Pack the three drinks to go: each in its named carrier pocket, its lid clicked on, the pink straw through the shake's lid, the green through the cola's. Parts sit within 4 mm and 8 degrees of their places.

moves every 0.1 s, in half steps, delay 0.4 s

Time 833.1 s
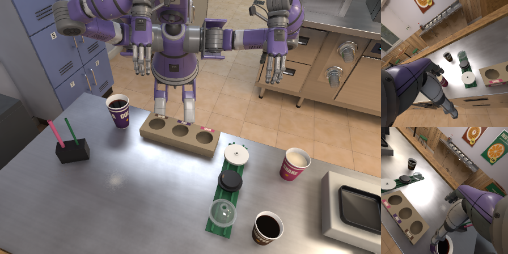C547 R471613434500600500500500400096t515488623i521606624m504606625r487607622e401594465 L573617433500600500499500600096t515512623i521394624m504394625r487393622e611619498

hold
R500496500 L500494500
R500484503e504498488 L499484502e499496489
R500468503e508490484 L500468503e497486485
R502454501497500500500e510478488 L502456501498500499500e497474485
R499446502e512470492 L500444503e492466481
R500444503e510464498 L497444503e493464484
R500452503e507464501 L499452502500500500500e493464489
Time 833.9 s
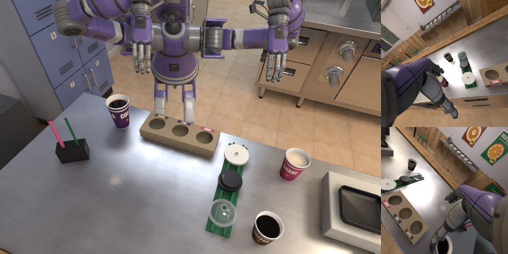C547 R471610434501600500501500400096t515488623i521606624m504606625r487607622e402593464 L573614433500600500500500600096t515512623i521394624m504394625r487393622e610617496

R500458500e503466503 L502460501e497466497
R499460502e502464504 L502458501499500502500e497464500
R500456503e502460507 L499454502e496460499
R500454503498500499500e501458511 L499456502e496458502
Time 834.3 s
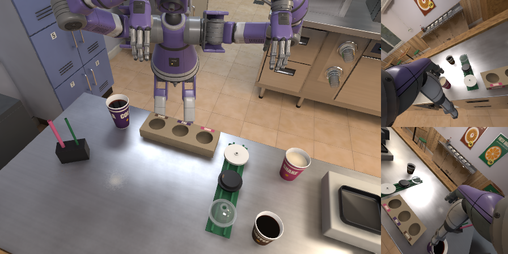C547 R471600434500600499500499400096t515488623i521606624m504606625r487607622e403588463 L573604433500600499499501600096t515512623i521394624m504394625r487393622e609611493

R500458500e501460511 L500460500e496460505
R500458500e501458514 L500458500e493460505
R501456498e503456515 L500456500e492458504
R500464497e502460520 L500464497e491460505
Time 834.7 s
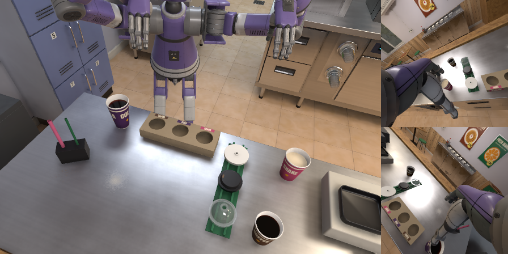C547 R471590435500600499501499400096t515488623i521606624m504606625r487607622e404580464 L573594434500600498500502600096t515512623i521394624m504394625r487393622e608604493

R499476494502500501500e499468520 L499476494501500498500e492468509
R499494492504500501500e502486510 L501494493503500500500e492488501
R499506492e501504498 L501506493503500500500e494504492
R501508496
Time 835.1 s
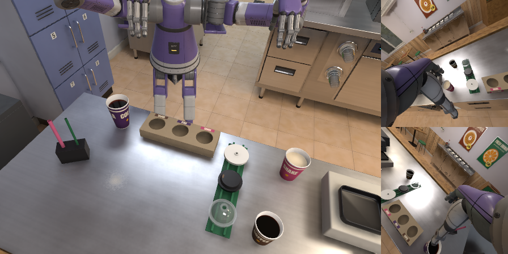C547 R471580435501600498501498400096t515488623i521606624m504606625r487607622e405569468 L573584434500600498499502600096t515512623i521394624m504394625r487393622e606593494

L500498500
hold
hold
R493512502500498500500e484500510
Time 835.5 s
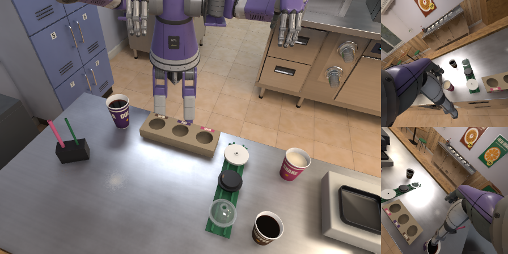C547 R470581433500600501500501400096t515488623i521606624m504606625r487607622e405568469 L573585432500600501499499600096t515512623i521394624m504394625r487393622e605592494

R484532500500494500500e464502522
R472556503500488500500e445510533
R462574508500484500500e435532532
R457586509500482500500
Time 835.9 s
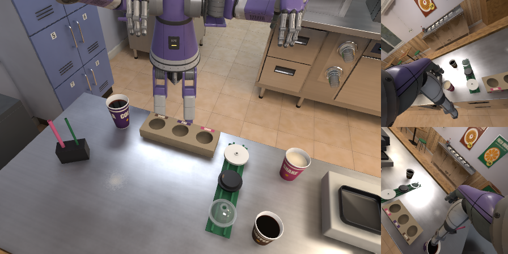C547 R471580434500600500501500400096t515488623i521606624m504606625r487607622e405568469 L573584433500600500499500600096t515512623i521394624m504394625r487393622e605592493

R457592509500482500500
R455598507500482500500
R455594507500480500500
R455594507500480500500
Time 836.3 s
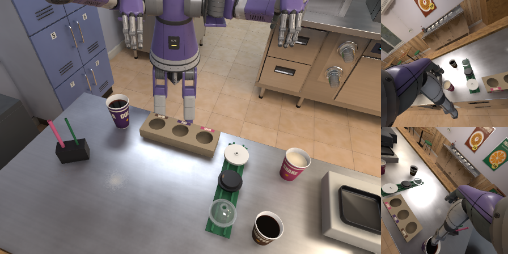C547 R464593435500600500510500400096t515488623i521606624m504606625r487607622e395571474 L573584433500600500500500600096t515512623i521394624m504394625r487393622e605592493

R454594509500482500500
R457594509500482500500
R455596507500480500500
R455598507500480500500
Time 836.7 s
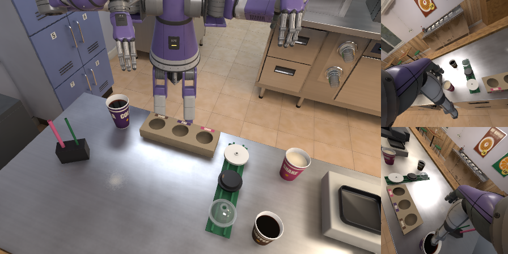C547 R455613436500600500524500403096t515488623i521606624m504606625r487607622e382585482 L573584432500600500499500600096t515512623i521394624m504394625r487393622e605592494

R455594507500482500500
R458588507500482500500
R461582507500484500500
R471562504500488500500
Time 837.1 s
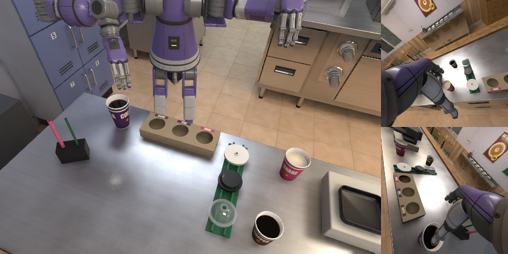C547 R444636438500600500539500408096t515488623i521606624m504606625r487607622e370599497 L573584433500600500499500600096t515512623i521394624m504394625r487393622e605592494

R481542505500492500500
R490518502
R497506500
hold
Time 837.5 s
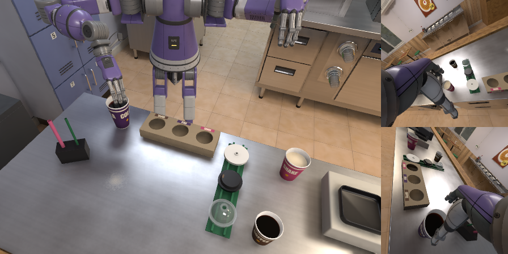C547 R437653439500600500549500413096t515488623i521606624m504606625r487607622e366603507 L573584433500600500499500600096t515512623i521394624m504394625r487393622e605592494

hold
hold
R500510500501500498500
R501522498
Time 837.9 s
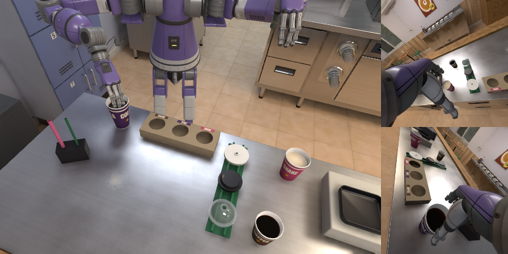C547 R435656439500600499550500414096t515488623i521606624m504606625r487607622e366603509 L573584433500600500499500600096t515512623i521394624m504394625r487393622e605592494

R500532497
R500534497
R500530500
R500524500
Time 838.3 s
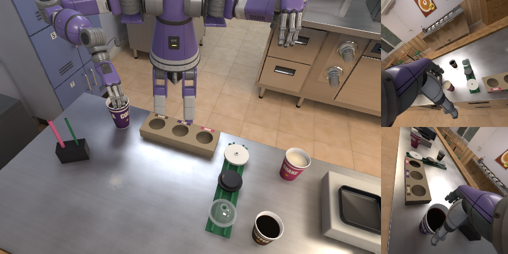C547 R436657439500600500550500414096t515488623i521606624m504606625r487607622e366603509 L573584433500600500499500600096t515512623i521394624m504394625r487393622e605592494

R500514500
R500506500
hold
hold
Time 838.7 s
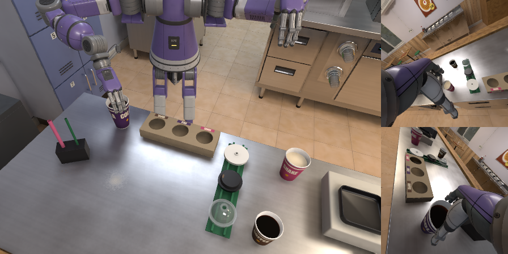C547 R436663439500600500550500414096t515488623i521606624m504606625r487607622e366605508 L573584433500600500499500600096t515512623i521394624m504394625r487393622e605592493

Rt500505501i500495501m500495500r500495500
hold
Rt500504501i500495501m500495500r500495500
Rt500506500i500494500m500495500r500495500
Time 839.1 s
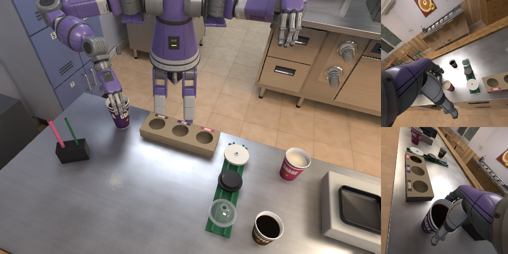C547 R436665439500600500550500414096t515488623i521606624m504606625r487607622e366606508 L573584433500600500499500600096t515512623i521394624m504394625r487393622e605592493

Rt500506500m500495500r500495500
Rt500505500i500496500m500495500r500495500
Rt500505500i500501500m500495500r500495500
Rt500501500m500495500r500495500
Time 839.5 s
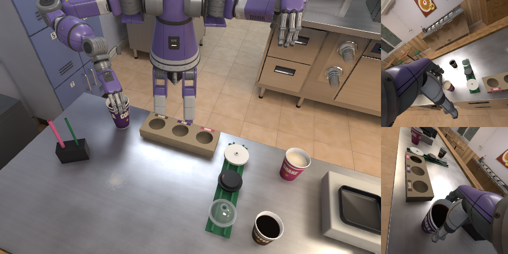C547 R436665439500600500550500414092t515493624i521600626m504601625r488601622e366606508 L573584433500600500499500600096t515512623i521394624m504394625r487393622e605592493

Rt500504500i500496500m500499500r500496500
Rt499510501i500493501m500498500
Rt499515501i500492501m500497500
Rr500499500
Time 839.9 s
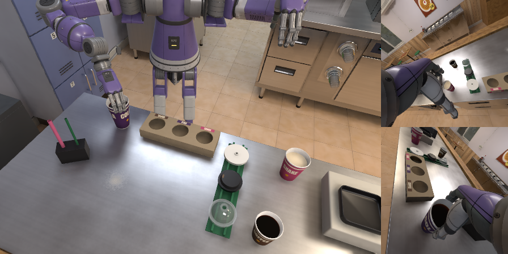C547 R436665439500600500550500414082t516499624i521597625m504596625r488594622e366606508 L573584433500600500499500600096t515512623i521394624m504394625r487393622e605592493

Rt500514501i499491501m500495500r500498500
hold
Rm500495500r500497500
hold
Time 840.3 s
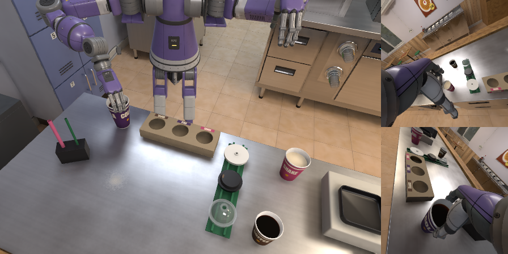C547 R436665439500600500550500414079t515501624i521595625m504595625r488592622e366606508 L573584433500600500499500600096t515512623i521394624m504394625r487393622e605592493

hold
R500484500t499516500i500490501m500495500r500497500
R501466498
R511442496498502499500t500517500m500495500
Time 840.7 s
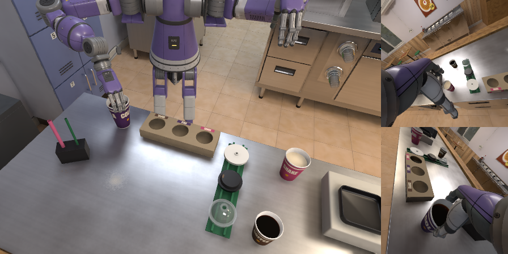C547 R436665439500600500550500414077t516502625i521594626m504594625r487590622e366606508 L573584433500600500499500600096t515512623i521394624m504394625r487393622e605592493

R526428493500506500500i499490500r501497500
R553432486500512500500e519486446
R576448479500516500500e534490417
R597466473500522500500e553498391
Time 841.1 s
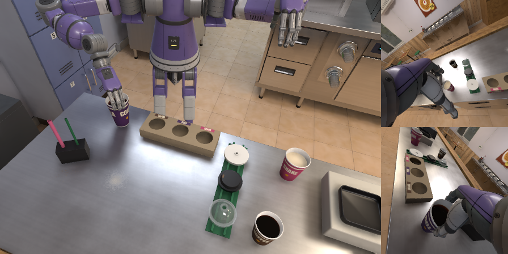C547 R436660439500600500550500413075t515503625i521593626m504594625r487590621e366605508 L573584432500600500499500600096t515512623i521394624m504394625r487393622e605592493

R606482471500526500500e573506379
R613488469500526500500e591506378
R616486468498526499500e605500387
R615486470498526499500
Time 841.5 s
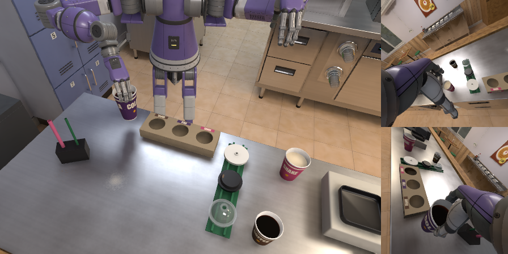C547 R448648436500600500542500409074t515504625i521592625m504593625r488589621e370603497 L573584433500600500499500600096t515512623i521394624m504394625r487393622e605591494

R614490471500528500500
R611488472499526502500
R604490474499524502500
R586502480498518499500
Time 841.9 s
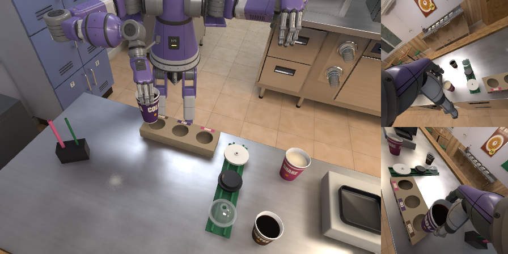C547 R471646429501600500524500403073t515504625i521592625m504593625r488589621e388604473 L573584433500600500499500600096t515512623i521394624m504394625r487393622e605592494

R561514485498514499500
R535524492
R514526496500504500500
R504518498
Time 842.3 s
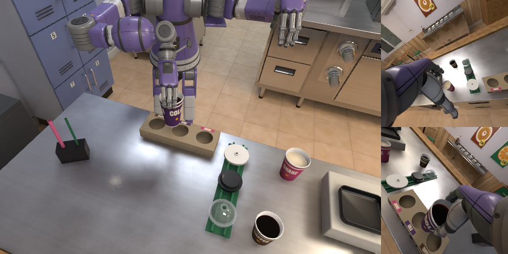C547 R493644424500600501505501400073t515504625i521592625m504593625r488589622e414602457 L573584432500600500499500600096t515512623i521394624m504394625r487393622e605592493

hold
hold
hold
L500500500
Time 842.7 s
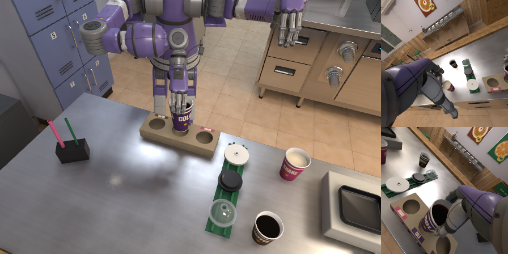C547 R500650422500600501500501400073t515504625i521592625m504593625r488589622e424605454 L573584433500600500499500600096t515512623i521394624m504394625r487393622e605592493

hold
hold
R497512500
R494526501
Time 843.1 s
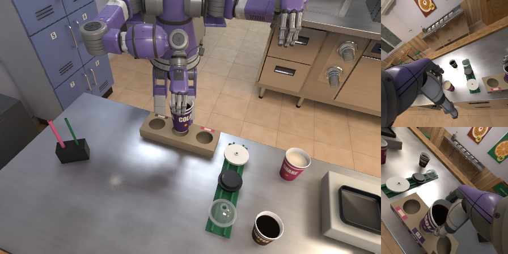C547 R500650422500600501500501400073t515504625i521592625m504593625r488589622e424605454 L573584433500600500499500600096t515512623i521394624m504394625r487393622e605592493

R494540501
R497546500
R500542500
R502534501
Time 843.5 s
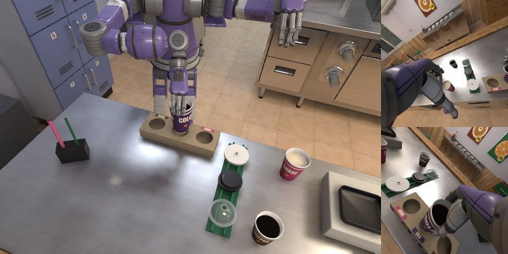C547 R500652422500600501500501400073t515504625i521592625m504593625r488589622e424606455 L573584433500600500499500600096t515512623i521394624m504394625r487393622e605592493

R500522500
R500518500
R500508500
R500502500
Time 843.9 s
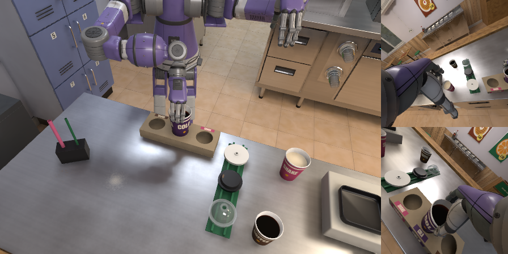C547 R499661422500600501500501400073t515504625i521592625m504593625r488589622e423610455 L573584432500600500499500600096t515512623i521394624m504394625r487393622e605592493

hold
hold
hold
hold
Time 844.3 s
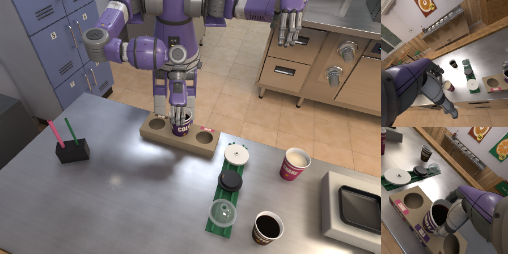C547 R500664422501600500500500400073t515504625i521592625m504593625r488589621e424612456 L573584433500600500499500600096t515512623i521394624m504394625r487393622e605592493

hold
R500506500t500511500i500494501m500497500r500499500 L506514489500498500500r500503500e505500509
Rt500503500i500498500m500499500 L511530478500496500500t500494502i500503501m500502500e509504515
Rt500499500i500501500m500501500r500501500 L520552462500492500500t500498501i500502501e510514516
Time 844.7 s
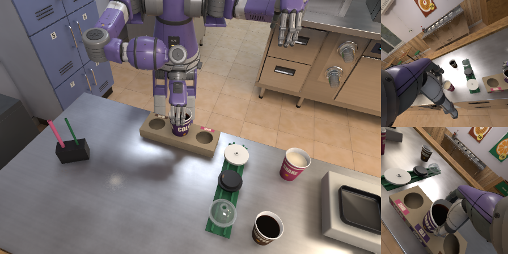C547 R500664422500600501500501400073t515504625i521592625m504593625r488589621e424612456 L573584433500600500499500600096t515512623i521394624m504394625r487393622e605592493

R498502499t500499500m500502500r500502500 L526568449500490500500t500493502i500504501m500503500e508524512
R498498499t500499500i500502500m500502500r500503500 L532580441500488500500t500501500i500501500m500501500
Rt499499500i500502500m500503500r500503500 L532584438500488500500i500498499
R500496500t499494500i499506500m500506500r500508500 L533590437500488500500
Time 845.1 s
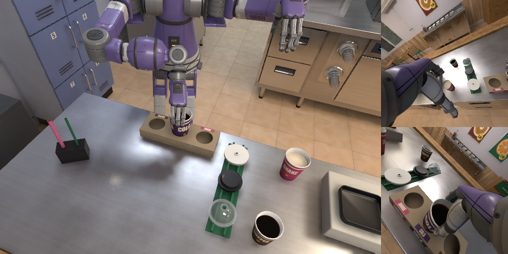C547 R500664422501600500500500400075t516503625i521593625m504593625r488589621e424612456 L574588430500600500498500600096t515509624i521396625m504395625r488396622e606592495

R500496500t499487498i499508500m500511500r500511500 L532588438498488499500
R500496500t499487497i500507499r500513500 L532586438498486499500
Rt500493499i500505499 L533586437498486499500i500496499
R500498500 L533588437500488500500
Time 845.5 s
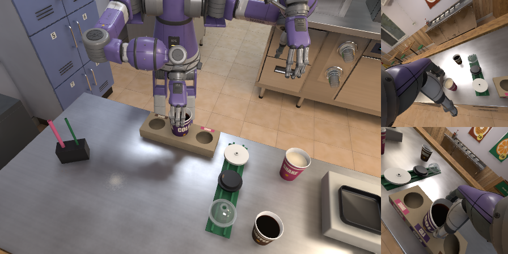C547 R499664422500600501500501400081t516500625i521596625m504596625r488592622e424613456 L581605417500600501489499599095t515509624i521401626m504396625r488396622e607598496

R500496500i500501500 L532586438499488502500
R500484500 L531588437498486499500
R498468499 L532588436498486499500
R487448497 L532588436498488499500
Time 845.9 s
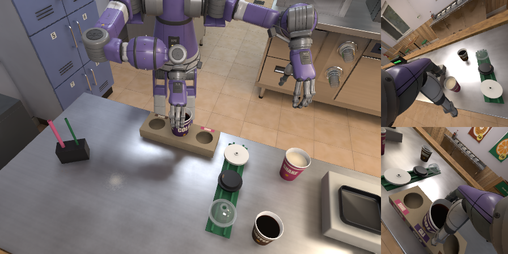C547 R499663422500600500500500400096t515487622i521606624m504606625r487606622e424612455 L588623405500600501480499598096t515510624i521399626m504396625r488396622e606604494

R470438496 L533588437498488499500
R441440490 L531584440498488499500
R415450487 L527574445498488499500
R402454484 L520556457498490499500
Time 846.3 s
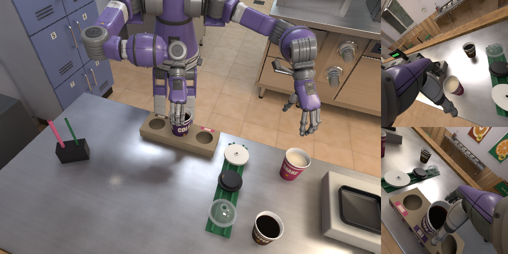C547 R499659422501600500500500400096t515487623i521605624m504606625r487607622e423610455 L595641392500600501471499596096t515510624i521397625m504396625r488396622e601610487

R397454483 L513536472
R395454484 L507518485
R396456485
R396456485499500502500
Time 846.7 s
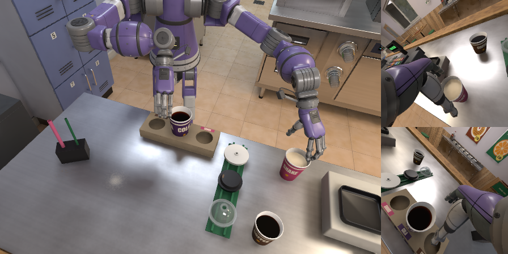C547 R486647420501600500500500400096t515487623i521605624m504606625r488607622e413604458 L601658380500600501463499593096t515510624i521397625m504396625r488396622e592615478

R397454483
R402458484
R410462484
R430470487
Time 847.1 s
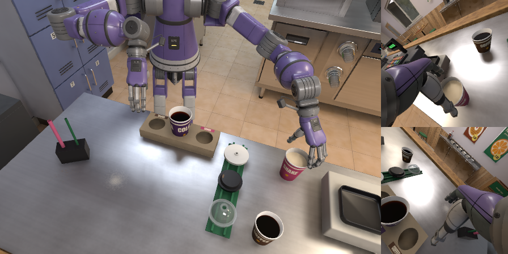C547 R464638416501600500500500400096t515487623i521605624m504606625r488607622e395599467 L603661377500600501462499593096t515510624i521397625m504396625r488396622e588616474

R455480492
R477490497
hold
hold
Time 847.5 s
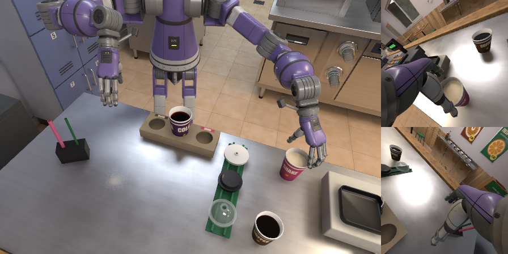C547 R444629413500600499500499400096t515487623i521605624m504606625r488607622e383596478 L603661377500600501462500592096t515510624i521397625m504396625r488396622e588616474

hold
L498510499499498502500
L497520497
L497530497
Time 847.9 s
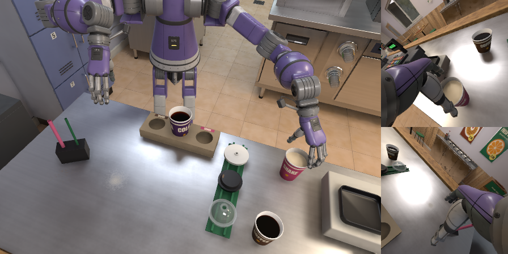C547 R440627412500600500500500400096t515487623i521605624m504606625r488607622e380596481 L603661377500600501462500592096t515510624i521397625m504396625r488396622e588616474

R500500500 L500532497
L500530500
L500524500
hold
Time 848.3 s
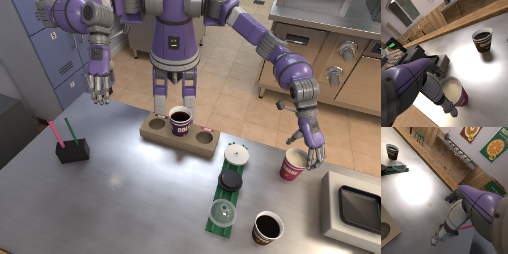C547 R440627412500600500500500400096t515487623i521605624m504606625r488607622e380596481 L602664377500600500461500592096t515510624i521397625m504396625r488396622e587617474

L500506500
hold
hold
Lt500495500i500502500m500503500r500503500
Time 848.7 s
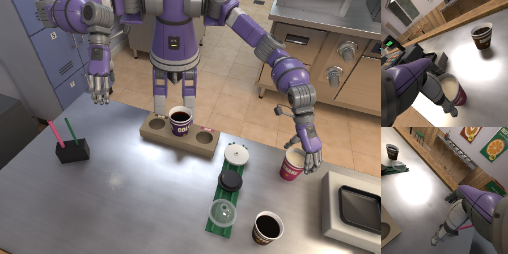C547 R440627412500600500500500400096t515487623i521605624m504606625r488607622e380596481 L602670377500600500461500592096t515510624i521397625m504396625r488396622e586619474

Lt500493500i500504500m500505500r500505500
Lt500494500i500505500m500505500r500505500
Lt500494500i500505500m500505500r500505500
Lt500493500i500505500m500505500r500505500
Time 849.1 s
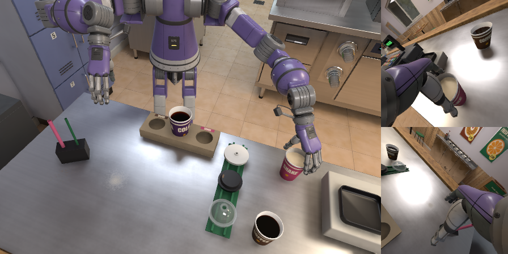C547 R440627412500600500500500400096t515487623i521605624m504606625r488607622e380596481 L602670377500600500461500592096t515509624i521397625m504396625r488396622e586620474

Lt500493500i500505500m500505500r500505500
Lt500499500i500505500m500505500r500505500
Li501500500m500505500r500505500
Lt500497500i500501500m499500500r500505500
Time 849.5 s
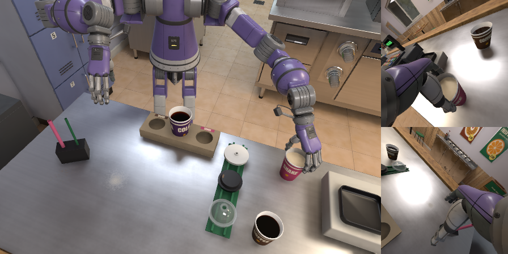C547 R440627412500600500500500400096t515487623i521605624m504606625r488607622e380596481 L602670377500600500461500592080t515500624i521405625m504404625r488404622e586620474

Lt500489501i500503501m500499500
Lt500484501i500506501m500501500
Lt500484500i500508500m501504500
Li499509500m500505500r500503500
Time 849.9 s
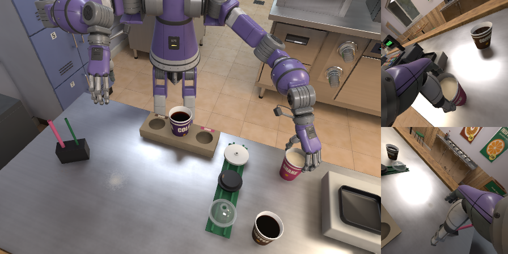C547 R440627412500600500500500400096t515487623i521605624m504606625r488607622e380596481 L602670377500600500461500592077t516500624i521407625m504408625r488409621e586620474

hold
hold
L500484500t500484500i500510501m500505500
L497468500t500482500i500511501r500503500
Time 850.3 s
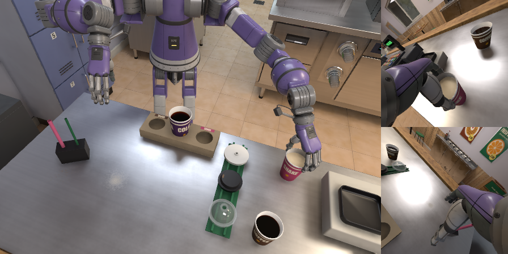C547 R440627412500600500500500400096t515487623i521605624m504606625r488607622e380596481 L602670377500600500461500592074t516496624i521407625m504407625r487411621e586620474

L488450506500504500500
L471444513500506500500
L450450524500510500500m501506500r501503500e531488525
L429466533500514500500e533494532
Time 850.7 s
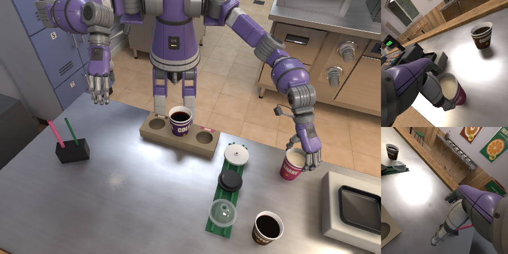C547 R440627412500600500500500400096t515487623i521605624m504606625r488607622e380596481 L602668377500600500461500592074t516496624i521408625m504407625r487412621e586620474

L412480542500516500500e530502532
L401484546500518500500e523504529
L398486549502520501500
L397484548502520501500
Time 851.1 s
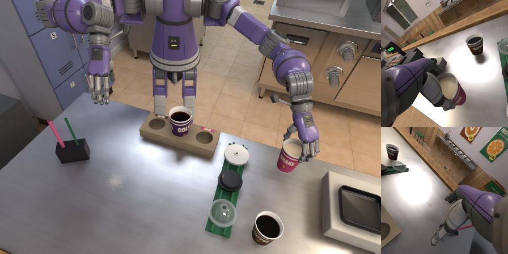C547 R440627412500600500500500400096t515487623i521605624m504606625r488607622e380596481 L595659380500600500466500594073t516496624i522408625m504407625r487412622e591617477

L397486548502520501500
L400486547502520501500
L398484549502520501500
L396486549502520501500
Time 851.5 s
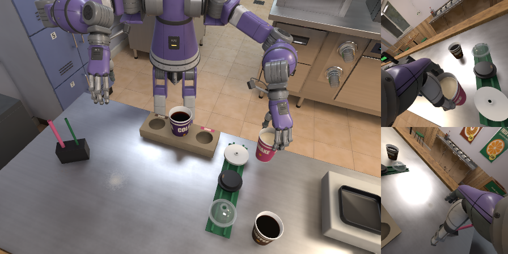C547 R440627412500600499500499400096t515487623i521605624m504606625r488607622e380595481 L575655390500600500479500598073t516496624i522408626m504407625r488412622e596617483

L394484548499520502500e489502486
L397486548500520500500e482500480
L404486545502520501500e478502477
L414486539502516501500e475504477
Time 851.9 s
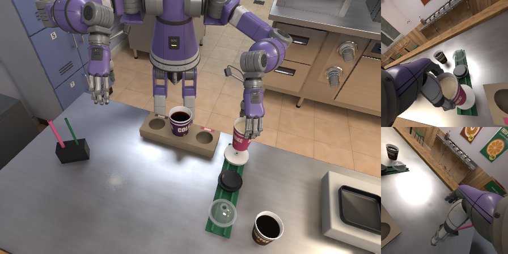C547 R440627412500600500500500400096t515487623i521605624m504606625r488607622e380596481 L553652399500600500493500600073t516496624i522408626m504407625r488412622e596619484

L429502533502514501500e478510480
L448512522500510500500t499481499i499510500e484512487
L473526514
L488522506500502500500
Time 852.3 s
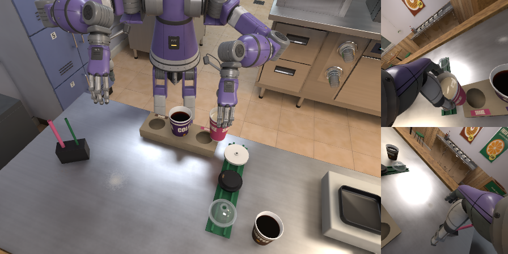C547 R440627412500600499500499400096t515487623i521605624m504606625r488607622e380595481 L533650409500600500507500600073t516496624i522408626m504407625r488412622e593620480

L496518502
hold
hold
hold
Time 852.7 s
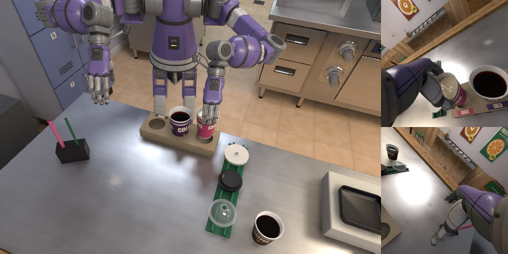C547 R440627412500600499500499400096t515487623i521605624m504606625r488607622e380596481 L523653413500600500512500599073t515496624i522408625m504407625r488412622e589622477

hold
hold
hold
hold
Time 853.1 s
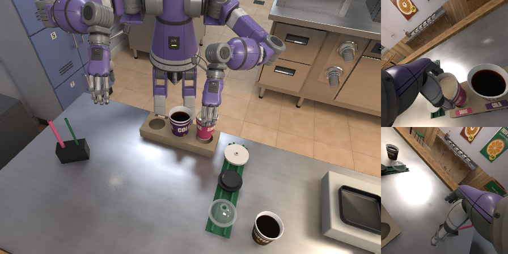C547 R440627412500600500500500400096t515487623i521605624m504606625r488607622e380596481 L523655413500600500513500599073t515496624i522408625m504407625r488412622e589623477

L503512500
L503528500
L503542500
L500546500
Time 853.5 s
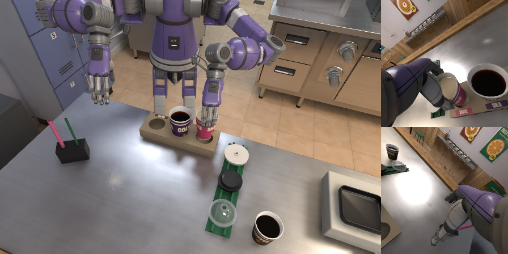C547 R440627412500600500500500400096t515487623i521605624m504606625r488607622e380596481 L523655413500600500513500599073t515496624i522408625m504407625r488412622e589623478

L500542500
L500534500t501481500i498511501m500505500
L500524500
L499518502
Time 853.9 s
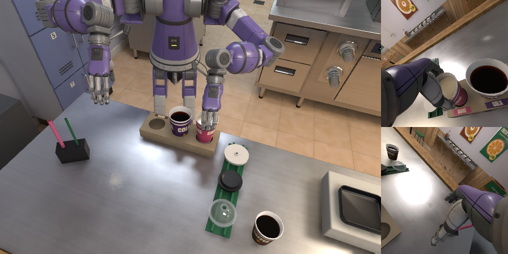C547 R440627412500600500500500400096t515487623i521605624m504606625r488607622e380596481 L523662413500600500513500599073t515496624i522408625m504407625r488412622e589625479

L500508500
hold
hold
Lt500482499i499510500r501502500
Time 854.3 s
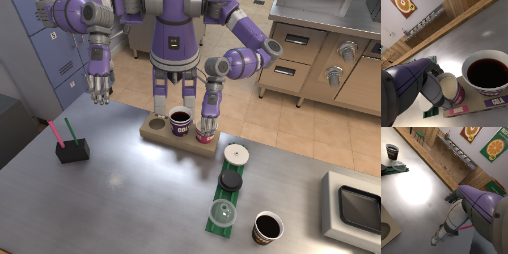C547 R440627412500600500500500400096t515487623i521605624m504606625r488607622e380596481 L523669413500600500513500599073t516496625i521408626m504407625r487412622e589629481

L500504500t500492500i500505500m500502500r500501500
Lt500501500i500499500m500499500r500499500
hold
L500502500t500501500i500498500m500498500r500498500
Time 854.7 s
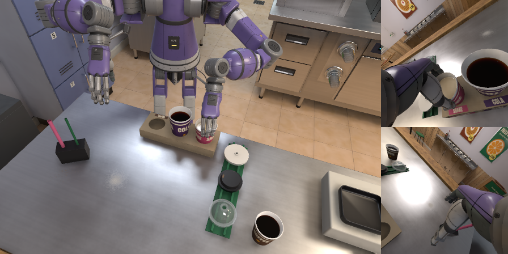C547 R440627412500600500500500400096t515487623i521605624m504606625r488607622e380596481 L523669413500600500513500599073t516496625i521408626m504407625r487412622e589629481

L500498500t500501500i500498500m500498500r500498500
Lt500503500i500497500m500496500r500496500
L500496500t500510500i500492500m500491500r500489500
L500496500t500510500i500493500
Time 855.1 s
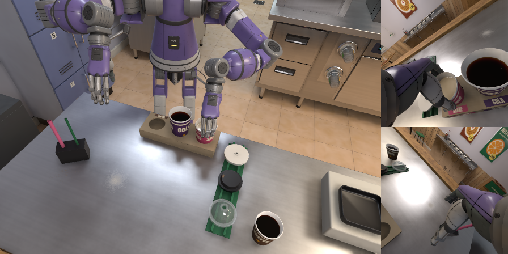C547 R440627412500600500500500400096t515487623i521605624m504606625r488607622e380596481 L523669413500600500513500599077t516498624i521406625m504406625r487411622e589629481

Lr500491500
L500496500i500499500r500495500
L500488500t499501500
L500476500
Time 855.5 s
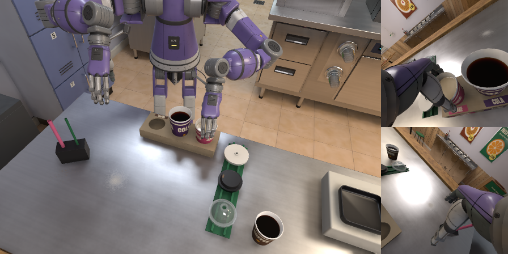C547 R440627412500600500500500400096t515487623i521605624m504606625r488607622e380596481 L523669413500600500513500599095t516508624i521397625m504397626r487401622e589629481

L500456500
L500444500e503470490
L500448500
L500462500
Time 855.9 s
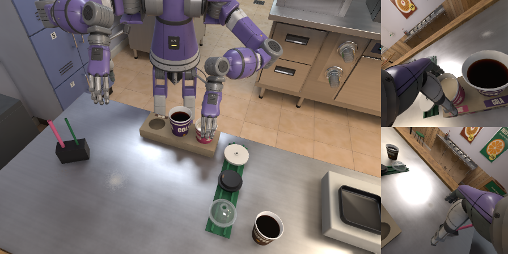C547 R440627412500600500500500400096t515487623i521605624m504606625r488607622e380596481 L523667413500600500513500599096t515510624i521397625m504396625r487396622e589629480

L500482500
hold
hold
hold
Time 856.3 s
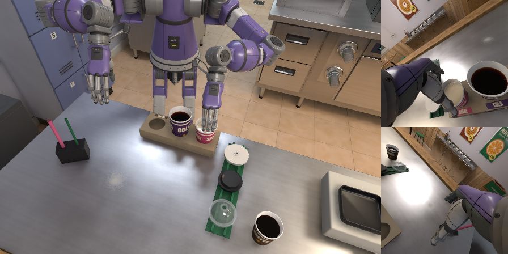C547 R440627412500600499500499400096t515487623i521605624m504606625r488607622e380595482 L523657413500600500513500599096t515510624i521397625m504396625r487396622e589624479

B501501498
B503506493
B507512486
B511519477
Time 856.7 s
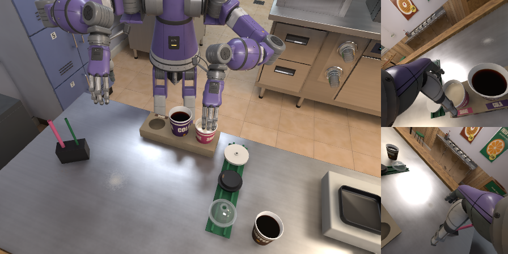C547 R440627412500600500500500400096t515487623i521605624m504606625r488607622e380595481 L523655413500600500513500599096t515510624i521397625m504396625r487396622e589623478

B514524470
B517529464
B519532461
B521535457
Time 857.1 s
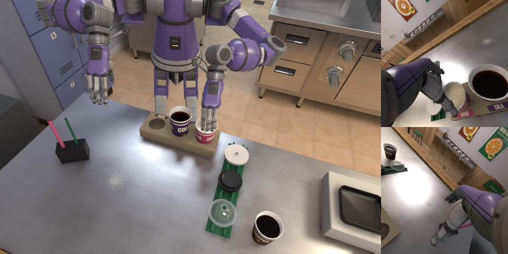C547 R439627412500600499497499400096t515487623i521605624m504606625r488607622e382595483 L523655410500600500516500599096t515510624i521397625m504396625r487396622e591623472

B522536455
B522535456
B521534457
B519532460
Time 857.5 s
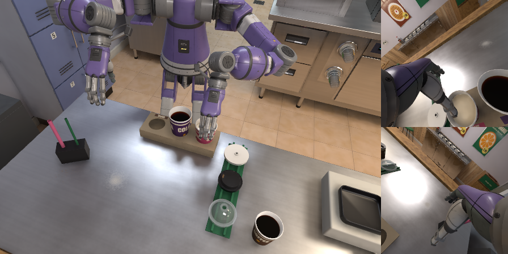C547 R438627410500600499485499401096t515487623i521605624m504606625r488607622e390595487 L521655399500600500528500596096t515510624i521397625m504396625r487396622e596623453

B517528465
B514524471
B511518478
B507513484
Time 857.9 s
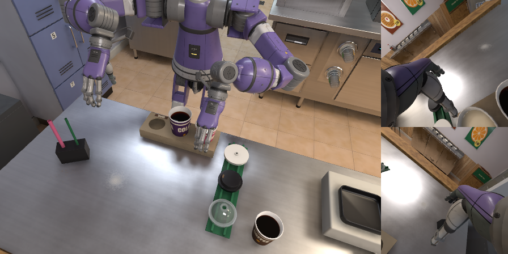C547 R437627408500600499475500403096t515487623i521605624m504606625r488607622e397595490 L519656388500600500538500593096t515510624i521397625m504396625r487396622e598623436

hold
hold
hold
hold
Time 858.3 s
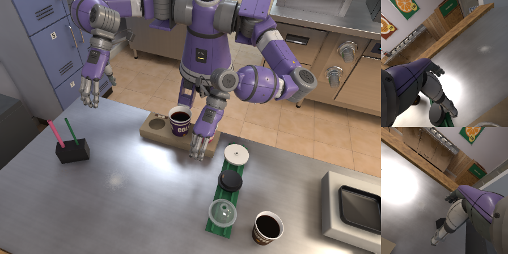C547 R437627407500600500466500406096t515487623i521605624m504606625r488607622e404595493 L516656380500600500546500589096t515510624i521397625m504396625r487396622e599623419

hold
hold
L500500500
hold
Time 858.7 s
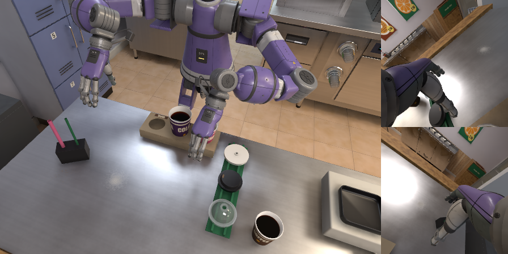C547 R436627408500600499466499406096t515487623i521605624m504606625r488607622e404595493 L515655380500600500546500589096t515510624i521397625m504396625r487396622e599623419

hold
hold
R487500503 L511502486500498500500t500498501i499500500m500501500r500501500
R472500509 L523502472500494500500t500496501r500502500
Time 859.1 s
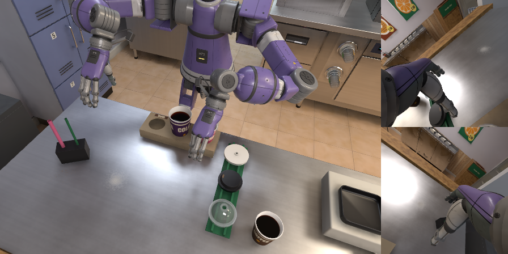C547 R436627407500600499466500406096t515487623i521605624m504606625r488607622e404595493 L516655380500600500546500589096t515510624i521397625m504396625r487396622e599623419

R453498516 L539504452500490500500t500491502i500503501m500502500
R440498520 L552504436500488500500t500499500i501500500m500501500
R431498521 L563506422500486500500t500494501i500503501m500502500
R435498519 L566506419500486500500t500504499i500499500m500501500
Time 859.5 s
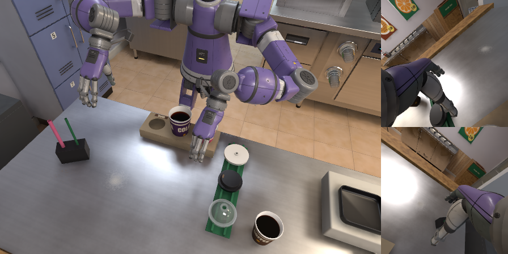C547 R435627408500600500466500406096t515487623i521605624m504606625r488607622e404595493 L517656378500600500545500589096t515509624i521398625m504396625r487397622e599623419

R451498516 L567506418500484500500
R464498512 L571506416500484500500
R482500506 L569506415497484500500
L567506418497484500500e497488495
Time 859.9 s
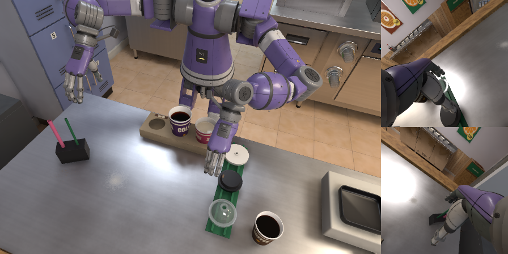C547 R422627412500600499466499406096t515487623i521605624m504606625r488607622e402596501 L528657364500600500537500593088t515503625i521400626m504398625r487398622e603622420

L567504418498484499500
L567504418498484499500
L566508419498484499500
L562508421500486500500
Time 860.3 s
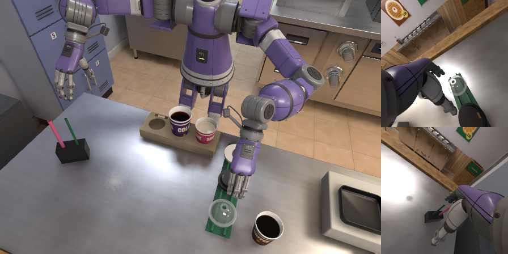C547 R416626414500600499466499406096t515487623i521605624m504606625r488607622e401597506 L544658345500600500524500597093t515507624i521400626m504399625r487398622e604620420

L557514430499488502500
L543524444497490500500
L528532466498492499500
L510532485
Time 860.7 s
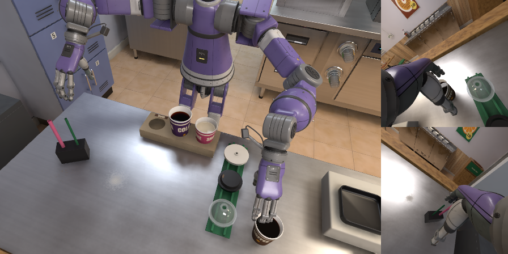C547 R416626414500600499466499406096t515487623i521605624m504606625r488607622e401597506 L557659330500600501515499599093t515507624i521400626m504399625r487398622e601618418

L501522496
L500508500498500499500
L500500500
hold
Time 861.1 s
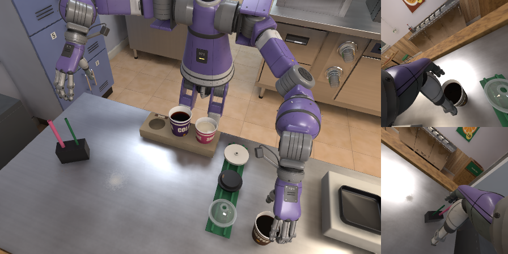C547 R416626414500600499466499406096t515487623i521605624m504606625r488607622e401597506 L565664320499600501508499600093t515507624i521400626m504399625r487398622e593618415

hold
L500510500
L499520502
L499530502
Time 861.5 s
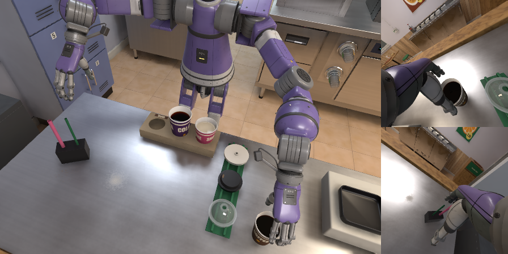C547 R416626414500600499466499406096t515487623i521605624m504606625r488607622e401597506 L565666320500600500508500600093t515507624i521400626m504399625r487398622e592619415

L498532499
L500530500
L500524500
L500514500
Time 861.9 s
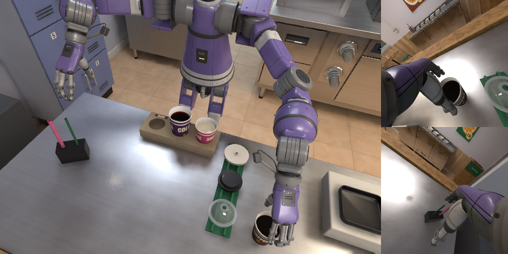C547 R416626414500600499466499406096t515487623i521605624m504606625r488607622e401597506 L565670320500600500508500600093t515507624i521400626m504399625r487398622e592620415

hold
hold
Lt500497500m500502500r500502500
Lt500495500i500501499m500505500r500505500
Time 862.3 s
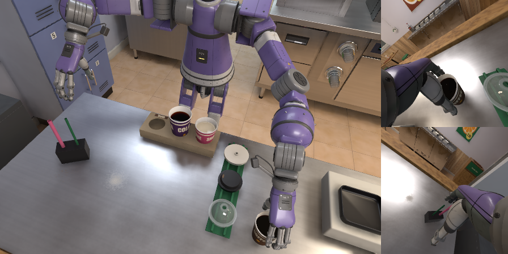C547 R416626414500600499466499406096t515487623i521605624m504606625r488607622e401597506 L565675320500600500508500600093t515507624i521400626m504399625r487398622e590622415

Lt500495500
Lt500496500i500500499m500505500r500505500
Lt500495500i500493498m500505500r500505500
Lt500495500m500505500r500505500
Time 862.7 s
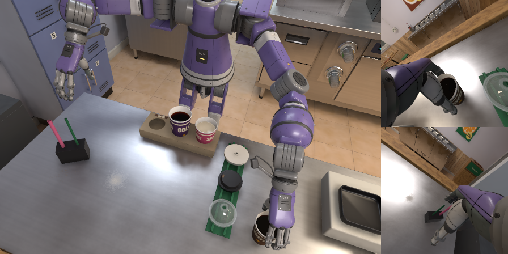C547 R416626414500600499466499406096t515487623i521605624m504606625r488607622e401597506 L565675320500600500508500600090t515505624i521400626m504400625r487399622e590622415

Lt500499500m500505500r500505500
Lt500502500m500505500r500505500
Lm500505500r500505500
Lm500505500r500505500
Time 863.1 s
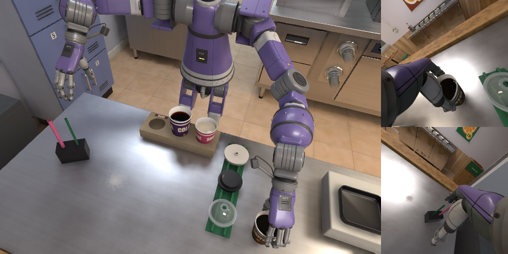C547 R416626414500600499466499406096t515487623i521605624m504606625r488607622e401597506 L565675320500600500508500600080t515499624i521399626m504407625r487407622e590622415

Lt500496501i500501501m500501500r500497500
Lt500491501i500504502m500501500
Lt500486501i500506502m500502500
Li500506501m500504499
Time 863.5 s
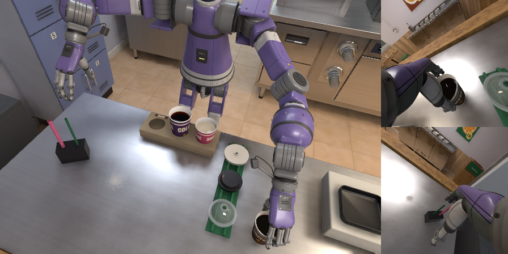C547 R416626414500600499466499406096t515487623i521605624m504606625r488607622e401597506 L565675320500600500508500600081t515500624i521397625m504412625r487412622e590622415

Lt500491500i500504501m500506499
Lm500508499
Lt499492499i500501500m500509499
Li500503501r500501500
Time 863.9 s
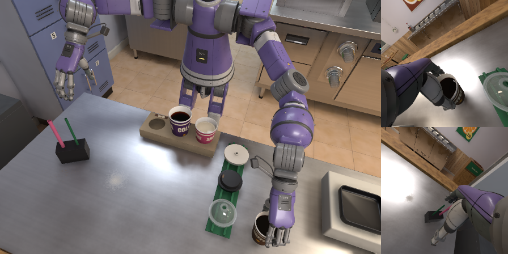C547 R416626414500600499466499406096t515487623i521605624m504606625r488607622e401597506 L565675320500600500508500600074t516495625i521402626m504410626r487409622e590622415

Lt499491500
Lt499489500i500503500m501510499r500502500
hold
hold
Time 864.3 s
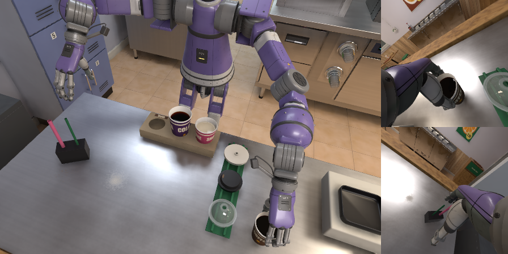C547 R416626414500600499466499406096t515487623i521605624m504606625r488607622e401597506 L565675320500600500508500600072t516495625i521404627m503410625r487409622e590622415

Li500499500
hold
hold
hold
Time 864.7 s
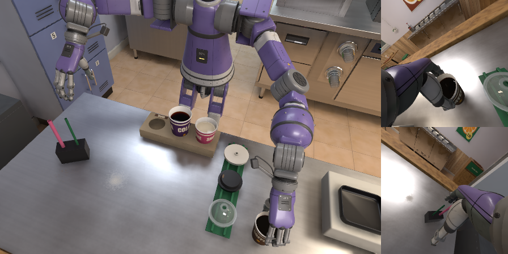C547 R416626414500600499466499406096t515487623i521605624m504606625r488607622e401597506 L565675320500600500508500600071t515495625i521407627m504411625r487411622e590622415

hold
hold
hold
L500484500t499486500i500503501
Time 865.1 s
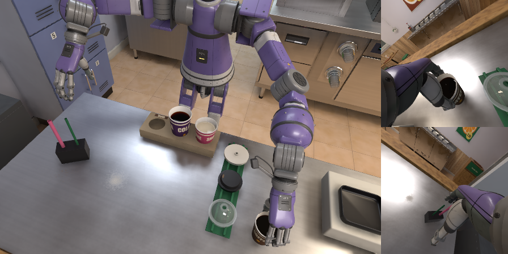C547 R416626414500600499466499406096t515487623i521605624m504606625r488607622e401597506 L565675320500600500508500600072t515495625i521405627m504411625r487411622e590622415

L499468502t499485500i500504501
L494444508t499484499i500505500m500511499r500501500
L485428519500504500500e532474502
L471424536500506500500e541476510
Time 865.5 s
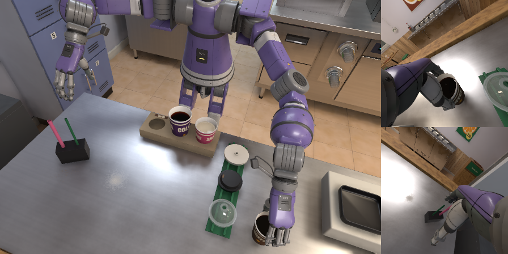C547 R416626414500600499466499406096t515487623i521605624m504606625r488607622e401597506 L565675320500600500508500600072t515495625i521405627m504411625r487411622e590622415

L457436556500510500500e543484514
L442448571500512500500e540494517
L436464582500514500500e534498515
L428472588502514501500
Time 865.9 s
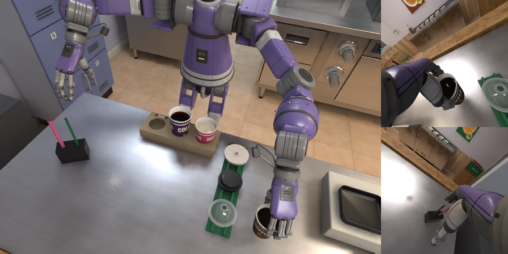C547 R416626414500600500466500406096t515487623i521605624m504606625r488607622e401597506 L563663322500600500510500600070t515494624i521408627m503410625r487411622e594619415

L428470588502516501500
L428472588503516500500
L428472588503516500500
L428470588502514501500
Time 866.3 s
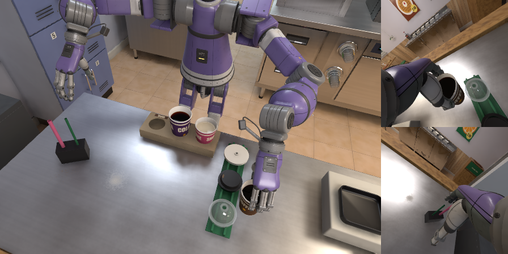C547 R416626414500600500466500406096t515487623i521605624m504606625r488607622e401597506 L549652340500600499519501598069t515494624i521408627m503410625r487412622e604617419

L429470587502514501500
L429470587500516500500e480492489
L428470588500516500500e474492484
L428470588502516501500t500485500i499501501m501512499e465494482
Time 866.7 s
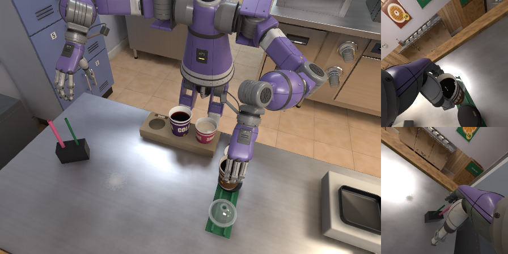C547 R416626414500600500466500406096t515487623i521605624m504606625r488607622e401597506 L536648356500600499529500596069t515494624i521408627m503410625r487412622e605617420

L428474588503514500500e455496479
R500496500500500500500 L431470585500514500500
R500500500 L429472587500516500500
L428470588503516500500
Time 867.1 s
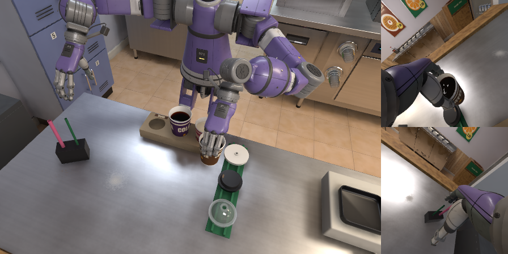C547 R416627414500600500466500406096t515487623i521605624m504606625r488607622e401597506 L521642374500600499539501592070t515494624i521408627m503410625r487412622e601616418

L431470585503514500500
L429470587500514500500
L431472585500514500500e425468485
L429472587500516500500e429438486
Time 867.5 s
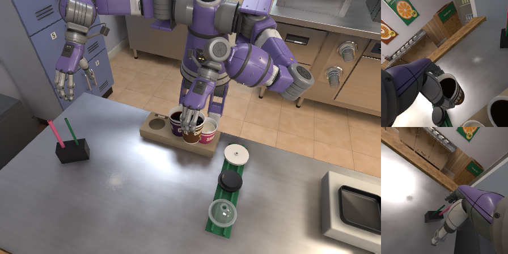C547 R416626414500600500466500406096t515487623i521605624m504606625r488607622e401597506 L505635394500600499549501587071t515494625i521406627m503410626r487412622e588615412

L431476588500516500500e427434492
L435492583502514501500e426458499
L439512574503512500500e432468504
L451540560501510498500e447490505
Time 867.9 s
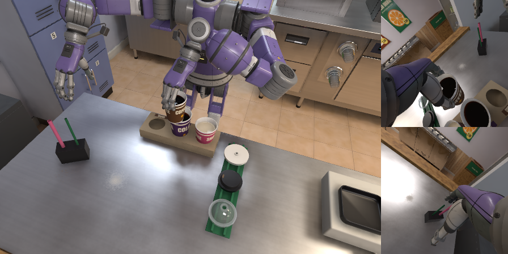C547 R416626414500600500466500406096t515487623i521605624m504606625r488607622e401597506 L492630410500600499557500582071t515494625i521406627m503410626r487412622e575612410

L465562543500508500500e464520507
L479588526e485550506
L490600512e501560506
L496596505e509556505
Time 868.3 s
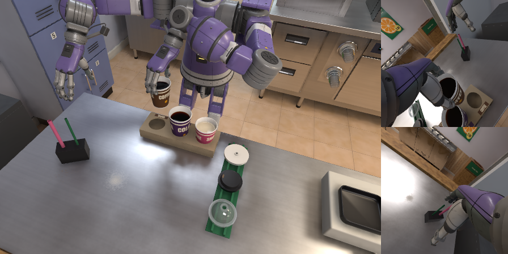C547 R416626414500600500466500406096t515487623i521605624m504606625r488607622e401597506 L478630426501600500565500576071t515494625i521406627m503410626r487412622e560601409

L500582500e512548504
L501558498500502500500t499485499i499504500m502512498e510534503
L500538500e507522504
L500518500e504510501
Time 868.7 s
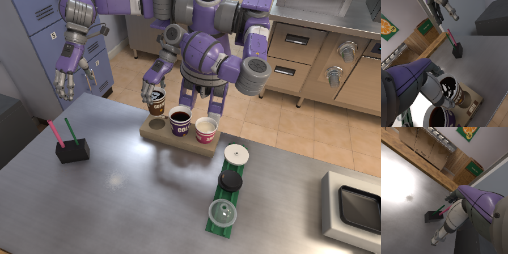C547 R416626414500600500466500406096t515487623i521605624m504606625r488607622e401597506 L474649431501600500567500574071t515494625i521406627m503410626r487412622e555609410

Le502502501
hold
hold
hold
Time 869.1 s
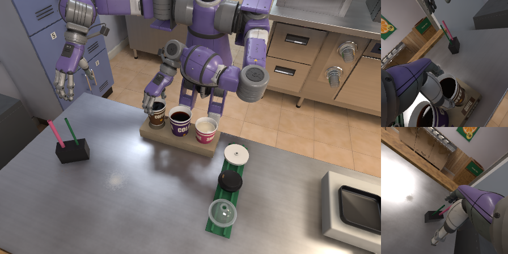C547 R416626414500600500466500406096t515487623i521605624m504606625r488607622e401597506 L474660431501600500568500574070t515494625i520408627m504410626r487412622e557617411

hold
hold
hold
hold
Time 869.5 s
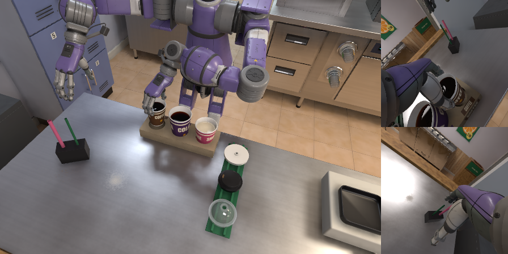C547 R416626414500600500466500406096t515487623i521605624m504606625r488607622e401597506 L474661431501600500567500574070t515494625i520408627m504411626r487412622e557617412

L500510497
L498524496
L500540497
L500544500
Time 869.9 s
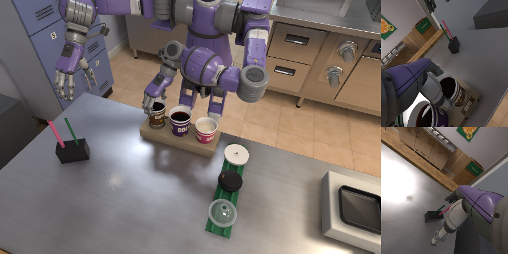C547 R416626414500600500466500406096t515487623i521605624m504606625r488607622e401597506 L474661431501600500567500574070t515494625i520408627m504411626r487412622e557617412

L500540500
L500530500
L500522500
L500516500e500504500
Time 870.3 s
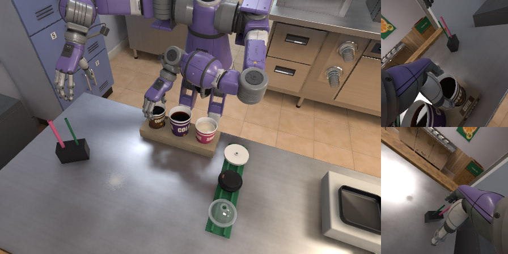C547 R416626414500600500466500406096t515487623i521605624m504606625r488607622e401597506 L474667431501600500567500574070t515494625i520408627m505411626r487412622e557620412

L500508500i500501501m500512499e498500499
Le500498500
hold
L500500500i500506501
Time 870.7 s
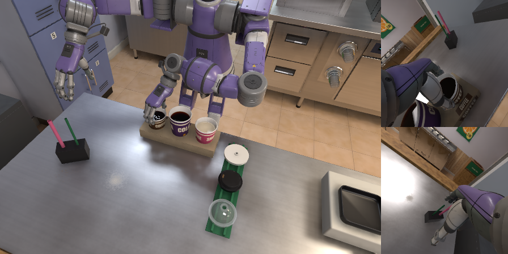C547 R416626414500600500466500406096t515487623i521605624m504606625r488607622e401597506 L474673431501600500567500574070t515494625i520408627m505411626r487412622e558624413

hold
hold
hold
hold
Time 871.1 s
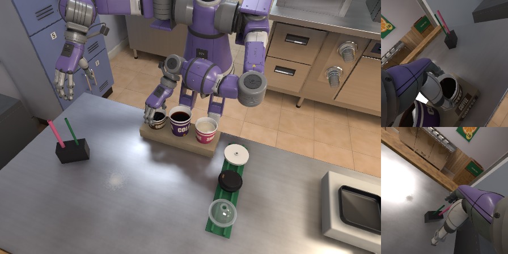C547 R416626414500600500466500406096t515487623i521605624m504606625r488607622e401597506 L474674431500600500567500574072t515495624i521405627m504411626r487412622e558624413

hold
hold
Li499503500
L500502500t500489500i500502500m500508499
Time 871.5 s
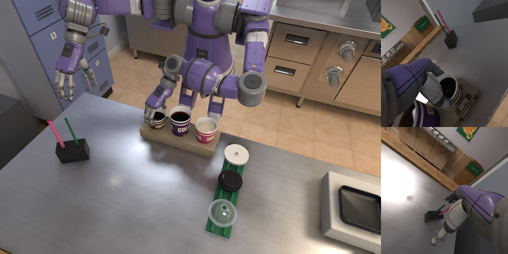C547 R416626414500600500466500406096t515487623i521605624m504606625r488607622e401597506 L474674431500600500567500574071t515495624i521407628m504411626r487412622e558624413

Lt500497500i500501500m500502500
L500502500t500501500i500499500m500499500r500499500
Lt500501500i500498500m500499500r500498500
L500500500t500502500i500498500m500498500r500497500
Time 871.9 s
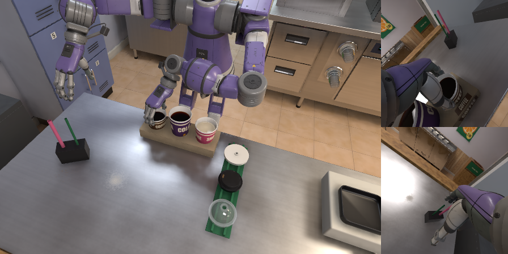C547 R416626414500600500466500406096t515487623i521605624m504606625r488607622e401597506 L474674431500600500567500574070t515495624i521407627m504411626r487412622e558624413

L500498500t500502500i500498500m500497500r500497500
L500496500t500508500i500497499m500492500r500492500
Lt500514499i500493498m500486500r500487500
L500498500i500490497
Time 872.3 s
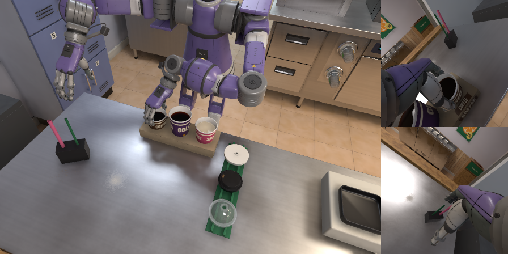C547 R416626414500600500466500406096t515487623i521605624m504606625r488607622e401597506 L474674431501600500567500574076t515497624i521404627m504409626r487410622e558624413

L500498500i500491497r500492500
L500494500
L500482500i500499500
L500464500
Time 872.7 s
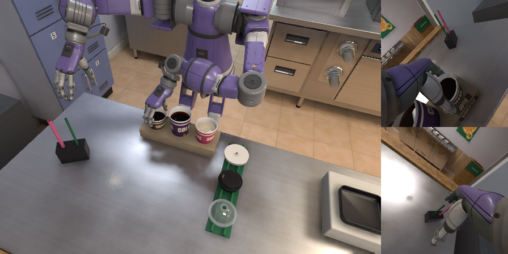C547 R416626414500600500466500406096t515487623i521605624m504606625r488607622e401597506 L474673431501600500567500574096t515511624i521398625m504396626r487397622e558624413

L500436500
L503414497500498500500e493450487
L510400485500494500500e499440486
L518408471500486500500e510446488
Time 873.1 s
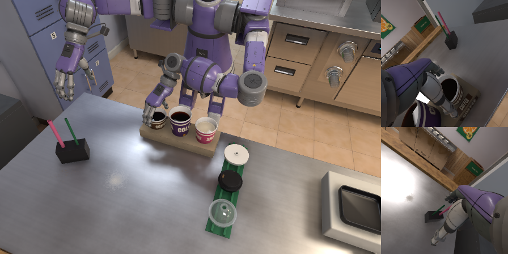C547 R416626414500600500466500406096t515487623i521605624m504606625r488607622e401597506 L474670431500600500567500574096t515512623i521395624m504394626r487393622e558622413

L532430451500478500500e526460490
L543460432500470500500e542476493
L553490416500464500500m500499499e553492495
L555512413500462500500
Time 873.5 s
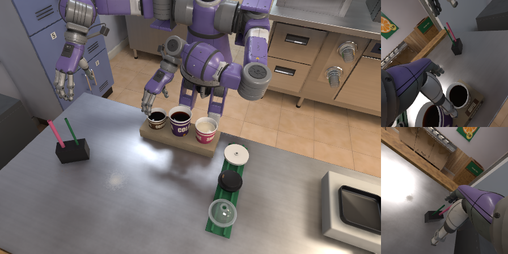C547 R416626414500600500466500406096t515487623i521605624m504606625r488607622e401597506 L476653429500600500565500576096t515512623i521395624m504394626r487393622e557614411

L556526412500462500500
L556530412500462500500
L555530413500462500500
L555532413500462500500
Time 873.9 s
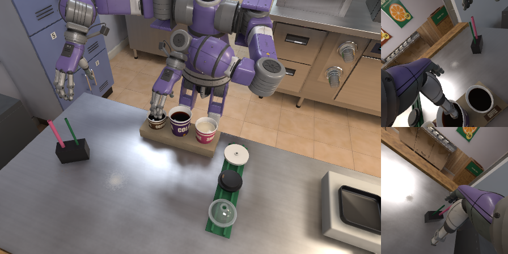C547 R416627414500600500466500406096t515487623i521605624m504606625r488607622e401597506 L486647412500600500544500590096t515512623i521395624m504394625r487393622e568609409

L554530412498462499500e532506505
L555532413498462499500e527504504
L556530412497462500500e523504503
L555532416500462500500
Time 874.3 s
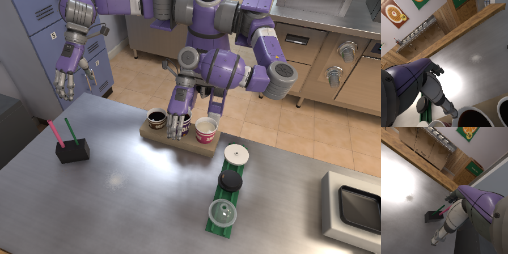C547 R416626414500600500466500406096t515487623i521605624m504606625r488607622e401597506 L497652396500600501521499598096t515512623i521395624m504393625r487393622e576612410

L555530413500462500500
L552528414499462502500
L555530413497462500500
L555530413498464499500
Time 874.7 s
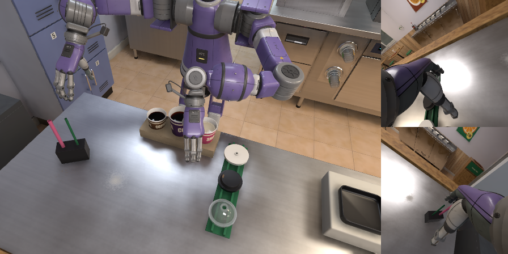C547 R416627414500600500466500406096t515487623i521605624m504606625r488607622e401597506 L510660376500600500490500599096t515512623i521395624m504393625r487393622e583614411

L556532412498462499500e480502499
L553530416500462500500
L551528418499464502500
L544528430498470499500
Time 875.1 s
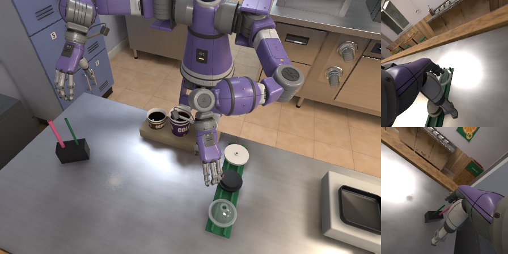C547 R416626414500600500466500406096t515487623i521605624m504606625r488607622e401597506 L520665360500600500466500594096t515512623i521395624m504393625r487393622e583616411

L534520445498476499500
L522510464497484500500
L510504482
hold
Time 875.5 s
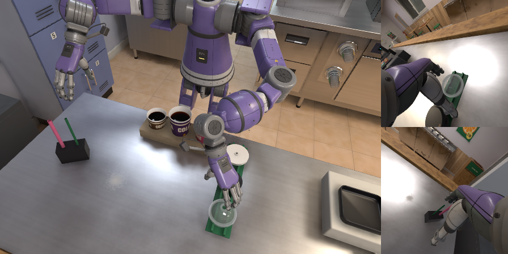C547 R416626414500600500466500406096t515487623i521605624m504606625r488607622e401597506 L533672341500600501441499581096t515512623i521395624m504393625r487393622e575617411

L499500502500500500500
L499500502
hold
hold
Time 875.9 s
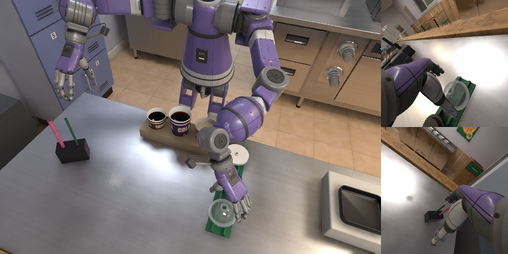C547 R416626414500600500466500406096t515487623i521605624m504606625r488607622e401597506 L536674336499600500435500576096t515512623i521395624m504393625r487393622e571617411

hold
hold
hold
hold
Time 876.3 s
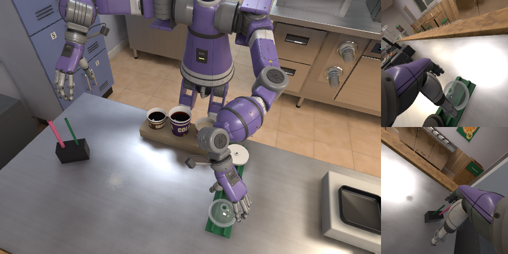C547 R416626414500600500466500406096t515487623i521605624m504606625r488607622e401597506 L536674336499600500435500576096t515512623i521395624m504393625r487393622e571617411

L498520499
L498540499
L497558497500500497500
L497560497
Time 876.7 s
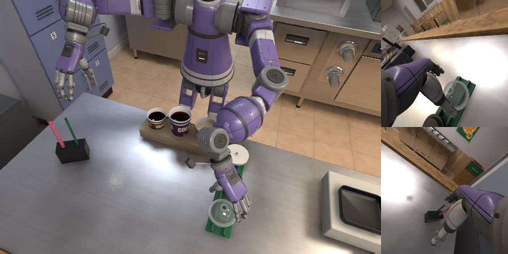C547 R416626414500600500466500406096t515487623i521605624m504606625r488607622e401597506 L535674336499600500435500576096t515512623i521395624m504393625r487393622e571617411

L497556500
L500542500
L500520500
hold
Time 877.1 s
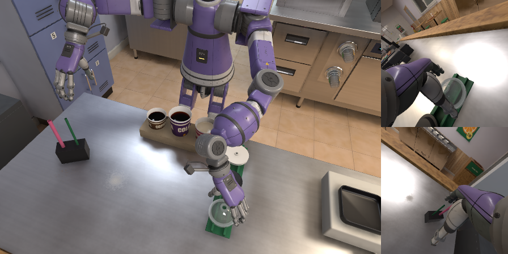C547 R416626414500600500466500406096t515487623i521605624m504606625r488607622e401597506 L535682336500600500435500576096t515512623i521395624m504393625r487393622e568620412

L501500498
hold
hold
hold
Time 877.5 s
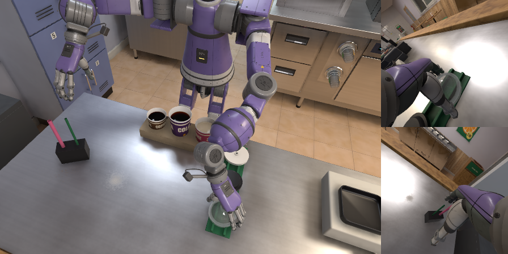C547 R416626414500600500466500406096t515487623i521605624m504606625r488607622e401597506 L535689336501600500435501576096t515512623i521395624m504393625r487393622e565624413

hold
hold
Lt500491501i500508501m500506500r500505500
hold
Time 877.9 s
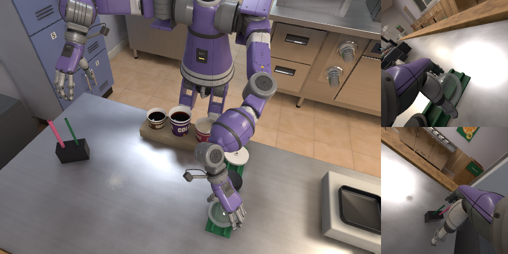C547 R416626414500600500466500406096t515487623i521605624m504606625r488607622e401597506 L535689335501600500435501576096t515512623i521395624m504393625r487393622e565624413

Lt500492501i500507501m500506501
Lt500499500i500500501m500506500r500504500
Lm500505500
Lt500497501i500501500m500499500r500505500
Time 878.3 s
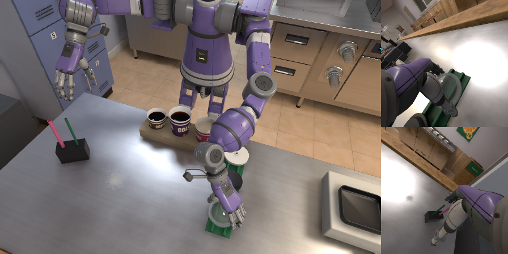C547 R416626414500600500466500406096t515487623i521605624m504606625r488607622e401597506 L535689335501600500435501576093t515507624i521400625m504397625r487397622e565624413

Lt500490501i500505500m501500500r500505500
Lt500484502i500507501m500502501
Lt500483501i500509501m500505500
Lt500486501
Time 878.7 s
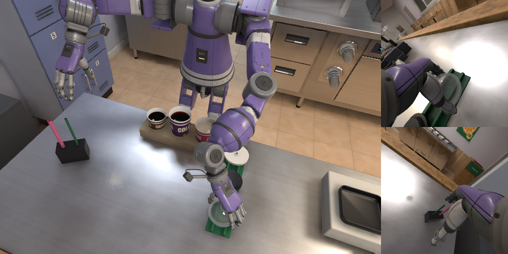C547 R416626414500600500466500406096t515487623i521605624m504606625r488607622e401597506 L535689335501600500435501576089t515505624i521401626m504401625r487402622e565624413

Li499510501m500506500
Lt500487501
hold
Lt501486500i500509501m500505500r500502500
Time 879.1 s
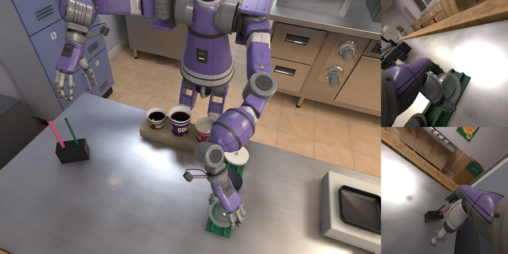C547 R416626414500600500466500406096t515487623i521605624m504606625r488607622e401597506 L535689335501600500435501576083t515500625i521402626m504401625r487405622e565624413

hold
L500492500t501484500i500511501m500506500
L500478500
L500460500t501482500i500513501m500508500r500502500e516476490
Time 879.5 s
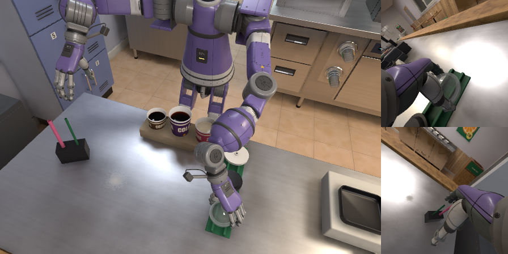C547 R416626414500600500466500406096t515487623i521605624m504606625r488607622e401597506 L535689335501600500435501576081t515499625i521404626m504402625r487406622e565624413

L500444500r500503500
L500442500
L500452500t500482500
L500470500
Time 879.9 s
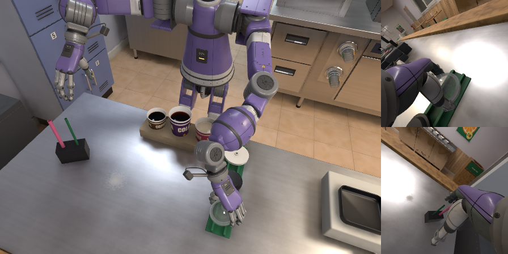C547 R416626414500600500466500406096t515487623i521605624m504606625r488607622e401597506 L535686336501600500435501576078t515498625i521405626m504404625r487408622e565624413

hold
L500498500
hold
hold
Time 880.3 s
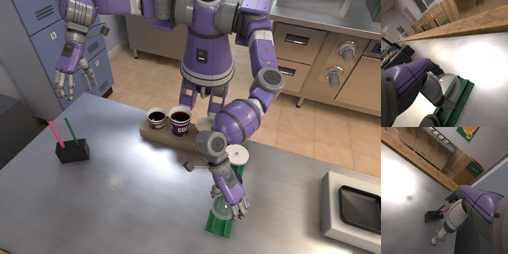C547 R416626414500600500466500406096t515487623i521605624m504606625r488607622e401597506 L535676336500600499435501576075t515497625i521407626m504405625r487410622e569618411

B499498502
B497494508
B495487517
B492480527
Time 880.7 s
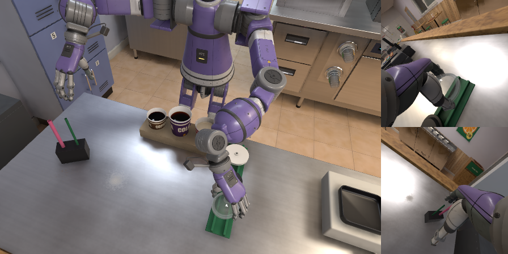C547 R416626414500600500466500406096t515487623i521605624m504606625r488607622e401597506 L535675336501600500435501576074t515496625i521407626m504406625r487410622e569618411

B489474535
B487470541
B486467544
B486464547
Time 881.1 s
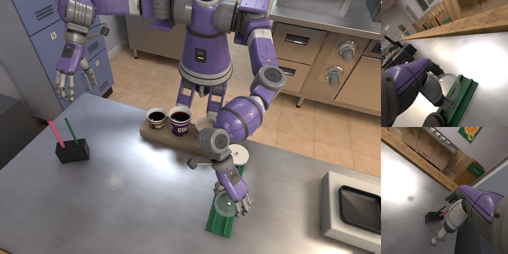C547 R417626412500600500469500405096t515487623i521605624m504606625r488607622e399597505 L538675338500600500433500574074t515496625i521407626m504406625r487410622e570618413

B486463548
B486464548
B487467545
B488471539
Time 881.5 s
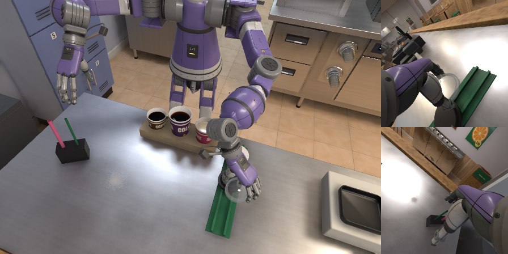C547 R418626410500600500481500402096t515487623i521605624m504606625r488607622e390597499 L548675350500600500424501565074t515496625i521407626m504406625r487410622e570618428

B490476533
B493482525
B495488516
B498495507
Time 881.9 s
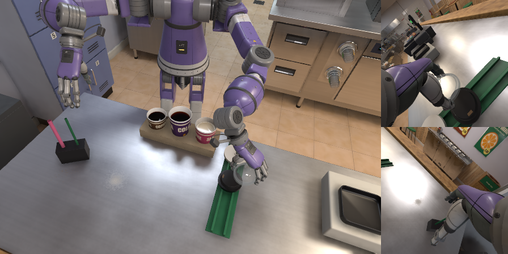C547 R421626406500600500496500400096t515487623i521605624m504606625r488607622e378597489 L557675367501600500415501553074t515496625i521407626m504406625r487410622e568618448

hold
hold
hold
hold
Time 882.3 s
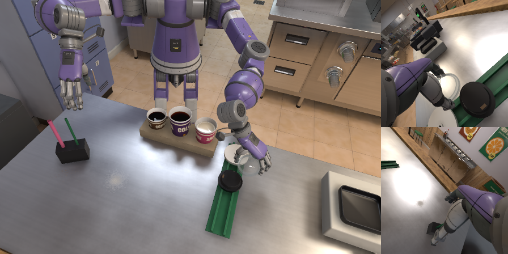C547 R421626404500600500501500400096t515487623i521605624m504606625r488607622e375597486 L560675372501600500413501549074t515496625i521407626m504406625r487410622e567618454

hold
hold
hold
L500482500
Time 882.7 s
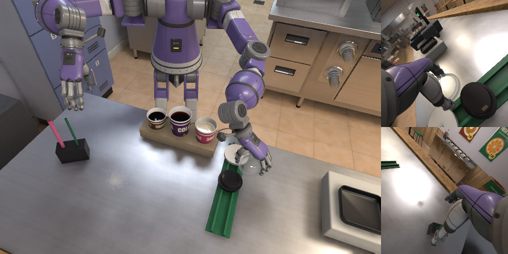C547 R422626404500600500501500400096t515487623i521605624m504606625r488607622e375597485 L561675372501600500413501549074t515496625i521407626m504406625r487410622e567618454

L500458500
L500428500
L499408502
L494394508500504500500
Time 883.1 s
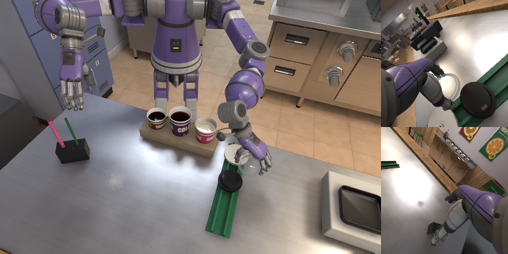C547 R422626404500600500501500400096t515487623i521605624m504606625r488607622e375597486 L560674372501600500413501549074t515496625i521407626m504406625r487410622e567617454

L485396516500512500500e526452503
L472422531500520500500t502484500e535464511
L462454544502528501500
L452486556503536500500
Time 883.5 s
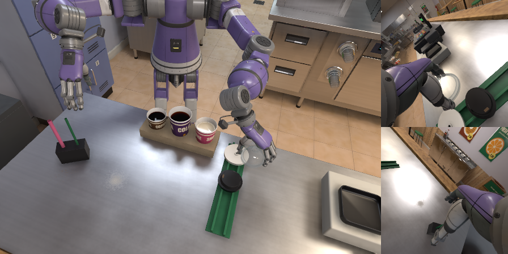C547 R422626404500600500501500400096t515487623i521605624m504606625r488607622e375597486 L560659372501600500413501549074t515496625i521407626m504406625r487410622e569612454

L446512559500538500500
L444530563500540500500
L444534560502540501500
L442536561502540501500
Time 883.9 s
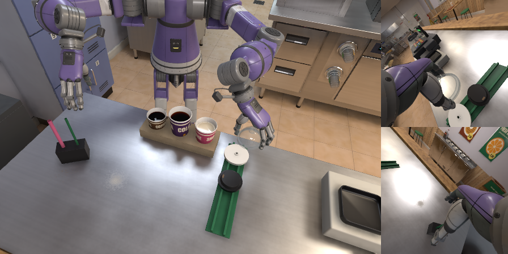C547 R422626404500600500501500400096t515487623i521605624m504606625r488607622e375597486 L554644379500600499422501562074t516496625i521407626m504406625r487410622e576605457

L445536561502538501500t500484499i501511500m499505500e523514519
L444536563502540501500
L446536559502538501500
L448534558502538501500
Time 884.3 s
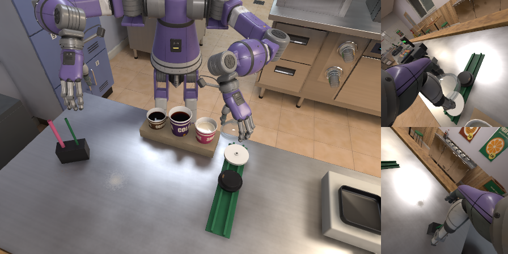C547 R422626404500600500501500400096t515487623i521605624m504606625r488607622e375597486 L542650392501600499443501582074t516496625i521407626m504406625r487410622e584609462

L451532553500534500500
L462524541500526500500
L473516530502518501500
L487508513502510501500
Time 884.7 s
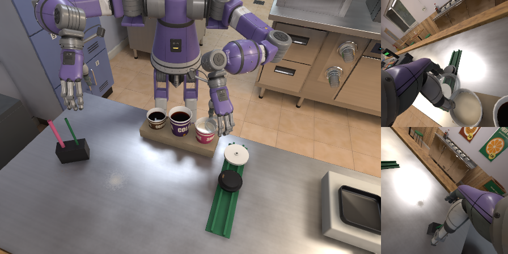C547 R422626404500600500501500400096t515487623i521605624m504606625r488607622e375597486 L530658405500600499468501595074t516496624i522407625m503406625r487410622e588613466

Lt500484500r500502500
L500500500
hold
hold
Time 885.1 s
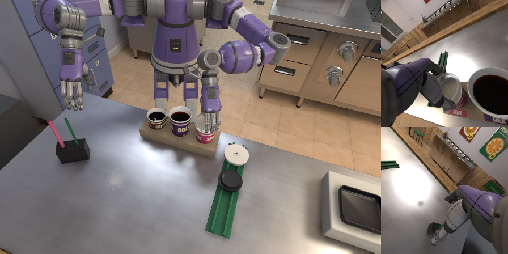C547 R422626404500600500501500400096t515487623i521605624m504606625r488607622e375597486 L523662413500600499485501599075t516497624i522407625m503406625r487410622e589616467

hold
L501502498t500474499i499515501m501507500
L503508500t500472499i499516501
L503512500t500471499
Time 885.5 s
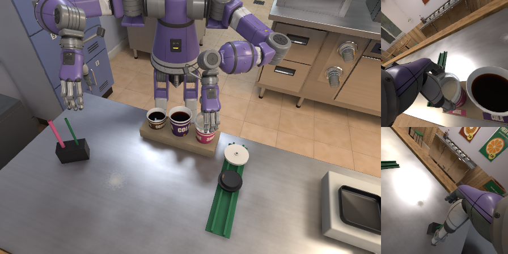C547 R422626404500600500501500400096t515487623i521605624m504606625r488607622e375597486 L523662413500600499486501599078t515499624i522407625m503405625r487410622e589616468

L503512500i498517501m501509500
L501510498
L500512500
L500512500
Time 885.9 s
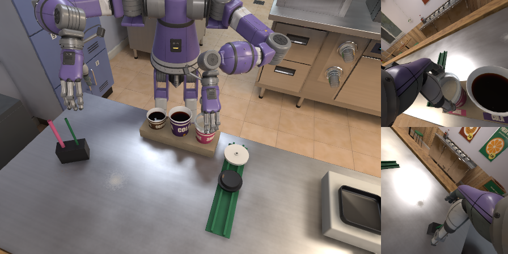C547 R422626404500600500501500400096t515487623i521605624m504606625r488607622e375597486 L523663413500600499486501599080t515500624i522406625m503404625r487409622e590616468

L500512500i498519501r502503500
L500510500e500498500
L500512500
L500514500
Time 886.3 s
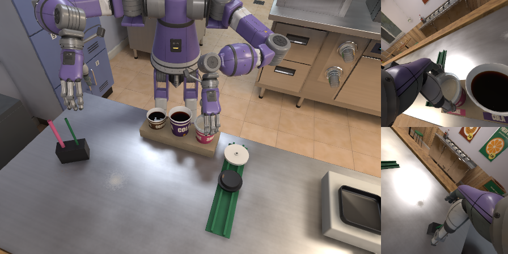C547 R422626404500600500501500400096t515487623i521605624m504606625r488607622e375597486 L523665413500600499486501599082t515501624i522404625m503403625r487408622e590617468

L500518500
L500520500
L502524501
L502528501t502469499r501503500
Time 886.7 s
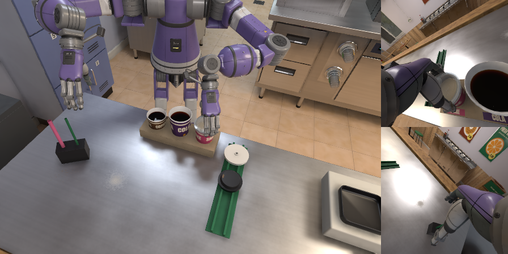C547 R422626404500600500501500400096t515487623i521605624m504606625r488607622e375597486 L523667413500600499486501599084t515502624i522404625m503403625r487408622e590617468

L502532501t502467499i499518501m501510500r500504500
L502534501
L502536501
L501528498i499519501m500506500r501505500
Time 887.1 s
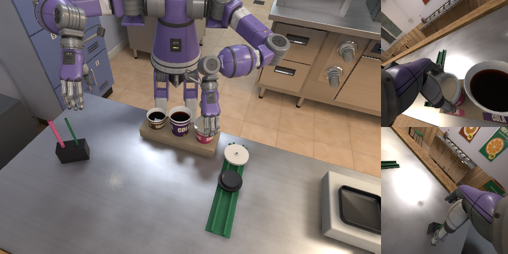C547 R422626405500600500501500400096t515487623i521605624m504606625r488607622e375597486 L523668412500600498486502599084t514503624i522404625m503403625r487408621e589618468

L501530498
L501530498
hold
R501502496 L501502496501500498500
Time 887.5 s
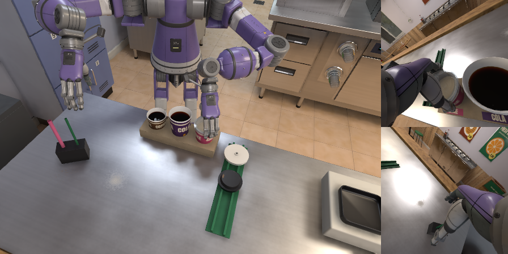C547 R422626404500600500501500400096t515487623i521605624m504606625r488607622e375597485 L523670413500600498486502599081t514501624i522403625m504406625r487409621e589619469

L501500498
hold
hold
hold
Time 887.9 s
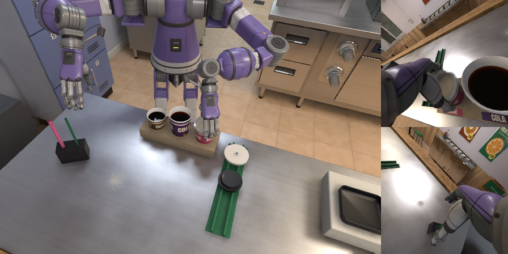C547 R422626405500600500501500400096t515487623i521605624m504606625r488607622e375597486 L523671413500600498486502599079t514499624i522404624m503406625r487410621e589620469

hold
L502504501503500500500t501481501i499512502m501504500r500502500
Lt500496501i500503501m500501500r500501500
Lt500501500i500499500m500499500r500499500
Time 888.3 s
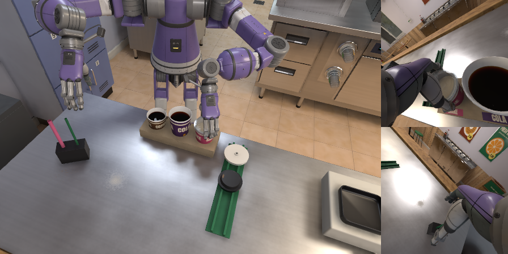C547 R422626404500600500501500400096t515487623i521605624m504606625r488607622e375597486 L523670412500600498486502599079t514499624i522404624m503406625r487410621e589620469

L500504500t500501500m500498500r500498500
L500502500i500499500m500498500r500497500
L500500500t500501500i500499500m500497500r500497500
Lt500506500i499496501m500494500r500491500
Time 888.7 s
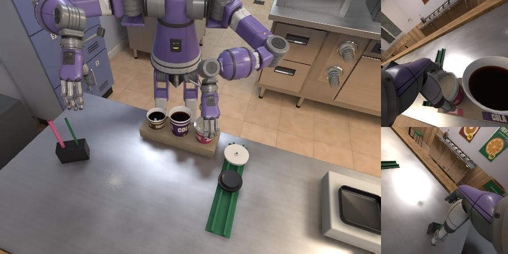C547 R422626404500600500501500400096t515487623i521605624m504606625r488607622e375597486 L523670413500600499486501599082t514501624i522402624m504406625r487410621e589620469

L500498500t501511499i499493500m500490500r500487500
Lt501512498i499495499
L500498500t501506499i499499499r501494500
Lt501500500i499500500
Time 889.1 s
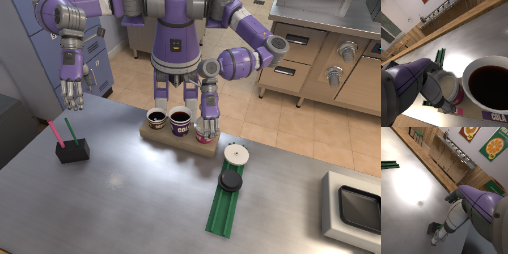C547 R422626404500600500501500400096t515487623i521605624m504606625r488607622e375597486 L523671413500600499486501599087t514503624i522399624m503403625r487406621e589620469

L500496500t500497501r500499500
L500488500i499499499
L500472500
L503448500
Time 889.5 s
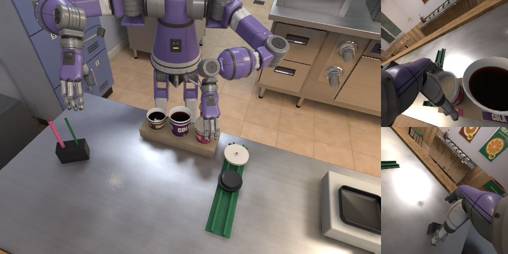C547 R422626404500600500501500400096t515487623i521605624m504606625r488607622e375597486 L523670412500600499486501599096t515515622i521394624m503394625r488393622e589619469

L506430499500498500500i501498499
L516434500500492500500i501497499
L529456503500486500500
L547484502503478500500e520484514
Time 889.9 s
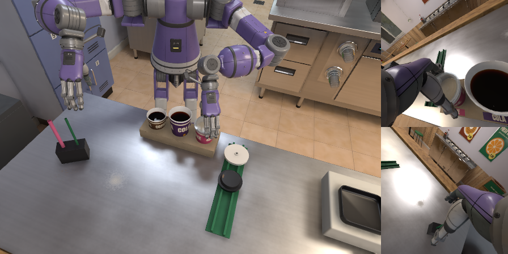C547 R422626404500600500501500400096t515487623i521605624m504606625r488607622e375597486 L523666413500600499486501599096t515512623i520397625m503394625r487393622e589618468

L562504499503472500500e525490520
L570516493500466500500
L571518486500464500500
L567518472501462498500
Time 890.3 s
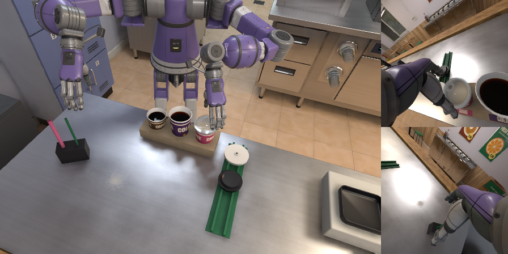C547 R422627404500600500501500400096t515487623i521605624m504606625r488607622e375597486 L529654413500600500476501597096t515512623i521396625m503394625r487393622e592612469

L560518461503462500500
L549520452501466498500
L541522446500468500500
L532542448500472500500
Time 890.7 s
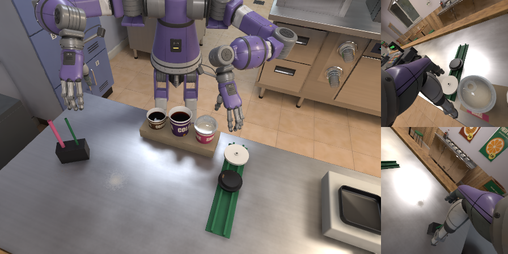C547 R422626404500600500501500400096t515487623i521605624m504606625r488607622e375597486 L542657411500600500456500590096t515512623i521396625m503394625r487393622e596613473

L523562456500478500500e474520481
L513580472498486499500e476526488
L507584485498492499500e481532495
L504570495e487530500
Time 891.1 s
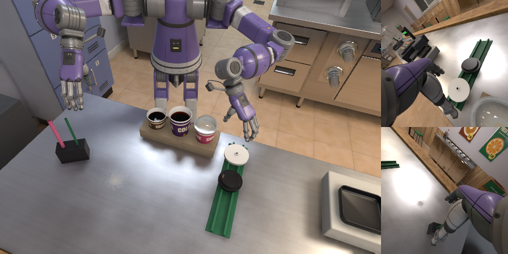C547 R422626404500600500501500400096t515487623i521605624m504606625r488607622e375597486 L552662401500600501435499576096t515512623i521396625m503394625r487393622e593614471

R500502500 L501550498e492522501
L500522500
hold
hold
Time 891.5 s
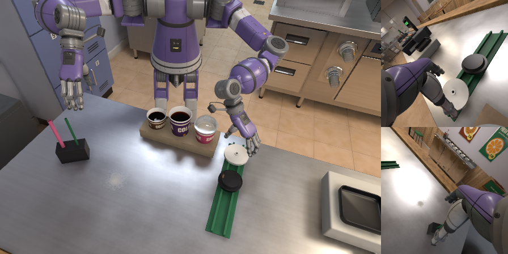C547 R422626404500600500501500400096t515487623i521605624m504606625r488607622e375597486 L555678395500600502428499569096t515512623i521396625m503394625r487393622e588620468

L500500500
hold
hold
hold
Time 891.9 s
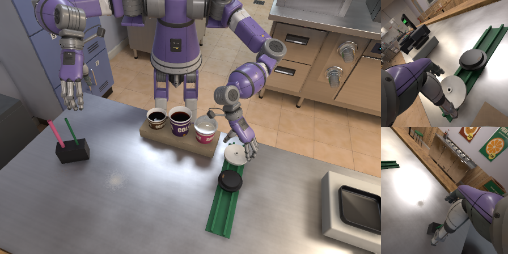C547 R422626404500600500501500400096t515487623i521605624m504606625r488607622e375597486 L555682395500600501428499570096t515512623i521396625m503394625r487393621e587622468

hold
hold
hold
L500516497
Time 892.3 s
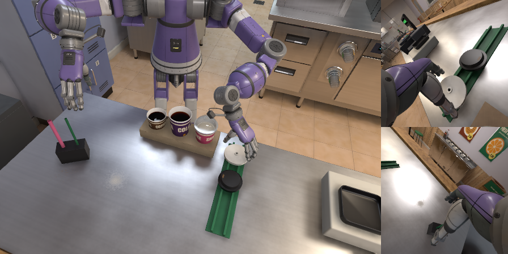C547 R422627404500600500501500400096t515487623i521605624m504606625r488607622e375597486 L555682395500600501428499570096t515512623i521396625m503394625r487393621e587622468

L501532496497500500500
L500538497
L498532499
L500520500
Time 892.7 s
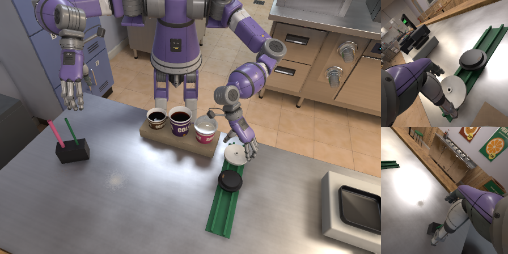C547 R422627404500600500501500400096t515487623i521605624m504606625r488607622e375597486 L555682395500600501428499570096t515512623i521396625m503394625r487393621e587622468

L500508500
hold
hold
hold
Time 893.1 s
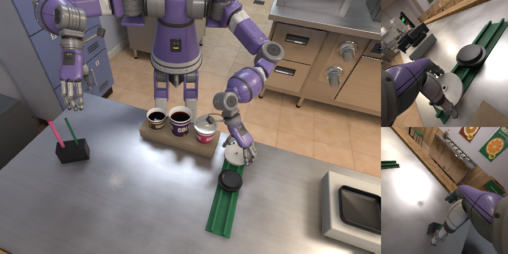C547 R422627404500600500501500400096t515487623i521605624m504606625r488607622e375597486 L555690395500600500428500570096t515512623i521396625m503394625r487393622e586626469

hold
Lt500497501i501500500m501501500r500501500
Lt500491501i500504500m501505500r500505500
Li500504500r500505500
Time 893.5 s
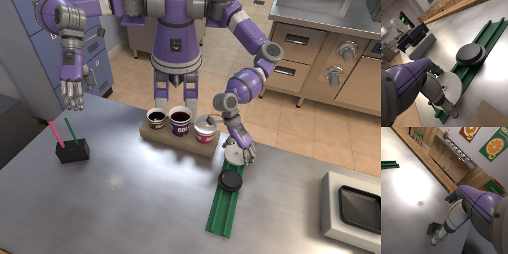C547 R422627404500600500501500400096t515487623i521605624m504606625r488607622e375597486 L555690395500600500428500570096t515512623i521396625m503394625r487393621e586626469

Lt500498500i500498499m500505500r500505500
Lt500499501m500505500r500505500
Lm500505500r500505500
Lm500501500r500505500
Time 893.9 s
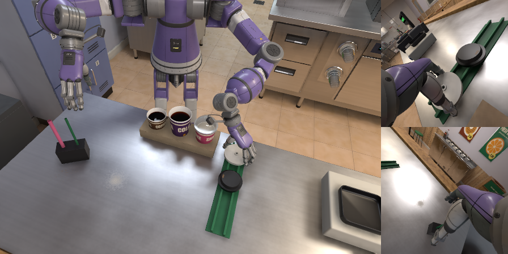C547 R422627404500600500501500400096t515487623i521605624m504606625r488607622e375597486 L555690395500600500428500570094t515508623i521399626m504398625r487397622e586626469

Lt500490502i500499500r500501500
Lt500484503i500503501m500502501
Lt500481503i500506502m500505501
Lt500484502i499508502m500507500r500501500
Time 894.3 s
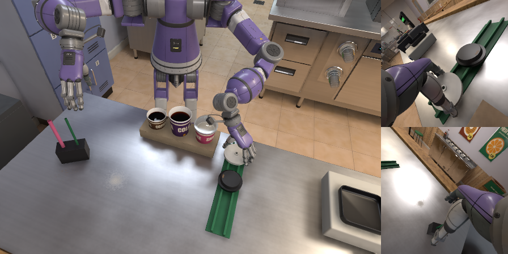C547 R422627404500600500501500400096t515487623i521605624m504606625r488607622e375597486 L555690395500600500428500570095t515510624i521400626m504401625r487403622e586626469

Lt500485502m500508500r500502500
Lr500504501
hold
hold
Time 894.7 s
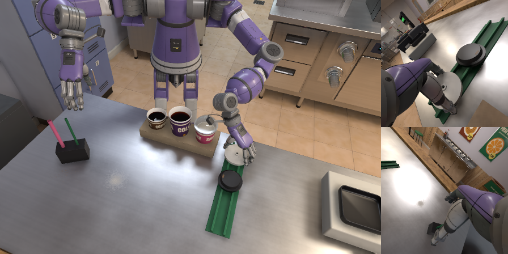C547 R422627404500600500501500400096t515487623i521605624m504606625r488607622e375597486 L555689395500600500428500570092t515506625i521399626m504399625r487403621e586626469

L500482500t499483502i500508502r501502500
L500458500t499481502i500509502
L501424498m500508500e512464494
L497404500r500503500e513454493
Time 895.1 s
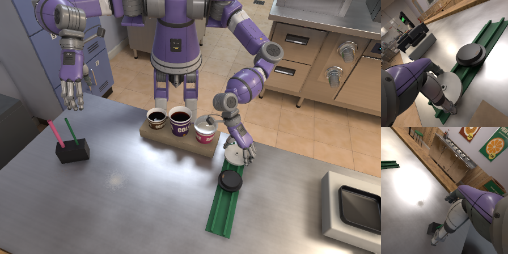C547 R422627404500600500501500400096t515487623i521605624m504606625r488607622e375597486 L555689395500600500428500570092t515506624i521399626m504400625r487404622e586626469

L492392504500502500500
L482390509500508500500
L460394517500516500500
L439412528503524500500r501501500
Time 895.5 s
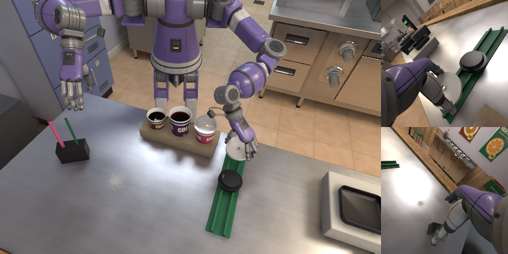C547 R422627404500600500501500400096t515487623i521605624m504606625r488607622e375597486 L555678395500600500428500570091t515506624i521400626m504400625r487404622e587622468

L417436538503532500500e489472486
L406458542500536500500e485480483
L401476546500538500500e480492481
L398486549502540501500e474500479
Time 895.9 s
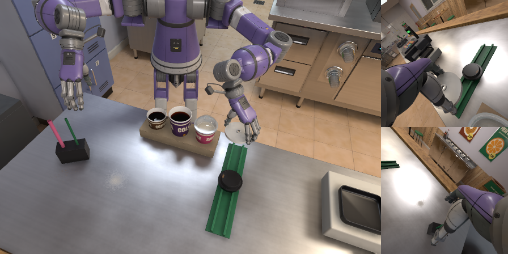C547 R422627404500600500501500400096t515487623i521605624m504606625r488607622e375597486 L547655398500600500436500577091t515506624i521400626m504400625r487404622e589612466

L400486547502540501500e468498479
L398490549502542501500e462498477
L400492547500540500500e459500474
L404502545500538500500e456504475
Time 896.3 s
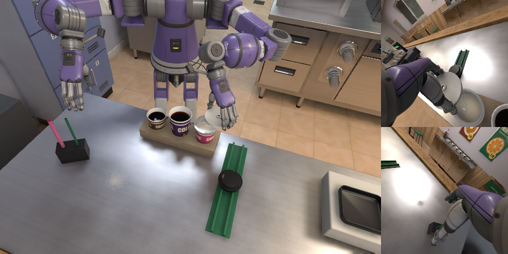C547 R422627404500600500501500400096t515487623i521605624m504606625r488607622e375597485 L530648406500600500456500590091t515506624i521400626m504400625r487404621e586610464

L420524538500532500500
L442546527502522501500
L469554516502512501500
L488544506500506500500
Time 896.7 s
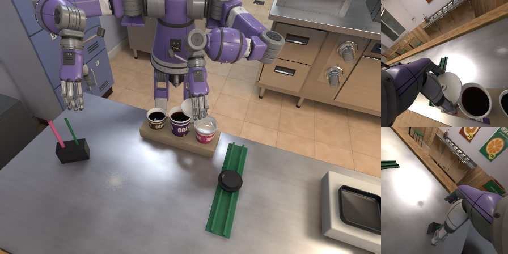C547 R422627404500600500501500400096t515487623i521605624m504606625r488607622e375597485 L506647417500600500487500599091t515506624i521400626m504400625r487404621e576610457

L497524500
hold
L500502500
hold
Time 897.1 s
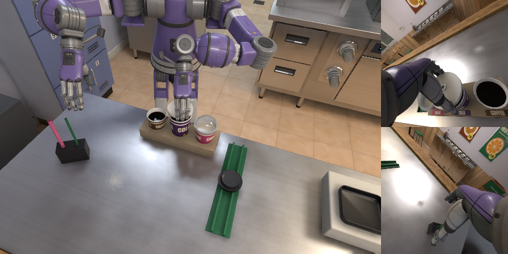C547 R422627404500600500501500400096t515487623i521605624m504606625r488607622e375597486 L498655421500600500498500600091t515506624i521400626m504400625r488404621e572614456

hold
hold
L500500500t500475502i499513503m501510501r500503501
L500506500t500473502m501511501
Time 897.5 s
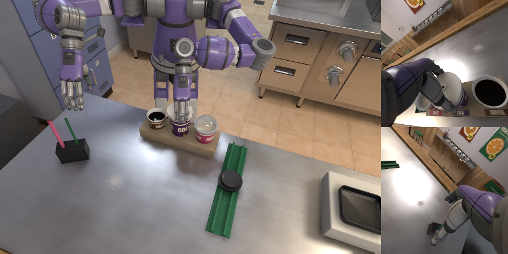C547 R422627404500600500501500400096t515487623i521605624m504606625r488607622e375597486 L498657421500600500498500600091t515506624i521400626m504400625r488404621e572616456

L502510501i499515503r500505501
L502512501r500504500
L502510501
L502512501
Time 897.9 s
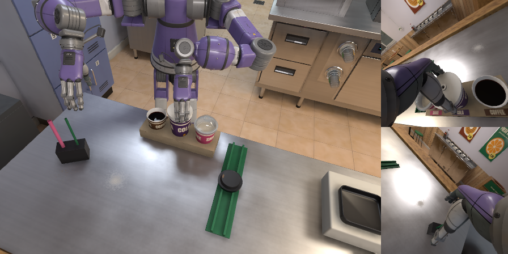C547 R422627404500600500501500400096t515487623i521605624m504606625r488607622e375597486 L498658421500600500498500600091t515506624i521400626m504400625r487404622e572616457

L500512500
L500512500
L500512500
L500512500
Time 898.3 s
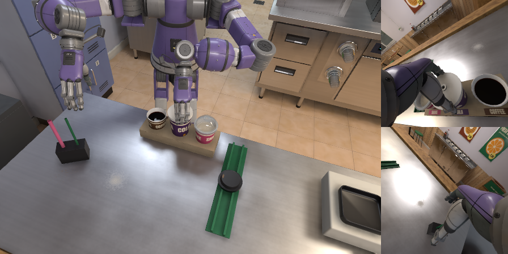C547 R422627404500600500501500400096t515487623i521605624m504606625r488607622e375597486 L498660422500600500498500600090t515506624i521401626m504400626r487405622e572617457

L500516500502500501500
L500520500
L502522501
L500526503t502471502i499513502r501501500
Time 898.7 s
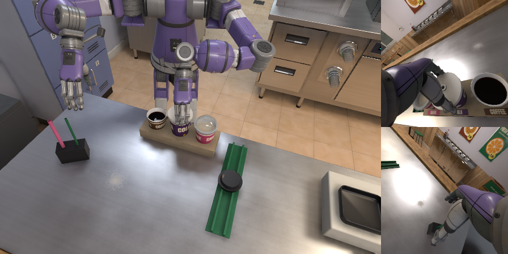C547 R422626404500600500501500400096t515487623i521605624m504606625r488607622e375597486 L498661421500600499498501600091t514507624i521401626m504401626r487405622e573618457

L500530503t502468502i499512502m500509500
L500532503
L502534504e500508503
R500502497 L500500497500500500500
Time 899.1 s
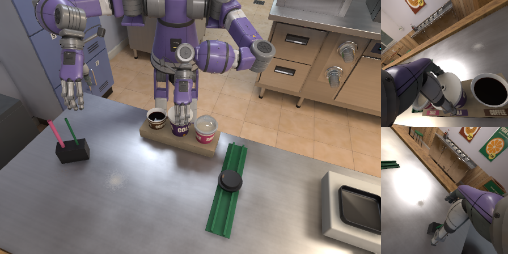C547 R422627404500600500501500400096t515487623i521605624m504606625r488607622e375597486 L498662421499600499498501600091t514507624i521401626m504401625r487405622e573619458

hold
hold
hold
hold
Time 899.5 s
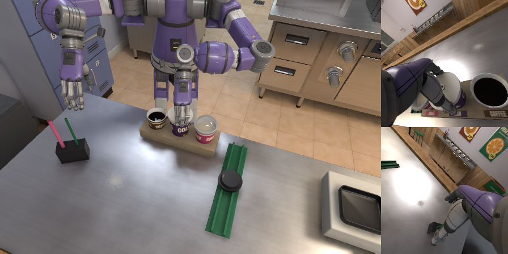C547 R422627405500600500501500400096t515487623i521605624m504606625r488607622e375597486 L498662421499600497498503600091t515507624i521400626m504401625r487404622e573619458

hold
L501504498t500478502i500509502m500506500
Lt500494501i500502501m500502500r500501500
Lt500501500i500499500m500499500r500499500
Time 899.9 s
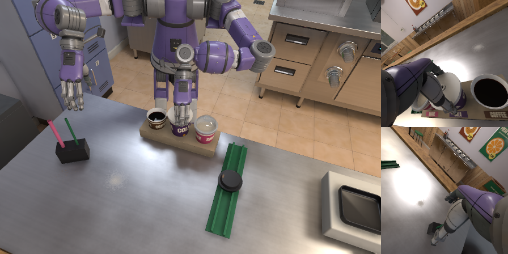C547 R422627404500600500501500400096t515487623i521605624m504606625r488607622e375597486 L497662421499600497498503600091t515507624i521400626m504401625r487404622e573619458

Lt500501500i500498499m500498500r500498500
L500500500t500501500m500498500r500497500
Lm500497500r500497500
L500498500t501501500m500496500r500496500
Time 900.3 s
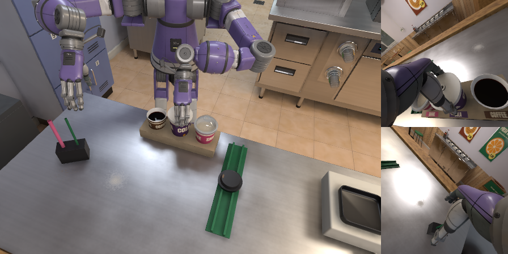C547 R422627404500600500501500400096t515487623i521605624m504606625r488607622e375597486 L498662421499600497498503600093t515508624i521400626m504401625r487404622e573619458

L500498500i500497499
L500498500
L500496500i500496499
L500484500i500496499
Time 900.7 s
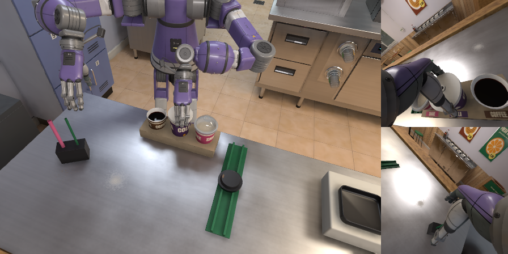C547 R422627404500600500501500400096t515487623i521605624m504606625r488607622e375597486 L498662421499600497498503600096t515512623i521400626m504398625r487401622e573619458

L500468500i500497499
L500442497m500498500r500495500
L502422491500498500500t499500500i500498499
L508420478500494500500
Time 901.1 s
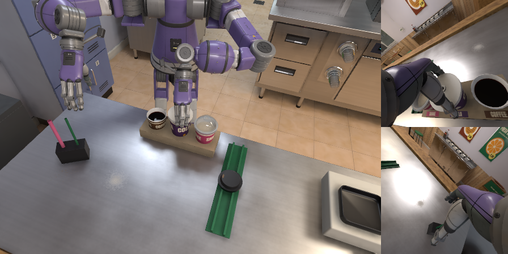C547 R422627404500600500501500400096t515487623i521605624m504606625r488607622e375597486 L498662421499600498498502600096t516512623i521399626m504395625r487399622e573619458

L513440465503490500500
L523472444503486500500i500499500
L528508427501482498500i500499500
L536536418500478500500e496508499
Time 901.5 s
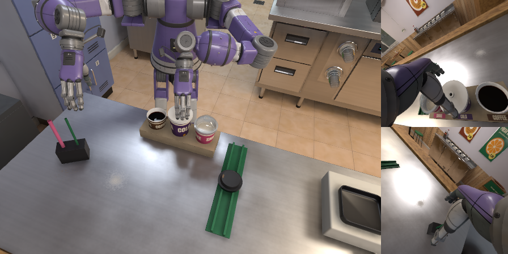C547 R422627404500600500501500400096t515487623i521605624m504606625r488607622e375597486 L498649420499600497497503600096t515512623i521396625m503394625r487394622e572613456

L540550419500478500500e497514500
L549558418500476500500e496518502
L552558424500476500500
L558558426498476499500
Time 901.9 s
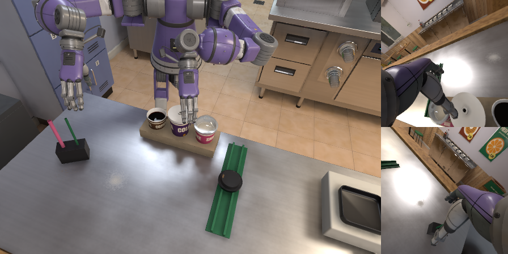C547 R422627404500600500501500400096t515487623i521605624m504606625r488607622e375597486 L503645407500600499486501599096t515512623i521394624m503394625r487394622e571610455

L561558431498476499500
L566558435500476500500
L569558438500476500500
L574556441498476499500
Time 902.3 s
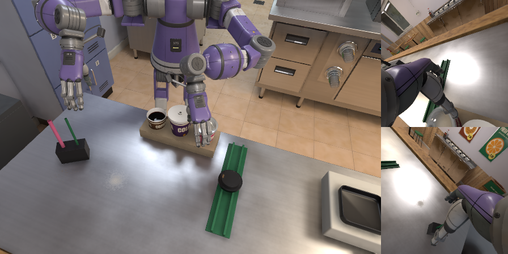C547 R422627404500600500501500400096t515487623i521605624m504606625r488607622e375597486 L513656391499600500469500595096t515512623i521394624m503394625r487394622e570613455

L573556446498478499500
L573554451500478500500e478510495
L569548456500480500500e475506493
L553536466498484499500
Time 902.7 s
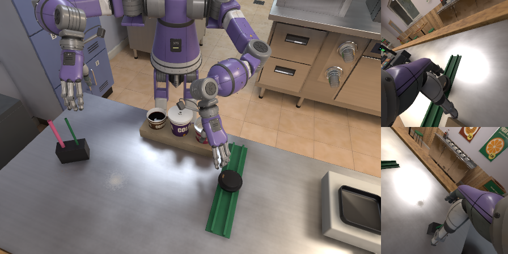C547 R422627404500600500501500400096t515487623i521605624m504606625r488607622e375597486 L527668377500600501453499588096t515512623i521394624m503394625r487394622e568617455

L536526478500490497500
L516512490
L507504498
R500500500
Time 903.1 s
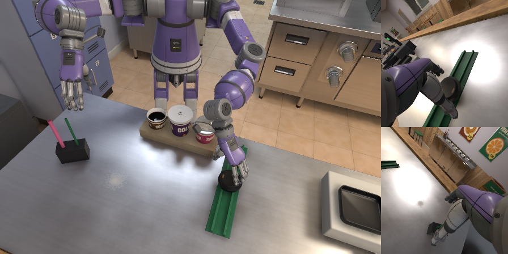C547 R422627404500600500501500400096t515487623i521605624m504606625r488607622e375597486 L543679367500600501440499580096t515512623i521394624m503394625r487394622e562620454

hold
hold
L498512499499500502500t500495501i500505501m501505500r501505500
L497522497
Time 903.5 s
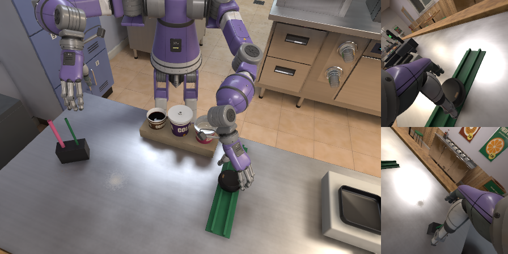C547 R422627404500600500501500400096t515487623i521605624m504606625r488607622e375597486 L545680366501600501438499579096t515512623i521394624m503394625r487394622e560620453

L496528499497500500500t500495501i500505501m500505500r500505500
L498524499497500500500t500494500i500505500m500505500r500505500
L500516500m500505500
Lt500495501i500502500m500501500r500503500
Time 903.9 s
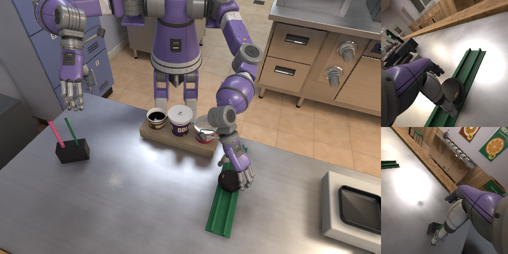C547 R422627404500600500501500400096t515487623i521605624m504606625r488607622e375597486 L545682365500600501438499579096t515509624i521398625m504396625r488397622e560621453

Lt499500500m500502500
Lt500501500
Lt500498500i500503500m500503500r500503500
Lt500496500i500504500m500505500r500505500
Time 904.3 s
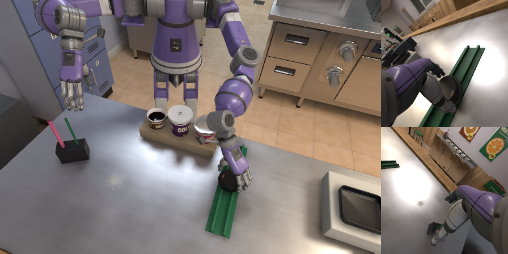C547 R422627404500600500501500400096t515487623i521605624m504606625r488607622e375597486 L545686365500600500438500579084t515503624i521404625m504402625r488402622e559623454

Lt500495500i500504500m500505500r500505500
Lt500496500i500504500m500505500r500505500
Lt500496500i500504500m500505500r500505500
Lt500496500i500504500m500505500r500505500
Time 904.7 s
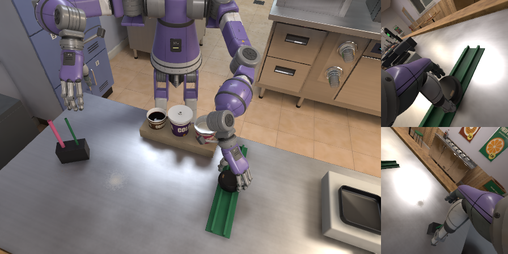C547 R422627404500600500501500400096t515487623i521605624m504606625r488607622e375597486 L545686365500600500438500579081t515501625i521405626m504405625r488405622e559623454

Lt500496500i500504500m500505500r500505500
Lt500496500i500504500m500505500r500505500
Lt500501500i500504500m499500500r500505500
Li500504500m500499500r500505500
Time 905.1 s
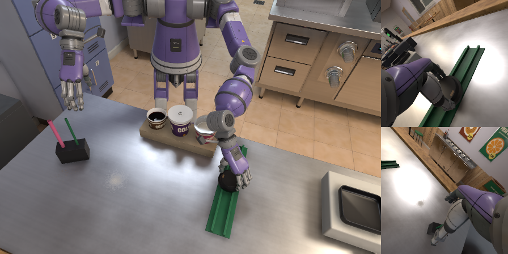C547 R422627404500600500501500400096t515487623i521605624m504606625r488607622e375597486 L545686365500600500438500579070t515496625i521411626m504411625r488412622e559623454

Lt500499500i501500500m500501500r500502500
Lt500491500i500502500m500503500
Lt500486500i500504500m500504500
Lt501484499i499507499m500505499
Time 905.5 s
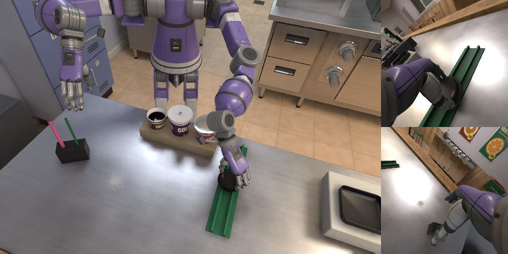C547 R422627404500600500501500400096t515487623i521605624m504606625r488607622e375597486 L545686365500600500438500579066t515495624i521415625m504414625r488418622e559623454

Lt501486499i500508500
Lt501486499i500510500m500507499r500502500
Lm500508499
Lt500487499
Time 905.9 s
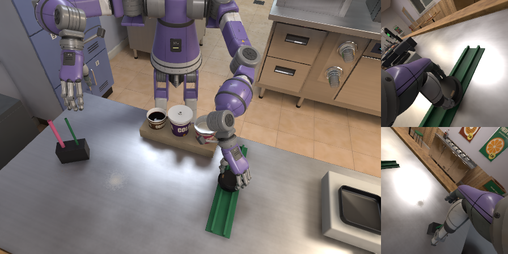C547 R422627404500600500501500400096t515487623i521605624m504606625r488607622e375597486 L545686365500600500438500579063t515492625i521415625m504414626r488419622e559623454

hold
L500498500t500484499
L500480500t500483498i500509499
L500458500t500481498i500511499m501508499r500502500
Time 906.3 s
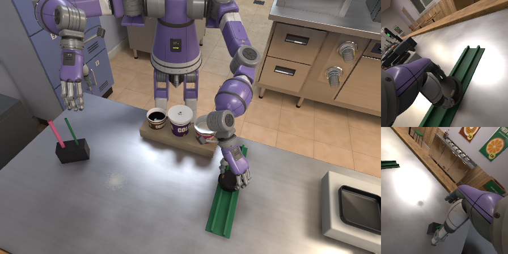C547 R422627404500600500501500400096t515487623i521605624m504606625r488607622e375597486 L545686365500600500438500579060t516491624i521416626m504415625r488421622e559623454

L500428500
L497406503i499511499
L488390511500504500500m500508499e528448497
L475390521502508501500e530448498
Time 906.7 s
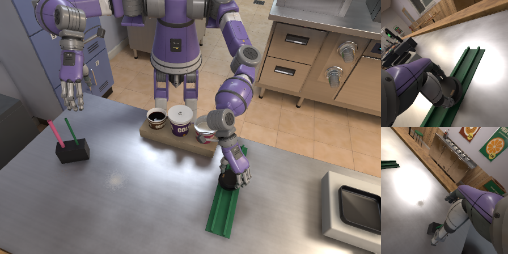C547 R422627404500600500501500400096t515487623i521605624m504606625r488607622e375597486 L545683365500600499438500579058t515490624i521417626m504416625r488421622e559623454

L461402535502514501500e532458502
L444420550503520500500
L431440562500526500500
L421460572500528500500
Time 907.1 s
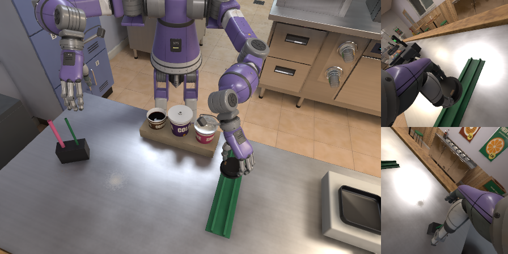C547 R422627404500600500501500400096t515487623i521605624m504606625r488607622e375597486 L543663367500600499440501580056t515489624i521418625m504417625r488423622e565615453

L413480579502530501500
L410490579502532501500e503500503
L413498579503532500500e496500499
L412498580503532500500e488502496
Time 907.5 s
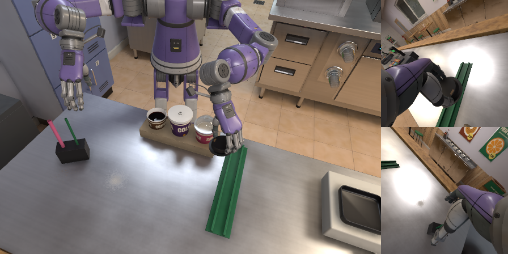C547 R422627404500600500501500400096t515487623i521605624m504606625r488607622e375597486 L529647380500600499455501589055t515488624i520419625m504418625r488423622e572608455

L410500579502532501500e481506492
L409496580502532501500e475504490
L413496579502530501500e469502488
L412496580500532500500
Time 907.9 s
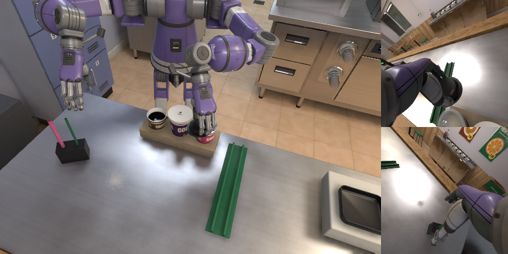C547 R422627404500600500501500400096t515487623i521605624m504606625r488607622e375597486 L511645396500600500476500597055t515488624i520419625m504418625r488423622e571609455

L413498579500532500500
L414500577502530501500
L422516571502528501500
L434536562500526500500
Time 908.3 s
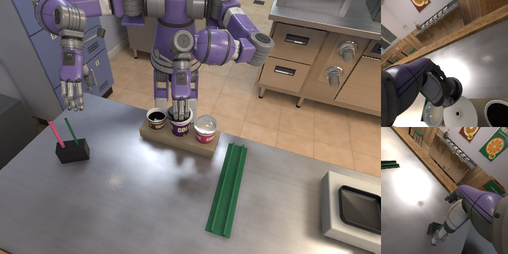C547 R422627404500600500501500400096t515487623i521605624m504606625r488607622e375597486 L494645411499600500495500600054t515488624i520419625m504418625r488423622e567609453

L456564544500520500500e477530502
L480582525502512501500e495538506
L496576507e507538511
L504556501
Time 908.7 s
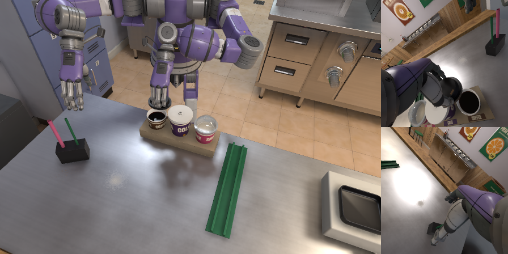C547 R422627404500600500501500400096t515487623i521605624m504606625r488607622e375597486 L477646426499600499517501599054t515488624i520419625m504418625r488423622e558611450

L504524498
hold
hold
hold
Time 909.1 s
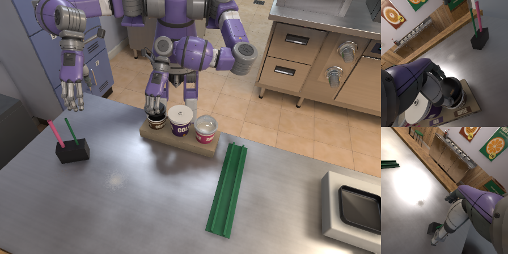C547 R422627404500600500501500400096t515487623i521605624m504606625r488607622e375597486 L473662430499600500524500597055t515488624i520419625m504418625r488423622e556619452

Lt501482498i500510499r500502500
hold
hold
L500502500t501474496i500514498m500509498r500502500
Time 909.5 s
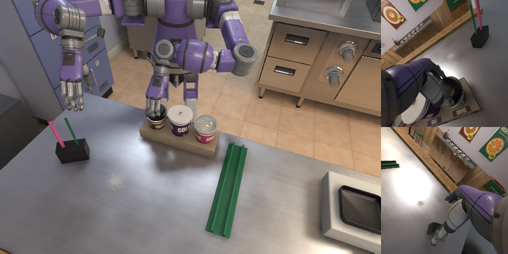C547 R422627404500600500501500400096t515487623i521605624m504606625r488607622e375597486 L473663430499600500524500597056t515490624i521418625m504417625r488423622e556620452

L501508498t501471495i500515498m500510498
L501512498
L501512498i499516498
L502512501
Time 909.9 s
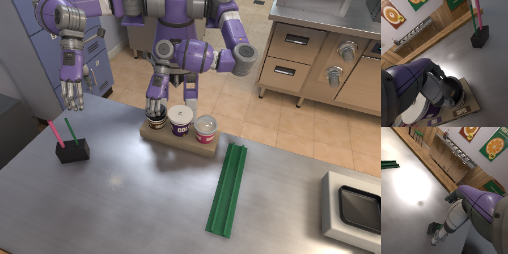C547 R422627404500600500501500400096t515487623i521605624m504606625r488607622e375597486 L473663430499600500524500597059t516491624i521418625m504417625r487423622e556620452

L502512501
L500512500r501500500
L500512500
L500512500
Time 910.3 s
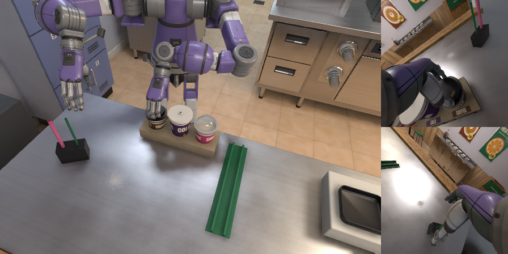C547 R422627404500600500501500400096t515487623i521605624m504606625r488607622e375597486 L474665430499600500524500597060t516492624i522417625m504416625r487424622e556621452

L500512500
L500516500i499516498r500502499
L500520500501500498500
L500526500
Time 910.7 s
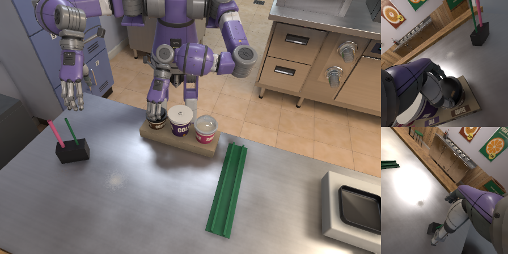C547 R422627404500600500501500400096t515487623i521605624m504606625r488607622e375597486 L474667430499600500524500597061t515493624i521417625m504416625r488423622e556622453

L502530501r500503500
L500532503
L500500500501500498500
hold
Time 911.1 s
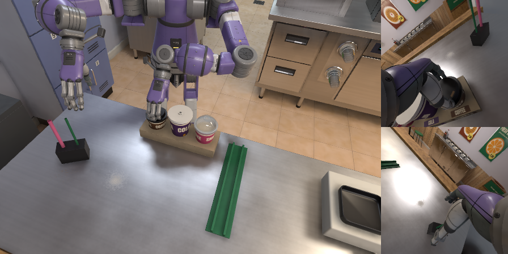C547 R422627404500600500501500400096t515487623i521605624m504606625r488607622e375597486 L474668430499600500524501597061t515494624i521418625m504416625r487424621e556623453

hold
Lr501501500
R500500500
hold
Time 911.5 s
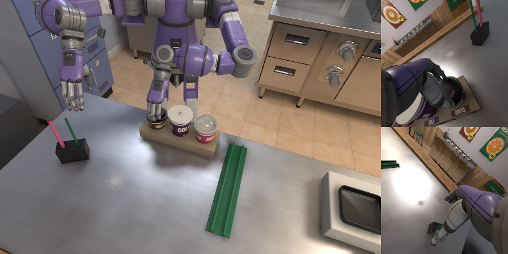C547 R422627404500600500501500400096t515487623i521605624m504606625r488607622e375597486 L474668430499600500524500597061t515493624i521418625m503416625r487424622e556623453

R497504495t500510502i500496501m500495500r500496500 L500504500t501481499i500510499m500506499r500501500
R490508484500504500500t500515502i500490501m500490500r500490500 L500506503t500497500i500502500m500501500
R477514468500508500500t500515501i500489501m500488500r500488500 Lt500501500i500499500m500499500r500499500
R458522453500514500500t500511500i500492499m500488500r500488500 Lt500501500i500499500m500499500r500498500
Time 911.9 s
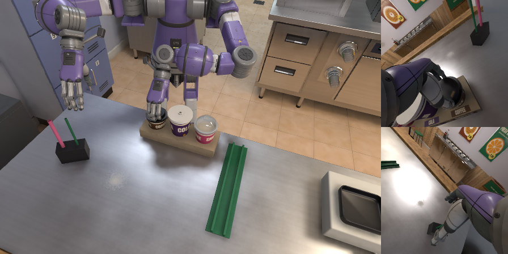C547 R422627404500600500501500400096t515487623i521605624m504606625r488607622e375597486 L474668430499600500524500597061t515493624i521418625m503416625r487424622e556623453

R439528448500518500500t500510499i500492499m500488500r500488500 L500502500t500502500i500498500m500498500r500497500
R424532454500520500500t500512500i500490500m500488500r500488500 Lt500502500i500498500m500498500r500497500
R414534469500520500500t500513500i500488500m500488500r500488500 L500498500t500506500i500493500m500492500r500490500
R413530486499520502500t500511500i500488500m500488500r500488500 Lt500508500i500489500m501487500r500482500
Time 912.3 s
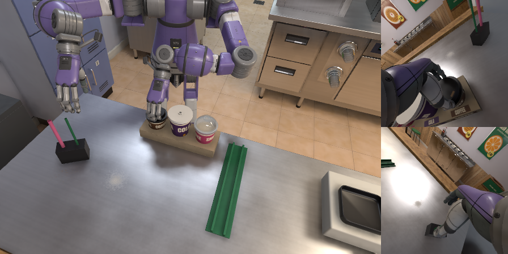C547 R417630398500600500495500400073t515504625i521592626m504593625r488594622e376598484 L474668430499600500524501597066t515496624i521415625m503414625r487423622e556623453

R423526499499516502500t500509500i500489500m500488500r500488500 L499492502t500505500
R445518507500512500500t500498500i500499500m500499500r500495500 L499478502m501497500
R465512508500508500500t500504499i500496499m500498499r500495500 L504456501
R486506504t500502500i500495500m500496500 L517430498m500502500r501500500
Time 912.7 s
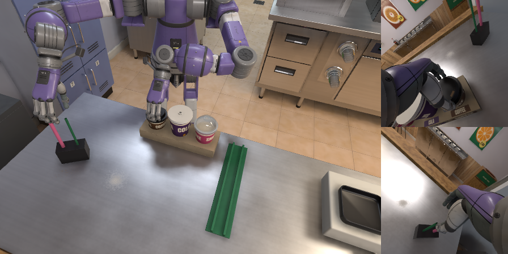C547 R403635391501600500483501401048t515517625i521581626m504580625r488580622e377599483 L474668430499600500524500597075t515500624i522410625m503409625r487415622e556623453

Rt500504500i500495500m500495500 L538418498500498500500e531452497
Rt500502500i501496500m500496500 L567426497500494500500e557454506
Rt500506499i500497499 L591446496501494498500e580466519
Rt499500500i500499500 L606464496501494498500e594478533
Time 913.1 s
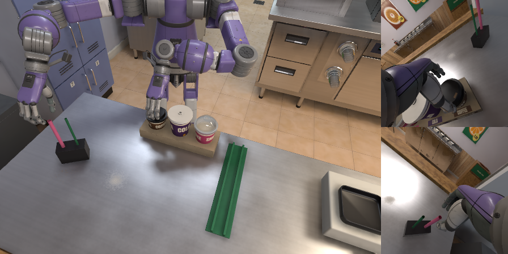C547 R392639392500600500475500403034t515523624i520572625m504572625r488570622e374601487 L475659430499600500524500597085t515503624i522403625m504403625r487403622e557619452

Rt500502500i500499500m500499500 L612470496500492500500e600482545
Rt500498500i500500501m500501500 L611476497501492498500e598484554
R500500500t500499500m500501500 L609478496501492498500e593482560
L610476494501492498500
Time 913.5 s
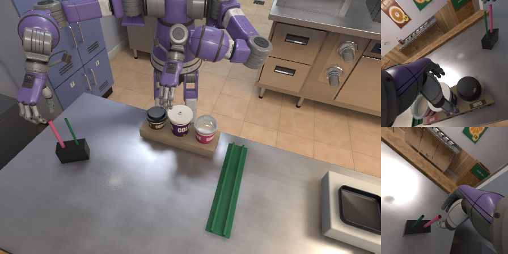C547 R392639392500600500475500403026t515527624i521568625m504568625r488569622e374601487 L489647430500600500521500598085t515503624i522403625m504403625r488403622e567613454

L613478494501492498500
L612476496500492500500
L611476497500492500500
L613476497500492500500
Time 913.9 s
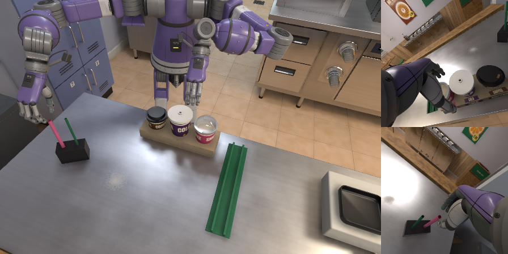C547 R392639392500600500475500403028t515526624i521568626m504569625r488569622e374601487 L512642429500600500515500599085t515503624i522403625m504403625r488403622e588609465

L613476494501492498500
L613476494501492498500
L610476494500492500500
L612476496500492500500
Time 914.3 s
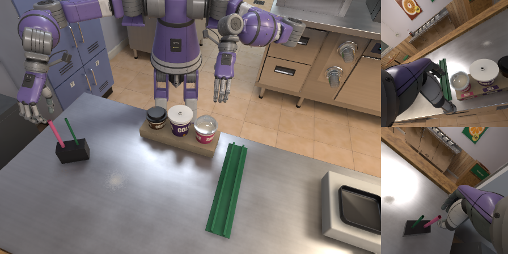C547 R392639392500600500475500403028t515525624i521568626m504569625r488569622e374601487 L539636428500600500509500600085t515503624i522403625m504403625r488403622e607604487

L611478497500492500500
L606478496501494498500
L592480498501494498500
L567486497
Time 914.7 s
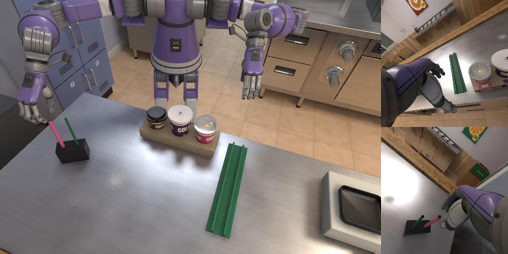C547 R392639392500600500475500403028t515525624i521568626m504569625r488569622e374601487 L559632427500600500504500600085t515503624i522403625m504403625r488403622e614602500

L542492499498496499500
L520496498
hold
hold
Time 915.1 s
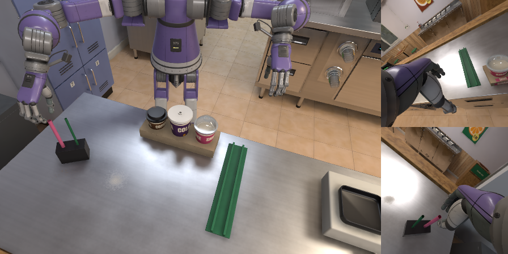C547 R392639392500600500475500403028t515525624i521568626m504569625r488569622e374601487 L580627427500600501500499600085t515503624i522403625m504403625r488403622e617599513

hold
R500512500
R500524500
R500532500m500499500
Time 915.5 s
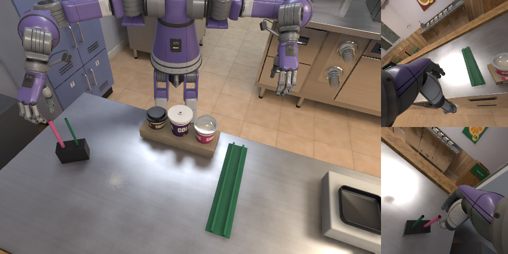C547 R392639392500600500475500403028t515525624i521568626m504569625r488569622e374601487 L584627427500600500498500600085t515503624i522403625m504403625r488403622e617598516

R500532500
R502532501
R500526500
R500516500
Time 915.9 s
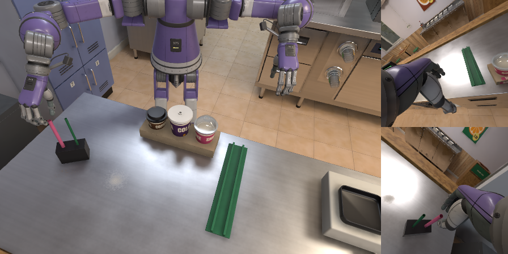C547 R392642392500600500475500403028t515525624i521568626m504569625r488569622e374601487 L583627427500600500498500600085t515503624i522403625m504403625r488403622e617598515

hold
hold
hold
Rt500504500i500493499m500495500r500495500
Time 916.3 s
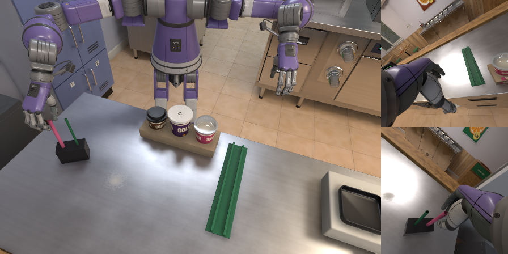C547 R392648392500600500475500403027t515525624i521568626m504568625r488569622e374603487 L583627427500600500498500600085t515503624i522403625m504403625r488403622e617598515

hold
Rt500504500i500494500m500495500r500495500
Rt500503500i500496500m500495500r500495500
Rt500503500i500496500m500495500r500495500
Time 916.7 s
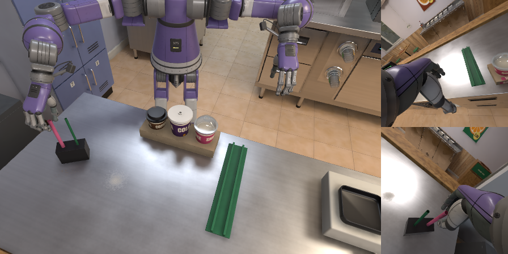C547 R392648392500600500475500403025t515526624i521566626m504567625r488568622e374603487 L583627427500600500498500600085t515503624i522403625m504403625r488403622e617598515

Rt500503500i500495500m500495500r500494500
Rt500504500i500495500m500495500r500494500
Rt500504500i500495500m500495500r500494500
Rt500504500i500495500m500495500r500494500
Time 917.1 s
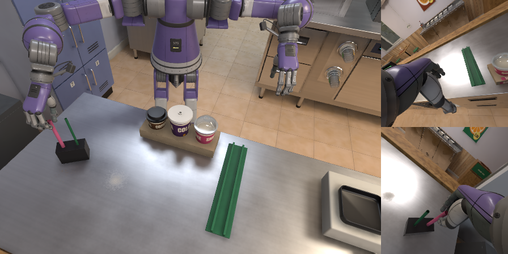C547 R392648392500600500475500403015t515530624i521560625m504561625r488562622e374603488 L583627427500600500498500600085t515503624i522403625m504403625r488403622e617598515

Rt499500500m500497500r500495500
Rt500504499i500498499m500500499r500496500
hold
Rt501507499i500498499m500498499r500496500
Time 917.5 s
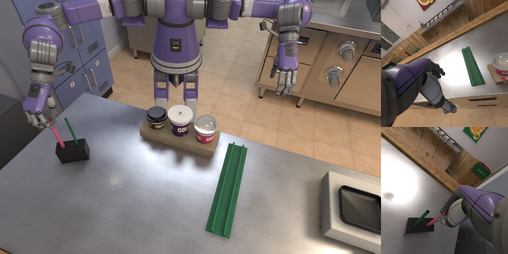C547 R392648392500600500475500403005t515534625i521554626m504555626r488553622e374603488 L583627427500600500498500600085t515503624i522403625m504403625r488403622e617598515

hold
hold
hold
hold
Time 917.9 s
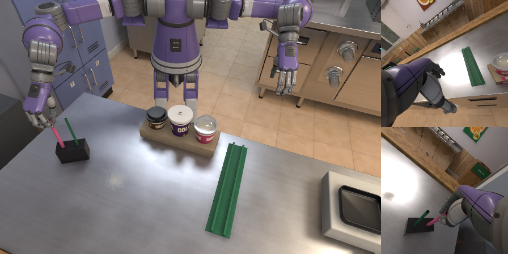C547 R392648392500600500475500403004t515535624i521553626m504555625r488549622e374603487 L583627427500600500498500600085t515503624i522403625m504403625r488403622e617598515

R500488500
R500476500
R500462500
R500458500
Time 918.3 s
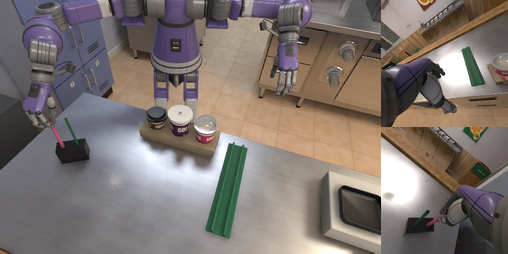C547 R392648392500600500475500403004t515535625i521553626m504555626r488547622e374603487 L583627427500600500498500600085t515503624i522403625m504403625r488403622e617598515

R500454500
R500454500
R500456500
R500456500
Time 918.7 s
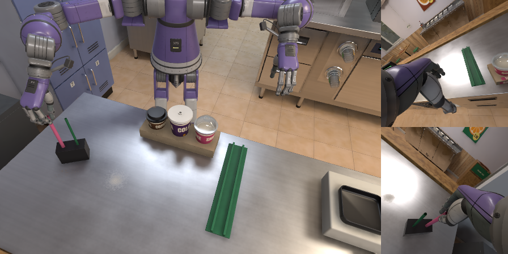C547 R392641392500600500475500403004t515535625i521553626m504555626r488547622e374602487 L583627427500600500498500600085t515503624i522403625m504403625r488403622e617598515

R501462498e504482495
R501470498
R500484500
hold
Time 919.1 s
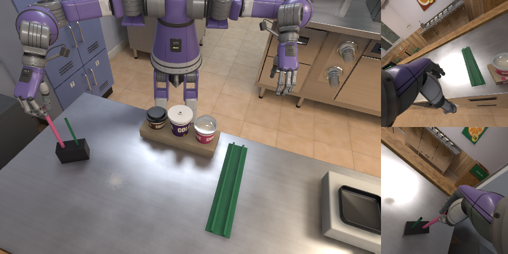C547 R392633392500600500475500403004t515535625i521553626m504555626r488547622e375600486 L583627427500600500498500600085t515503624i522403625m504403625r488403622e617598515

hold
hold
R500482500
R500460500
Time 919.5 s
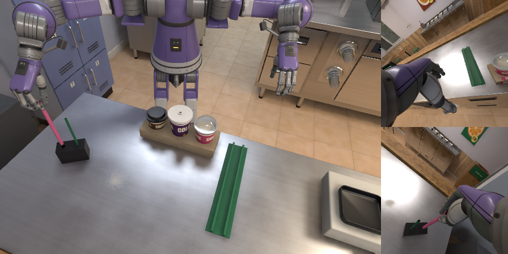C547 R392628392500600500475500403004t515535625i521553626m504555626r488547622e375597486 L583627427500600500498500600085t515503624i522403625m504403625r488403622e617598515

R501430498
R500410500
R503394500
R504386501
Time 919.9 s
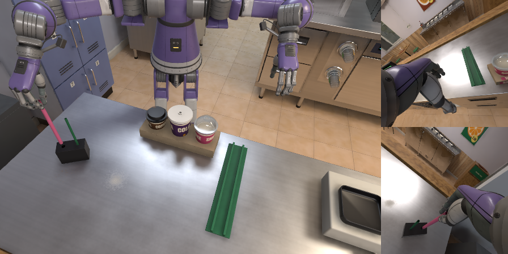C547 R392626392500600500475500403004t515535625i521553626m504555626r488547622e375597486 L583627427500600500498500600085t515503624i522403625m504403625r488403622e617598515

R516390503502498501500
R533398504499496502500
R561420508499492502500
R584446514500488500500
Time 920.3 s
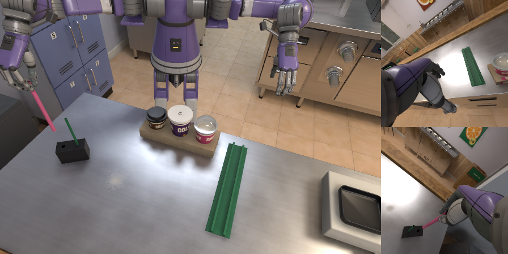C547 R393607392500600500476500403004t515535625i521553626m504555626r488547622e378591482 L583627427500600500498500600085t515503624i522403625m504403625r488403622e617598516

R601476515500484500500
R608500516500484500500
R610514514502484501500
R613518517503484500500e519498480
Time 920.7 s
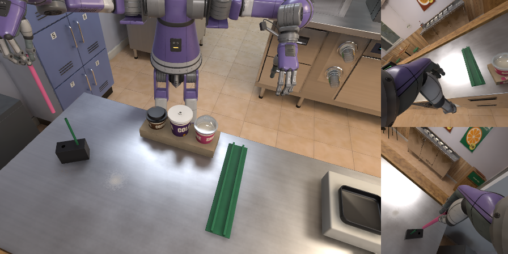C547 R401587394500600500480500402004t515535625i521553626m504555626r488547622e384582476 L583627427500600500498500600085t515503624i522403625m504403625r488403622e617598515

R610520517501484498500e522494479
R608520516501484498500
R611516516498484499500
R610522514500486500500
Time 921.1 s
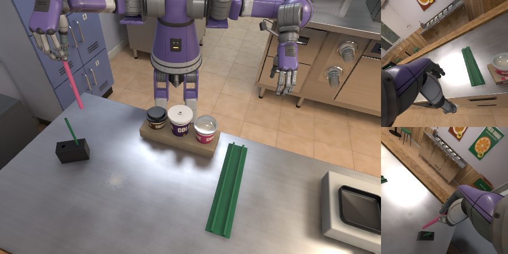C547 R424587397499600500491500400004t515535625i521553626m504555626r488547622e388580472 L583627427500600500498500600085t515503624i522403625m504403625r488403622e617598515

R611520516500484500500
R610518517501484498500
R610520517501484498500
R610518517500484500500
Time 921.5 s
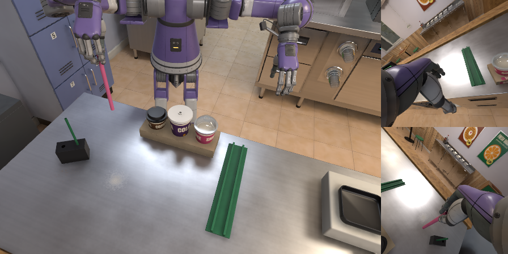C547 R447591401499600500502500400004t515535625i521553626m504555626r488547622e394579467 L583627427500600500498500600085t515503624i522403625m504403625r488403622e617598515

R611520516500484500500
R611518516498484499500
R610520514500484497500
R608518516501484498500
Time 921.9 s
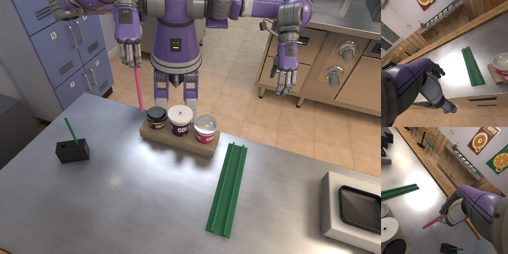C547 R473596405499600500515500401004t515535625i521553626m504555626r488547622e407579458 L583627427500600500498500600085t515503624i522403625m504403625r488403622e617598515

R610520517500484500500
R608518516500484500500
R605518516500484500500
R597516514498486499500
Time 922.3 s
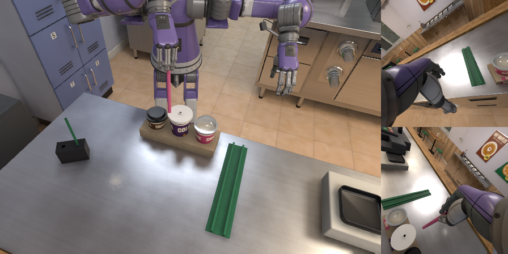C547 R493599408500600500525500403004t515535625i521553626m504555626r488547622e418578453 L583627427500600500498500600085t515503624i522403625m504403625r488403622e617598515

R574512511498490499500
R551508508
R523504503500498500500
hold
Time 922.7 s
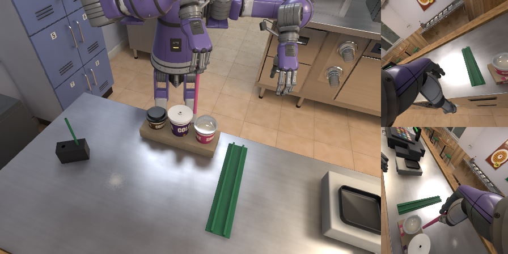C547 R515603411499600501536501407004t515535625i521553626m504555626r488547622e434578449 L583627427500600500498500600085t515503624i522403625m504403625r488403622e617598515

hold
hold
hold
hold
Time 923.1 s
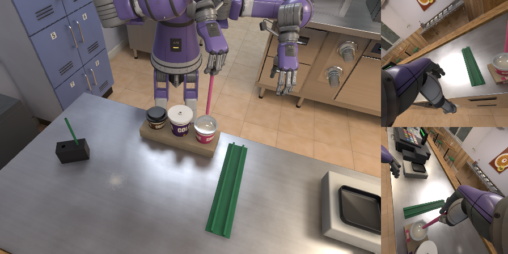C547 R525605413499600500539501408004t515535625i521553626m504555626r488547622e444578449 L583627427500600500498500600085t515503624i522403625m504403625r488403622e617598515

hold
R500514500
R501526498
R501528498
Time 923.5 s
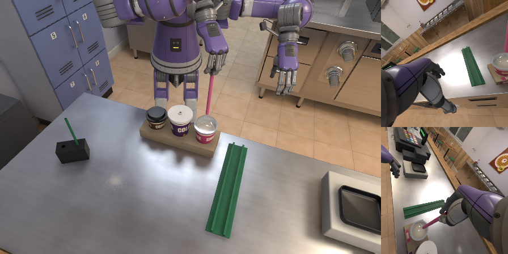C547 R524605413499600500539501408004t515535625i521553626m504555626r488547622e444578449 L583627427500600500498500600085t515503624i522403625m504403625r488403622e617598515

R503522500
R502518501
R500514500
hold
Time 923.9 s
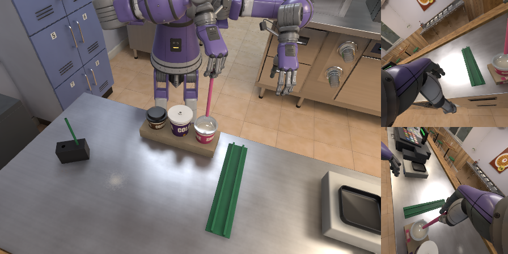C547 R525608412499600500539501408004t515535625i521553626m504555626r488547622e443579449 L583627427500600500498500600085t515503624i522403625m504403625r488403622e617598515

hold
hold
R500514500
R498530499501500498500
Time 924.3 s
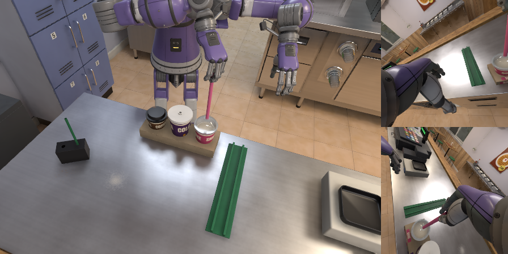C547 R525611413499600500539501408004t515535625i521553626m504555626r488547622e443581448 L583627427500600500498500600085t515503624i522403625m504403625r488403622e617598515

R498544499
R500550497
R501562498
R502566501
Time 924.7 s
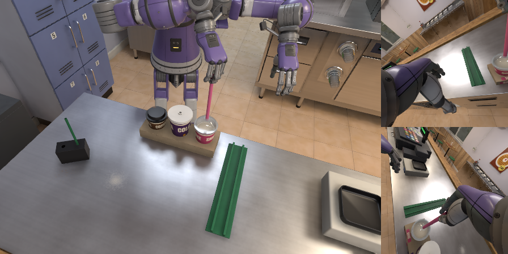C547 R525614412500600501539501408004t515535625i521553626m504555626r488547622e442583448 L583627427500600500498500600085t515503624i522403625m504403625r488403622e617598515

R500570503
R500568500
R500568500
R500566500
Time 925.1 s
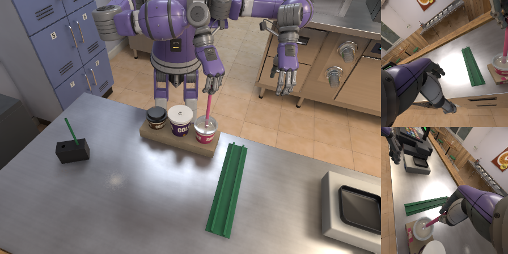C547 R525625412500600501539501408004t515535625i521553626m504555626r488547622e441588447 L583627427500600500498500600085t515503624i522403625m504403625r488403622e617598515

R500552500
R500538500
R500526500
R500522500
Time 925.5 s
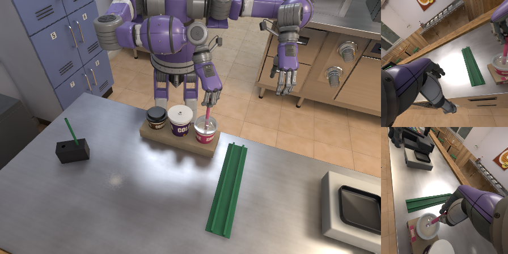C547 R525639412500600501539501408004t515535625i521553626m504555626r488547622e440595446 L583627427500600500498500600085t515503624i522403625m504403625r488403622e617598515

R502512501
hold
hold
hold
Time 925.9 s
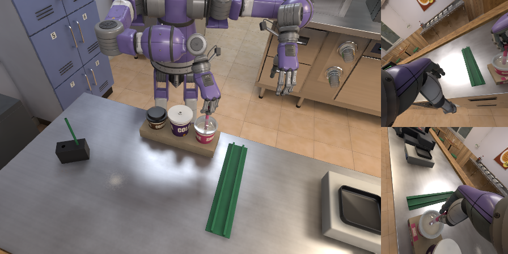C547 R525647412500600501539501408004t515535625i521553626m504555626r488547622e440600446 L583627427500600500498500600085t515503624i522403625m504403625r488403622e617598515

R498502499t500502499i500499499m500498499
R498504499t500499500i500500501m500499500
R500506500i500501500m500501500r500501500
Rt500499500i500502500m500502500r500502500
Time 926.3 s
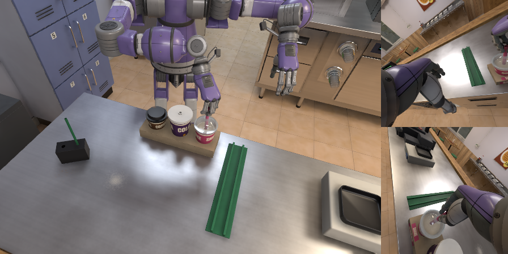C547 R525648412500600501539501408003t516535625i521553626m504555626r488547622e440601446 L583627427500600500498500600085t515503624i522403625m504403625r488403622e617598515

R500502500t500498500i500504500m500503500r500503500
R500498500t500497500i500505499m500504500r500504500
R500478500t500493500i500513500m500509500r500511500
R498454499t500491500i500514499m500511500r500519500
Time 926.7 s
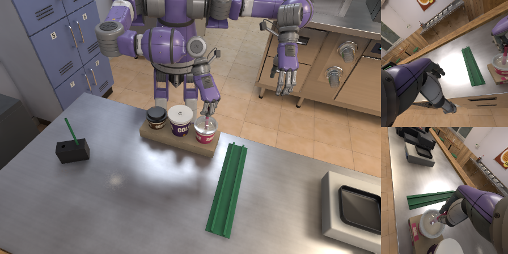C547 R525648412500600501539501408005t516534625i521553626m504555626r488547622e440601446 L583627427500600500498500600085t515503624i522403625m504403625r488403622e617598515

R491440498t500495500r500517500
R475440495500502500500r500510500
R445458491502506501500
R416480489500510500500e431498508
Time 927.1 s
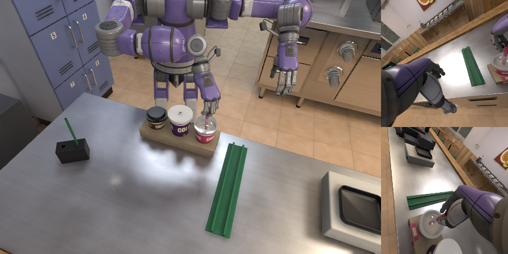C547 R525644412500600501539501408022t516527625i521563626m504565626r488559622e440599446 L583627427500600500498500600085t515503624i522403625m504403625r488403622e617598515

R395494487500514500500
R386498485500514500500
R385496483502514501500
R382498484502514501500
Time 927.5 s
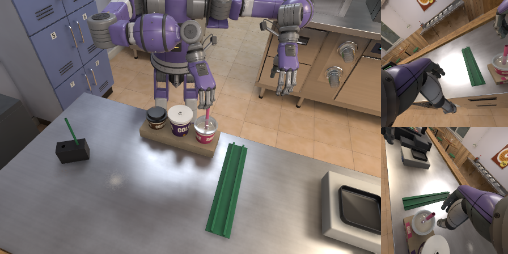C547 R517635411500600501537501407028t516525625i521568626m504569626r487569622e435594447 L584627427500600500498500600085t515503624i522403625m504403625r488403622e617598516

R385498483500514500500
R385498483500514500500m500500499
R382498484502516501500
R382496484502516501500
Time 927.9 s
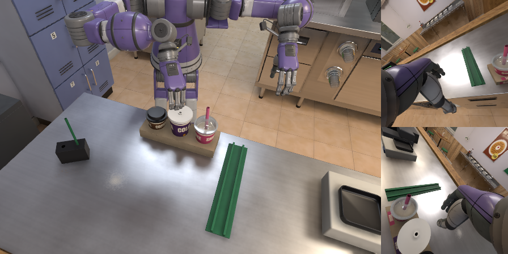C547 R493635408500600501527501404028t516525625i521568626m504569626r487569622e416595451 L583627427500600500498500600085t515503624i522403625m504403625r488403622e617598516

R385496483500514500500
R385498483500514500500
R382498484499514502500
R385498483499514502500
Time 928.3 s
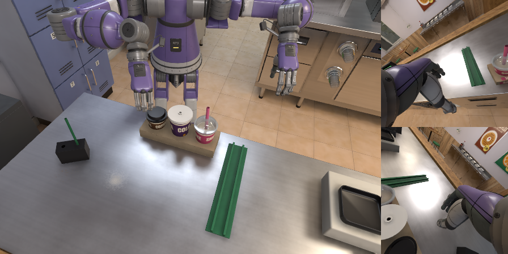C547 R466634404500600501515501401028t516525625i521568626m504569625r487569622e395596463 L583627427500600500498500600085t515503624i522403625m504403625r488403622e617598516

R385496483500516500500
R383496482502516501500
R382496484502514501500
R386500485500514500500
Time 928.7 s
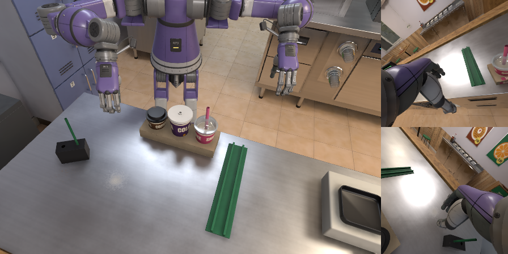C547 R444633401500600500506500400028t516525625i521568626m504569625r487569622e386597471 L583627427500600500498500600085t515503624i522403625m504403625r488403622e617598516

R398506486499514502500
R415514487499512502500
R448526491
R474532497
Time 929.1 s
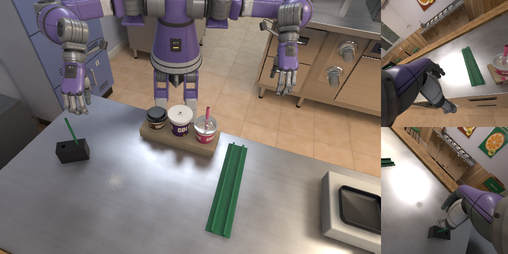C547 R420633397500600501496501400028t516525625i521568626m504569625r487569622e378598480 L583627427500600500498500600085t515503624i522403625m504403625r488403622e617598516

R493524499
hold
R500500500500502500500
hold
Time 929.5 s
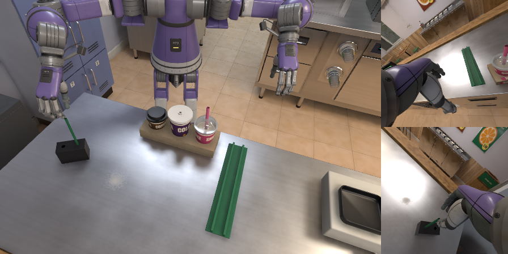C547 R405638395500600501489501401028t516525625i521568626m504569625r487569622e375599486 L583627427500600500498500600085t515503624i522403625m504403625r488403622e617598515

hold
hold
R502512501
R503524503
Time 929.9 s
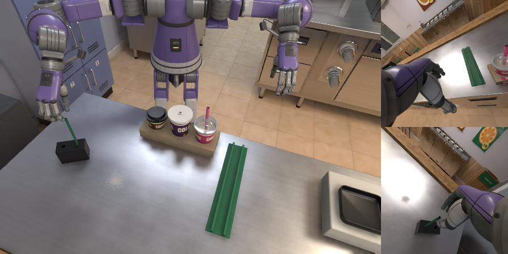C547 R404639395500600501488501401028t516525625i521568626m504569625r487569622e375600486 L583627427500600500498500600085t515503624i522403625m504403625r488403622e617598515

R500534503497500500500
R499536502e496504507
R499532502500500500500
R500524500
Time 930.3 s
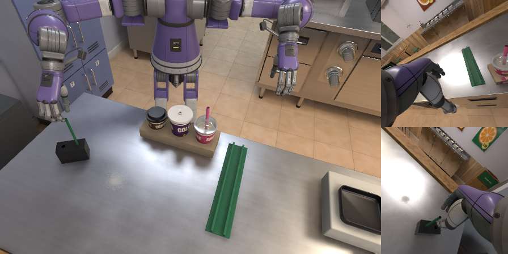C547 R405640395500600501488501401028t516525625i521568626m504569625r487569622e375600486 L583627427500600500498500600085t515503624i522403625m504403625r488403622e617598515

R500516500
hold
R500500500
hold
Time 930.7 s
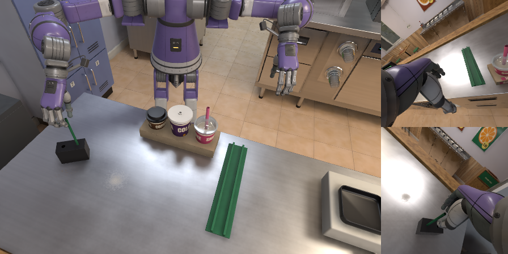C547 R405647395500600500488500401028t516525625i521568626m504569625r487569622e374601488 L583627427500600500498500600085t515503624i522403625m504403625r488403622e617598516

Rt499505499i500496499m500498500r500496500
Rt499507499i500493499m500496500r500494500
Ri500494500r500494500
Rt500504500i500496500m500496500r500494500
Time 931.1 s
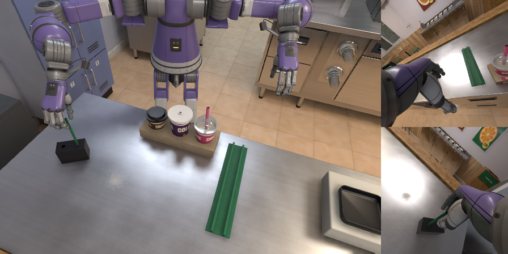C547 R405648395500600500488500401028t516525625i521568626m504569625r487569622e374602488 L583627427500600500498500600085t515503624i522403625m504403625r488403622e617598515

Rt500503500i500496500m500496500r500494500
Rt500503500i500495500m500496500r500494500
Rt500503500m500496500r500494499
Rt500504500i500495500m500496500r500494499
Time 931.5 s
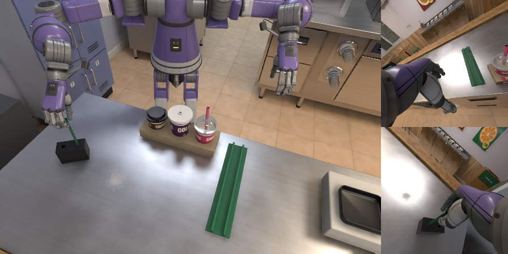C547 R405648395500600500488500401017t515531624i521562625m504565625r487563622e374602487 L583627427500600500498500600085t515503624i522403625m504403625r488403622e617598515

Ri500495500m500496500r500494500
Rt500504500i500495500m500495500
Rt500504500i500496500m500495500r500498500
Rt500504500m500495500
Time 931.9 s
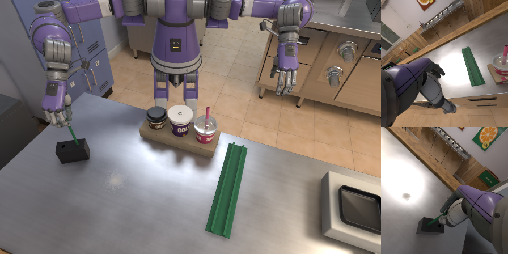C547 R405648395500600500488500401008t515535624i521557625m504560625r487555622e374602487 L583627427500600500498500600085t515503624i522403625m504403625r488403622e617598515

Rt500501500m501500500r500498500
Rt500502499i500498499
Rt500504499i500496499m500498499r500497500
Ri500497499
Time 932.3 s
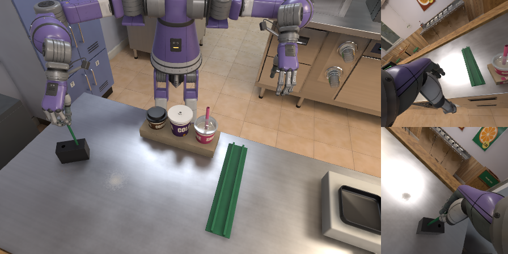C547 R405648395500600500488500401000t515539625i521552626m504554626r487551622e374602487 L583627427500600500498500600085t515503624i522403625m504403625r488403622e617598516

hold
hold
hold
hold
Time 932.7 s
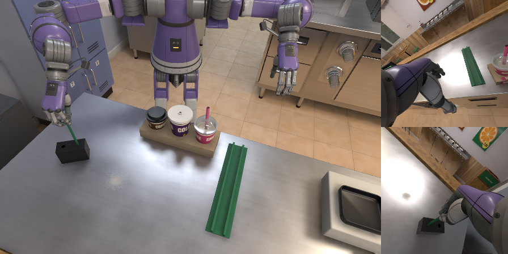C547 R405648395500600500488500401000t515539624i521551626m504555626r487548622e374602487 L583627427500600500498500600085t515503624i522403625m504403625r488403622e617598515

hold
hold
hold
hold
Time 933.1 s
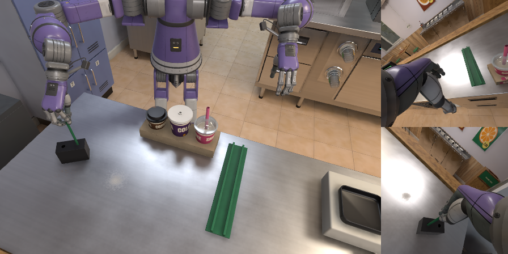C547 R405648395500600500488500401000t514538625i521548625m504554626r487547622e374602487 L583627427500600500498500600085t515503624i522403625m504403625r488403622e617598515

hold
hold
Rt500502499m500499499
Rt500501500m500499500
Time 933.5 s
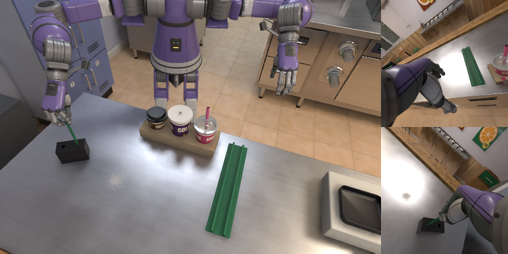C547 R405648395500600500488500401000t514538625i521548625m504554626r487547622e374602487 L583627427500600500498500600085t515503624i522403625m504403625r488403622e617598515

Rt500499500i500501501m500501500r500501500
Rt500499500i500503501m500502500r500502500
Rt501498500i500504501m500503500r500503500
Rt500497500i500503501m500503500r500504500
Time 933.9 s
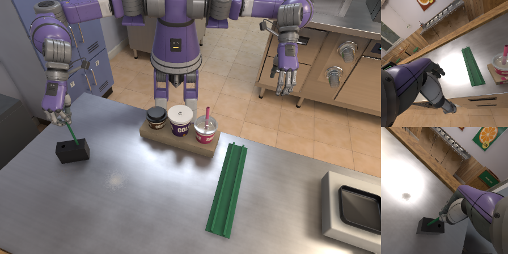C547 R405648395500600500488500401000t514537625i521547625m503554625r487547622e374602487 L583627427500600500498500600085t515503624i522403625m504403625r488403622e617598515

Rt501493500i500514502m500509500r500511500
Rt500490500i500518501m500512500r500516501
Rt501494499m501507500r500512500
Ri500506499r500508500
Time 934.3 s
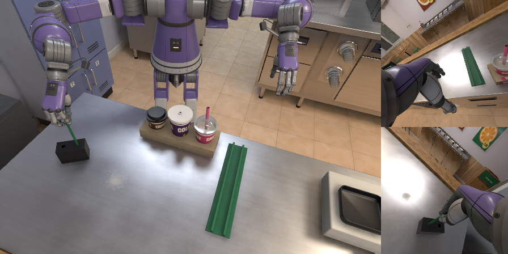C547 R405648395500600500488500401003t514536625i521550625m503557626r487550622e374602487 L583627427500600500498500600085t515503624i522403625m504403625r488403622e617598515

Ri500500499
hold
hold
hold
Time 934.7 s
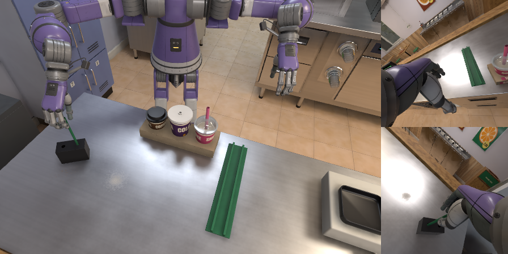C547 R405648395500600500488500401025t515527625i521567627m504567626r487565622e374602487 L583627427500600500498500600085t515503624i522403625m504403625r488403622e617598515

hold
hold
R497500500
hold
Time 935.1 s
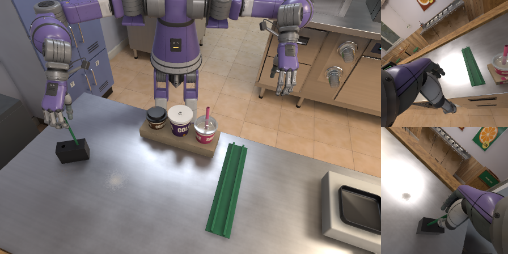C547 R405648395500600500488500401024t515527624i521566626m504567626r487567622e374602487 L583627427500600500498500600085t515503624i522403625m504403625r488403622e617598515

R497500500
hold
hold
hold
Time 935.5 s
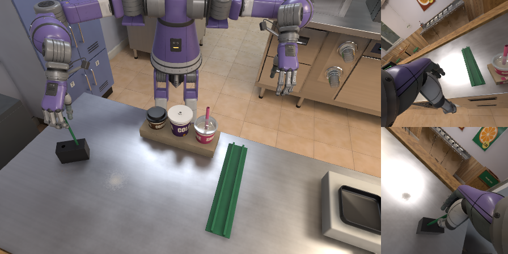C547 R404648395500600500488500401024t515527624i521566626m504567626r487567622e374602488 L583627427500600500498500600085t515503624i522403625m504403625r488403622e617598515

R496500502
R495500503
R495500503
R497500503
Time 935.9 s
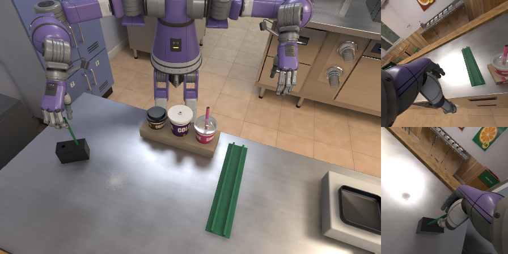C547 R404648395500600500488500401024t515527624i521566626m504567626r487567622e374602488 L583627427500600500498500600085t515503624i522403625m504403625r488403622e617598516

hold
hold
hold
Rt500504501i500493500m500495500r500494500
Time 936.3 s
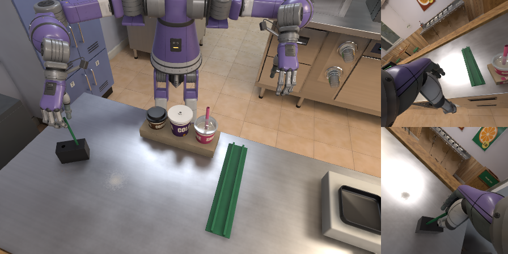C547 R403648396500600500488500401024t515527624i521566626m504567626r487567622e374602488 L583627427500600500498500600085t515503624i522403625m504403625r488403622e617598516

hold
Rt500505500i500493500m500494500r500494500
Rt500506500i500493500m500494500r500494500
Rt500506500i500493500m500494500r500494500
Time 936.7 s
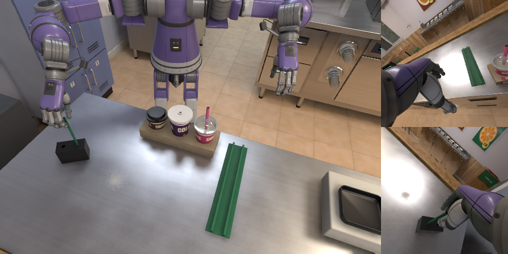C547 R403648396500600500488500401024t515528624i521566626m504567626r487567622e374602489 L583627427500600500498500600085t515503624i522403625m504403625r488403622e617598516

Rt500505499i500492499m500494499r500494500
Rt500506499i500495499m500494499r500494500
Rt499504500m500495500r500495500
Rt500503499i500498499m500501500r500494499
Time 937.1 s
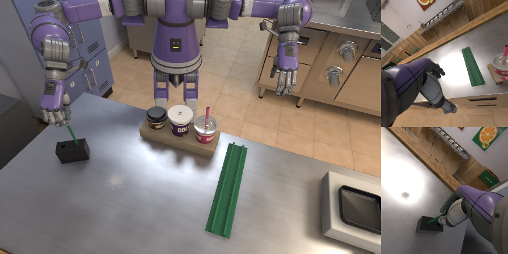C547 R403648396500600500488500401008t515534625i521557626m504559626r487559622e374602489 L583627427500600500498500600085t515503624i522403625m504403625r488403622e617598515

hold
Rm500501499
Rt500503499i499497499m500498499r500498500
hold
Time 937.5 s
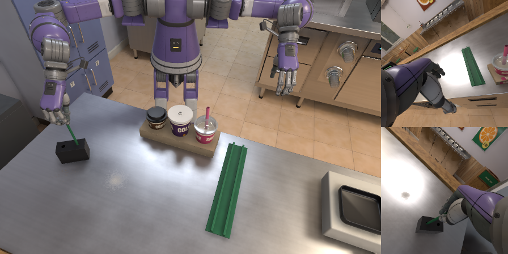C547 R403648396500600500488500401000t515538625i521552626m504553626r487551622e374602489 L583627427500600500498500600085t515503624i522403625m504403625r488403622e617598516

hold
R499488502m500499500
R499474502
R500462500
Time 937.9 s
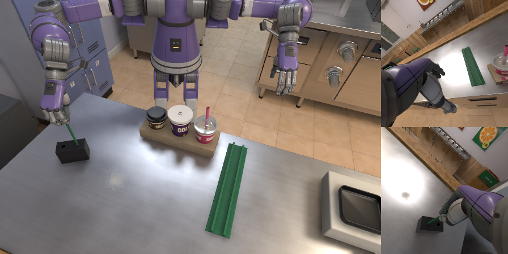C547 R403648396500600500488500401000t515538624i521551625m504554625r487547621e374602489 L583627427500600500498500600085t515503624i522403625m504403625r488403622e617598515

R500458500
R498454499
R500456500
R500454500
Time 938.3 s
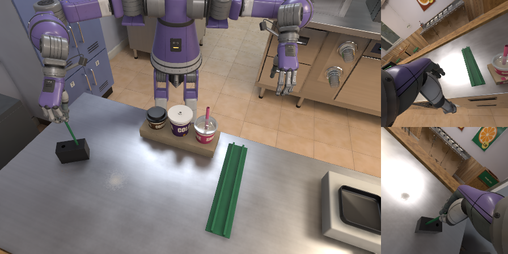C547 R403645396500600500488500401000t515538624i521550625m504554625r487547621e374601489 L583627427500600500498500600085t515503624i522403625m504403625r488403622e617598515

R500458500
R500462500
R500472500
R500484500
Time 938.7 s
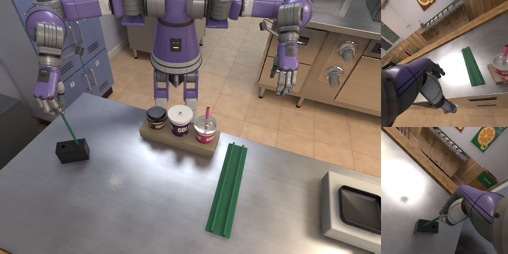C547 R403635396500600500488500401000t515538624i521550625m504554625r487547621e374599488 L583627427500600500498500600085t515503624i522403625m504403625r488403622e617598515

hold
hold
hold
R517496504500498500500
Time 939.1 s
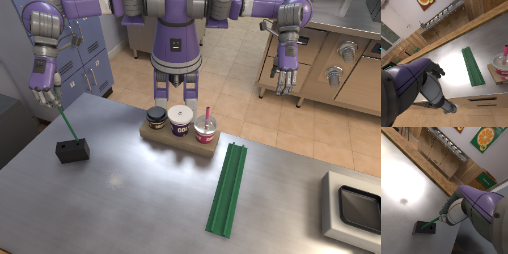C547 R403628396500600500488500401000t515538624i521550625m504554625r487547621e374596487 L583627427500600500498500600085t515503624i522403625m504403625r488403622e617598515

R538490510500494500500
R569482517499492502500
R588478522499490502500
R602476527499488502500e516484474
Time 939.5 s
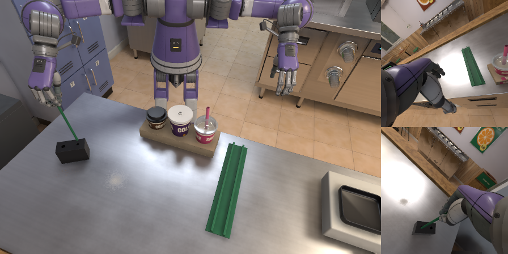C547 R403628396500600500488500401000t515538624i521550625m504554625r487547621e375596487 L583627427500600500498500600085t515503624i522403625m504403625r488403622e617598515

R607474527500488500500e521480468
R608474529500488500500
R608474529499488502500
R608474529499486502500
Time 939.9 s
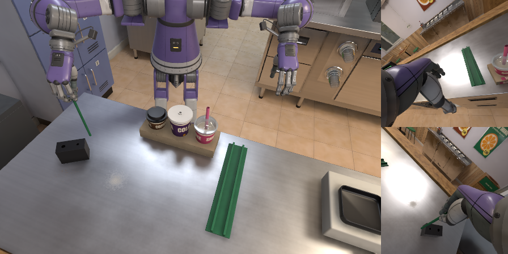C547 R418624400499600499495499400000t515538624i521550625m504554625r487547621e376596485 L583627427500600500498500600085t515503624i522403625m504403625r488403622e617598515

R611474528500486500500
R609474527500488500500
R609474527499488502500
R608474529499486502500e563466451
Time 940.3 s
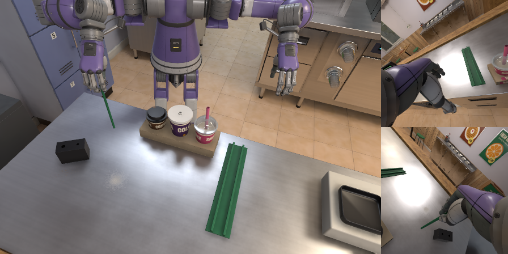C547 R440619406498600498503498400000t515538624i521550625m504554625r487547621e381592477 L583627427500600500498500600085t515503624i522403625m504403625r488403622e617598515

R610472530500486500500
R610474530500488500500
R607472527499488502500
R604476528499488502500
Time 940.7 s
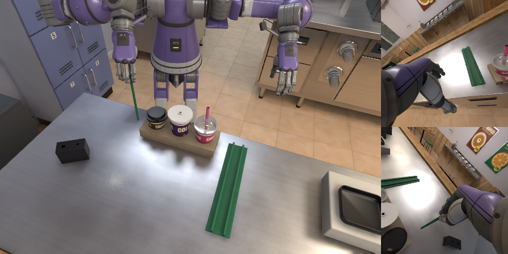C547 R463614412497600497513497401000t515538624i521550625m504554625r487547621e392588466 L583627427500600500498500600085t515503624i522403625m504403625r488403622e617598515

R593478525500488500500
R573482518500490500500
R547488512
R525494507
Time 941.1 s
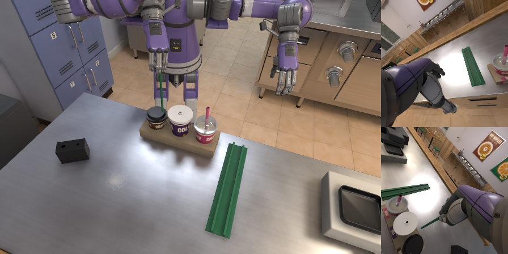C547 R486608418496600496522497402000t515538624i521550625m504554625r487547621e407581457 L583627427500600500498500600085t515503624i522403625m504403625r488403622e617598515

hold
hold
hold
hold
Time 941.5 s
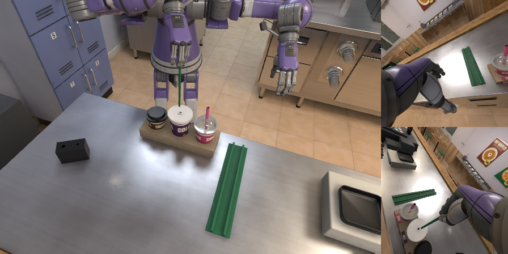C547 R500605422496600496527497404000t515538624i521550625m504554625r487547621e421576453 L583627427500600500498500600085t515503624i522403625m504403625r488403622e617598515

hold
hold
R498512499
R500526497
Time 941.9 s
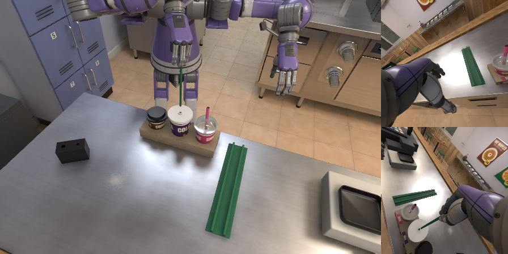C547 R500605422497600496527497404000t515538624i521550625m504554625r487547621e421576453 L583627427500600500498500600085t515503624i522403625m504403625r488403622e617598515

R500534497
R498532499
R500528500
R500520500
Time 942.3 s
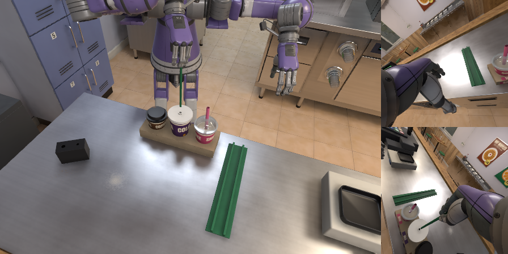C547 R500606422497600496527497404000t515538624i521550625m504554625r487547621e421576453 L583627427500600500498500600085t515503624i522403625m504403625r488403622e617598515

R502516501
R500514500
hold
hold
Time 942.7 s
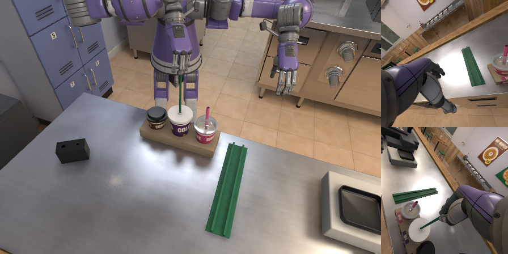C547 R500612422497600496527497404000t515538624i521550625m504554625r487547621e420580452 L583627427500600500498500600085t515503624i522403625m504403625r488403622e617598515

hold
R499516502
R497534503498498499500
R497550503
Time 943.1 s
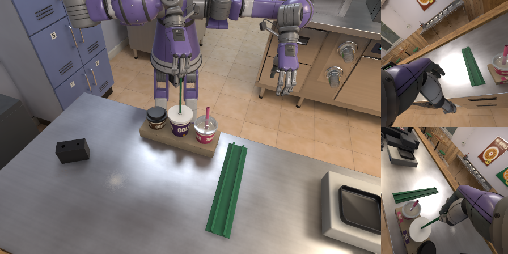C547 R500615422497600496527497404000t515538624i521550625m504554625r487547621e420581452 L583627427500600500498500600085t515503624i522403625m504403625r488403622e617598515

R499558502498500499500
R500568500
R502574501
R502576501
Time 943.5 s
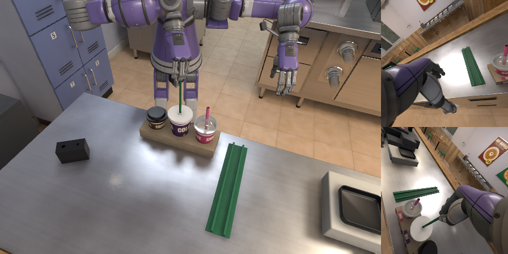C547 R499619422497600495528496404000t515538624i521550625m504554625r487547621e419583451 L583627427500600500498500600085t515503624i522403625m504403625r488403622e617598515

R500574500
R501560498
R500548500
R500536500
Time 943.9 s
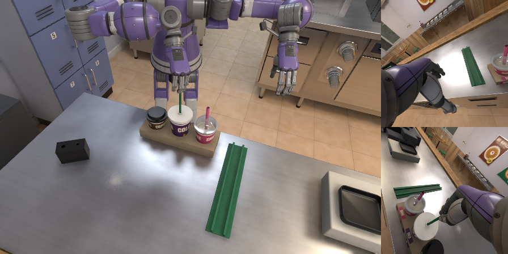C547 R499636422497600495527496404000t515538624i521550625m504554625r487547621e418593450 L583627427500600500498500600085t515503624i522403625m504403625r488403622e617598515

R500524500
R500514500
hold
hold
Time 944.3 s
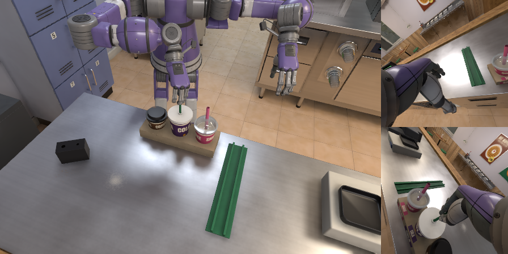C547 R499645422497600495527496404000t515538624i521550625m504554625r487547621e418598450 L583627427500600500498500600085t515503624i522403625m504403625r488403622e617598515

R500502500t499502499i500499500
Rt500501500
R500504500t500499500i500501500m500501500r500501500
R500504500t500498500i500502500m500502500r500502500
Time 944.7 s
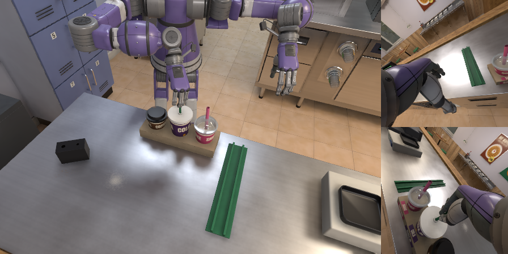C547 R499648422497600495527496404000t515538624i521550625m504554625r487547621e418599450 L583627427500600500498500600085t515503624i522403625m504403625r488403622e617598515

R500504500t500498500i500503500m500502500r500503500
R500500500t500497500i500503500m500503500r500503500
R500482500t500494500i500508500m500506500r500507500
R500460500t500489500i500514500m500511500r500517501
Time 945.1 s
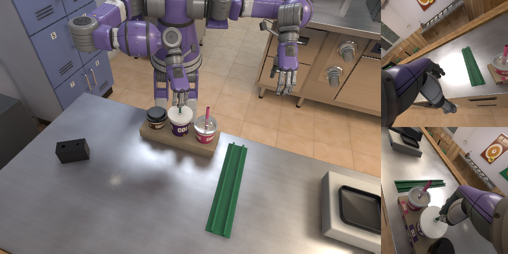C547 R499648422497600495527496404000t515537624i521550625m504555625r487547621e418600450 L583627427500600500498500600085t515503624i522403625m504403625r488403622e617598515

R499436502t500489500i500516500m500512500r500520501
R498422506r500514500
R497416513
R494420521
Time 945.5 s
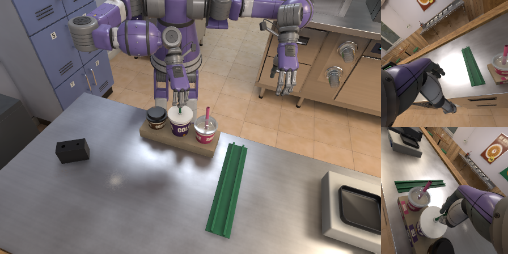C547 R499645422497600495527496404015t515530624i521559625m504562625r487557622e418598450 L583627427500600500498500600085t515503624i522403625m504403625r488403622e617598515

R494440521
R496458517
R498480509500500500500
hold
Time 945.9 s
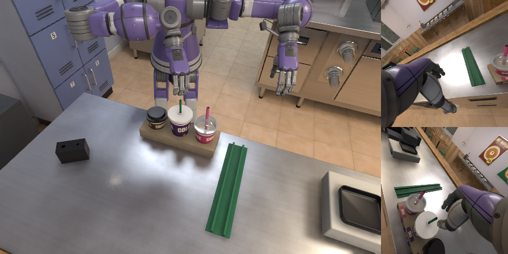C547 R499630424498600495527496404032t515523624i521570625m504570625r487571622e418591451 L583627427500600500498500600085t515503624i522403625m504403625r488403622e617598515

hold
hold
hold
hold
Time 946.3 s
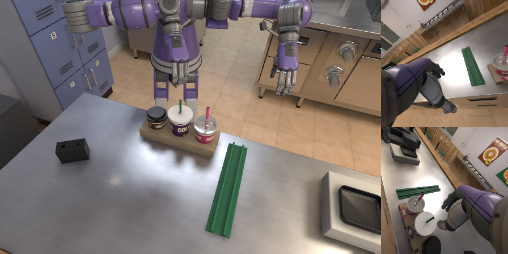C547 R498623427498600495528496404033t515523624i521570625m504570625r487571622e417585452 L583627427500600500498500600085t515503624i522403625m504403625r488403622e617598515

hold
hold
hold
hold
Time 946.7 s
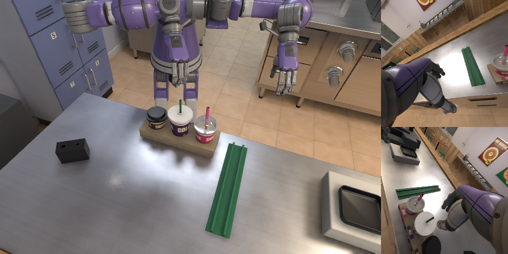C547 R498623427497600495528496404033t515523624i521570625m504570625r487571622e417585452 L583627427500600500498500600085t515503624i522403625m504403625r488403622e617598515

hold
hold
hold
hold
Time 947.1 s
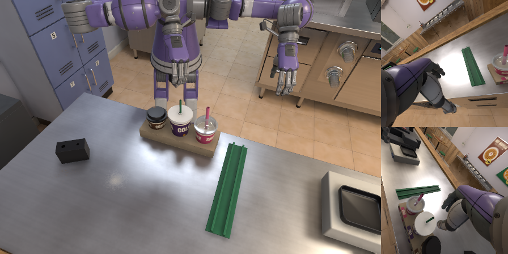C547 R498623427497600495528496404033t515523624i521570625m504570625r487571622e417585452 L583627427500600500498500600085t515503624i522403625m504403625r488403622e617598515

hold
hold
hold
hold
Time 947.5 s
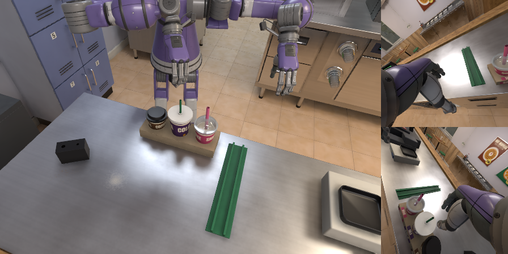C547 R498623427497600495528496404033t515523624i521570625m504570625r487571622e417585452 L583627427500600500498500600085t515503624i522403625m504403625r488403622e617598515

hold
hold
hold
hold
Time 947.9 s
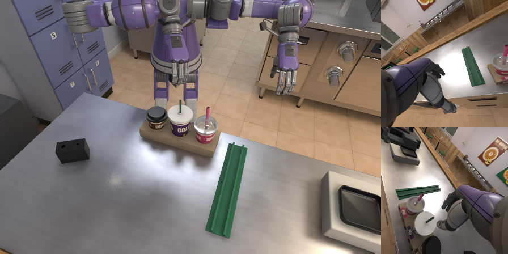C547 R498623427497600495528496404033t515523624i521570625m504570625r487571622e417585452 L583627427500600500498500600085t515503624i522403625m504403625r488403622e617598515

done
